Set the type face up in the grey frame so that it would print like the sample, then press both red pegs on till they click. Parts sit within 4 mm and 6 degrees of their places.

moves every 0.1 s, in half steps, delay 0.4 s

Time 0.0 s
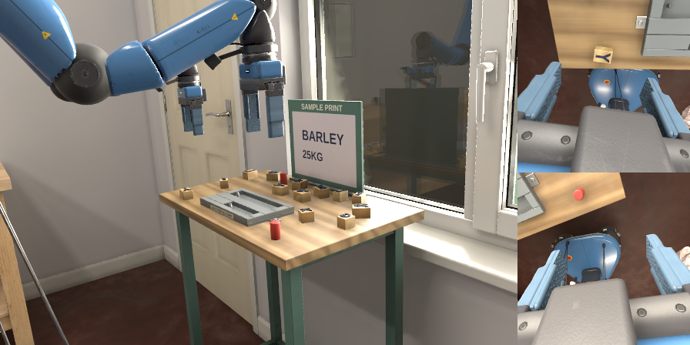C513 R500525460500600500541500409094e430491432 L448537572500600500541500409094e380494534

hold
B501499499
B504498498
B508496495
L503500500 B512494493
B515491491
B518489488
B522487486
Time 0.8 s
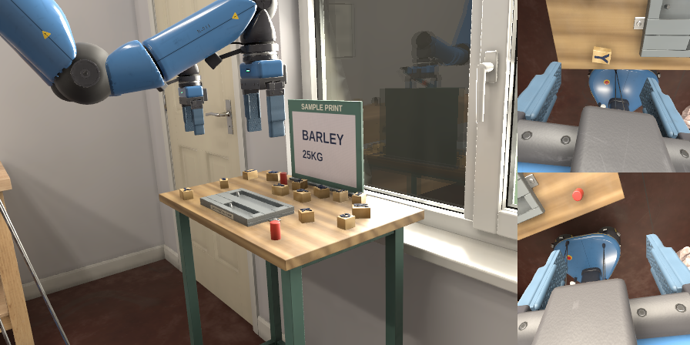C513 R501524459500600500540500408094e431491432 L450536571500600500540500408094e381494534

B525486485
B526485483
B528484482
B530483481
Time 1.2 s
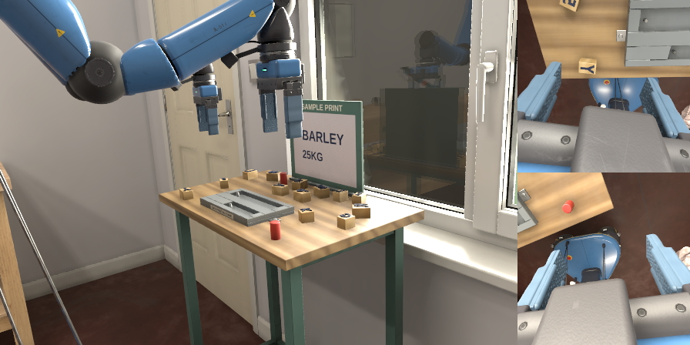C513 R510525453500600500537500407094e437491428 L462537567500600500537500407094e390494532

B531482480
B532481479
B532481480
B532482480
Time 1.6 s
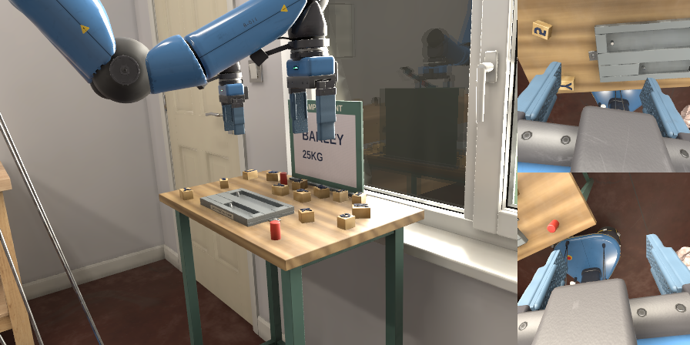C513 R523525443500600500532500405094e449491422 L481537559500600500532500405094e408494528

B531482480
B530483481
B528484483
B526485484
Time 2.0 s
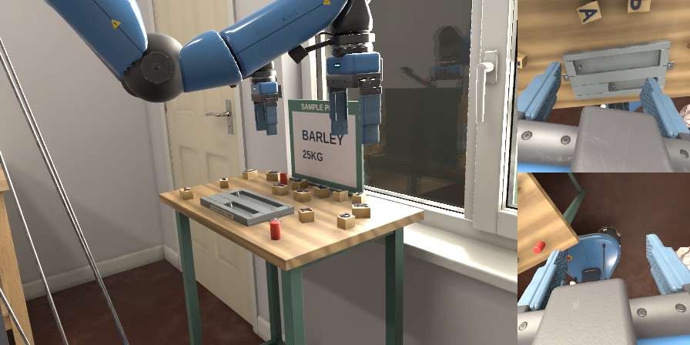C513 R539525429500600500526500404094e463491413 L504537547500600500526500404094e428494522

B524486485
B521488486
B518490488
B514492491
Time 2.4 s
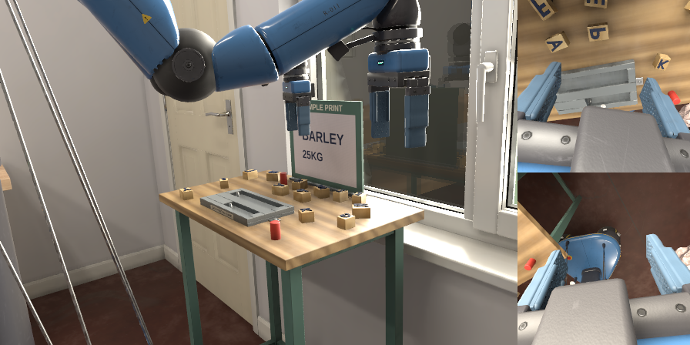C513 R552525416500600500521500402094e476491405 L524537536500600500521500402094e447494515

R496496502 B510494494
B507497496
hold
hold
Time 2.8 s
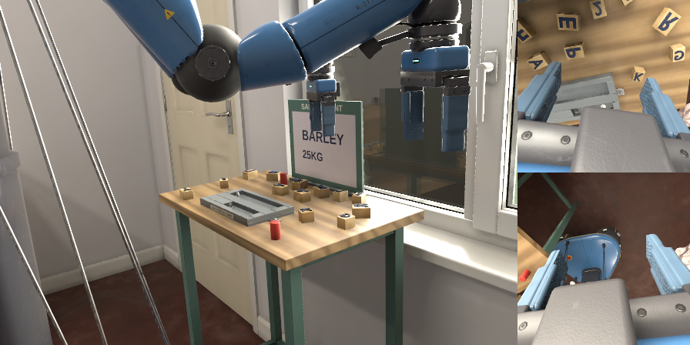C513 R561525407500600500517500401094e484491398 L538537528500600500517500401094e461494509

hold
hold
hold
hold
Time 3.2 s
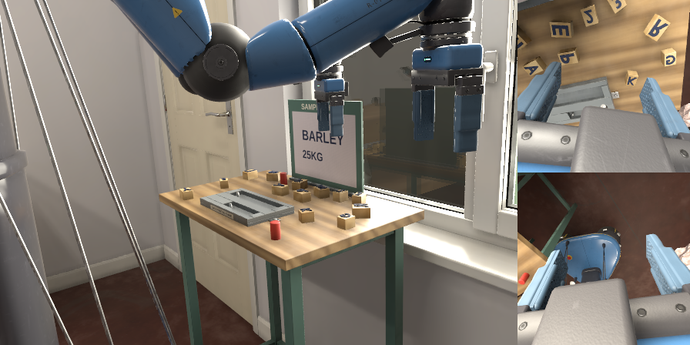C513 R563525405500600500516500401094e487491396 L541537526500600500516500401094e465494507

hold
hold
hold
hold
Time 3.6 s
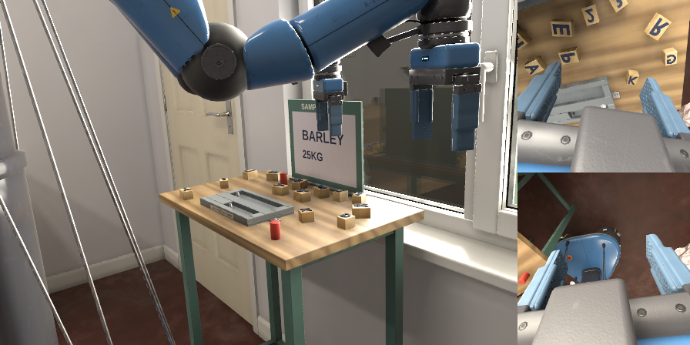C513 R563525405500600500516500401094e487491396 L541537526500600500516500401094e465494507

R500506500e500508500 L500506500e500508500
R500522500e500522500 L500522500e500522500
R500534500e500534500 L500534500e500534500
R500534500e500536500 L500534500e500536500
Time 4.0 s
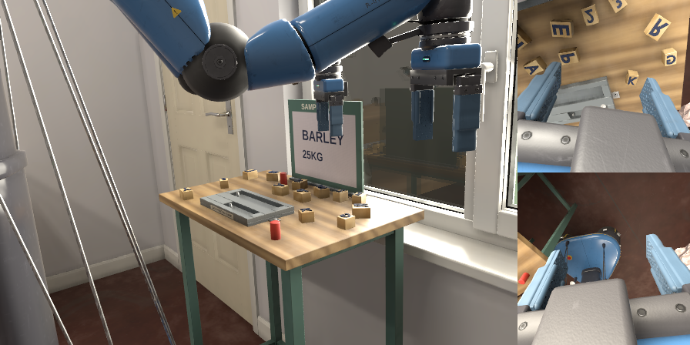C513 R563525405500600500516500401094e487491396 L541537526500600500516500401094e465494507

R500522500e500526500 L500522500e500526500
hold
hold
hold
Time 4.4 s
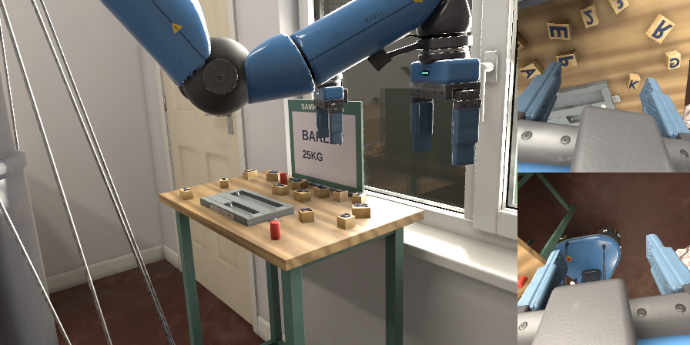C513 R563530405500600500516500401094e487496396 L541542526500600500516500401094e465498507

hold
hold
L489510524500492500461
L476520554501480498500
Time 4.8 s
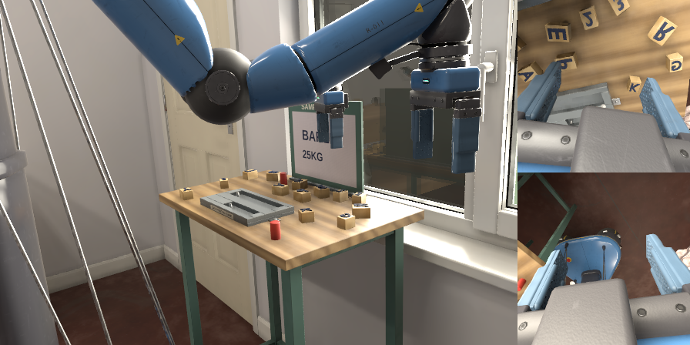C513 R563532405500600500516500401094e487499396 L541544526500600500516500401094e465502507

L465528579501472496500
L456534593501468496500
L454534599501466496500
L453536600502466497500
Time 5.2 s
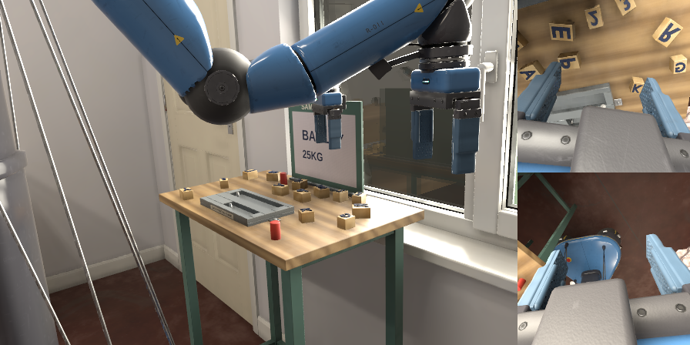C513 R563532405500600500516500401094e487499396 L539546530500600500520500402094e464502508

L456536600502464497500
L457536598502464497500
L456534597504466498500
L453534600505466496500
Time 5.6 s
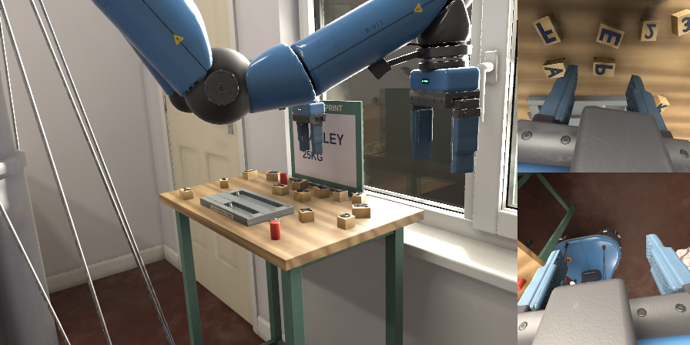C513 R563532405500600500516500401094e487499396 L530553550503600501544499410055e458505514

L455534601505466496500
L455534601504464498500
L454532599504464498500
L457528595504466498500
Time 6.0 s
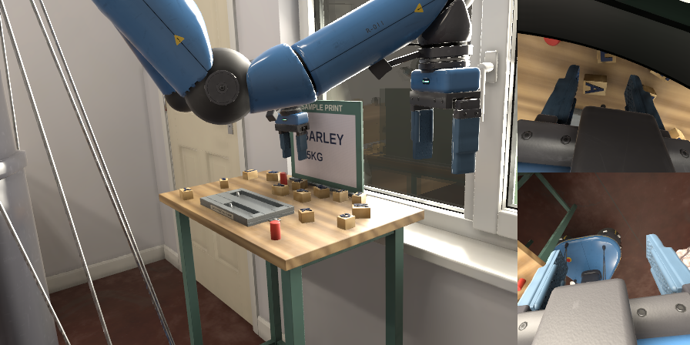C513 R563532405500600500516500401094e487499396 L520561572504600504566500425055e454504521

L466524577504474498500
L475520552504482498500
L488512526
hold
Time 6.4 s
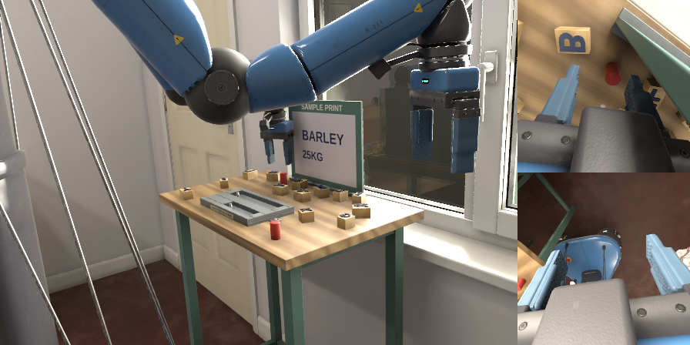C513 R563532405500600500516500401094e487499396 L510569594505600507584500446055e452501531

hold
hold
hold
hold
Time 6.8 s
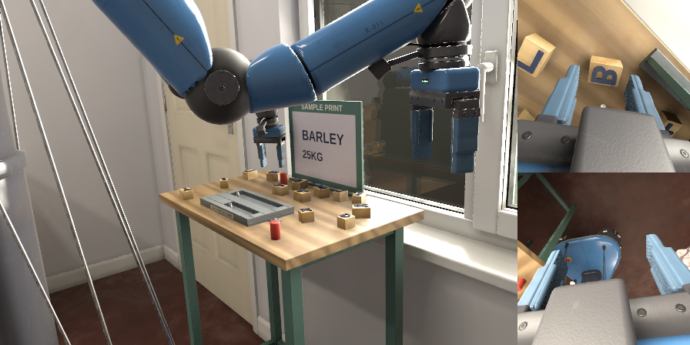C513 R563532405500600500516500401094e487499396 L505573604505599509590500456055e453498538

L491498488488500506500
L486496479476498512500
L495496491477500513500
L508500509483500509500
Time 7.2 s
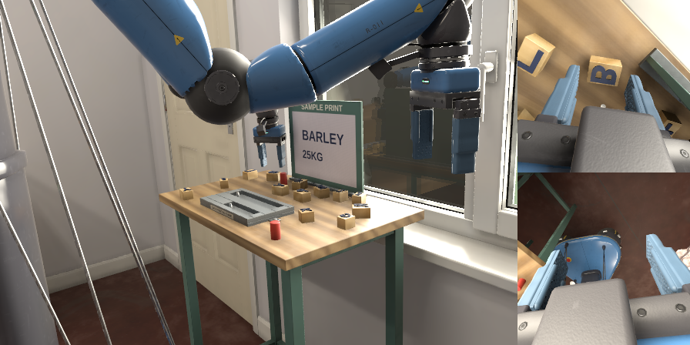C513 R563532405500600500516500401094e487499396 L505572604505599510590500455055e453498538

L513500515488500506500
L507498508492500504500
hold
R498500499
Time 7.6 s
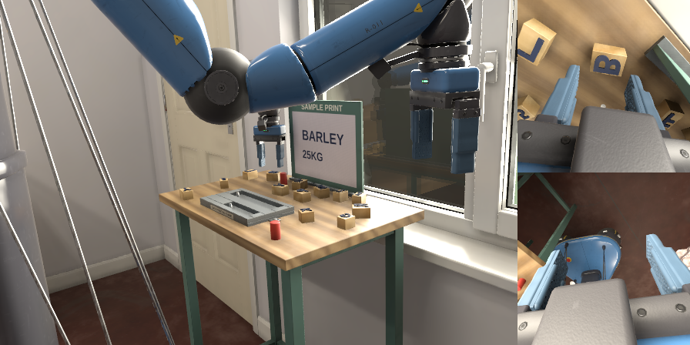C513 R563532405500600500516500401094e487499396 L504572602497600495590500456055e456492543

hold
hold
hold
R500502500 L502500501
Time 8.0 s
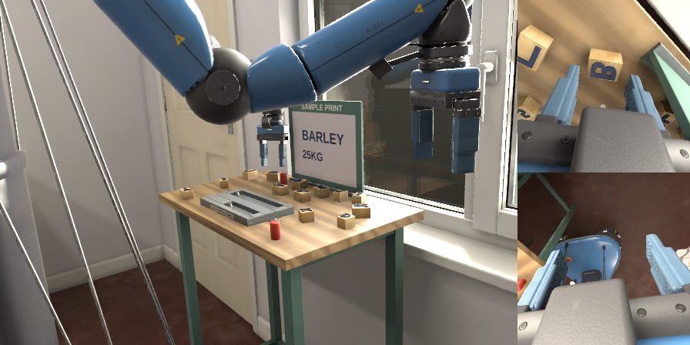C513 R563532405500600500516500401094e487499396 L505572603495599490590500456055e463481552

R500508500e500508500 Le496518495
R500516500e500518500 Le490540487
R498524499e500526500 Le487552485
R498530499e500532500 Le488552486
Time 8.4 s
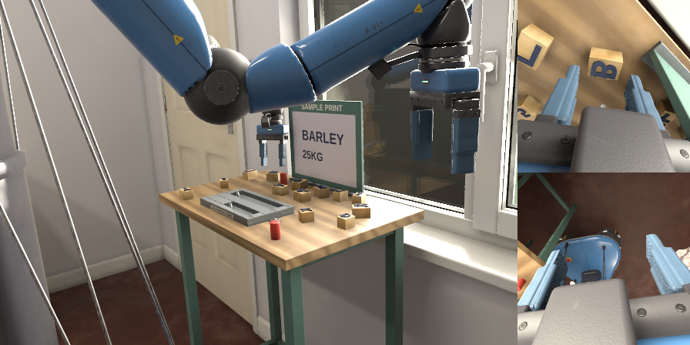C513 R563532405500600500516500401094e487499396 L505572603495599491590500456055e463481552

R500534500e500534500 Le490550490
R500532500e500532500 Le492546491
R500526500e500528500 Le495538494
R500520500e500522500 Le497528498
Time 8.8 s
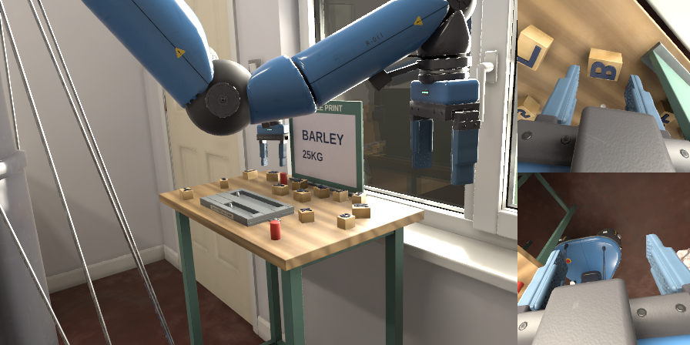C513 R563537405500600500516500401094e487503396 L505572603495599491590500456055e461488550

R500512500e500514500 L500500500
hold
hold
L497520500
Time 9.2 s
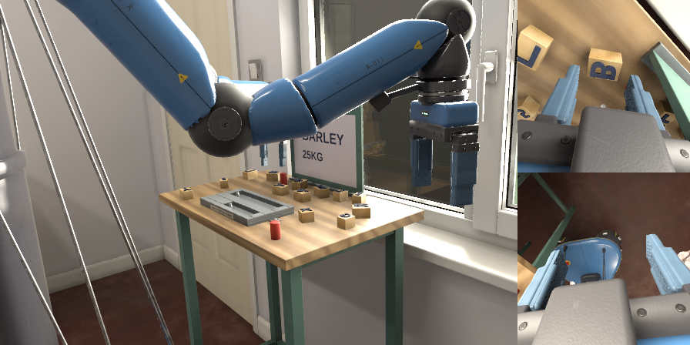C513 R563544405500600500516500401094e487510396 L505572603495599491590500456055e459498547

L496538499
L498538499
L500528500
L500514500
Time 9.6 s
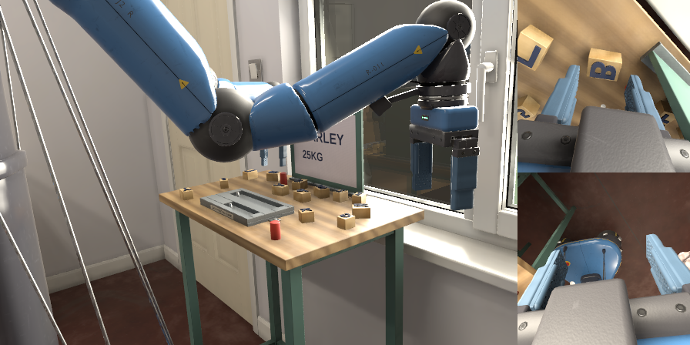C513 R563544405500600500516500401094e487511396 L506573603495599491590500456055e459500547

hold
hold
L500498500501500498478
L500500500
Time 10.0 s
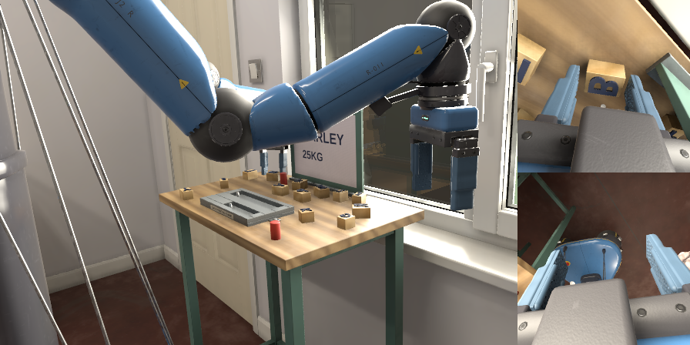C513 R563545405500600500516500401094e487511396 L505580603495599490590500456055e460498549

hold
hold
hold
hold
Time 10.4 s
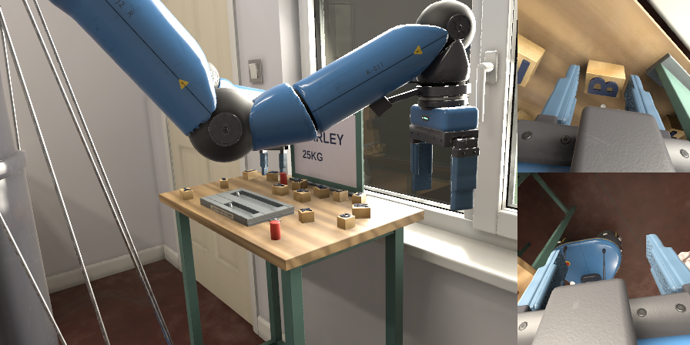C513 R563545405500600500516500401094e487511396 L505580603496599491590500456055e460498549

hold
L500500500500500500490
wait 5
L500460500
L496426495
L480438470499494502500
L465466440499488502500
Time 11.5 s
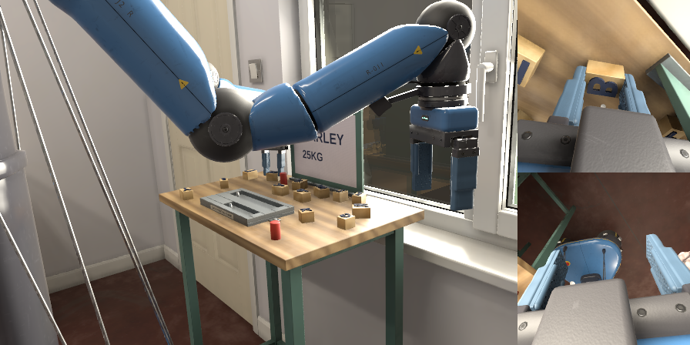C513 R563545405500600500516500401094e487511396 L505580603496599491590500456041e460498549

R498500499 L452482415497482500500
L442492392497478500500
L439500380499474502500
L442502375499470502500
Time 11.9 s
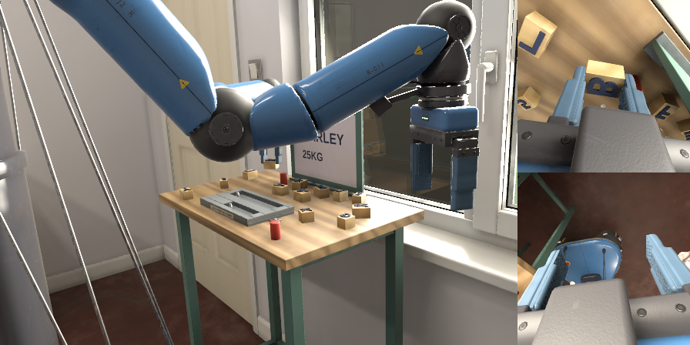C513 R563545405500600500516500401094e487511396 L503569599496600491591500459041e456504544

L448500377497470500500
L458500384497470500500
L469500393497470500500
L478502400499470502500
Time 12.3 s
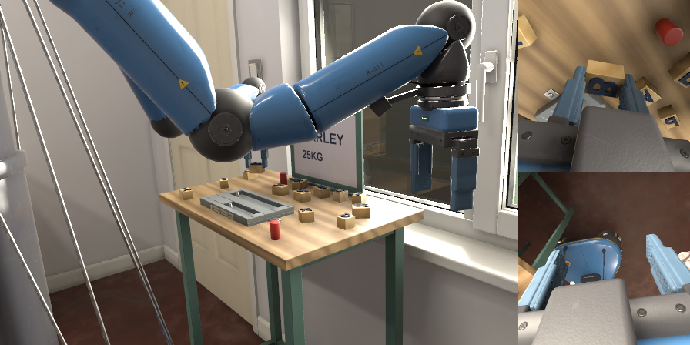C513 R563545405500600500516500401094e487511396 L491567576498600491597500476041e442520524

L488502407499470502500
L498500415498468499500
L507500422498468499500
L518500431498470499500
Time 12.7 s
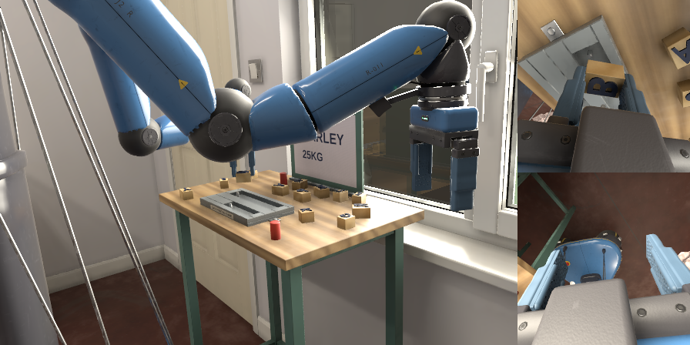C513 R563545405500600500516500401094e487511396 L483567551500599490600500498041e428527505

L528500438498470499500
L537500445498470499500
L547500453498470499500
L558498461498470499500
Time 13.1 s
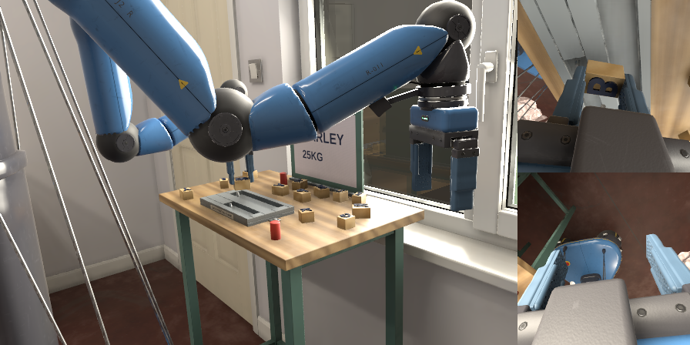C513 R563545405500600500516500401094e487511396 L483567533502600490598500522041e418528496

L559502470500472500500
L549512479500480500500
L534516488498488499500
L516508495498494499500
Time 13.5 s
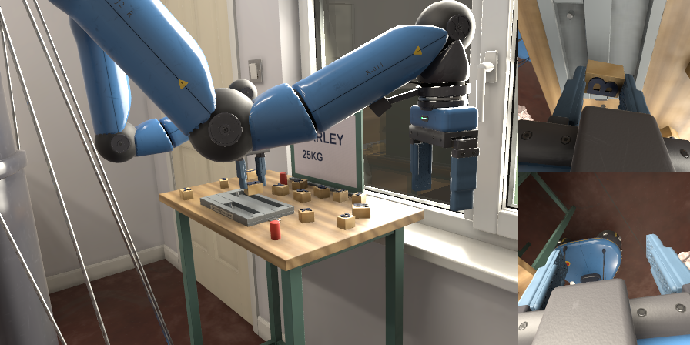C513 R563545405500600500516500401094e487511396 L492567522505599491590500544041e418528496

L503500500
hold
hold
L501518498
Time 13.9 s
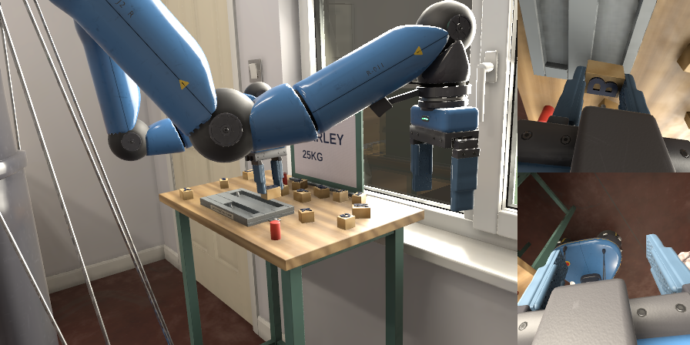C513 R563545405500600500516500401094e487511396 L502570518506599491583500556041e424528498

L505534496
L504534495
L502524497
L501518496
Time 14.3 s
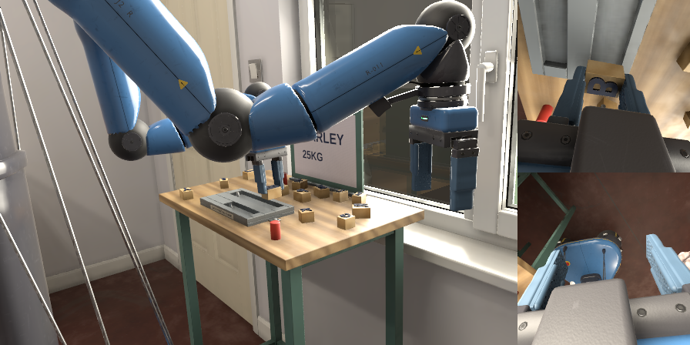C513 R563545405500600500516500401094e487511396 L502570518506599491583500556041e424528498

L501514496500498500514
hold
hold
hold
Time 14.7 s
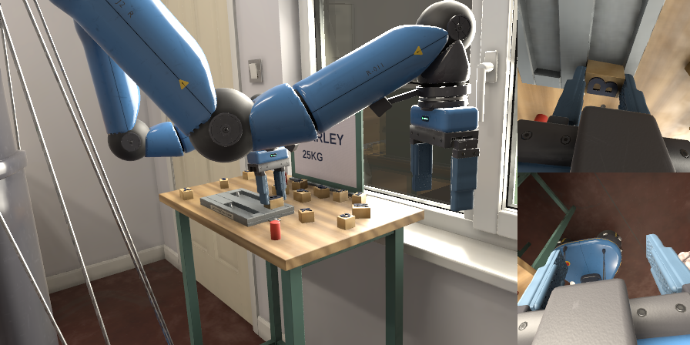C513 R563545405500600500516500401094e487511396 L503577517506599491583500556041e424528498

hold
hold
hold
hold
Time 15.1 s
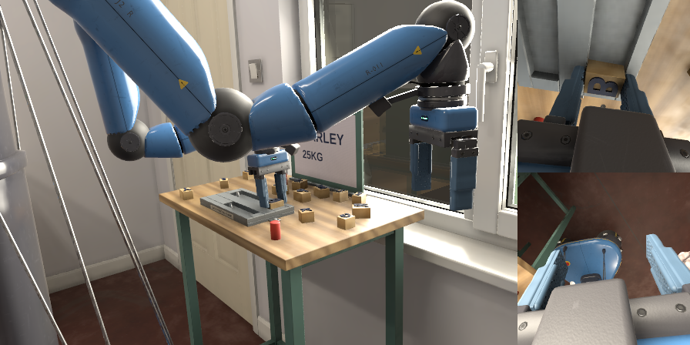C513 R563545405500600500516500401094e487511396 L503578517506599492583500556052e424528498

hold
L500472500
L500448503500504500500
L502456524502524501500
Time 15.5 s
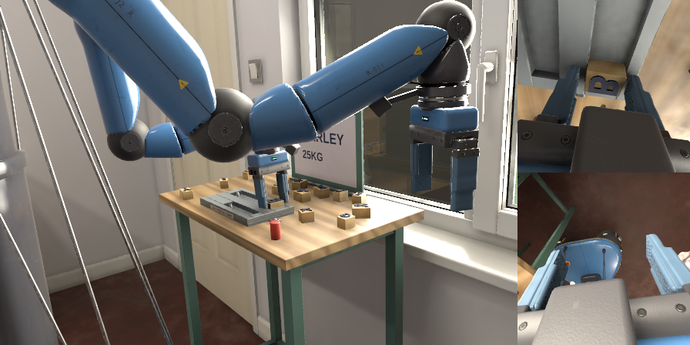C513 R563545405500600500516500401094e487511396 L503578516506599491583500556055e424528498

L507476550503546502500
L510490576506568502500
L510498591506582502500
L513500598507588500500
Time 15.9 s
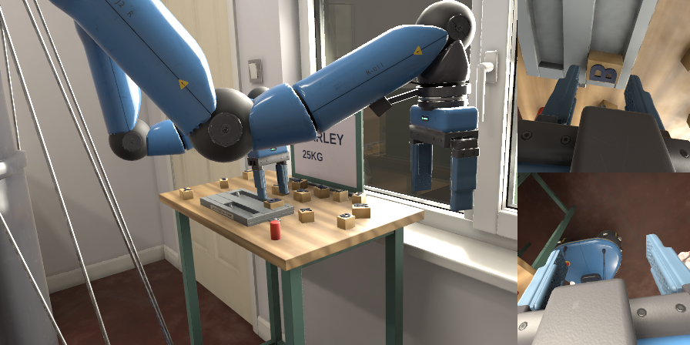C513 R563545405500600500516500401094e487511396 L503571517506599491585500553055e425528498

L513498598508590499500
L513498598508592499500
L514500594507588498500
L511510574505568496500
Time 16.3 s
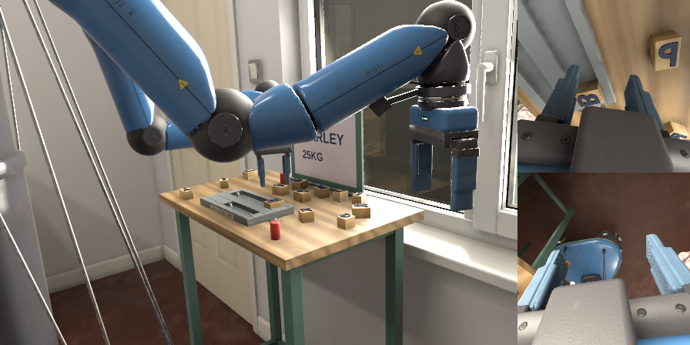C513 R563545405500600500516500401094e487511396 L505569535501600493600500502055e433527503

L508518552504548498500
L505514526504526498500
hold
hold
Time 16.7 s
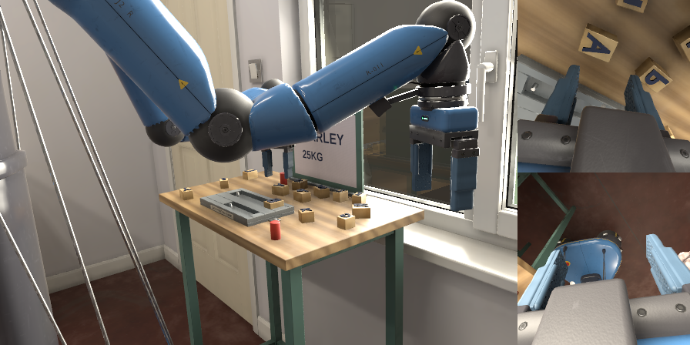C513 R563545405500600500516500401094e487511396 L508570556500600498580499440055e442523512

L498498499
hold
hold
L499522502
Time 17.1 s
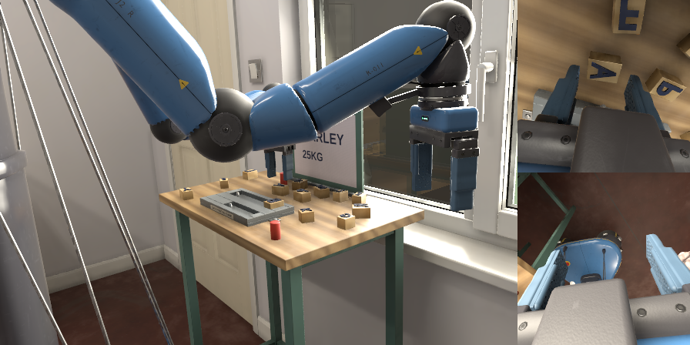C513 R563545405500600500516500401094e487511396 L509572561500600500569500428055e444522515

L499540502
L498538499
L498526499
L498514499
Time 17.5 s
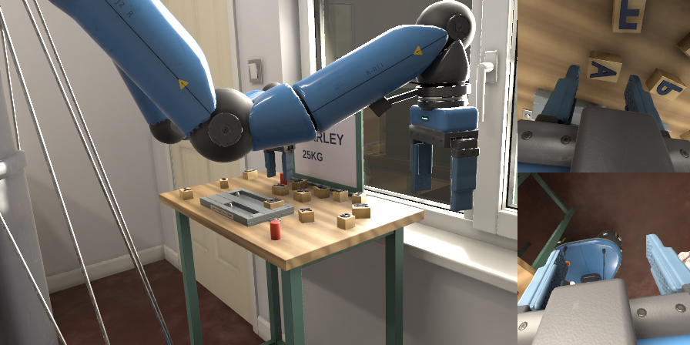C513 R563545405500600500516500401094e487511396 L509573561501600500570500428055e444522514

L500504500
hold
L500498500500500500478
hold
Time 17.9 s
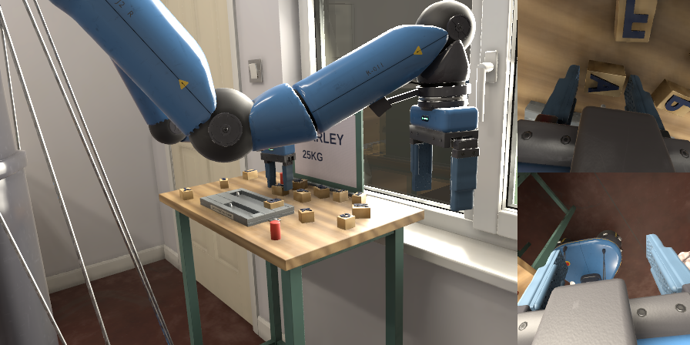C513 R563545405500600500516500401094e487511396 L509580561500600500570500428055e444523514

hold
L500500500
hold
hold
hold
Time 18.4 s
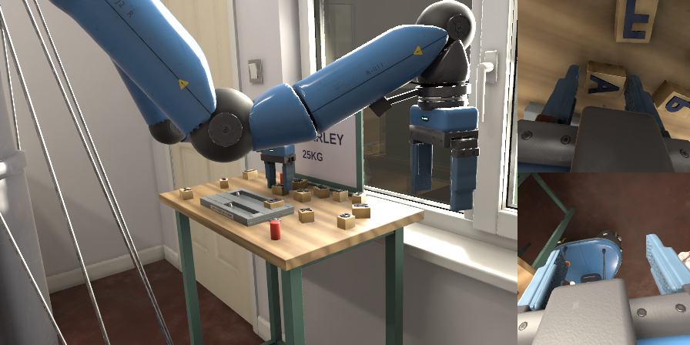C513 R563545405500600500516500401094e487511396 L509580561500600500570500428049e444523514

hold
L500462500
L500426497500496500500
L493434480499478502500
L486462456499454502500
L482484435500432500500
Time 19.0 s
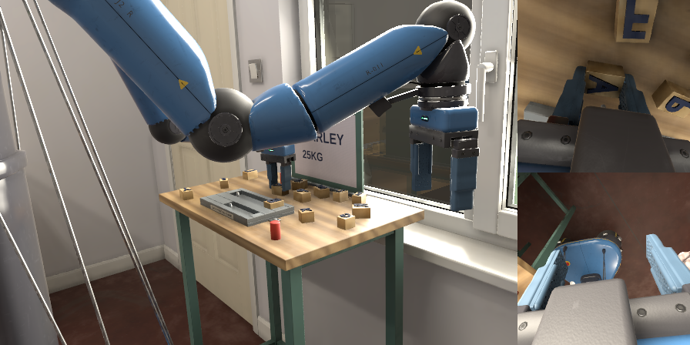C513 R563545405500600500516500401094e487511396 L509580561500600500570500428041e444523514

L479494423500418500500
L475498418499412502500
L475500418497410500500
L475502418498410499500
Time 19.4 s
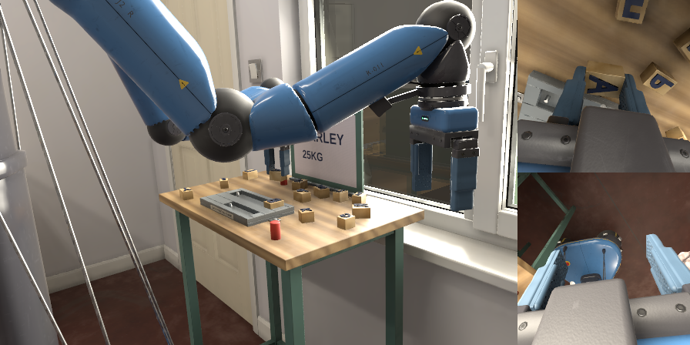C513 R563545405500600500516500401094e487511396 L507568556500600500581500442041e442523512

L477502422500414500500
L482510438500432500500
L487516457498452499500
L493512480497474500500
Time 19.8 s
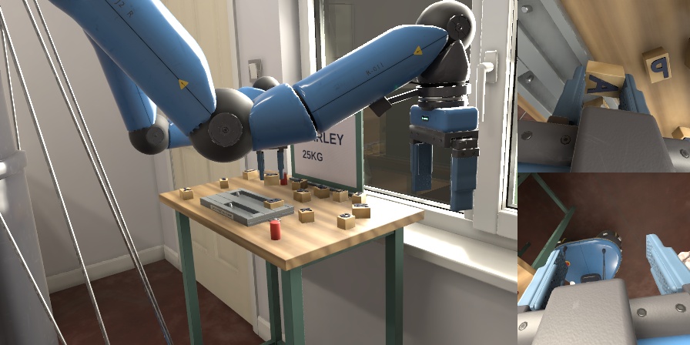C513 R563545405500600500516500401094e487511396 L502567538500600500600500504041e433527503

hold
L500500500
hold
L500502500
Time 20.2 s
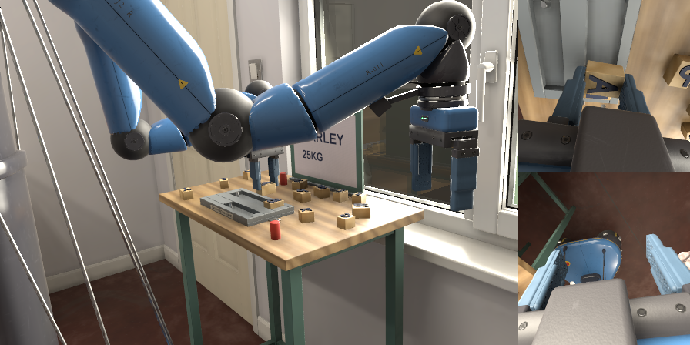C513 R563545405500600500516500401094e487511396 L498569525500600500585500553041e425528498

L500516500
L500532500
L501534498501498498500
L501526498
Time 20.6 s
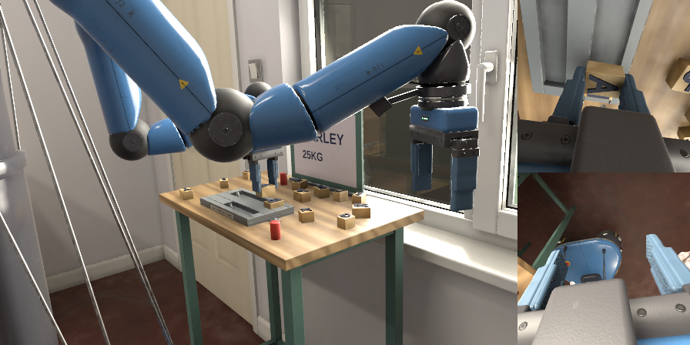C513 R563545405500600500516500401094e487511396 L498570524500600500583500556041e425528498

L502518497500500500500
L502512497500500500514
hold
hold
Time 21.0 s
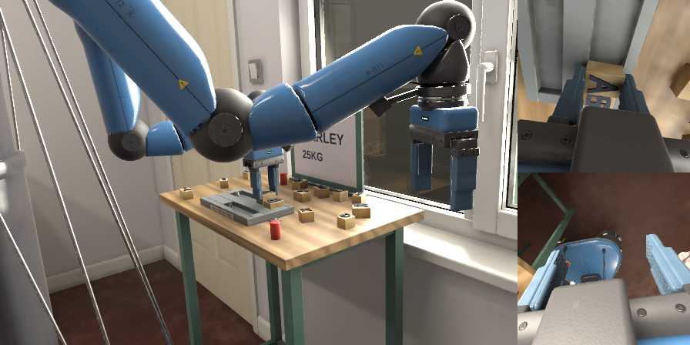C513 R563545405500600500516500401094e487511396 L498576524500600500583500556041e424528498

hold
hold
hold
L498472499
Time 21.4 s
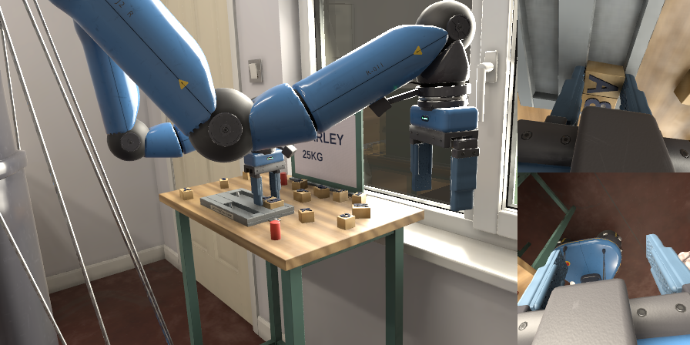C513 R563545405500600500516500401094e487511396 L499578523500600500582500557051e424528498

L502446497500502500500
L526454490500510500500
L551476479500520500500
L577490469499530502500
L592498462499536502500
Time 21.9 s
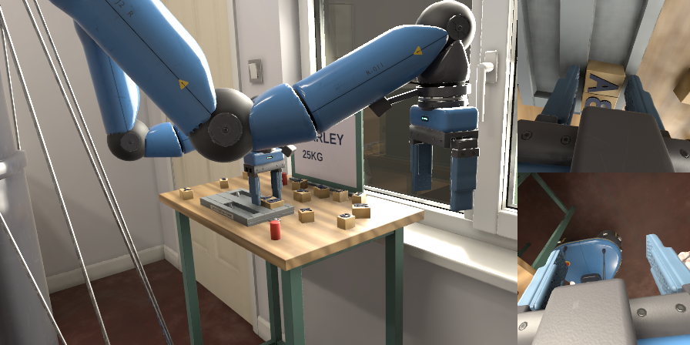C513 R563545405500600500516500401094e487511396 L499576523500600500582500557055e424528498

L599500460500538500500
L599500460501538498500
L599498460500538500500
L599498460498538499500
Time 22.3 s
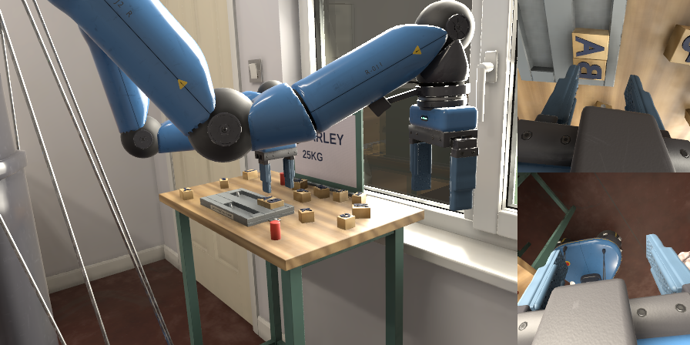C513 R562545405500600500516500401094e487511396 L509569519500600500590500544055e434527500

L599498460500538497500
L596500460500536497500
L577508469498528499500
L551516479498520499500
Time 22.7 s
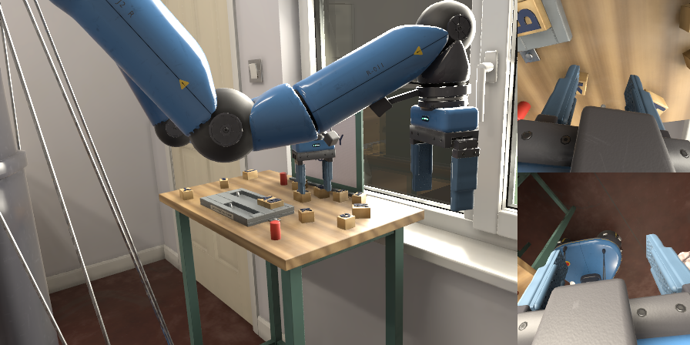C513 R563545405500600500516500401094e487511396 L531570510499600500599501516055e453521500

L525514491
L507504498501504498500
hold
hold
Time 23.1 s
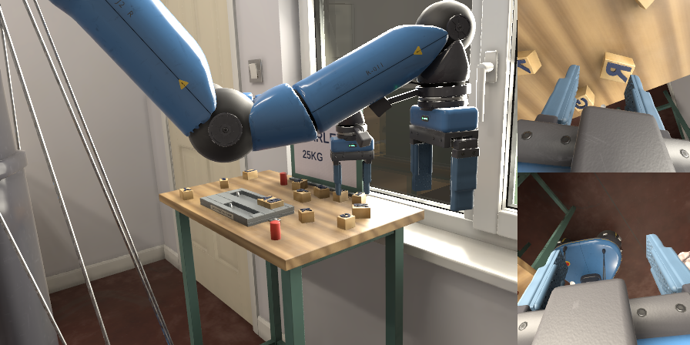C513 R563545405500600500516500401094e487511396 L551570502499600500600501490055e472510498

hold
hold
L499522502
L496540502
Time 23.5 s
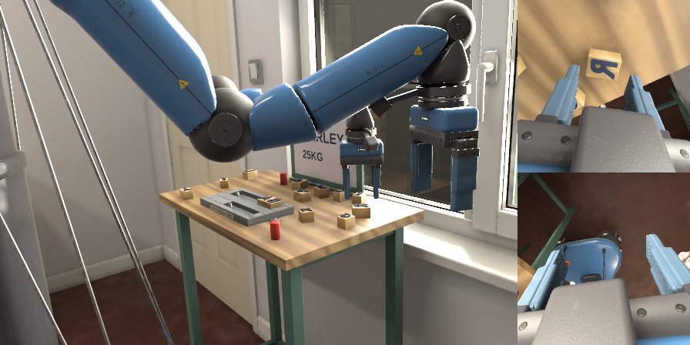C513 R563545405500600500516500401094e487511396 L555572501500600500599500485055e475508498

L496538502498498499500
L499526502
L500514500500500500500
hold
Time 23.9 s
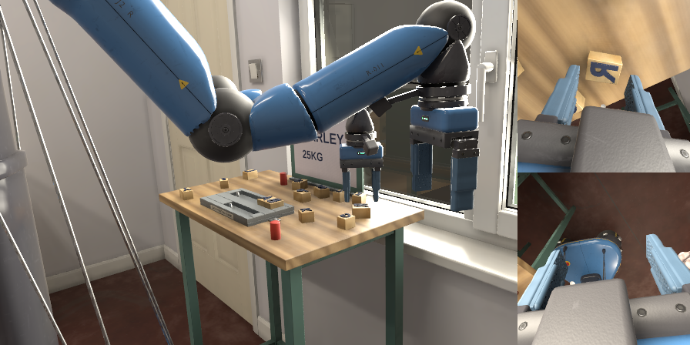C513 R563545405500600500516500401094e487511396 L555576501500600500599500485055e475508498

hold
L500498500500500500478
hold
hold
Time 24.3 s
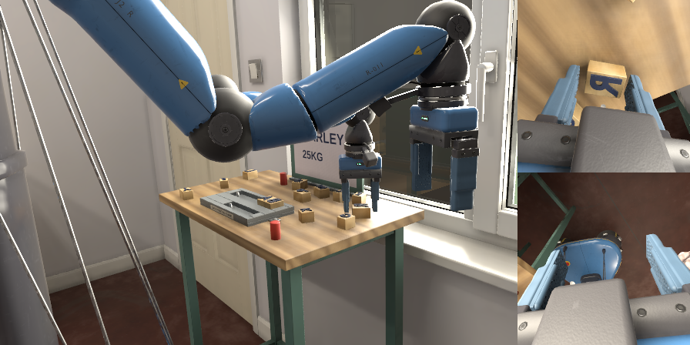C513 R563545405500600500516500401094e487511396 L554581501500600500599500486055e476508498

hold
hold
hold
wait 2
L500460500
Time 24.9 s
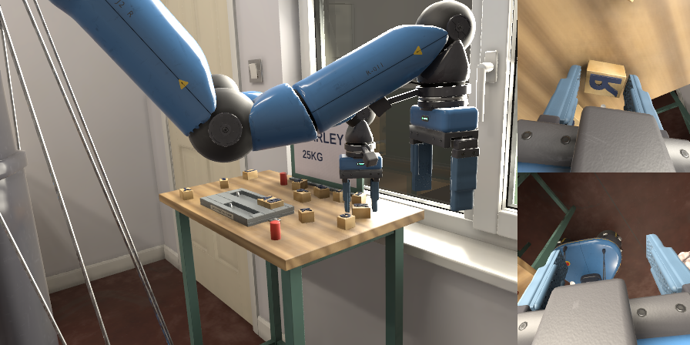C513 R563545405500600500516500401094e487511396 L554580501500600500599500486045e476507498

L496426502500504500500
L478436509500522500490
L458464518500544500500
L440484529500568500500
L426494537502582501500
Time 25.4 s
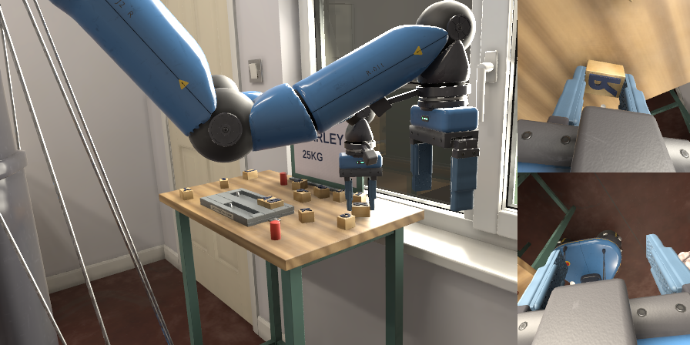C513 R563545405500600500516500401094e487511396 L555577501500600500599500486041e475508498

L419500539502588501500
L419502539500590503500
L421502537500590503500
L422500539502588501500
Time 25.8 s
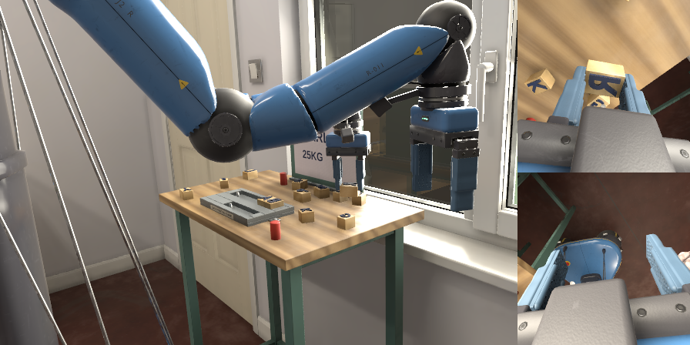C513 R563545405500600500516500401094e487511396 L547567505501600500589499455041e466514499

L421500537502588501500
L421500537502588501500
L422500539502590501500
L424500537500590500500
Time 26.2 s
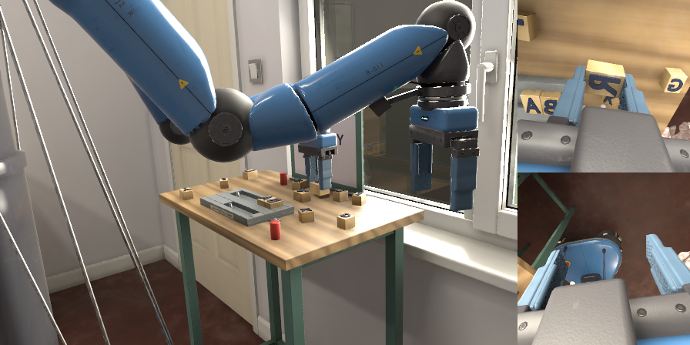C513 R563545405500600500516500401094e487511396 L529567513501600500542499409041e451522501

L424500537500588500500
L425502535502586501500
L441510528502568501500
L460518519502546501500
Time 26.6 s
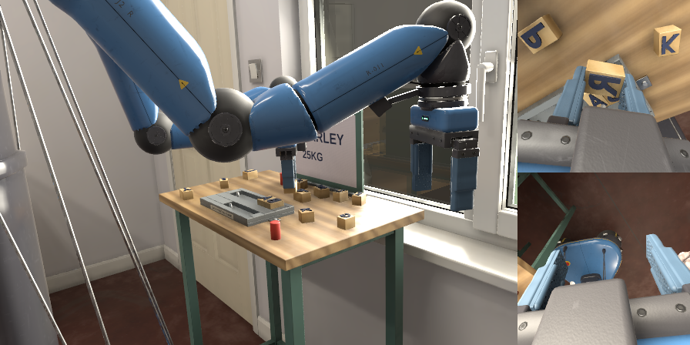C513 R563545405500600500516500401094e487511396 L512567522501600500475500403041e436526501

L481512511502524501500
L495504504
hold
L501500498500500500500
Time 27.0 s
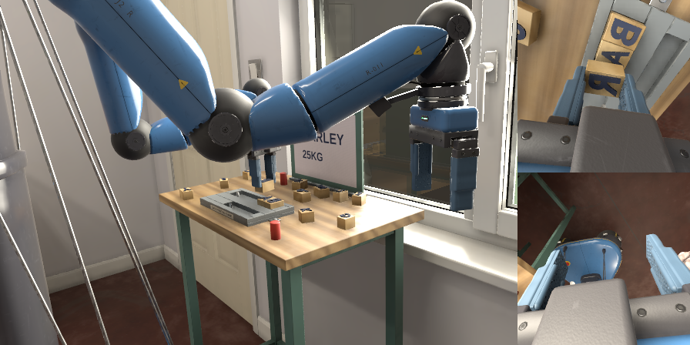C513 R563545405500600500516500401094e487511396 L496568529501600499424500435041e425528499

hold
hold
L499516502
L499534502
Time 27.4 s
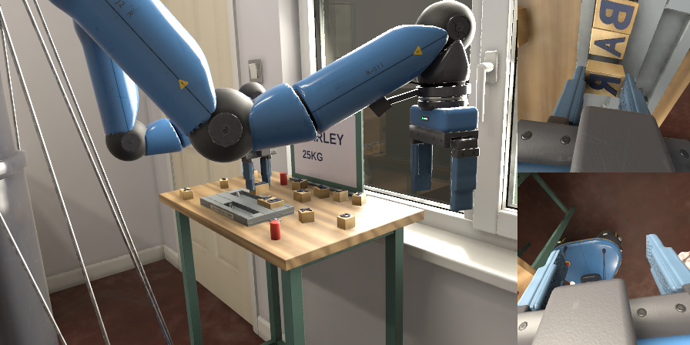C513 R563545405500600500516500401094e487511396 L494570530500600500417500444041e423528498

L500534500
L501524498
L501518496
L501512496500500500514
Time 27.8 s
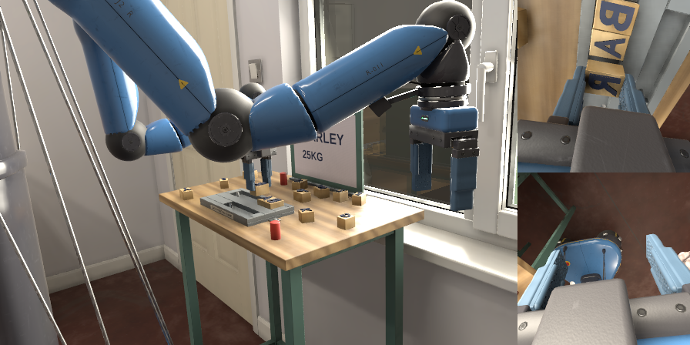C513 R563545405500600500516500401094e487511396 L494571530500600500417500444041e423528498

L501506498
hold
hold
hold
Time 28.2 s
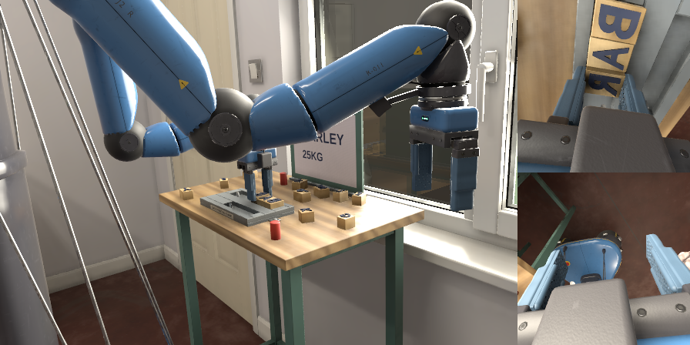C513 R563545405500600500516500401094e487511396 L494578530500600500417500444041e422528498

hold
hold
hold
L498470499
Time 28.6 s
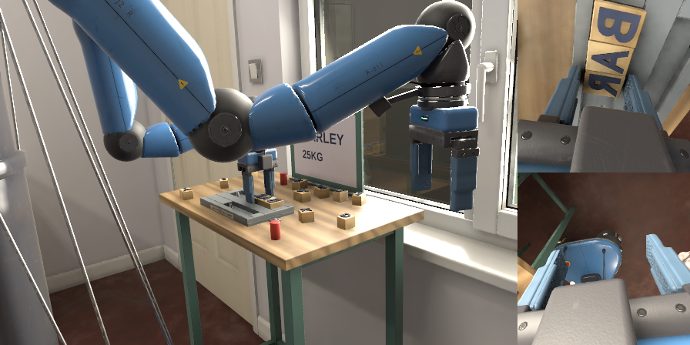C513 R563545405500600500516500401094e487511396 L494579530500600500417500444055e422528498

L499446504
L497454533
L493476565
L491490597500498500500
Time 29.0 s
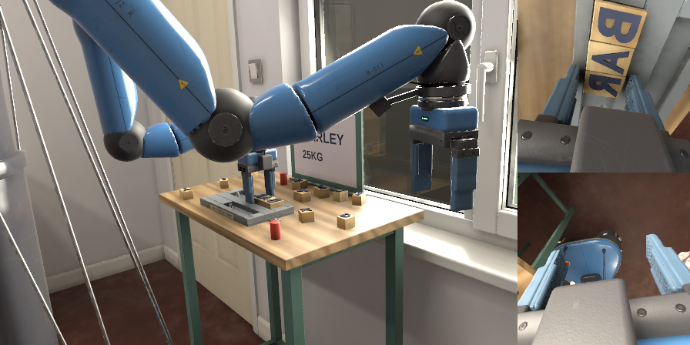C513 R563545405500600500516500401094e487511396 L494578530500600500417500444055e422528498

L487498619
L485500627
L487500629502498501500
L488500627
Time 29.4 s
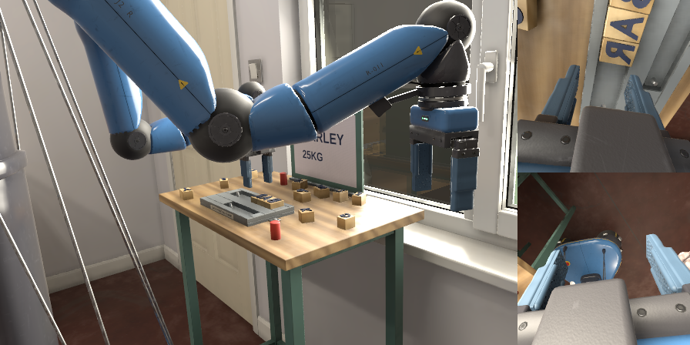C513 R563545405500600500516500401094e487511396 L493570539500600500417500444055e425528500

L486498626502498501500
L486498626
L487500629501498498500
L487500629501498498500
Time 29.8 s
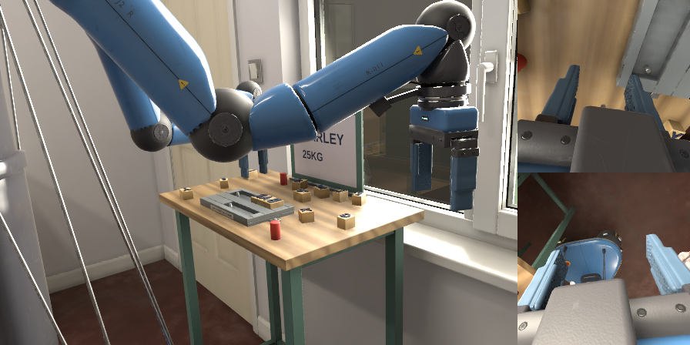C513 R563545405500600500516500401094e487511396 L490570567500600499418500442055e433526510

L486500623503498500500
L490508598
L494516566502498501500
L497512533
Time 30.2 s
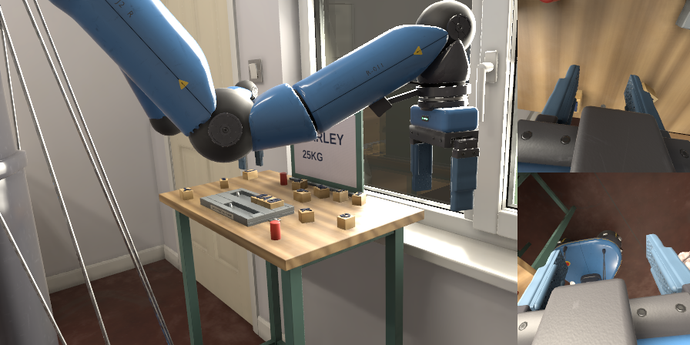C513 R563545405500600500516500401094e487511396 L487570595500600499419500441055e441519528

hold
hold
hold
L500522500
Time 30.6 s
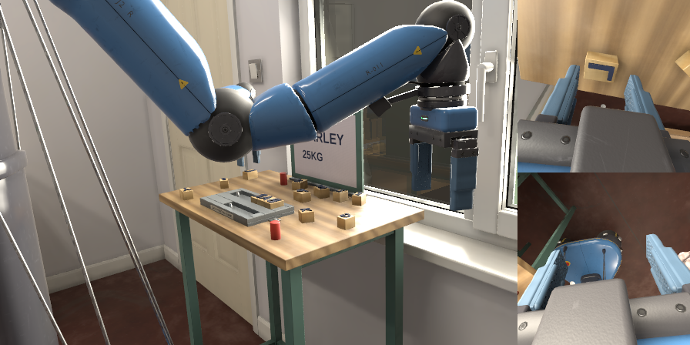C513 R563545405500600500516500401094e487511396 L485572614500600499420499440055e446509544

L500542500
L500540500
L502526501
L500512500
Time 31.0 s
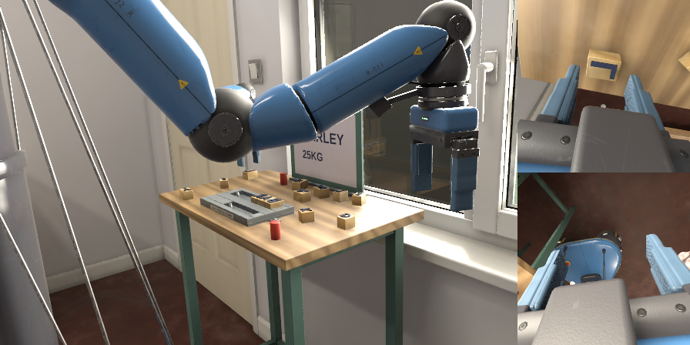C513 R563545405500600500516500401094e487511396 L485573614500600500420500440055e446508545

hold
hold
L500498500501500498478
hold
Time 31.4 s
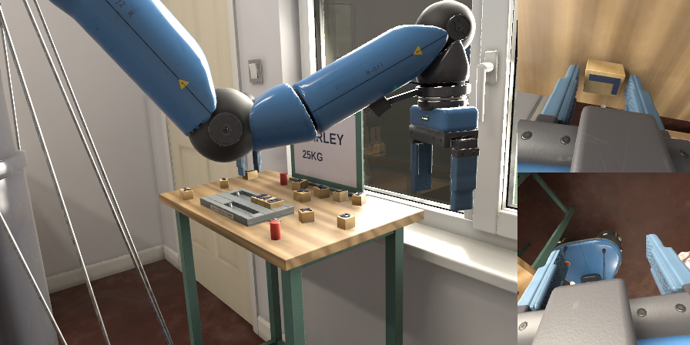C513 R563545405500600500516500401094e487511396 L485581615500600499420499440055e447507546

hold
hold
hold
hold
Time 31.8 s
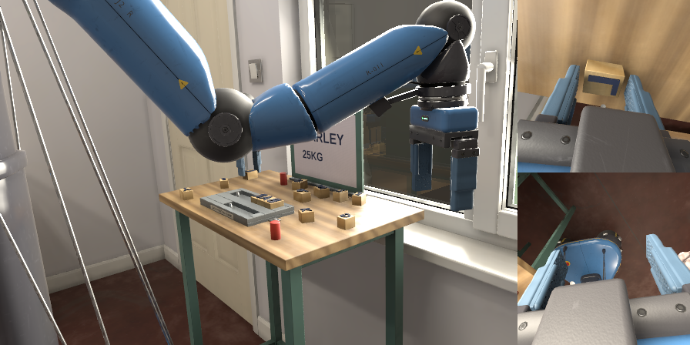C513 R563545405500600500516500401094e487511396 L485580614500600500420500440053e446508546

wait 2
L500462500
L501428496
L500434470
L502462438
L505482408
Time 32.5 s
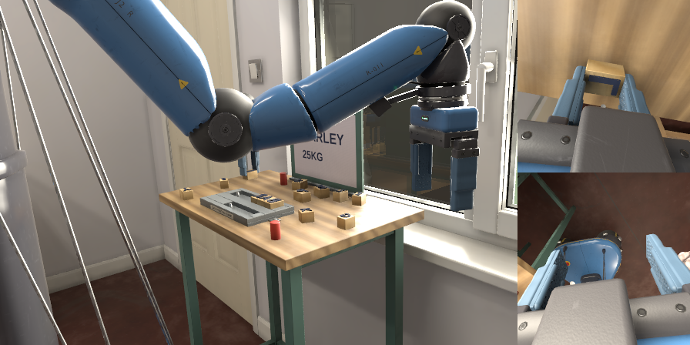C513 R563545405500600500516500401094e487511396 L485580614500600500420500440041e446508546

L505494388499502502500
L506500381
L506502381497504500500
L506502381
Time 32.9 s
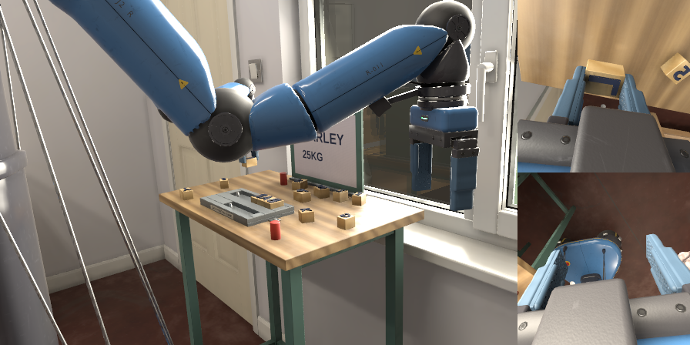C513 R563545405500600500516500401094e487511396 L486568606501600501420501440041e444513539

L505500382
L505500382500502500500
L506500381
L506500381497502500500
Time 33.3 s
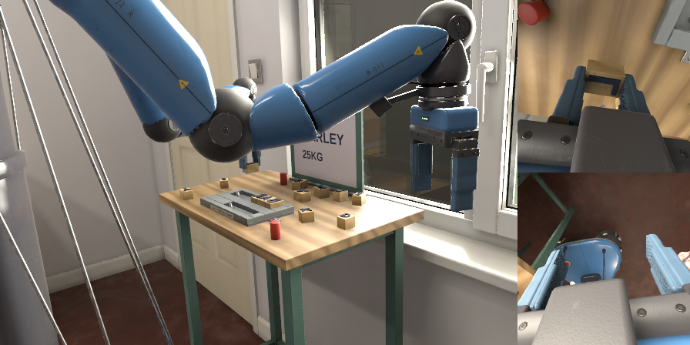C513 R563545405500600500516500401094e487511396 L487567580500600500419500442041e438522521

L505502385497504500500
L505510408
L503518437
L502514468
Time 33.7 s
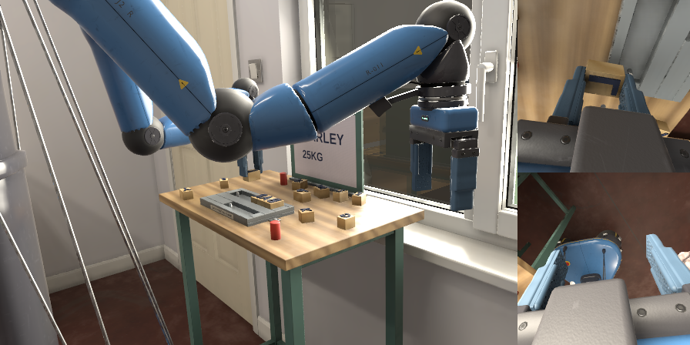C513 R563545405500600500516500401094e487511396 L489567554500600501418501443041e430527506

L500504490
hold
hold
L500516500
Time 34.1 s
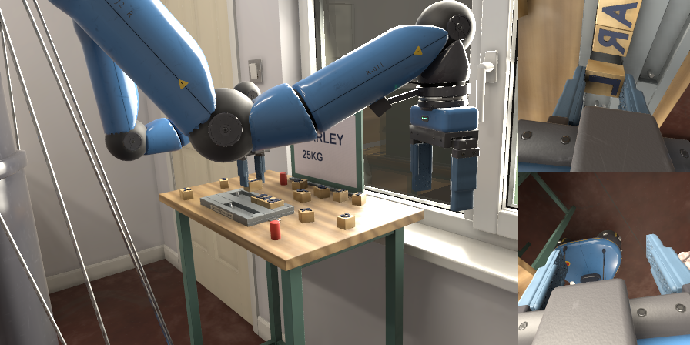C513 R563545405500600500516500401094e487511396 L490570537500600500417500444041e422528498

L499534502
L500534500
L501524498
L502518497
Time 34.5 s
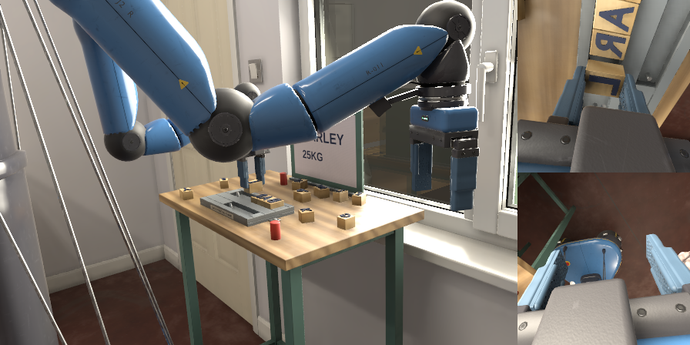C513 R563545405500600500516500401094e487511396 L490570537500600500417500444041e422528498

L501514496500500500514
hold
hold
hold
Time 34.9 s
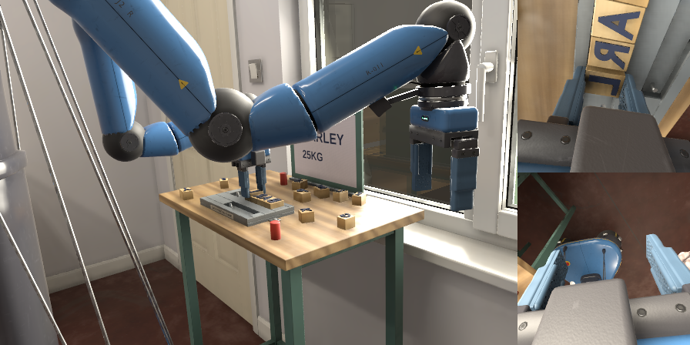C513 R563545405500600500516500401094e487511396 L490577536500600500417500444041e421528498

hold
hold
hold
hold
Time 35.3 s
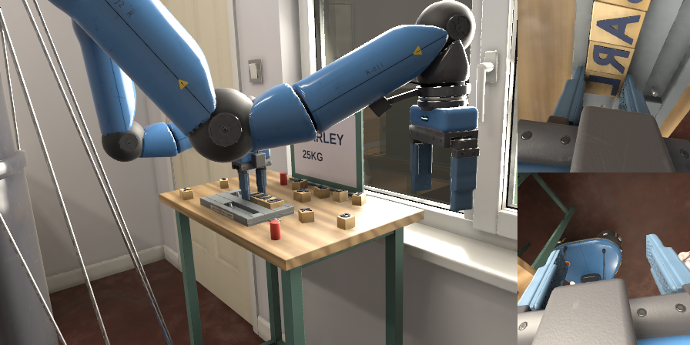C513 R563545405500600500516500401094e487511396 L490578536500600500417500444045e421528497

L500472500
L504446501500496500500
L528454506500480500500
L555476514500458500500
L580490521500438500500
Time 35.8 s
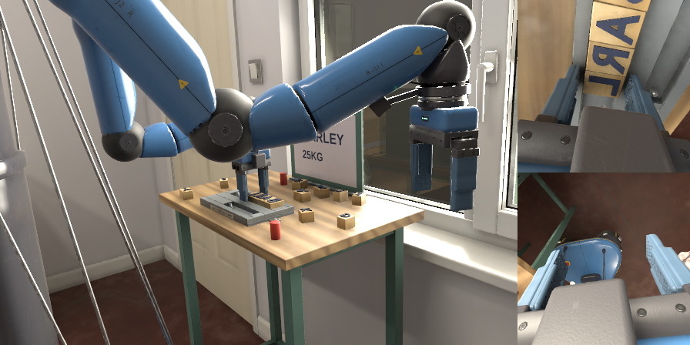C513 R563545405500600500516500401094e487511396 L490578536500600500417500444055e421528497

L597498524500424500500
L603500527500418500500
L603498527500418500500
L603496527500418497500
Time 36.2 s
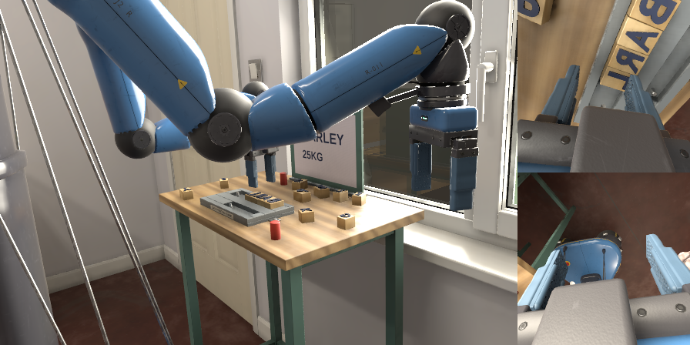C513 R562545405500600500516500401094e487511396 L499570538500600500432500426055e427528501

L599498526500420497500
L578508520501436498500
L553518513501456498500
L525514507498478499500
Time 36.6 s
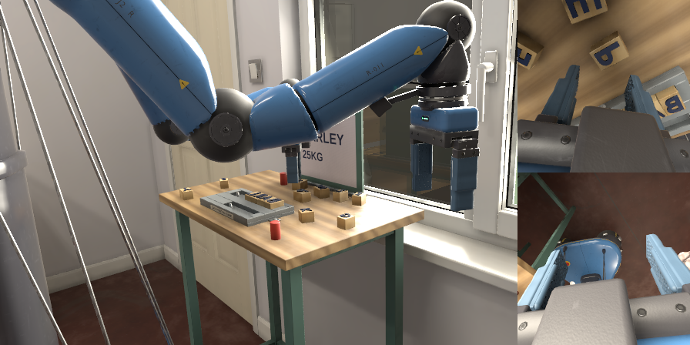C513 R563545405500600500516500401094e487511396 L521570544499600500487500401055e447522510

hold
L497498500501500498500
L498498499
hold
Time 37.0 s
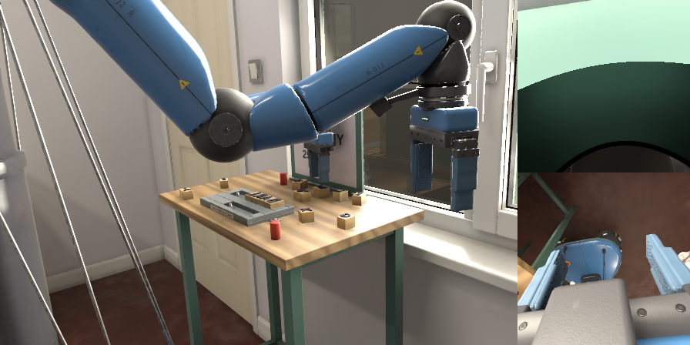C513 R563545405500600500516500401094e487511396 L537572548500600500530500405055e463514515

L500504500
L500522500
L500538500500502500500
L498538499
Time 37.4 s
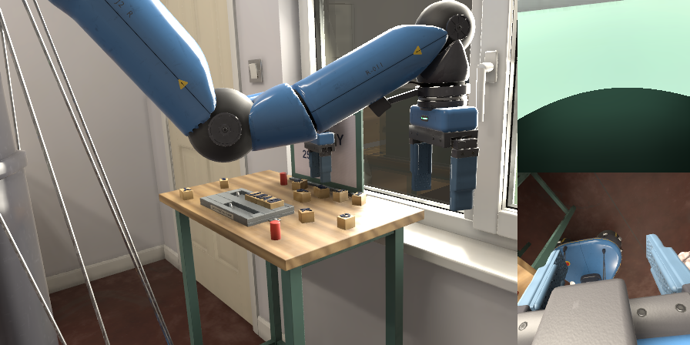C513 R562545405500600500516500401094e487511396 L537572548500600500530500405055e464513516

L500526500
L500514500
hold
hold
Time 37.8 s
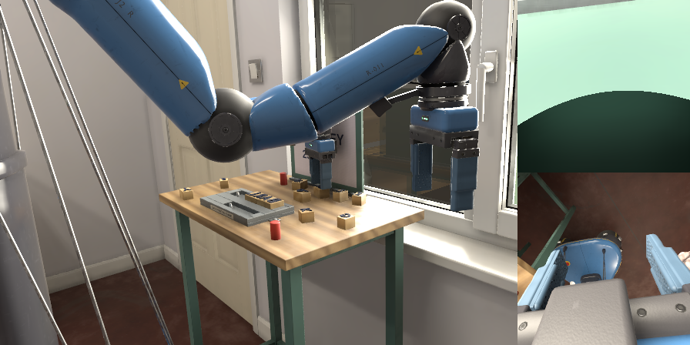C513 R563545405500600500516500401094e487511396 L537578548500600500530500405055e464513516

L500498500500500500478
hold
hold
hold
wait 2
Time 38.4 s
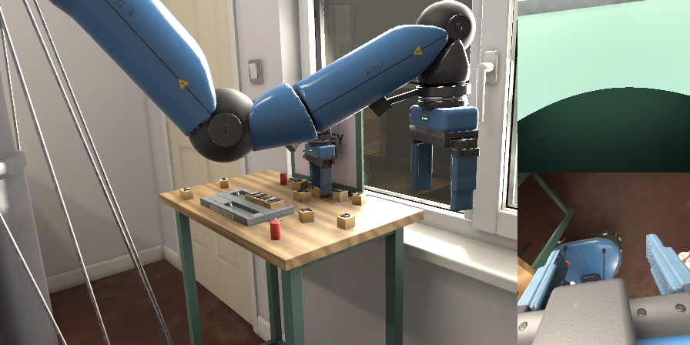C513 R563545405500600500516500401094e487511396 L537581548500600500530500404055e464513516

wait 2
L500460500500500500490
L494426501500504500500
L470436497500522500500
L438464492499542502500
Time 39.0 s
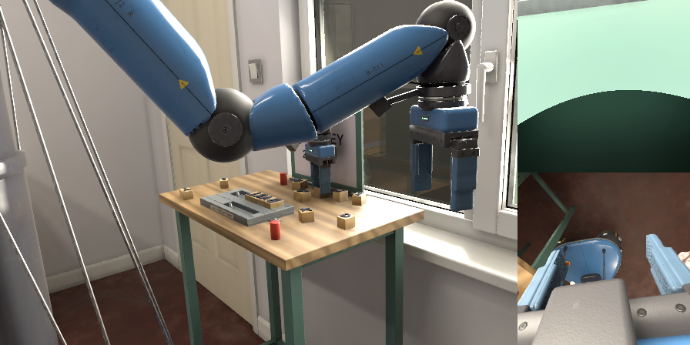C513 R563545405500600500516500401094e487511396 L537580548500600500530500404041e464513516

L411482492499562502500
L392494490500576500500
L382500490500582500500
L382502490500582503500
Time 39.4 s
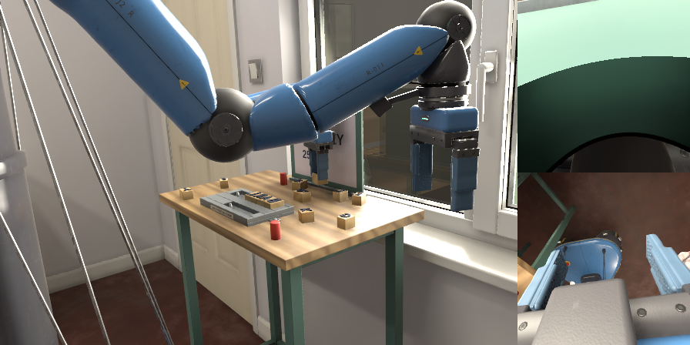C513 R563545405500600500516500401094e487511396 L535570548501600500523500403041e461515515

L383502488500582503500
L387502489502580501500
L411510492502564501500
L438518492500544503500
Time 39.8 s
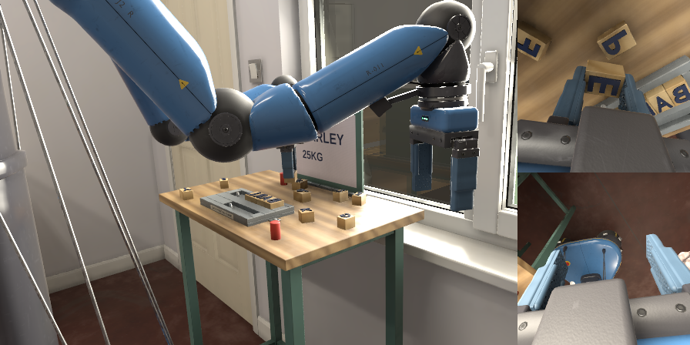C513 R563545405500600500516500401094e487511396 L513567546501600500470500405041e443524509

L468514496499522502500
L490504500
L499500502500502500500
L500500500
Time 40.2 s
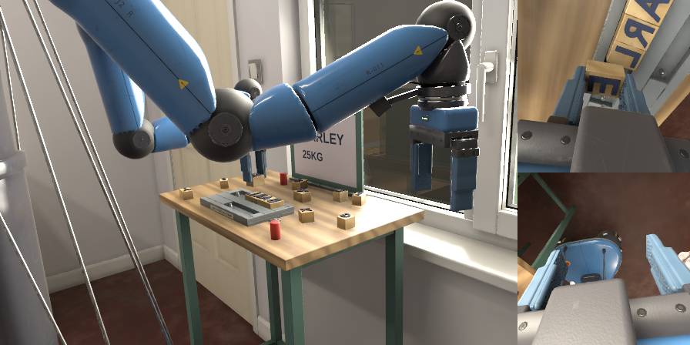C513 R563545405500600500516500401094e487511396 L490568543501600500423501436041e425528500

hold
hold
hold
L500518500
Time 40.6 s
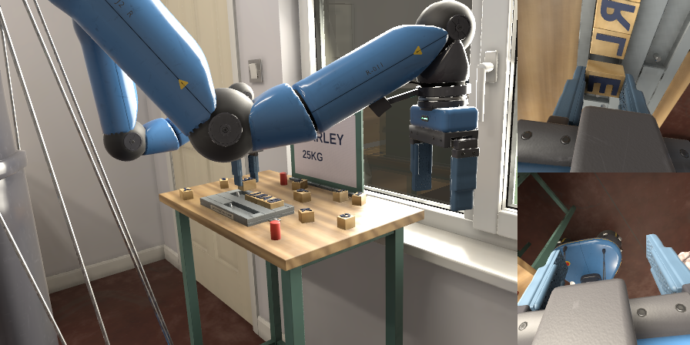C513 R563545405500600500516500401094e487511396 L486570543500600500417500444041e421528498

L501534498
L500534497
L500526497
L502518497
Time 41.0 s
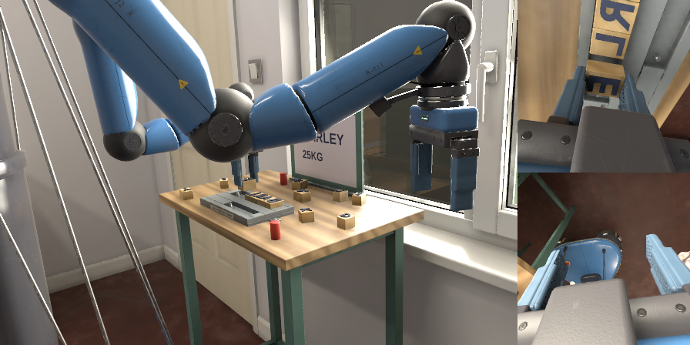C513 R563545405500600500516500401094e487511396 L486570543500600500417500444041e421528498

L502512497500500500514
hold
hold
hold
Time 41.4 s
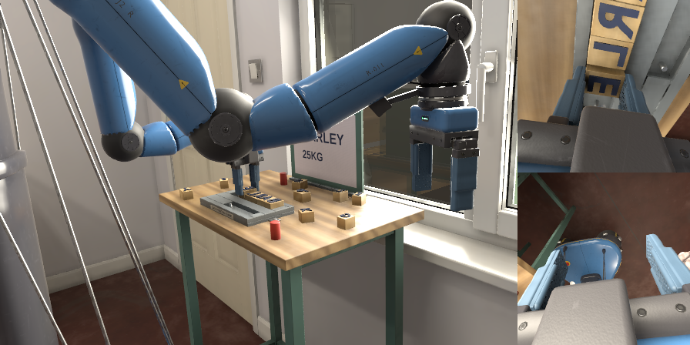C513 R563545405500600500516500401094e487511396 L486577543500600500417500444041e420528497

L500500500
hold
hold
L500470500
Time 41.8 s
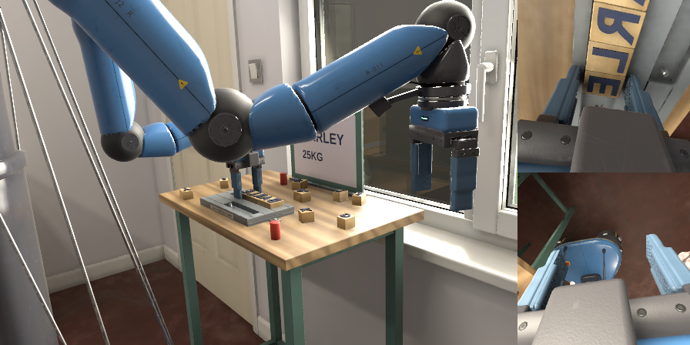C513 R563545405500600500516500401094e487511396 L486579542500600500417500444055e420528497

L496444502500496500500
L472454514500476500500
L445476528500452500500
L420490542500430500500
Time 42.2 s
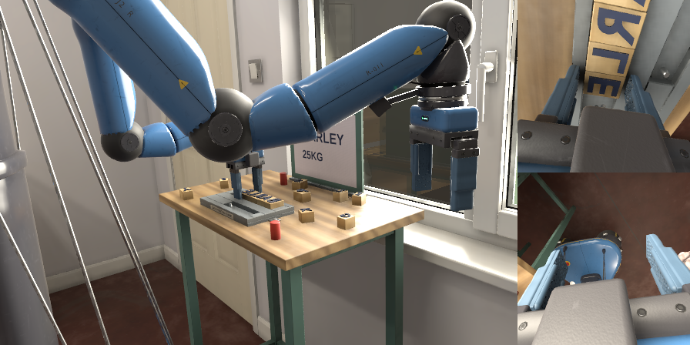C513 R563545405500600500516500401094e487511396 L486578542500600500417500444055e420528497

L403498551499416502500
L394500555499410502500
L394500555502408501500
L394500555502410501500
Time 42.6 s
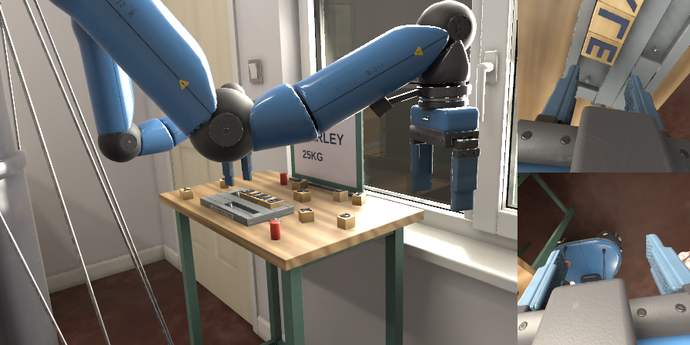C513 R563545405500600500516500401094e487511396 L478569547501600500434501425055e419528496

L397504552499412502500
L419512543500430503500
L444518530500452503500
L471514515500474503500
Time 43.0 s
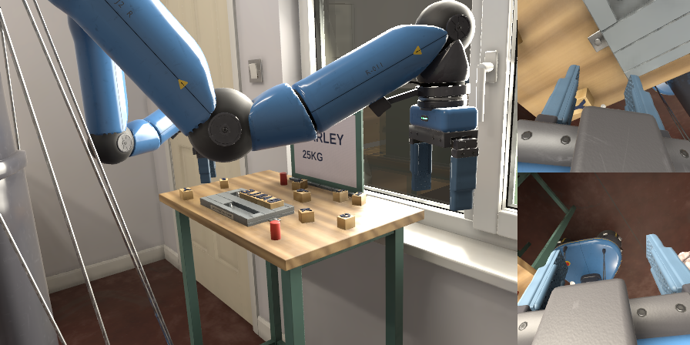C513 R563545405500600500516500401094e487511396 L455569558501600500497500400055e415528491

hold
hold
hold
L500520500
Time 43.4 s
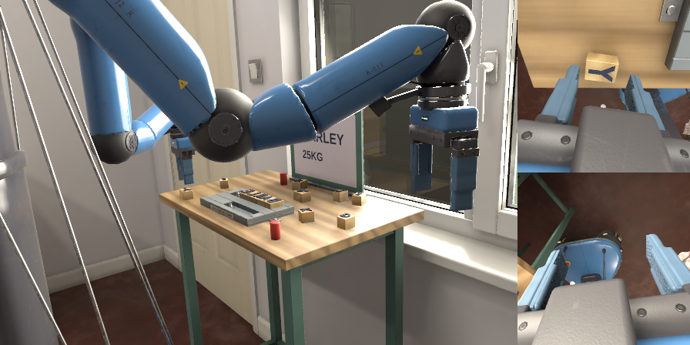C513 R563545405500600500516500401094e487511396 L439572566501600499542499409055e417528491

L501540498
L500540497
L500528500
L500512500
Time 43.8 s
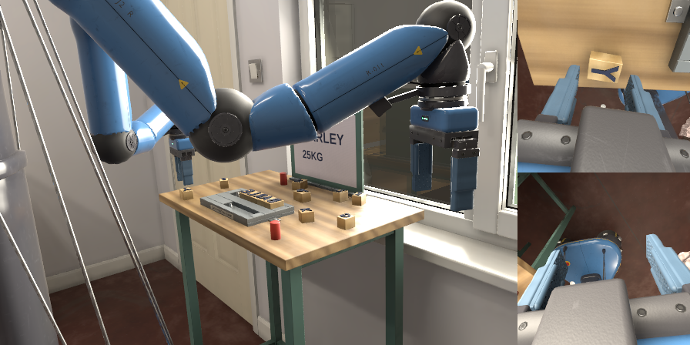C513 R563545405500600500516500401094e487511396 L439573567500600500543500410055e417528491

L500502500
hold
L500500500501500498478
hold
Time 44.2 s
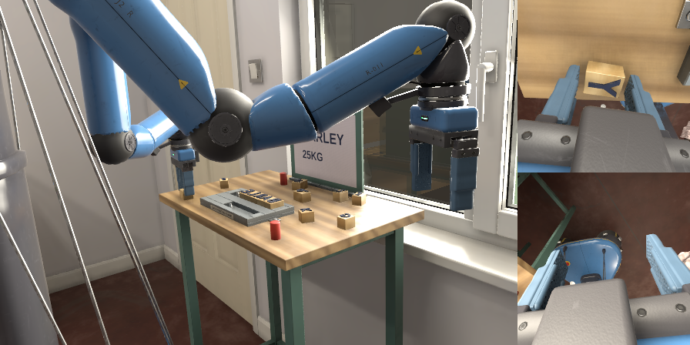C513 R563545405500600500516500401094e487511396 L439580566500600500543500410055e416528490

hold
hold
hold
hold
hold
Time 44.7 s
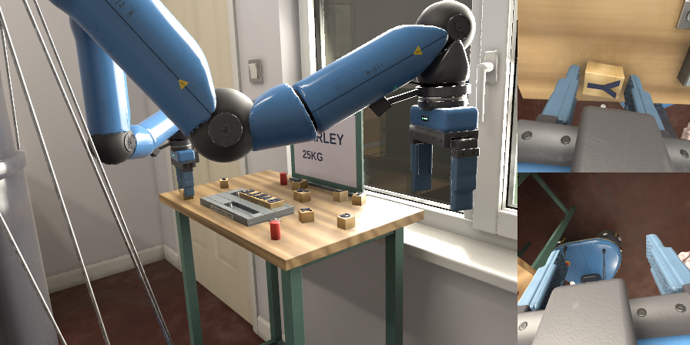C513 R563545405500600500516500401094e487511396 L439581566500600500543500410048e416528490

hold
L499460502
L503426500500498500500
L519436492500478500500
L539462482499454502500
L557482476498434499500
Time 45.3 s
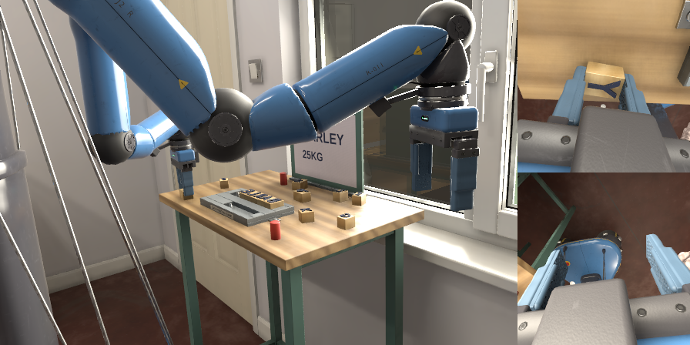C513 R563545405500600500516500401094e487511396 L439580566500600500543500410041e416528490

L569494472498418499500
L574500469498412499500
L576500467500412497500
L576500467500412497500
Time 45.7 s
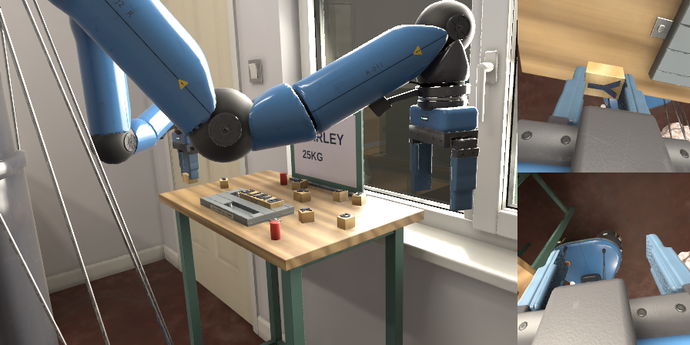C513 R563545405500600500516500401094e487511396 L445568564500600501564501423041e416528492

L576500467498412499500
L574500469498410499500
L573502471500414497500
L558510477500432497500
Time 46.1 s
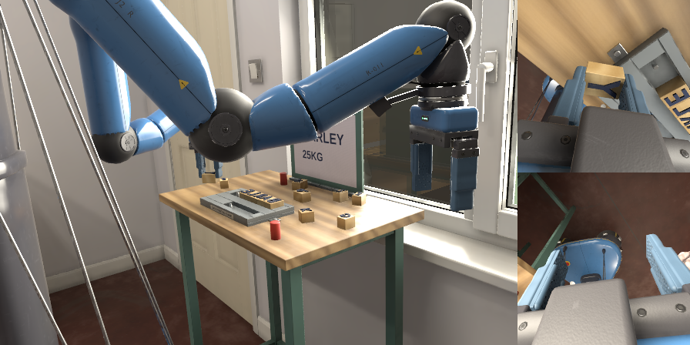C513 R563545405500600500516500401094e487511396 L462567557500600501598500479041e416528493

L541516483498452499500
L520512490500476500500
hold
hold
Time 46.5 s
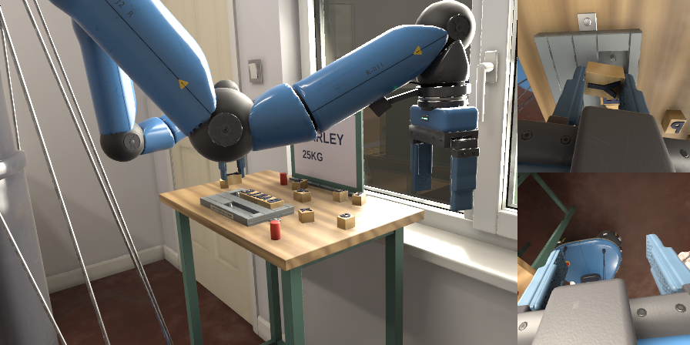C513 R563545405500600500516500401094e487511396 L477568551500600501591500542041e420528498

hold
L500518500500498500500
L501534498
L502534497
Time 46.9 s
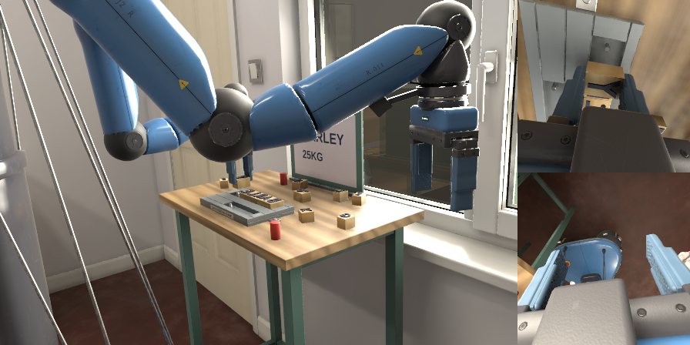C513 R563545405500600500516500401094e487511396 L481570549500600500583500556041e421528499

L502526497
L500518497
L500512497498500499514
hold
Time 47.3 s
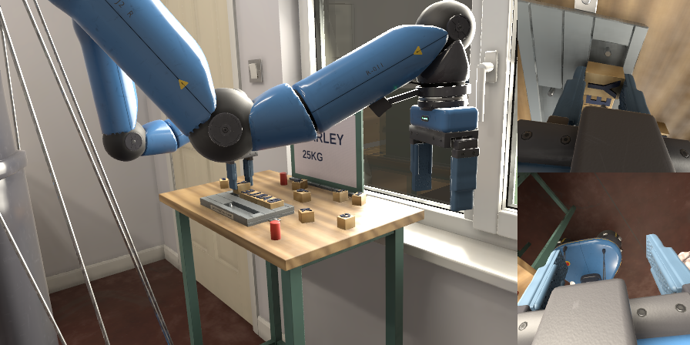C513 R563545405500600500516500401094e487511396 L482575549500600500583500556041e421528498

L501500498500500500500
hold
hold
hold
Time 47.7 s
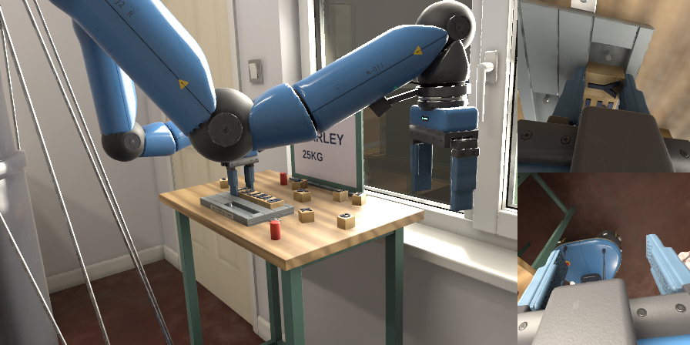C513 R563545405500600500516500401094e487511396 L482579548500600500583500556041e420528498

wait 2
L500472500
L504446498500500500490
L530454493495500496500
L561474486490500493500
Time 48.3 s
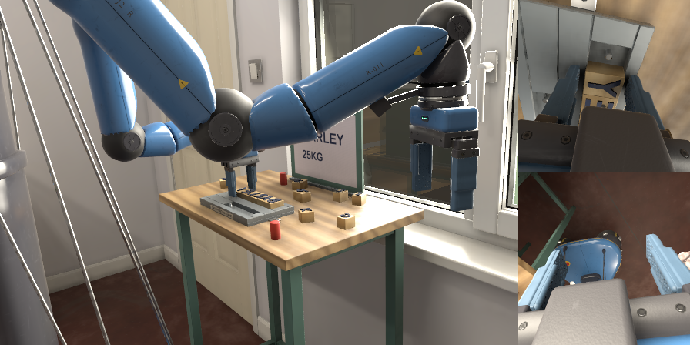C513 R563545405500600500516500401094e487511396 L482579548500600500583500556055e420528498

L592488482485500491500
L613498478481500488500
L621500474480500487500
L622498473481500485500
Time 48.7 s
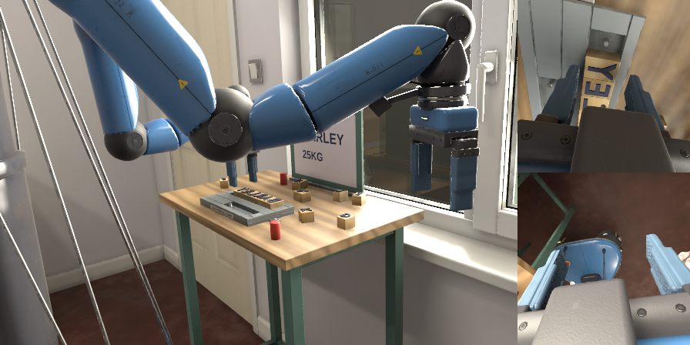C513 R563545405500600500516500401094e487511396 L485571547501600499583500556055e423528500

L621496474479498484500
L619496473479498484500
L621496474481500485500
L617498476481500485500
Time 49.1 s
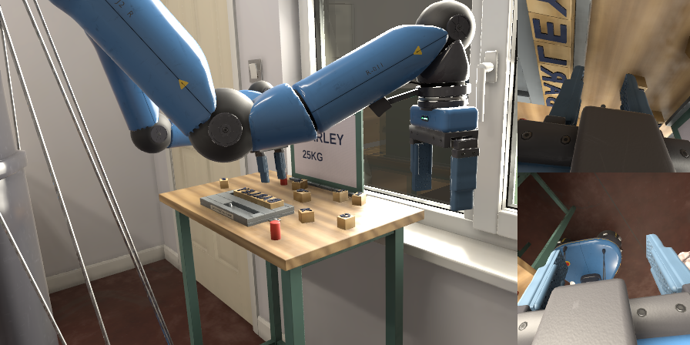C513 R563545405500600500516500401094e487511396 L508570543509599486583500556045e436525508

L593506481484498488500
L563514488489498491500
L530510493
hold
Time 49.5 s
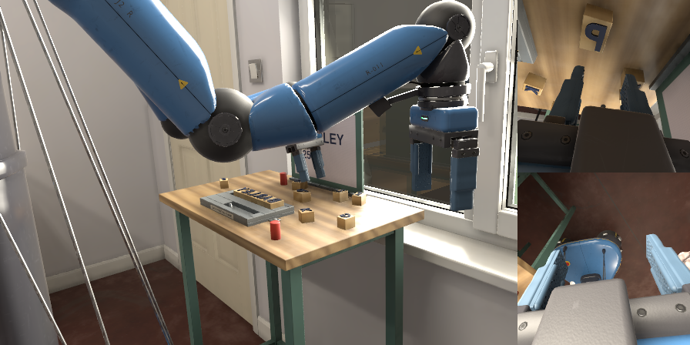C513 R563545405500600500516500401094e487511396 L534569537519594472582500557045e453519515

hold
hold
L499522502
L499542502
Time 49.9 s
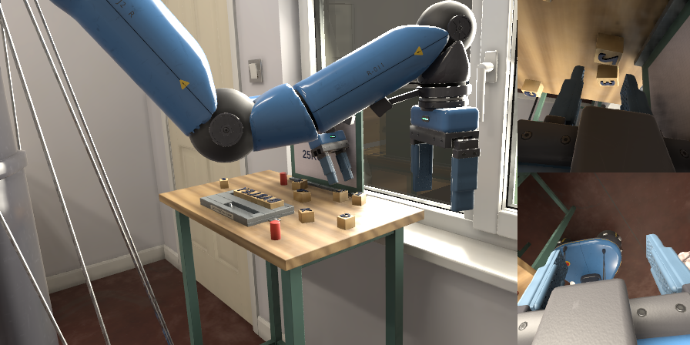C513 R563545405500600500516500401094e487511396 L549571534524590464582501557045e464512519

L499538502
L499526502
L500514500
hold
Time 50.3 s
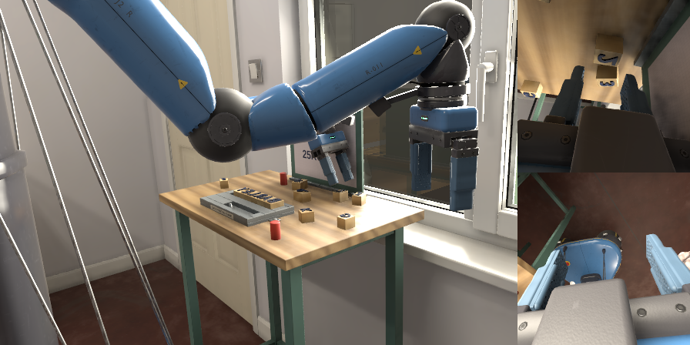C513 R562545405500600500516500401094e487511396 L549573534525590464582500557045e464512519

hold
L498498499500502500478
hold
hold
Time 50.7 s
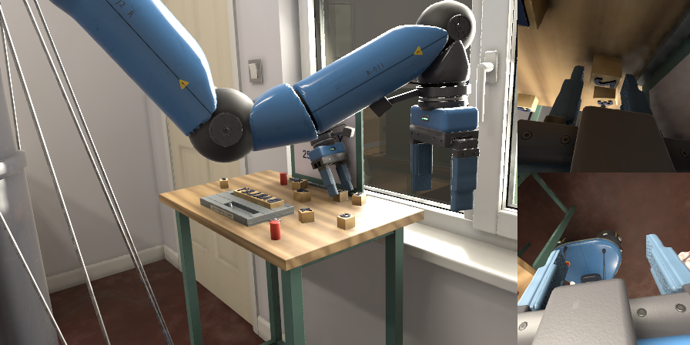C513 R563545405500600500516500401094e487511396 L549579534525590464582500557045e465512520

hold
hold
hold
hold
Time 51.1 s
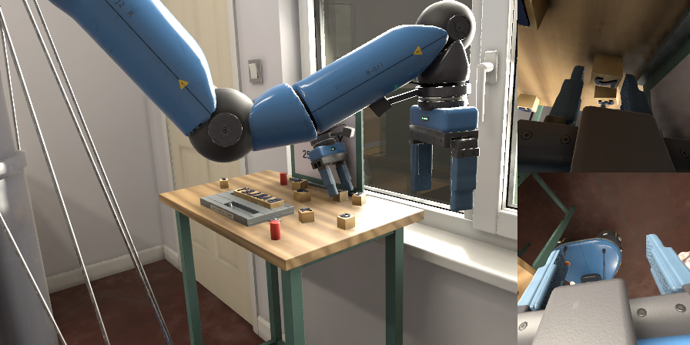C513 R563545405500600500516500401094e487511396 L549579534525590464583500556045e465512520

hold
R500498500 L500500500500500500490
R500492500e500492500 L500502500e500492500
R500484500e500484500 Le502480501
R500476500e500476500 Le505472504
R500472500e500470500 Le508464503
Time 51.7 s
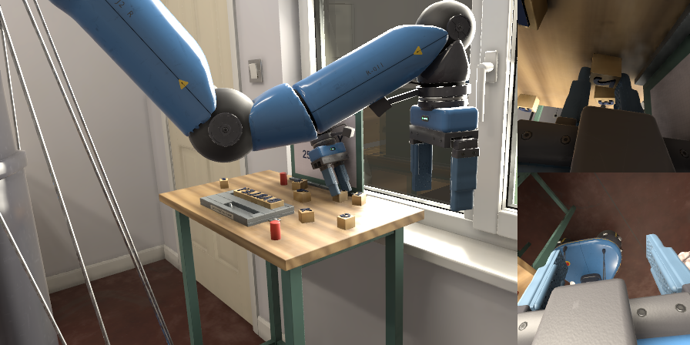C513 R563545405500600500516500401094e487511396 L549579534525590464583500556031e465512520

R500466500e500466500 Le509456505
R500464500e500462500 Le512450507
R500462500e500462500 Le517448508
R500462500e500462500 Le518444509
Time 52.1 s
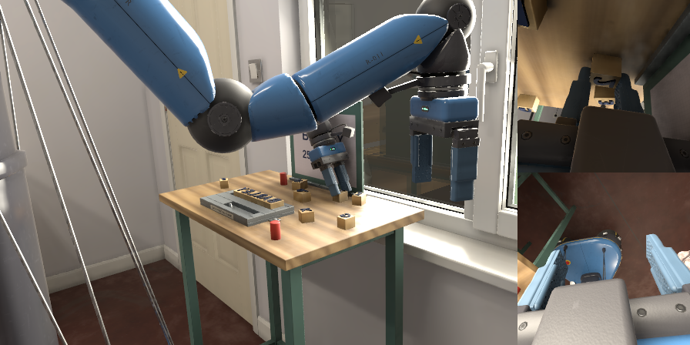C513 R563541405500600500516500401094e487508396 L549579534525590464583500556031e465508520

R500464500e500464500 Le521444511
R502470501e500468500 Le523444513
R502474501e500472500 L502500501e523448513
R502480501e500478500 Le524456511
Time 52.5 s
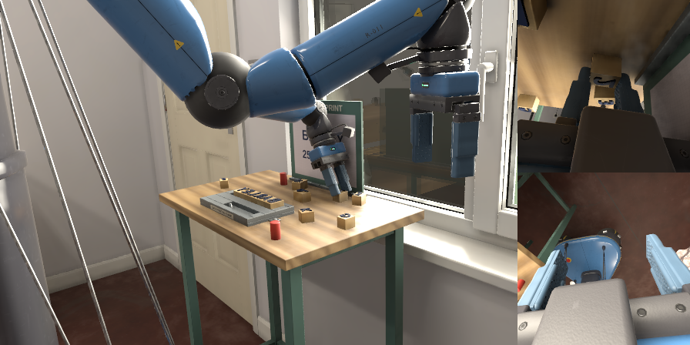C513 R563532405500600500516500401094e487500396 L549579534525590464583500556031e468497522

R500488500e500486500 Le517468508
R500494500e498494499 Le508484503
Re498496499 Le502492501
Re498494499 L500500500e502492501
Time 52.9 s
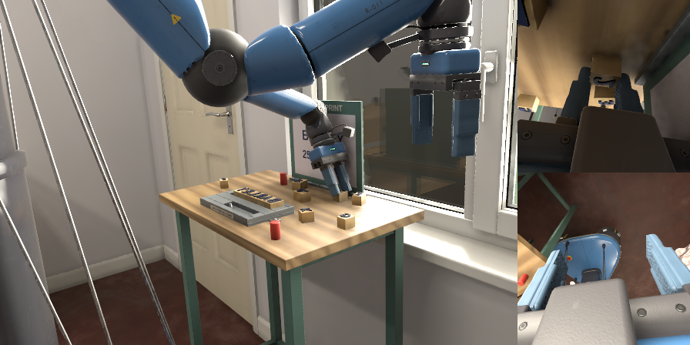C513 R563526405500600500516500401094e487493396 L549579534525590464583500556031e474485524

Le500492500
hold
L500496500
L500478500
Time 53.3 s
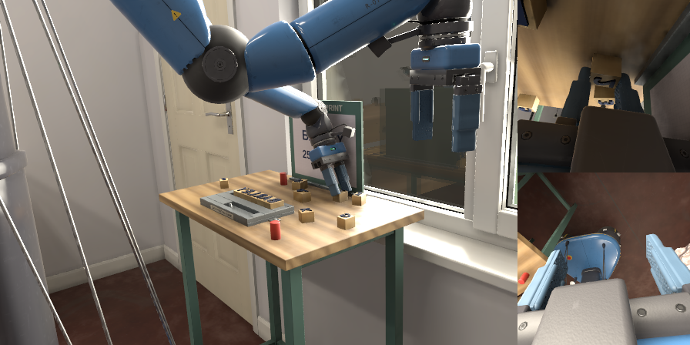C513 R563525405500600500516500401094e488492396 L549579534525590464583500556031e476482525

L502460501
L499452502500498500500
L494452498500506500500
L479458489500530500500
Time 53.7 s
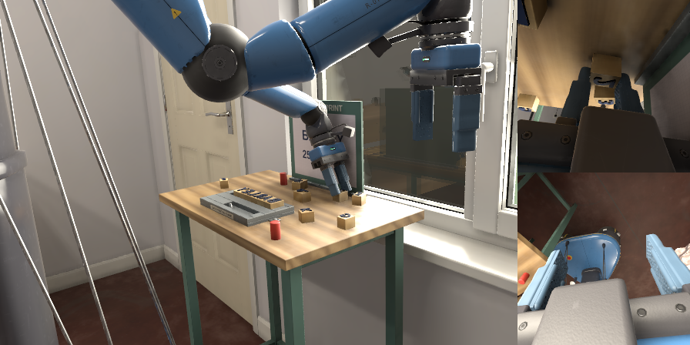C513 R563525405500600500516500401094e487492396 L549578534524590464583500556031e476482525

L465468480500558500500
L451484475500582500500
L441496472499596502500
L436500471499602502500
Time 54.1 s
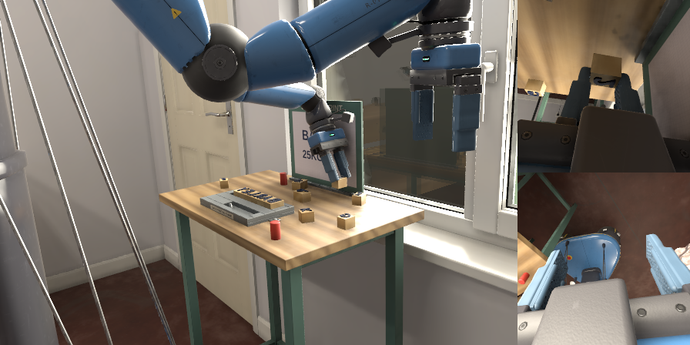C513 R563525405500600500516500401094e487492396 L548568534523590463585500552031e468489521

L437498474499604502500
L437498477502604501500
L437498477502604501500
L437500480500604503500
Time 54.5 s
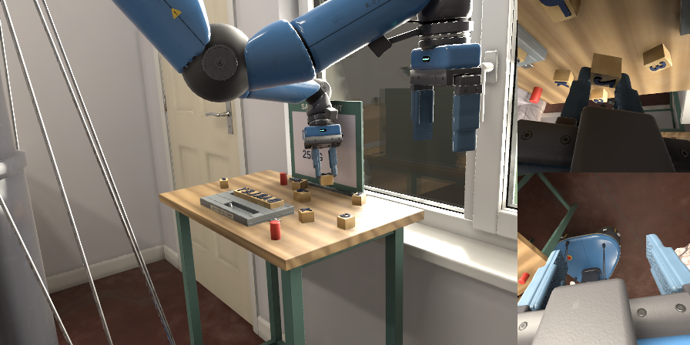C513 R563525405500600500516500401094e487492396 L537566528497590457600500492031e470488521

L441500482499602502500
L443500482500602500500
L445500483502602501500
L447500484500602503500
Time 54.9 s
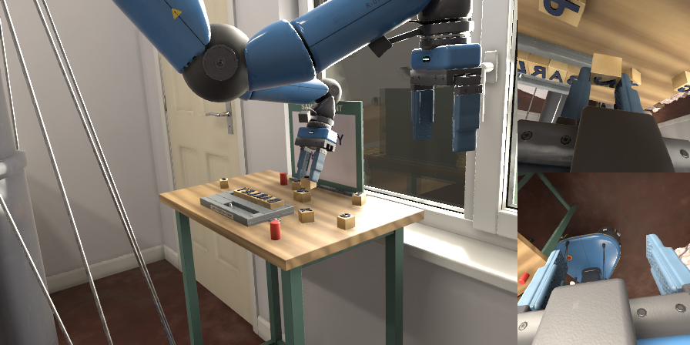C513 R563525405500600500516500401094e487492396 L523565523467590472564500423031e471489515

L448500483500602503500
L452500481500602500500
L455500480500594500500
L453500479500574500500
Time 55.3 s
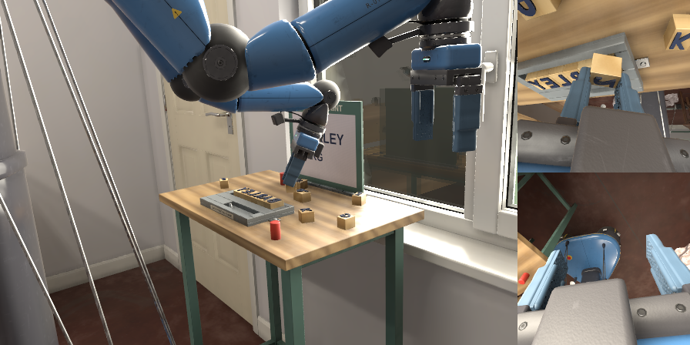C513 R563525405500600500516500401094e487492396 L511566520457590504492500400031e461497504

L451500478500548500500
L450500477500522500500
L454506475
L463516479499500502500
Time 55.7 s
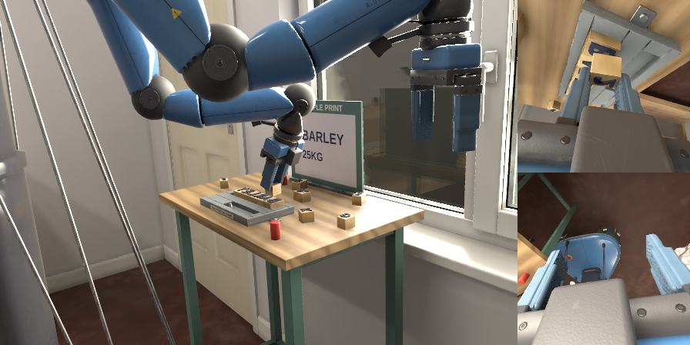C513 R563525405500600500516500401094e487492396 L500565515470590532427500432031e441506496

L475522486
L489514494
hold
L500500500
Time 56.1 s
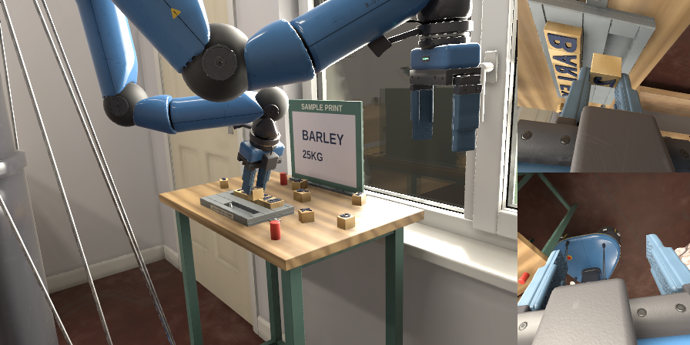C513 R563525405500600500516500401094e487492396 L490566510476590536417501444031e426508495

hold
L500504500
L499520502
L499532502
L500530500
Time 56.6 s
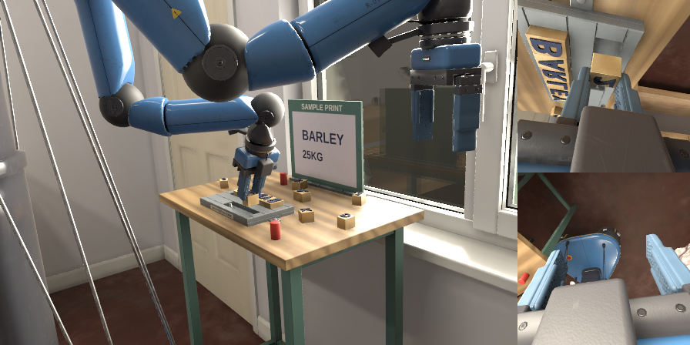C513 R563525405500600500516500401094e487492396 L488569509475590536417500444031e423508495

L501524498
L502518497
L502510497500500500514
L501504498
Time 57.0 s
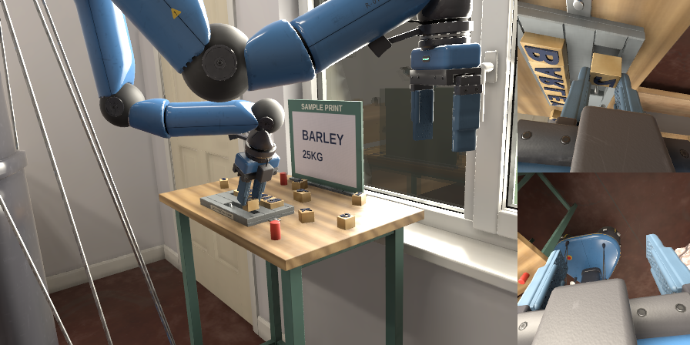C513 R563525405500600500516500401094e487492396 L488573509475590536417500444031e424508495

hold
hold
hold
hold
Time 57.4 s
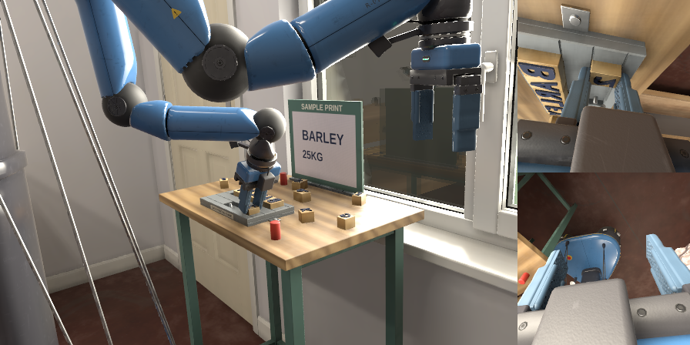C513 R563525405500600500516500401094e487492396 L488577509475590536417500444031e425508495

hold
hold
L498474499
L498450503500498500500
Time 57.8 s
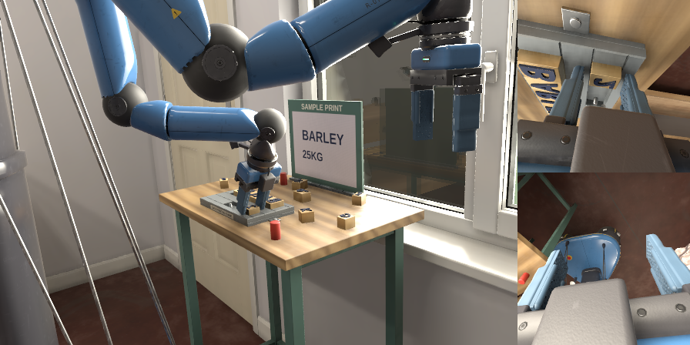C513 R563525405500600500516500401094e487492396 L488577508475590536417500444045e425508495

L492458527497490498500
L484478553494480495500
L476490580492468491500
L471498596489462489500
L469500602490460487500
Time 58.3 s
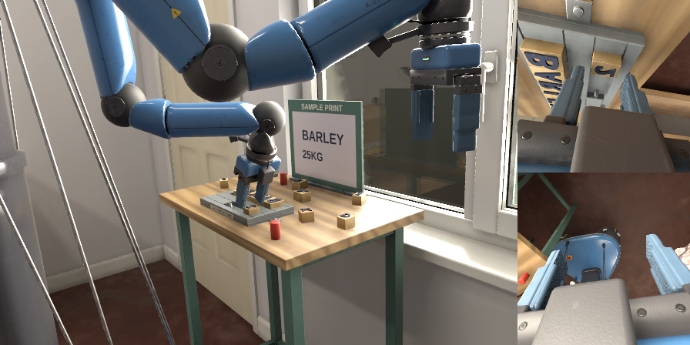C513 R563525405500600500516500401094e487492396 L488572509475590536418500443045e424508495

L471500604491458488500
L471500604493458487500
L472500605494460485500
L474500606495460486500
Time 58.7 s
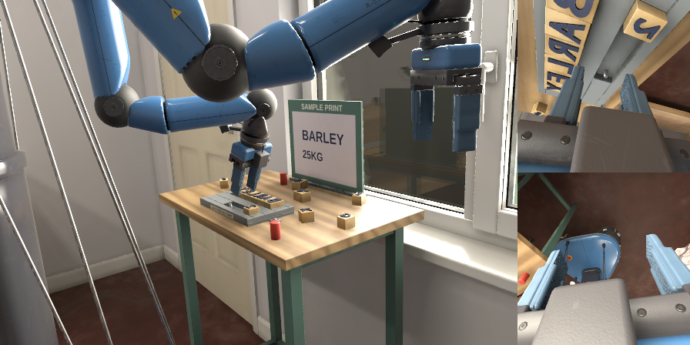C513 R563525405500600500516500401094e487492396 L483569525474594523432500426045e420508496

L473500608497458485500
L473500608498458483500
L474500609498458483500
L474500609499458484500
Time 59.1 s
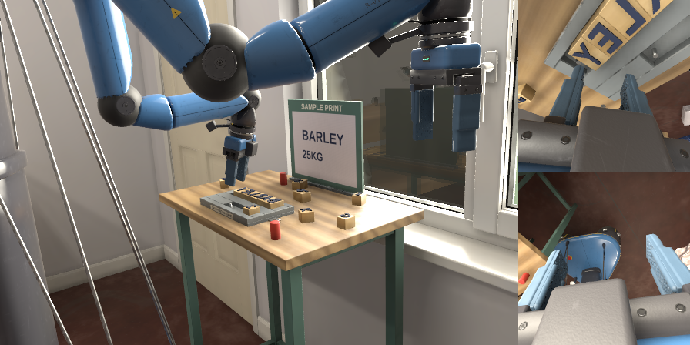C513 R563525405500600500516500401094e487492396 L477569547479597509459500409045e422508498

L475500604501462486500
L481508584503470487500
L486516557502478491500
L494512528502488497500
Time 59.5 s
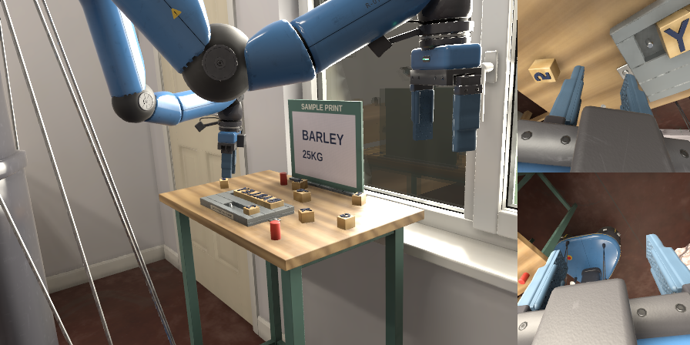C513 R563525405500600500516500401094e487492396 L471569571490600500490499401045e427507508

L498504509
L500500500
hold
hold
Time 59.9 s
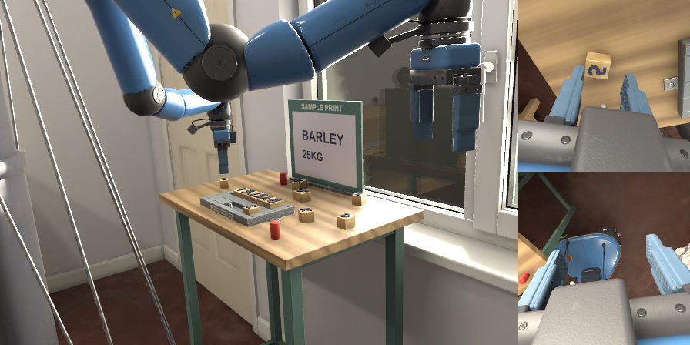C513 R563525405500600500516500401094e487492396 L466572589500600499513499401045e430505519

hold
L500522497498502499500
L500540497498504499500
L500538497
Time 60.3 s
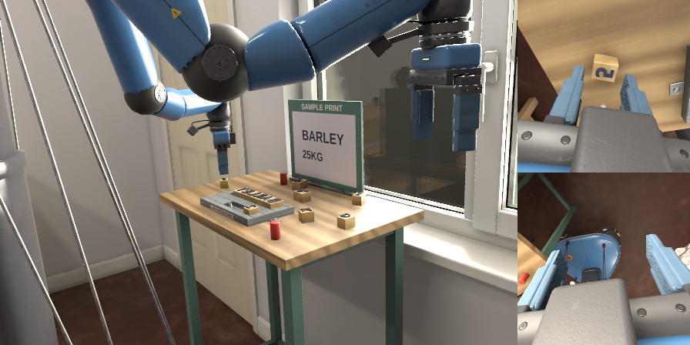C513 R563525405500600500516500401094e487492396 L466572590500600500515500401045e430504520

L500526500
L500514500
hold
hold
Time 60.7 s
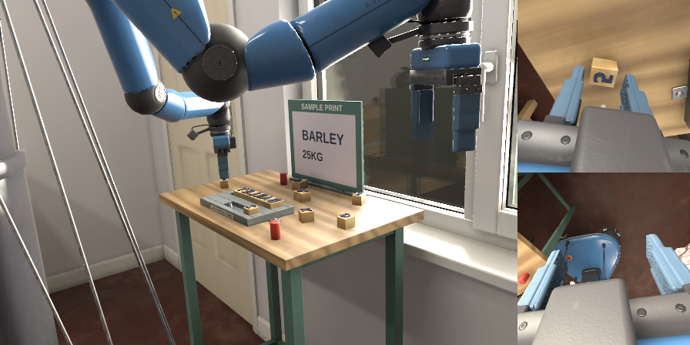C513 R563525405500600500516500401094e487492396 L466577590500600500513500401045e430504520

L498498499500500500478
hold
hold
hold
hold
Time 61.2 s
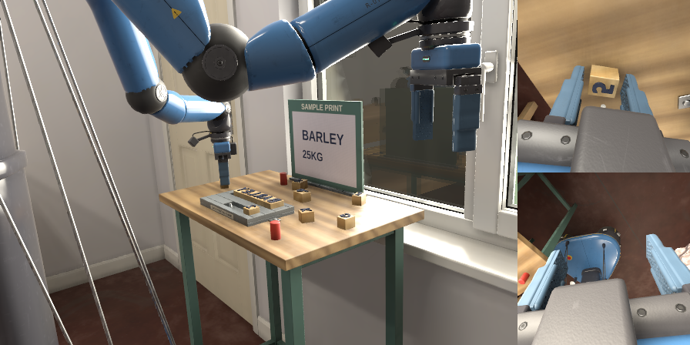C513 R563525405500600500516500401094e487492396 L466580590500600500513500401045e431504521

hold
hold
hold
L500460500
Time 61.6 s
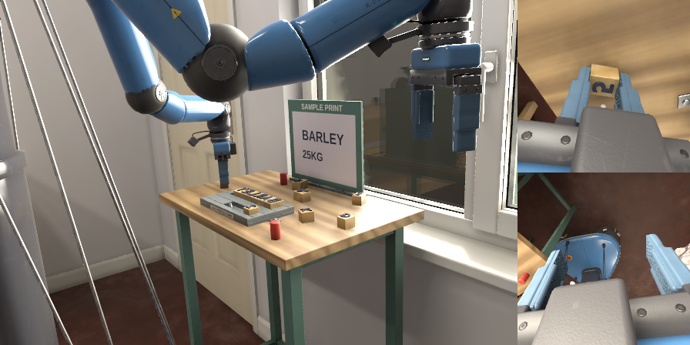C513 R563525405500600500516500401094e487492396 L466580590500600500513500401031e430504520

L501426496500496500500
L508436470500478500500
L514464440500456500500
L521484410500434500500
L526496391498418499500
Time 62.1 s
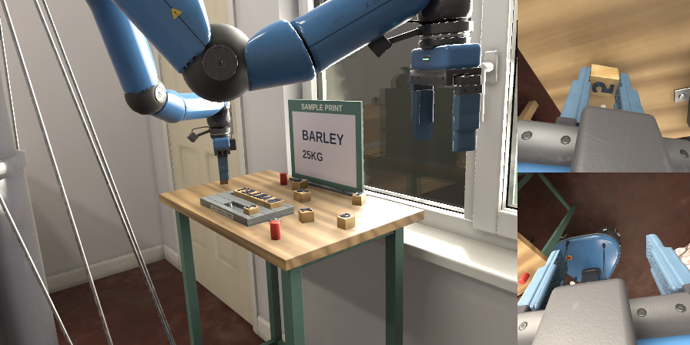C513 R563525405500600500516500401094e487492396 L466574590500600500514500401031e430504520

L526500384498414499500
L526500384498414499500
L527500387498412499500
L525502388498414499500
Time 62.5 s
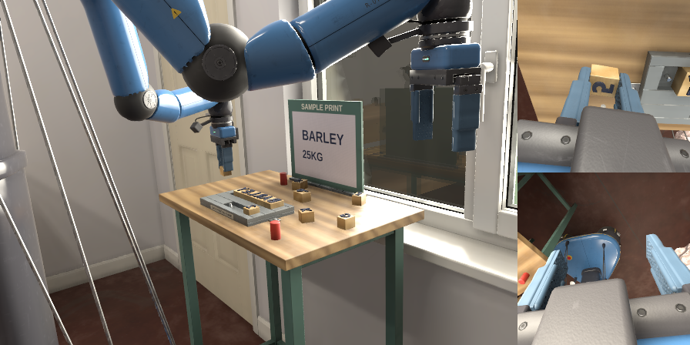C513 R563525405500600500516500401094e487492396 L470567575500600501551501414031e427507510

L525502393498418499500
L525500393497418498500
L525500396497420498500
L525500398498422499500
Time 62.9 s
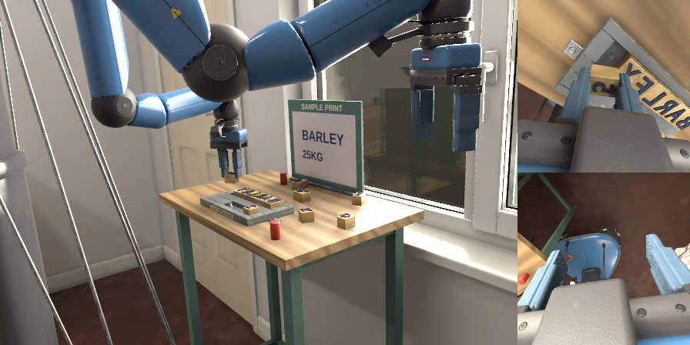C513 R563525405500600500516500401094e487492396 L476567550500600501593500463031e418508496

L521506407497430500500
L515514428497446500500
L510516455498464499500
L506510479
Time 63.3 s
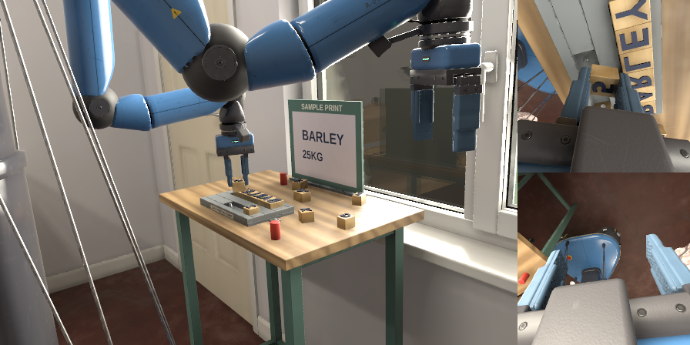C513 R563525405500600500516500401094e487492396 L481567527500600501597500523031e410508492

L501502496498496499500
L500500500
hold
L500508497
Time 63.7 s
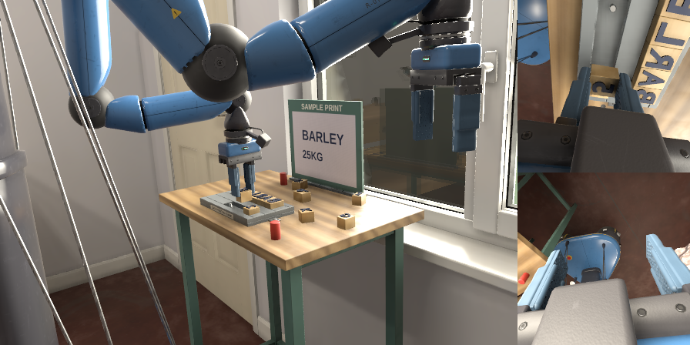C513 R563525405500600500516500401094e487492396 L485570514500600501583500556031e407508493

L500524497
L501532498500498500500
L502530497
L501522496
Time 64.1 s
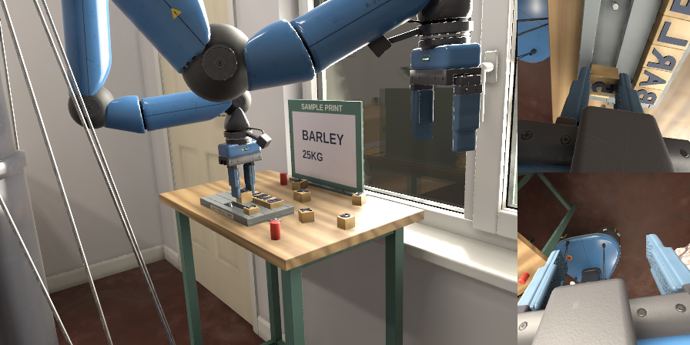C513 R563525405500600500516500401094e487492396 L485570514500600500583500556031e407508493

L502516497
L501510498500500500514
hold
hold
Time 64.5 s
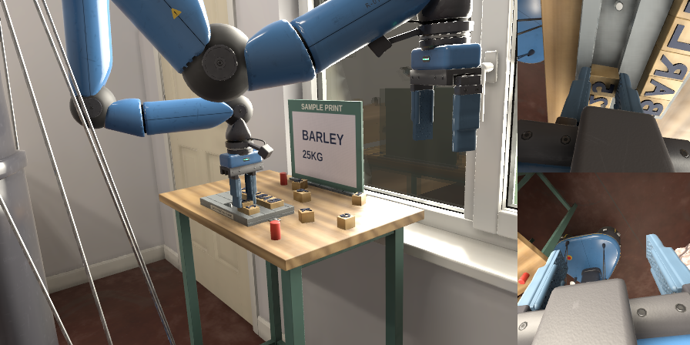C513 R563525405500600500516500401094e487492396 L485577513500600500582500557031e408508493

hold
hold
hold
hold
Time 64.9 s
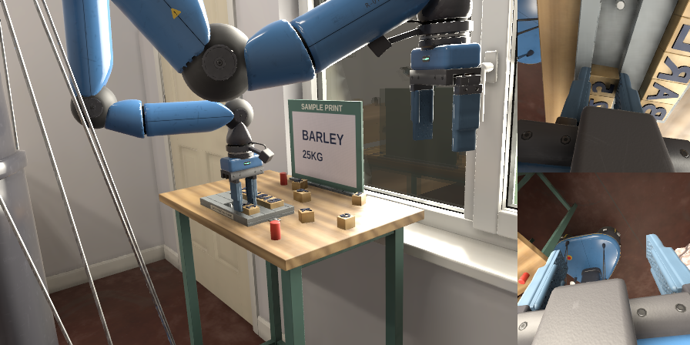C513 R563525405500600500516500401094e487492396 L485578513500600500582500557031e408508493

hold
L498472499
L504446498500502500500
L529454489500510500500
L557476478500518500500
L583490468500524500500
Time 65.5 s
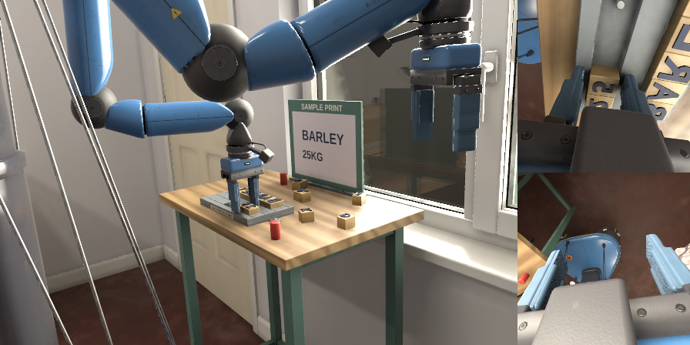C513 R563525405500600500516500401094e487492396 L485578513500600500582500557045e408508493

L602498463500530500500
L609500460499534502500
L603500461499532502500
L583508468500524500500
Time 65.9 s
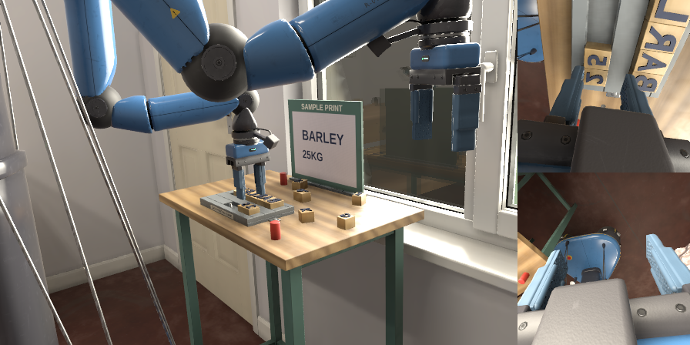C513 R562525405500600500516500401094e487492396 L491570510501600500586499551045e413508495

L556516477500516497500
L526510490500510497500
hold
L499500502
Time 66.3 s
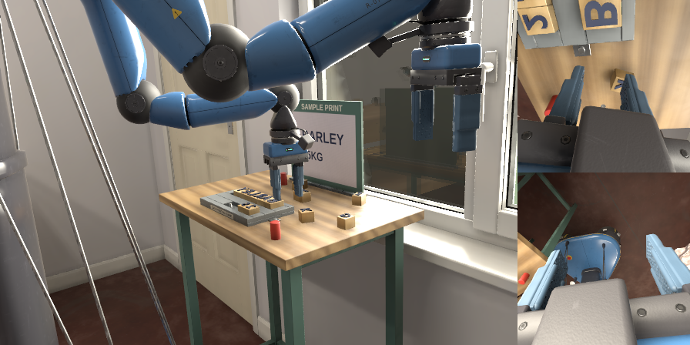C513 R563525405500600500516500401094e487492396 L514570502499600500596501529045e435507497

hold
L500504500
L498520499
R500500500 L498538499
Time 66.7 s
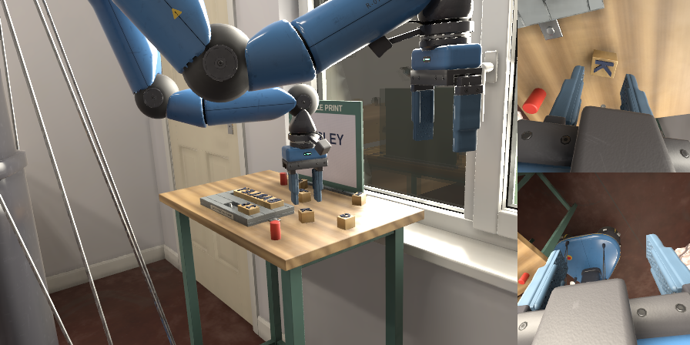C513 R563525405500600500516500401094e487492396 L522572499500600500598500520045e442505496

L498538499
L500526500
L499512502
L499504502
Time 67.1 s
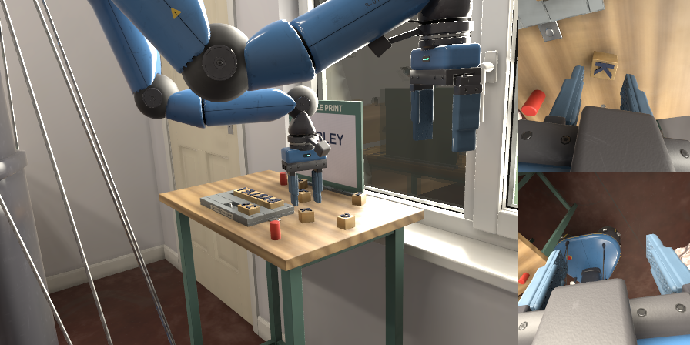C513 R563525405500600500516500401094e487492396 L522574499500600500598500521045e442505497

hold
L500498500500500500478
hold
hold
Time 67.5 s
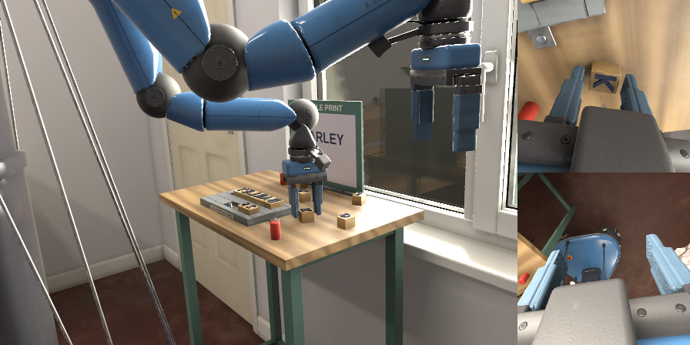C513 R563525405500600500516500401094e487492396 L522580499500600500598500521045e443505497

hold
hold
hold
hold
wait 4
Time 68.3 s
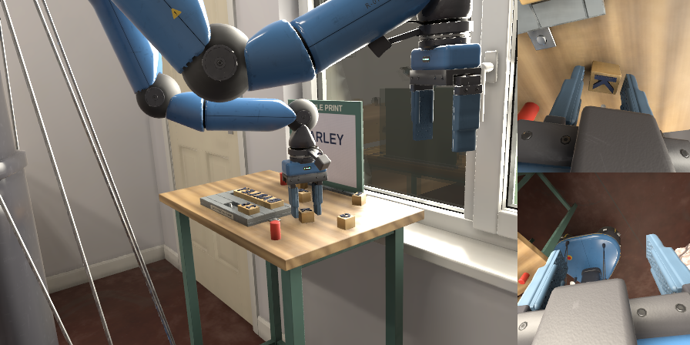C513 R563525405500600500516500401094e487492396 L522580499500600500598500521045e443505497

hold
L500462500
L497428500500504500500
L485436506499526502500
L472462514499552502500
L460484519500576500500
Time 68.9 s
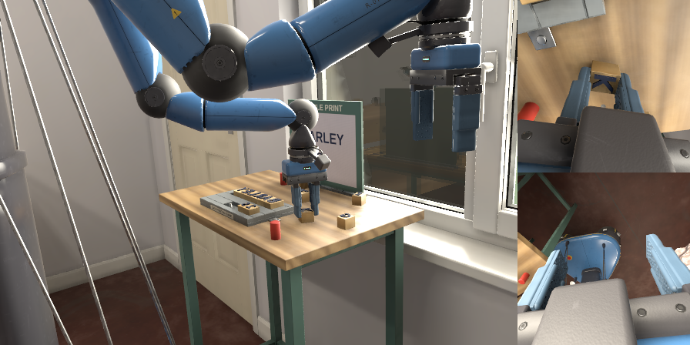C513 R563525405500600500516500401094e487492396 L522580499500600500598500521031e443505497

L452496523502594501500
L446500527502600501500
L446498527500600500500
L448500525500602500500
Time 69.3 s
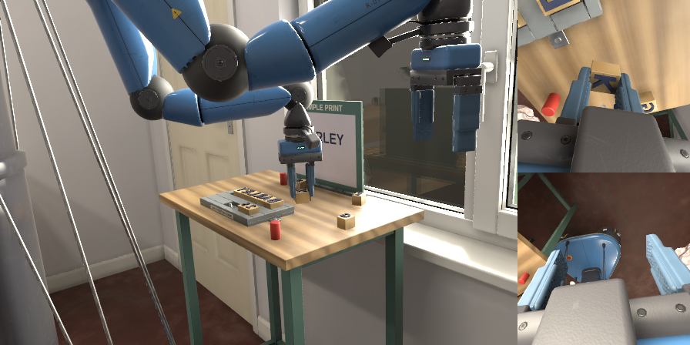C513 R563525405500600500516500401094e487492396 L519568500500600500600500501031e439506497

L448500525502602501500
L448500525502602501500
L448500525500602500500
L448500525500602500500
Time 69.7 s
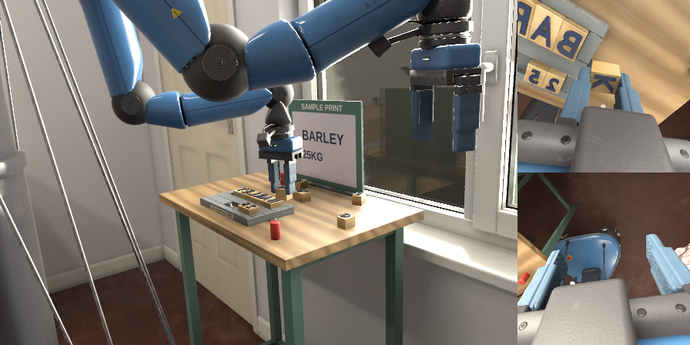C513 R563525405500600500516500401094e487492396 L508567506500600500574499433031e428508497

L448500525502602501500
L446500527502604501500
L449502524500598500500
L460510519500578500500
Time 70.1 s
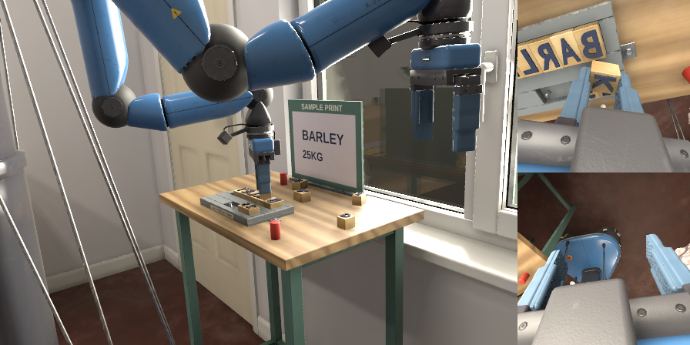C513 R563525405500600500516500401094e487492396 L496567512500600499505499400031e418508496

L473516515503554500500
L487512507503528500500
L496504502500508500500
hold
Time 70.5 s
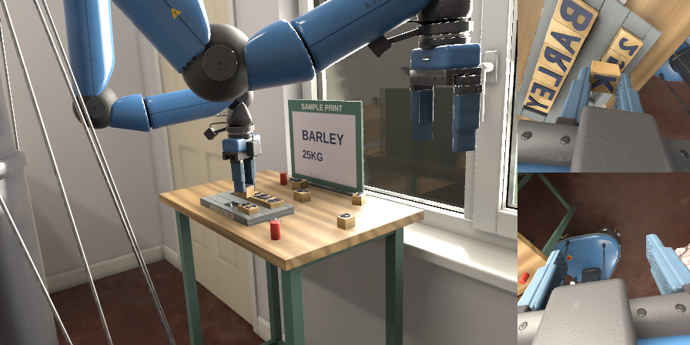C513 R563525405500600500516500401094e487492396 L484568517500600499434499425031e408508493

L501500498500500500500
L501502498
L500516500
L500532500
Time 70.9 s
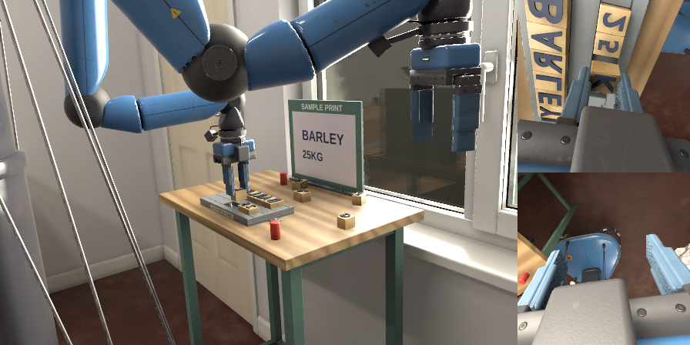C513 R563525405500600500516500401094e487492396 L481570519500600500417500444031e406507491

L501532498
L501524498
L502518497
L502512497500500500514
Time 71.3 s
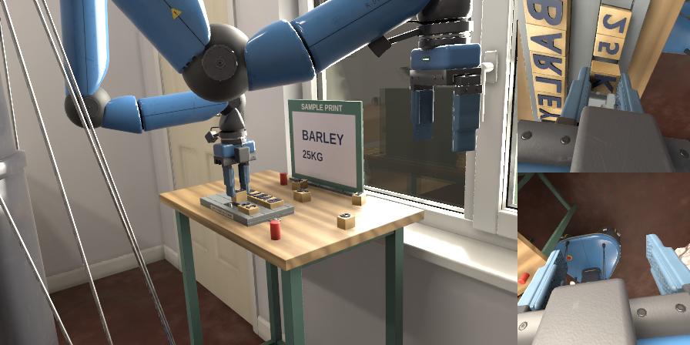C513 R563525405500600500516500401094e487492396 L481572519500600500417500444031e406508491

L501506498
hold
hold
L500500500
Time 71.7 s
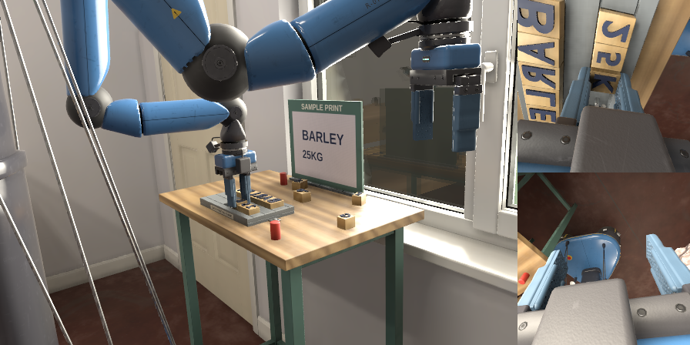C513 R563525405500600500516500401094e487492396 L481578518500600500417500444031e407508492

hold
hold
hold
L500470500
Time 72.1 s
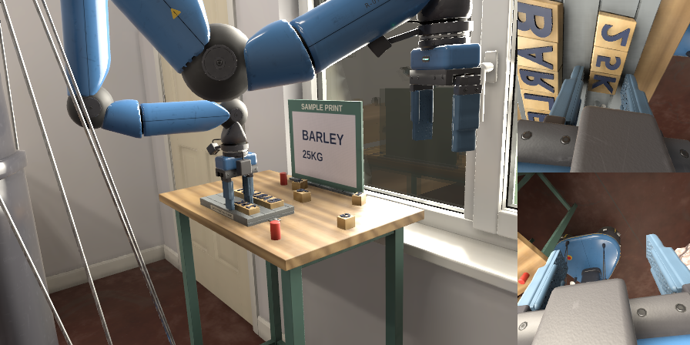C513 R563525405500600500516500401094e487492396 L481578518500600500417500444045e407508492

L504446498
L527456485
L556476470
L583490455
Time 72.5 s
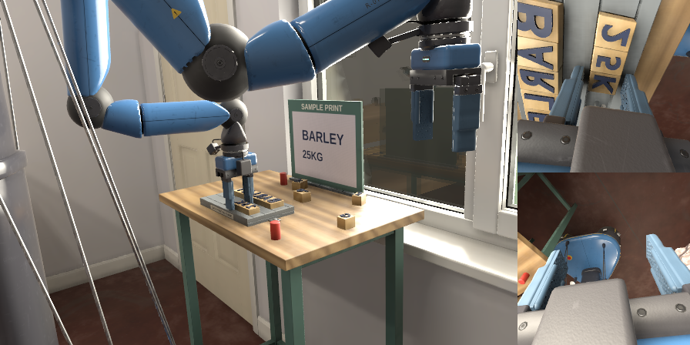C513 R563525405500600500516500401094e487492396 L481578518500600500417500444045e407508492

L601498444
L608500442
L610500443
L608498442
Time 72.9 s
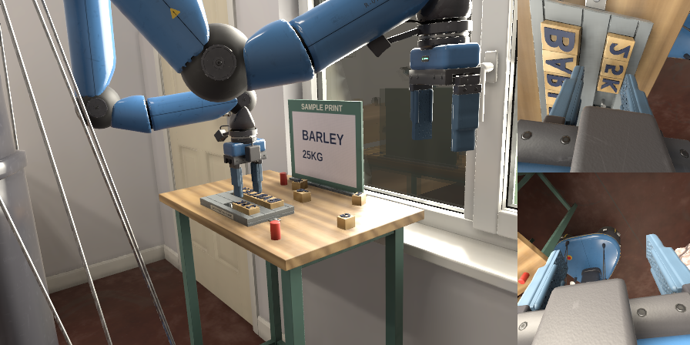C513 R562525405500600500516500401094e487492396 L490569514500600500417500444045e411508494

L606498441
L608498442
L604500444
L585508455
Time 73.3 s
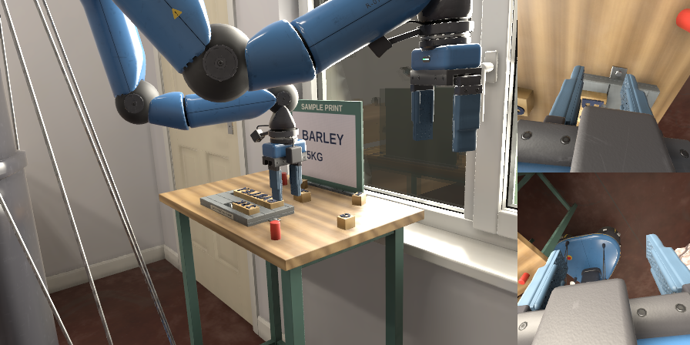C513 R563525405500600500516500401094e487492396 L514570501499600500417500444045e431507497

L556516470
L527512485
hold
L499500502
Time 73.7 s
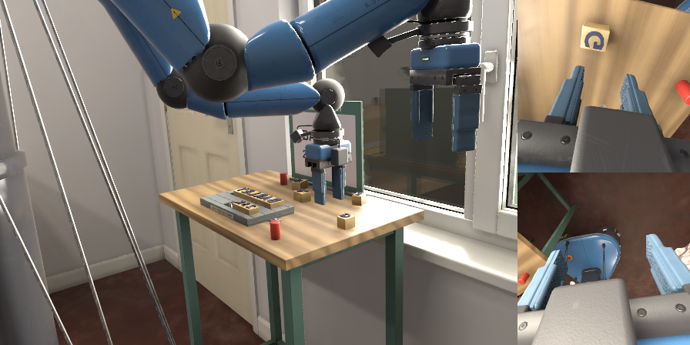C513 R563525405500600500516500401094e487492396 L537570489499600500417500444045e456500494

hold
hold
L500522500
L500542500
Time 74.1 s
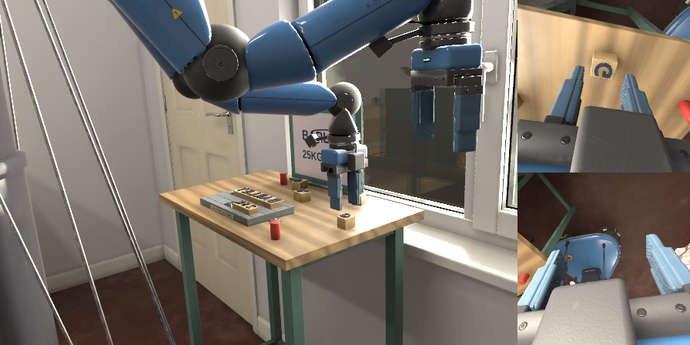C513 R563525405500600500516500401094e487492396 L542572486500600500417500444045e465495492

L500538503
L500524503
L500512500
L498504499
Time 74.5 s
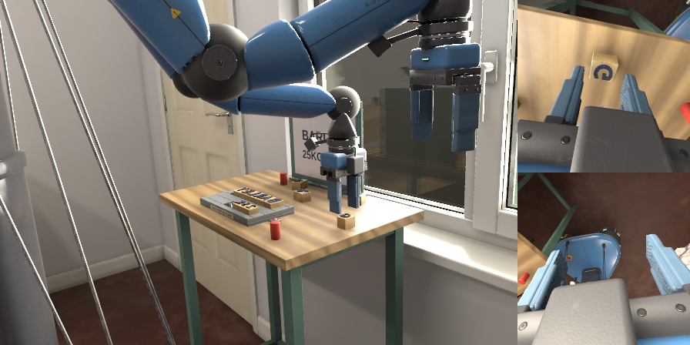C513 R563525405500600500516500401094e487492396 L542576486500600500417500444045e465495492

hold
L498498499500500500478
hold
L500500500
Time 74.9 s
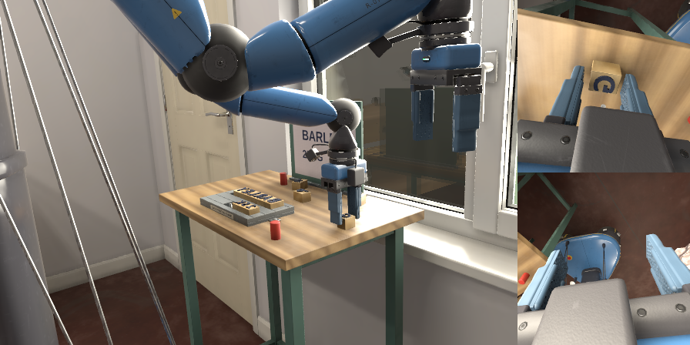C513 R563525405500600500516500401094e487492396 L542581486500600500417500444045e468493492

hold
hold
hold
hold
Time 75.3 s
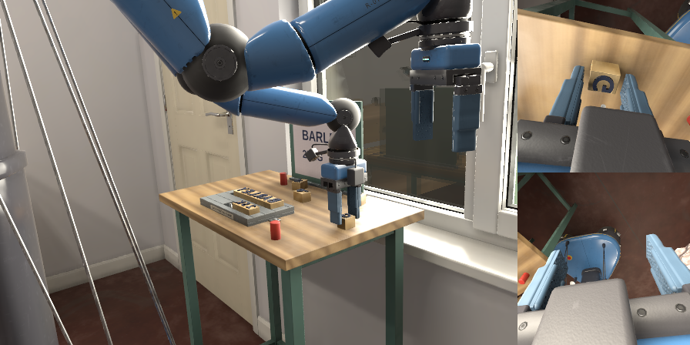C513 R563525405500600500516500401094e487492396 L542580486500600500417500444044e468494492

hold
L500460500500500500490
L496426502
L473436515
L448462531
L425484545
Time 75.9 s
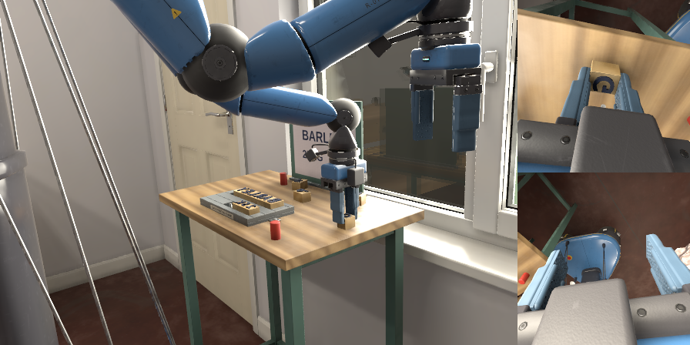C513 R563525405500600500516500401094e487492396 L542580486500600500417500444031e468493492

L407496555
L401500560
L401500560
L402502558
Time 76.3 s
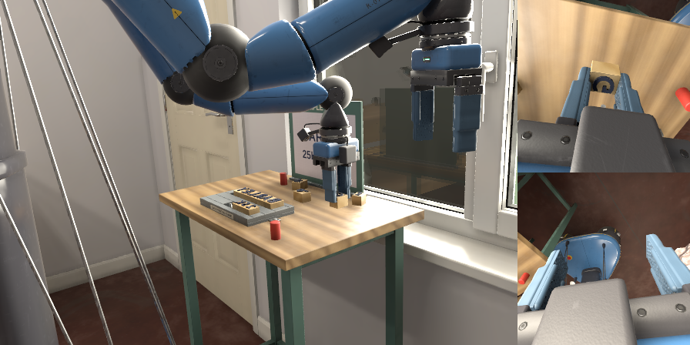C513 R563525405500600500516500401094e487492396 L537568489500600500417500444031e458499494

L400502557
L400500557
L401500560
L401502560
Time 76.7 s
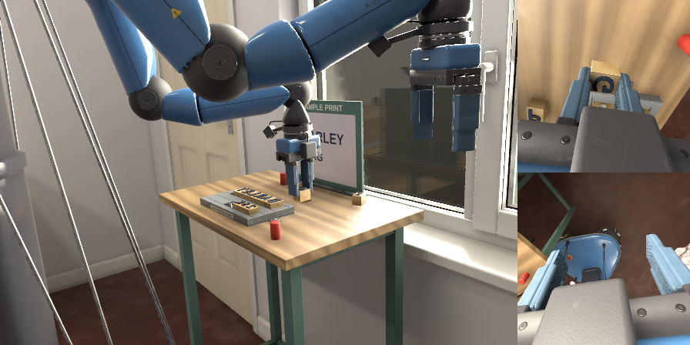C513 R563525405500600500516500401094e487492396 L516567502500600500417500444031e437507497

L404502555
L426510544
L448518531
L475512516
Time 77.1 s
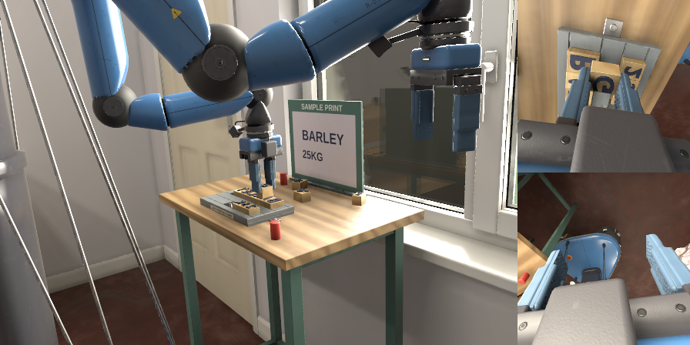C513 R563525405500600500516500401094e487492396 L495567514500600499417500444031e417508496

L492504504
hold
hold
L500518500500502500500
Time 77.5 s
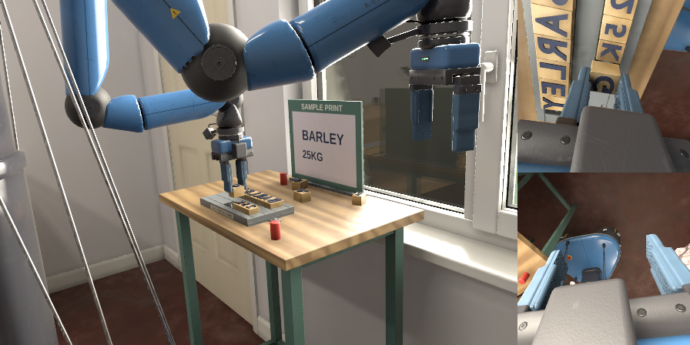C513 R562525405500600500516500401094e487492396 L478569524500600499417500444031e406507490

L501534498
L502534497
L502526497
L502518497
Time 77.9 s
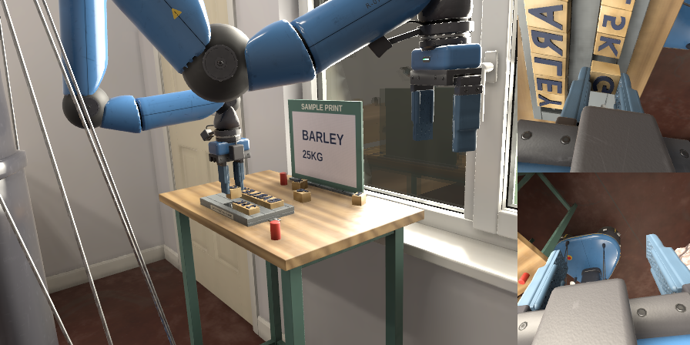C513 R563525405500600500516500401094e487492396 L477570524500600500417500444031e405507490

L502512497500500500514
hold
hold
hold
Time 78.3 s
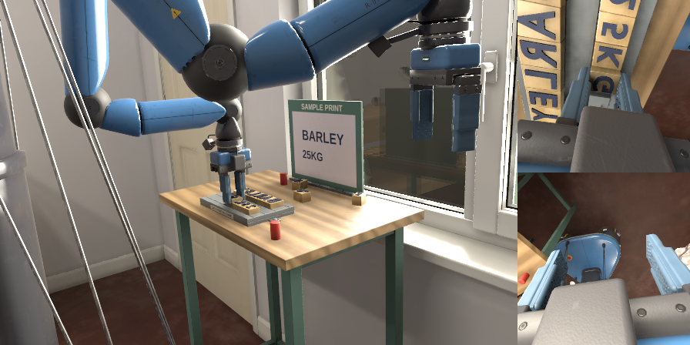C513 R563525405500600500516500401094e487492396 L478577524500600500417500444031e406507490

L500500500
hold
hold
hold
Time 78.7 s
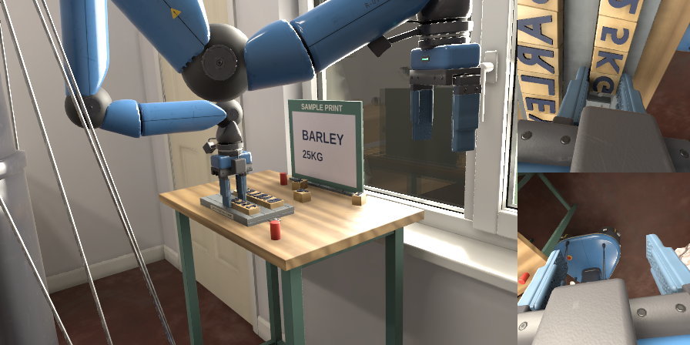C513 R563525405500600500516500401094e487492396 L478579524500600500417500444042e407508491

L498470499
L501446496501500498490
L514454473500498500500
L526476444500496500500
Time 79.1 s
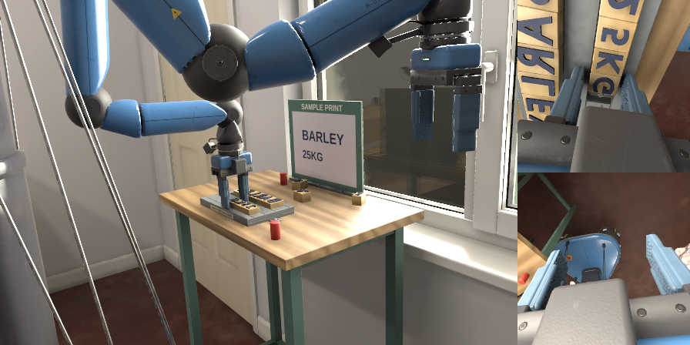C513 R563525405500600500516500401094e487492396 L478579524500600500417500444045e407508491

L541490418500496500500
L548498401498496499500
L553500395497494500500
L553500392497494500500
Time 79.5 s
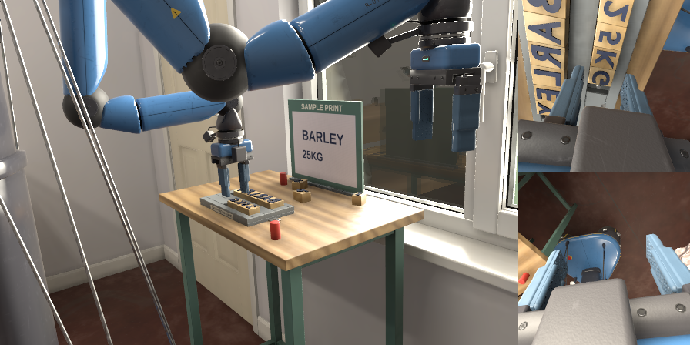C513 R563525405500600500516500401094e487492396 L480570519500600500418500443041e405507491

L553500392498496499500
L552500396498496499500
L542504416497496500500
L527508442497496500500
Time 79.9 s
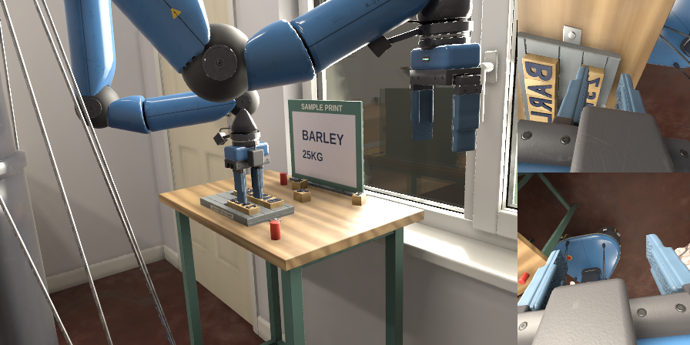C513 R563525405500600500516500401094e487492396 L491569498500600501420500440035e410508495

L513506470
L505502491
hold
hold
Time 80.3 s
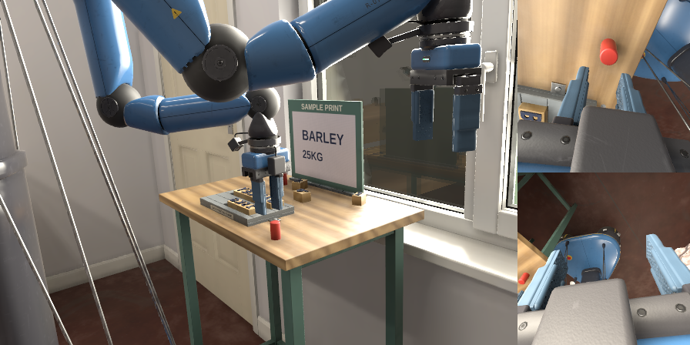C513 R563525405500600500516500401094e487492396 L501570478500600501422500438035e422508495

L500522503
L500540503
L500538500
L500526500
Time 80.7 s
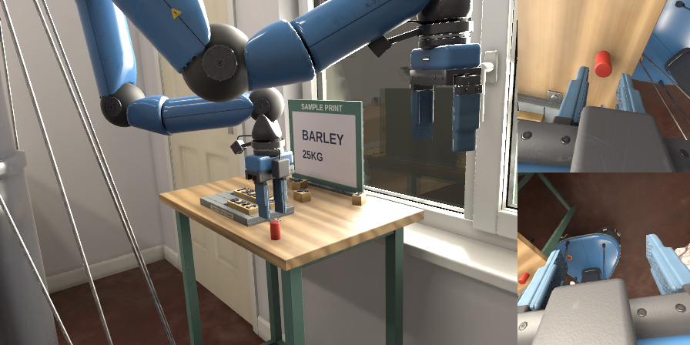C513 R563525405500600500516500401094e487492396 L502571476500600500422500437035e424508494

L500514500
hold
hold
L499498502500500500478
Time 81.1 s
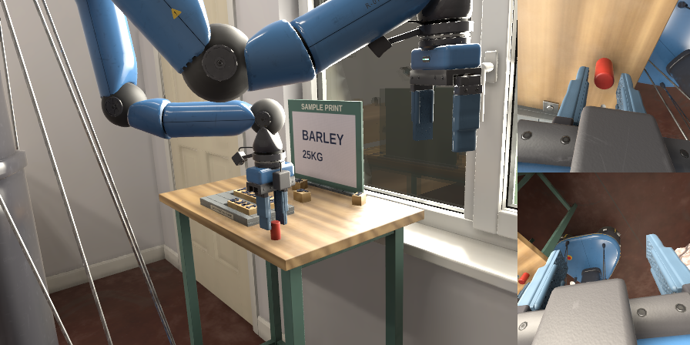C513 R563525405500600500516500401094e487492396 L502578476500600500422500437035e425508494

hold
L500500500
hold
hold
hold
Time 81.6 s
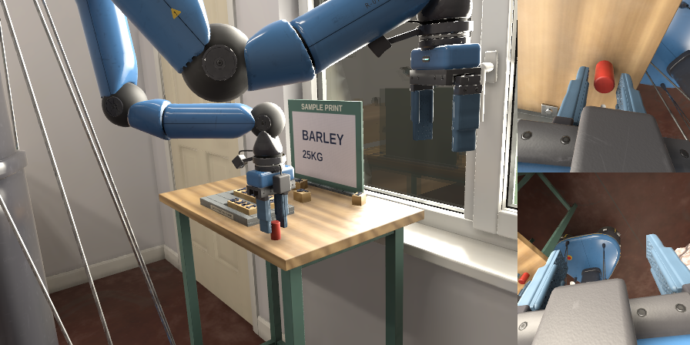C513 R563525405500600500516500401094e487492396 L502579476500600500422500437035e425508494

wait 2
L500462500500500500490
L498426503
L486428525
L472450549502502501500
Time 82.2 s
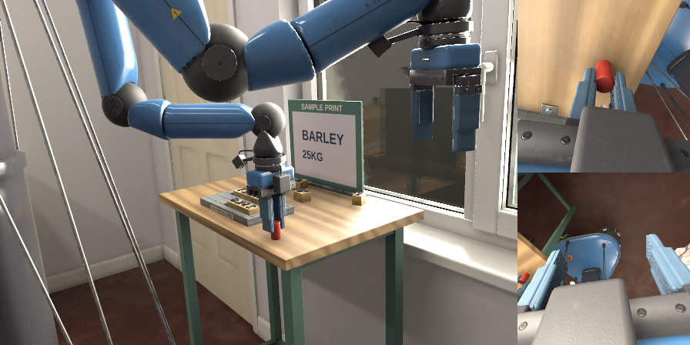C513 R563525405500600500516500401094e487492396 L502579476500600500422500437020e425508494

L461474573500504500500
L453494590500504500500
L450500595502504501500
L450500595503506500500
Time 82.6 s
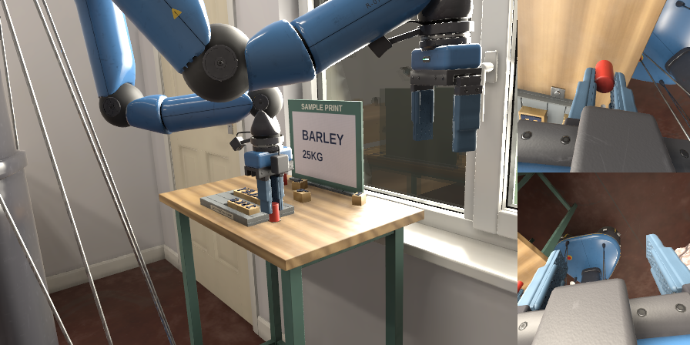C513 R563525405500600500516500401094e487492396 L501568478500600500422500437020e422508495

L450500595
L450500598502504501500
L450500598502506501500
L452502592
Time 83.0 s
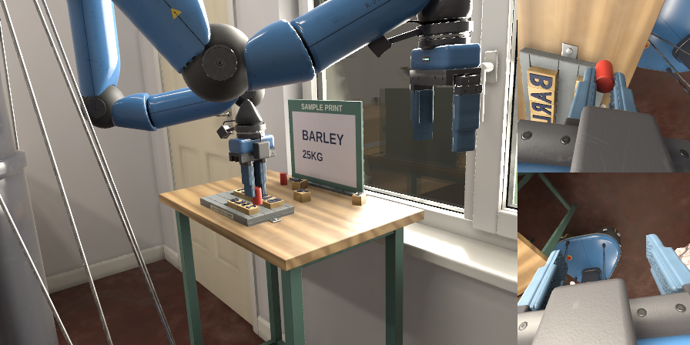C513 R563525405500600500516500401094e487492396 L491564496500600499420500440020e411508496

L461508573
L473514552503502502500
L486510527
L497502508501502498500
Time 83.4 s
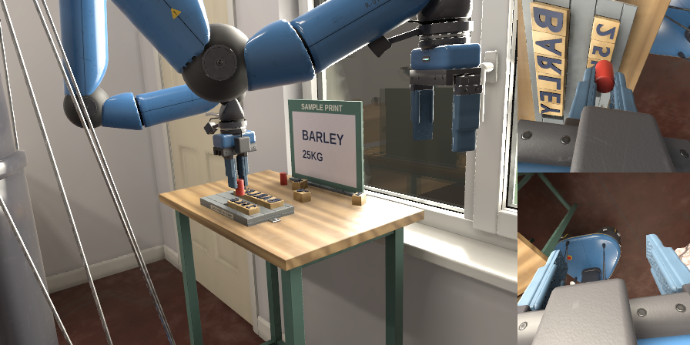C513 R563525405500600500516500401094e487492396 L480564517501600499418500443020e405507491

hold
L500500500500500500500
L500504500
L499518502
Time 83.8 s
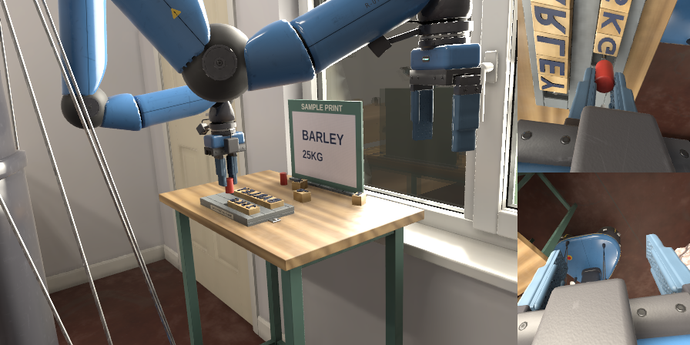C513 R563525405500600500516500401094e487492396 L474566529500600500417500444020e406507488

L496532502
L499532502
L500524500
L500516500
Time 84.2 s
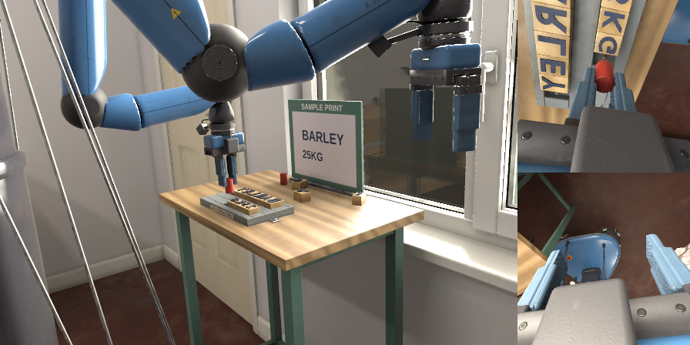C513 R563525405500600500516500401094e487492396 L474567529500600500417500444020e405507488

L500512500
L498508499
hold
hold
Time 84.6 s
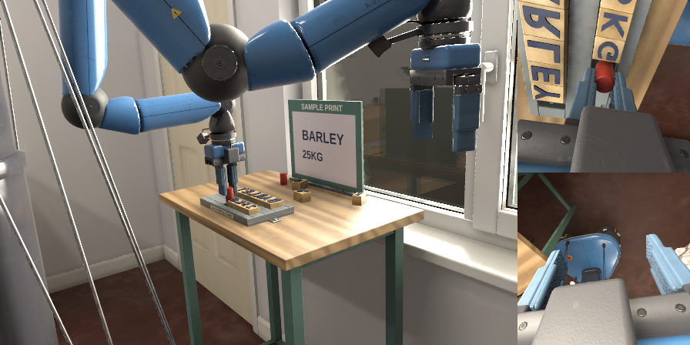C513 R563525405500600500516500401094e487492396 L474573530500600500417500444020e406507488

L500510500
L500520500
L500522500
L500522500
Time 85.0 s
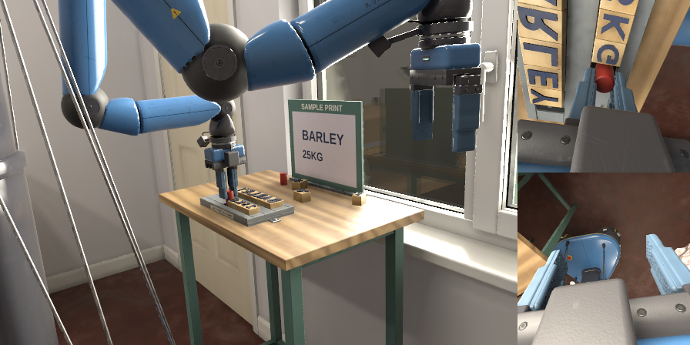C513 R563525405500600500516500401094e487492396 L474575530500600500417500444020e406507488

hold
hold
L500506500
L500498500
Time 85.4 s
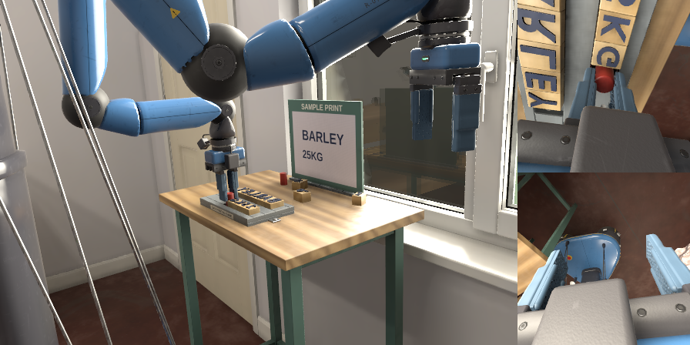C513 R562525404500600500516500401094e487492396 L474577530500600500417500444020e406507489

L500496500
hold
hold
L500498500
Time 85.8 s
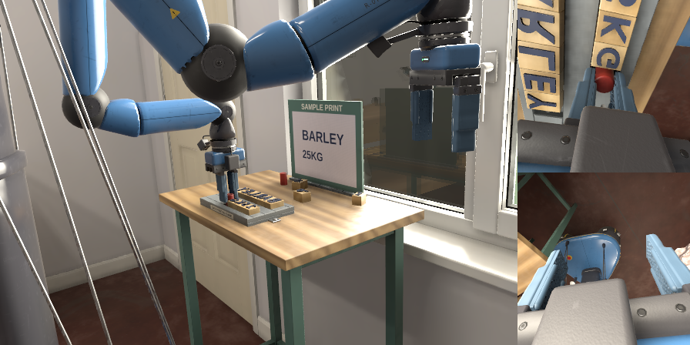C513 R562525405500600500516500401094e487492396 L474577530500600500417500444020e406507489

L500500500500500500515
hold
hold
hold
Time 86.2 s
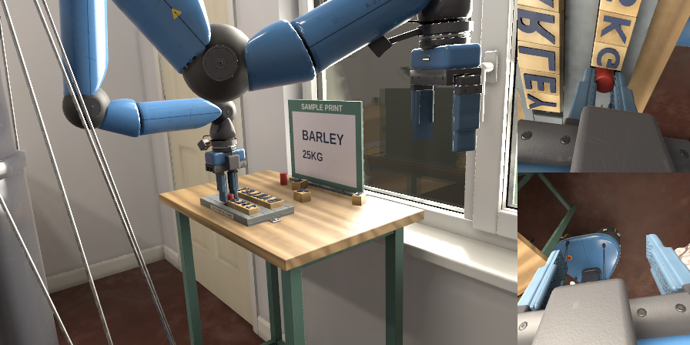C513 R563525405500600500516500401094e487492396 L474577530500600500417500444020e406507489

hold
hold
hold
hold
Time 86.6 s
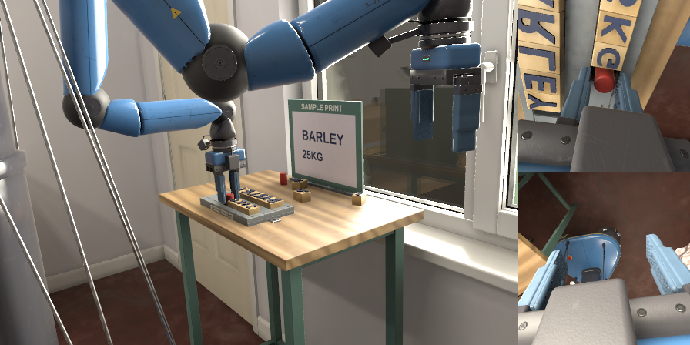C513 R563525405500600500516500401094e487492396 L474577530500600500417500444035e406507489

L500470500
L502446504
L518460526
L535486552500498500500
L552498580500496500500
L566500598500496500500
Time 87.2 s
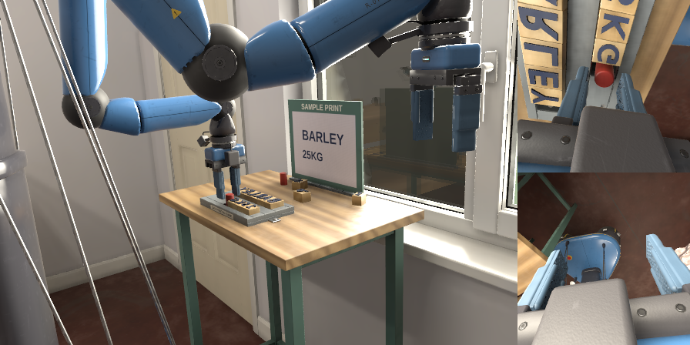C513 R563525405500600500516500401094e487492396 L474573530500600500417500444035e406507488

L571500605502496501500
L569498604502494501500
L567498602
L566496604501496498500
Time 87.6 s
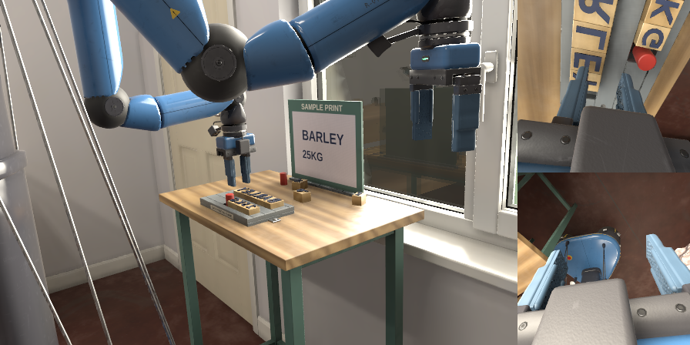C513 R562525404500600500516500401094e487492396 L483570543500600500418500443035e416508494

L567496602501494498500
L566500598
L553504579500498500500
L537508554502498501500
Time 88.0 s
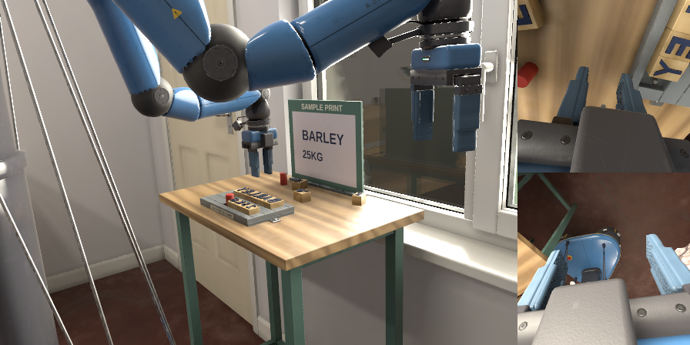C513 R563525405500600500516500401094e487492396 L498570566500600500420499440035e436505511

L518506526503498500500
hold
hold
hold
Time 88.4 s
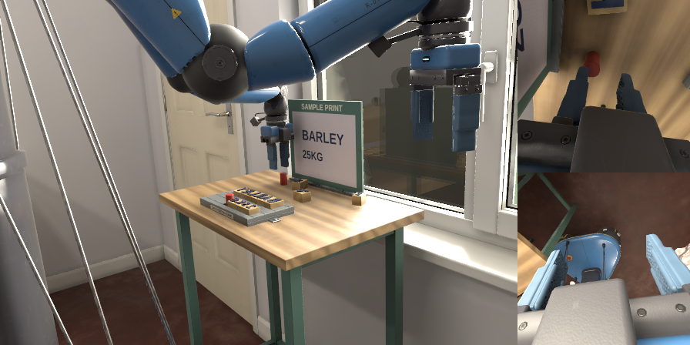C513 R563525405500600500516500401094e487492396 L511570586499600499422499438035e454493531

L500500500
hold
L502512501
L500532500
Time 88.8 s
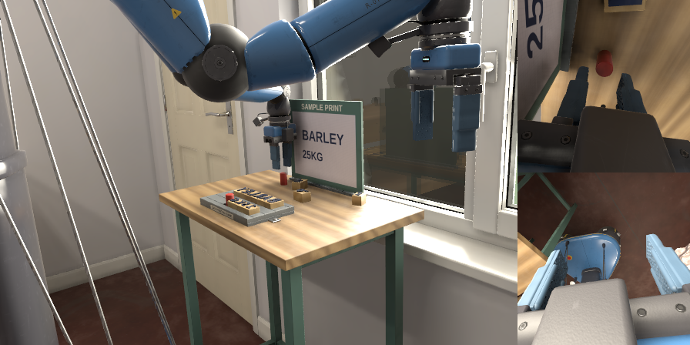C513 R563525405500600500516500401094e487492396 L512571588500600500422500437035e457490534

L500540500
L500532500
L500520500
hold
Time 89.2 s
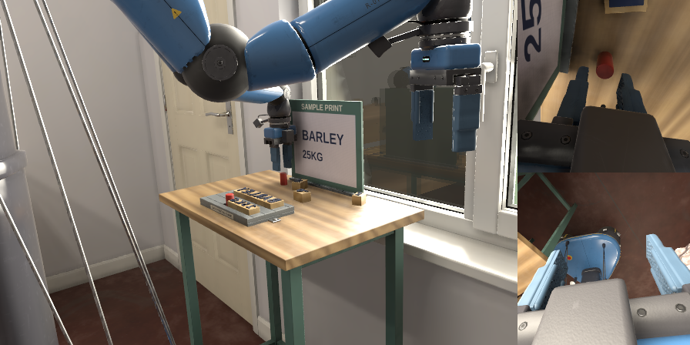C513 R563525405500600500516500401094e487492396 L512573588500600500422500437035e457490534

hold
L498498499500500500477
hold
hold
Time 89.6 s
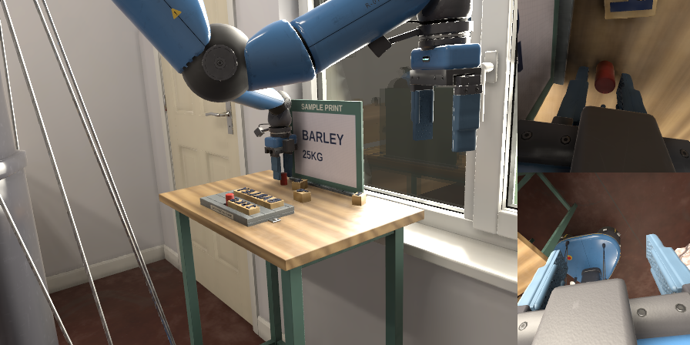C513 R563525405500600500516500401094e487492396 L512579588500600500422500437035e461486537

L500500500
hold
hold
hold
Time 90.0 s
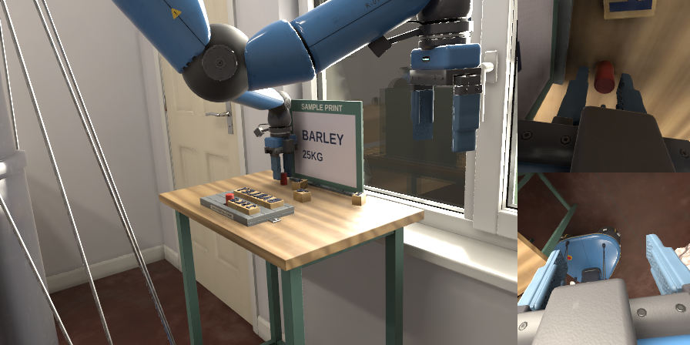C513 R563525405500600500516500401094e487492396 L512579588500600500422500437035e460487537

hold
L500460500
L497424498
L477430480
L458450460500502500500
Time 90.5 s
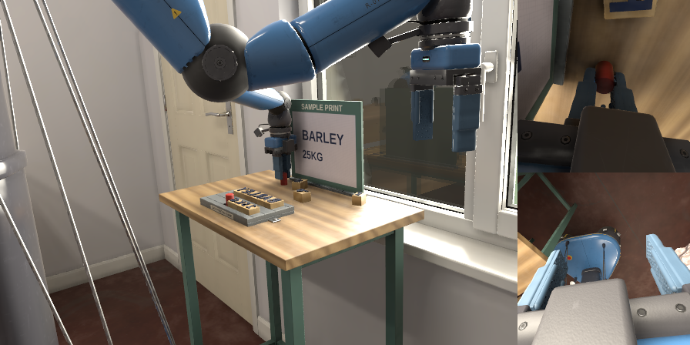C513 R563525405500600500516500401094e487492396 L512579588500600500422500437020e460486537

L440474441500504500500
L427492431497506500500
L421502426497506500500
L421502426500506500500
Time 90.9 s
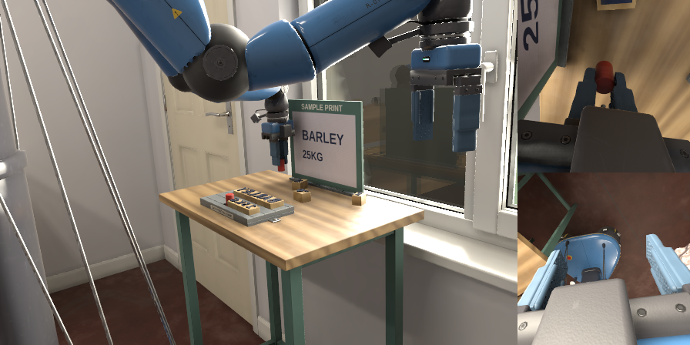C513 R563525405500600500516500401094e487492396 L509567585500600501422500438020e454493531

L422502425499506502500
L425502427499506502500
L440508441
L458514460500502500500
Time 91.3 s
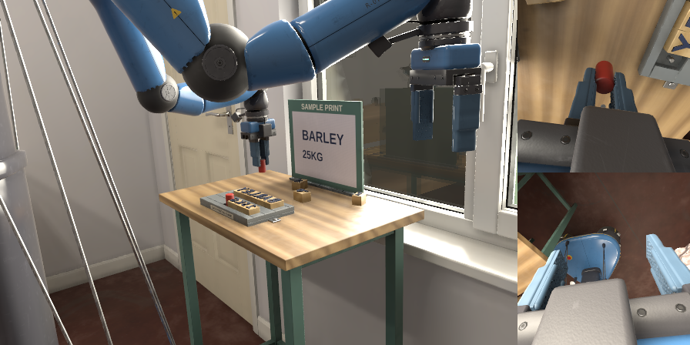C513 R563525405500600500516500401094e487492396 L494564570501600500419501441020e439504516

L479510481
L494504495
L500502500499500502500
hold
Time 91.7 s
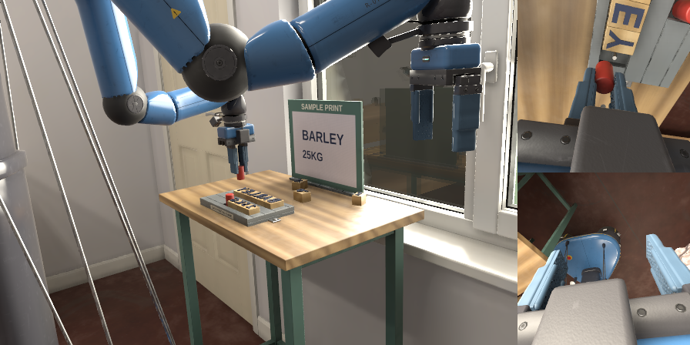C513 R563525405500600500516500401094e487492396 L479565556500600500417501444020e423508501

L500502500
L497518500
L497534500
L500532500
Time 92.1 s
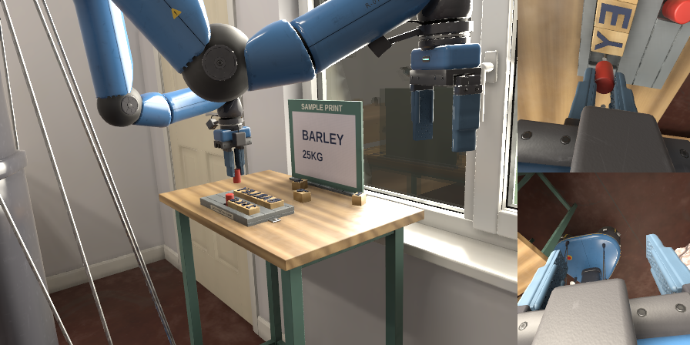C513 R563525405500600500516500401094e487492396 L478567555500600500417500444020e421508499

L500524500
L500518500
L500514500
hold
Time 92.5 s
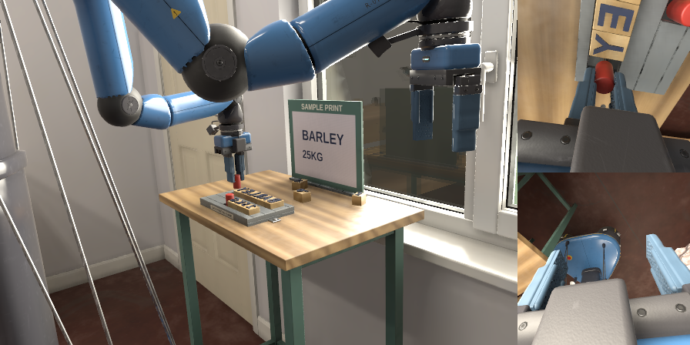C513 R563525405500600500516500401094e487492396 L477572555500600500417500444020e421508499

L500502500
hold
hold
L500510500
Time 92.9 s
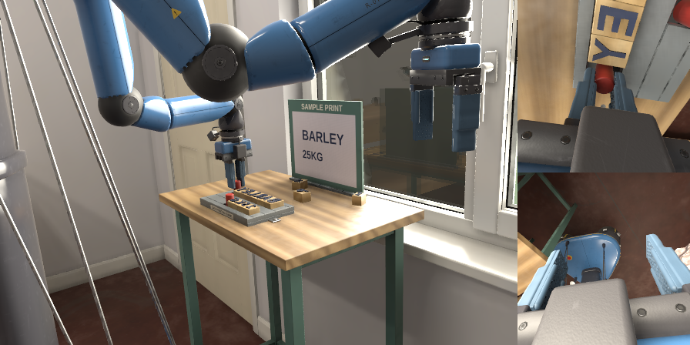C513 R563525405500600500516500401094e487492396 L477575555500600500417500444020e421508499

L500520500
L500522500
L500522500
L500518500
hold
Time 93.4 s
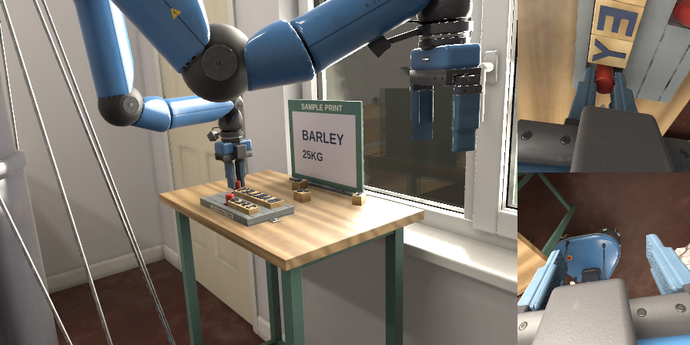C513 R563525405500600500516500401094e487492396 L477576555500600500417500444020e421508499

hold
L500506500
L500498500
hold
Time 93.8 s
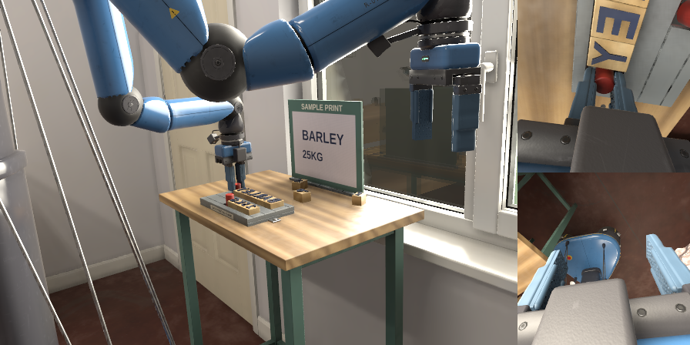C513 R562525404500600500516500401094e487492396 L477577555500600500417500444020e422508499

hold
hold
hold
L502500501500500500515
hold
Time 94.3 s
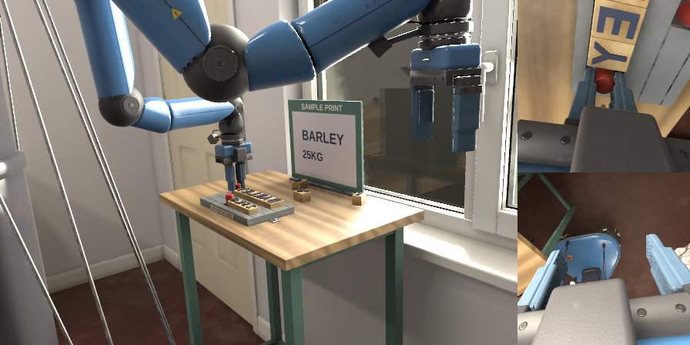C513 R563525405500600500516500401094e487492396 L477577555500600500417500444020e421508499

hold
hold
hold
L498500499
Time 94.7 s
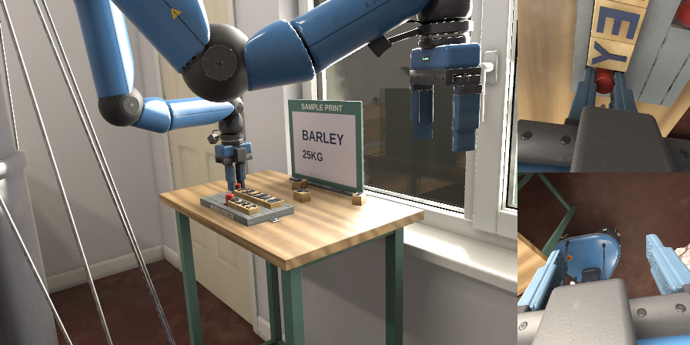C513 R563525405500600500516500401094e487492396 L477577555500600500417500444020e421508499

L498494499
L498468499
L499442504500500500535
L492442530
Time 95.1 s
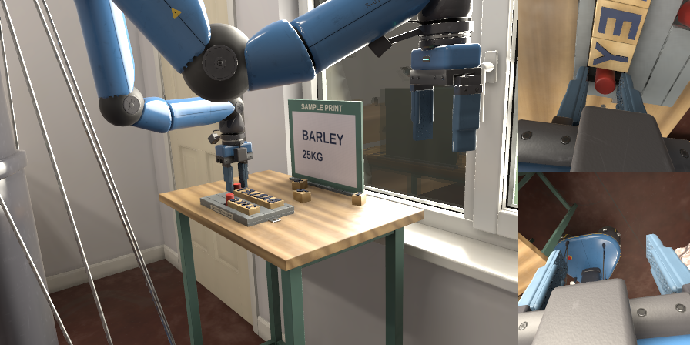C513 R563525405500600500516500401094e487492396 L478577555500600500417500444035e421508499

L485452562
L479448590
L475442604
L479452590
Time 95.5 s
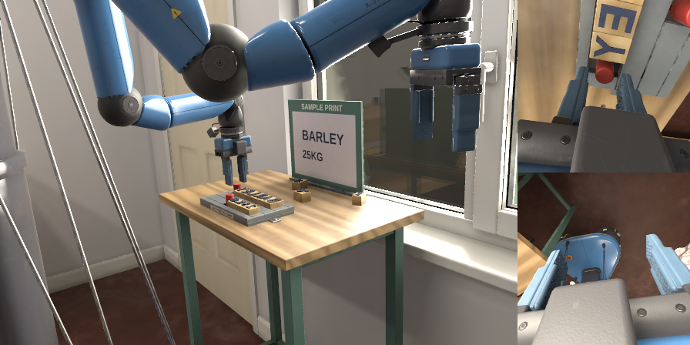C513 R563525405500600500516500401094e487492396 L478571555500600500417500444035e421508499

L484466563
L491482531
hold
hold
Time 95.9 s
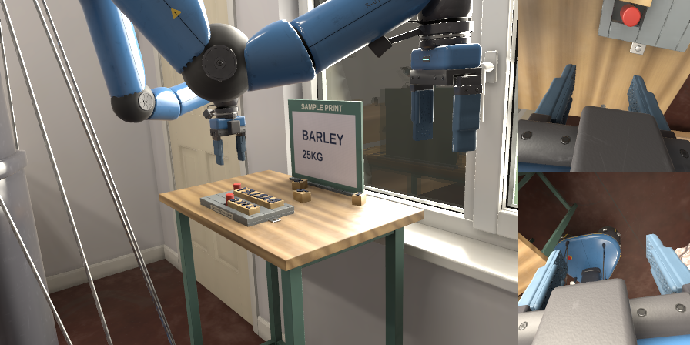C513 R563525405500600500516500401094e487492396 L473559573500600500417500444070e427507508

hold
hold
hold
hold
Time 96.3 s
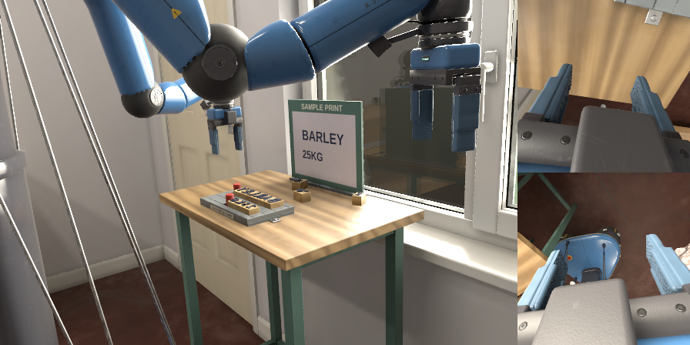C513 R563525405500600500516500401094e487492396 L471554582500600500417500444070e429506514

hold
hold
hold
hold
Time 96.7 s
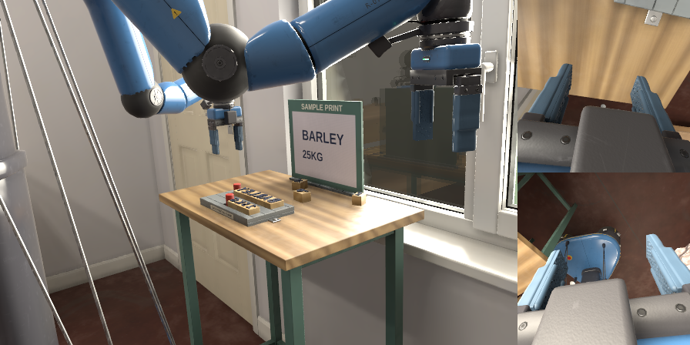C513 R563525405500600500516500401094e487492396 L471554582500600500417500444070e429506514

hold
hold
hold
hold
hold
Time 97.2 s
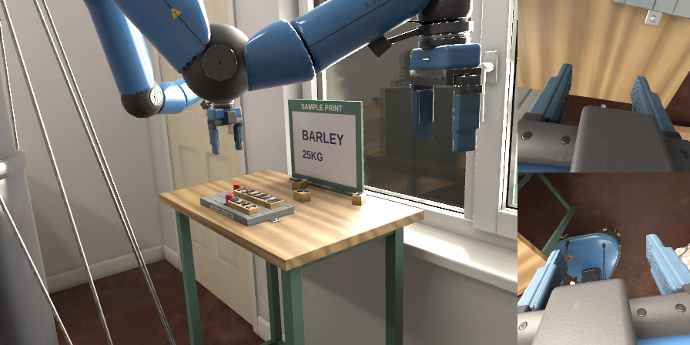C513 R563525405500600500516500401094e487492396 L471554582500600500417500444070e429506514

hold
hold
hold
hold
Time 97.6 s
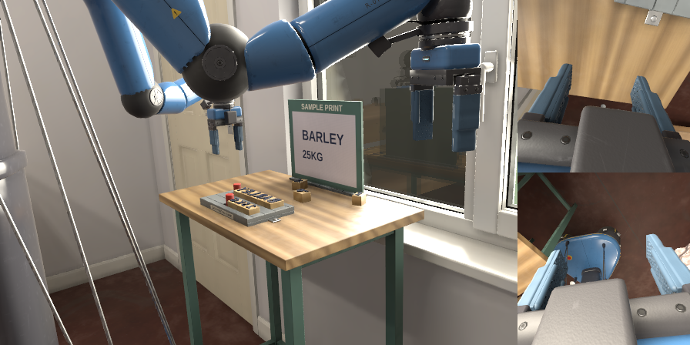C513 R563525405500600500516500401094e487492396 L471554582500600500417500444070e429506514

done
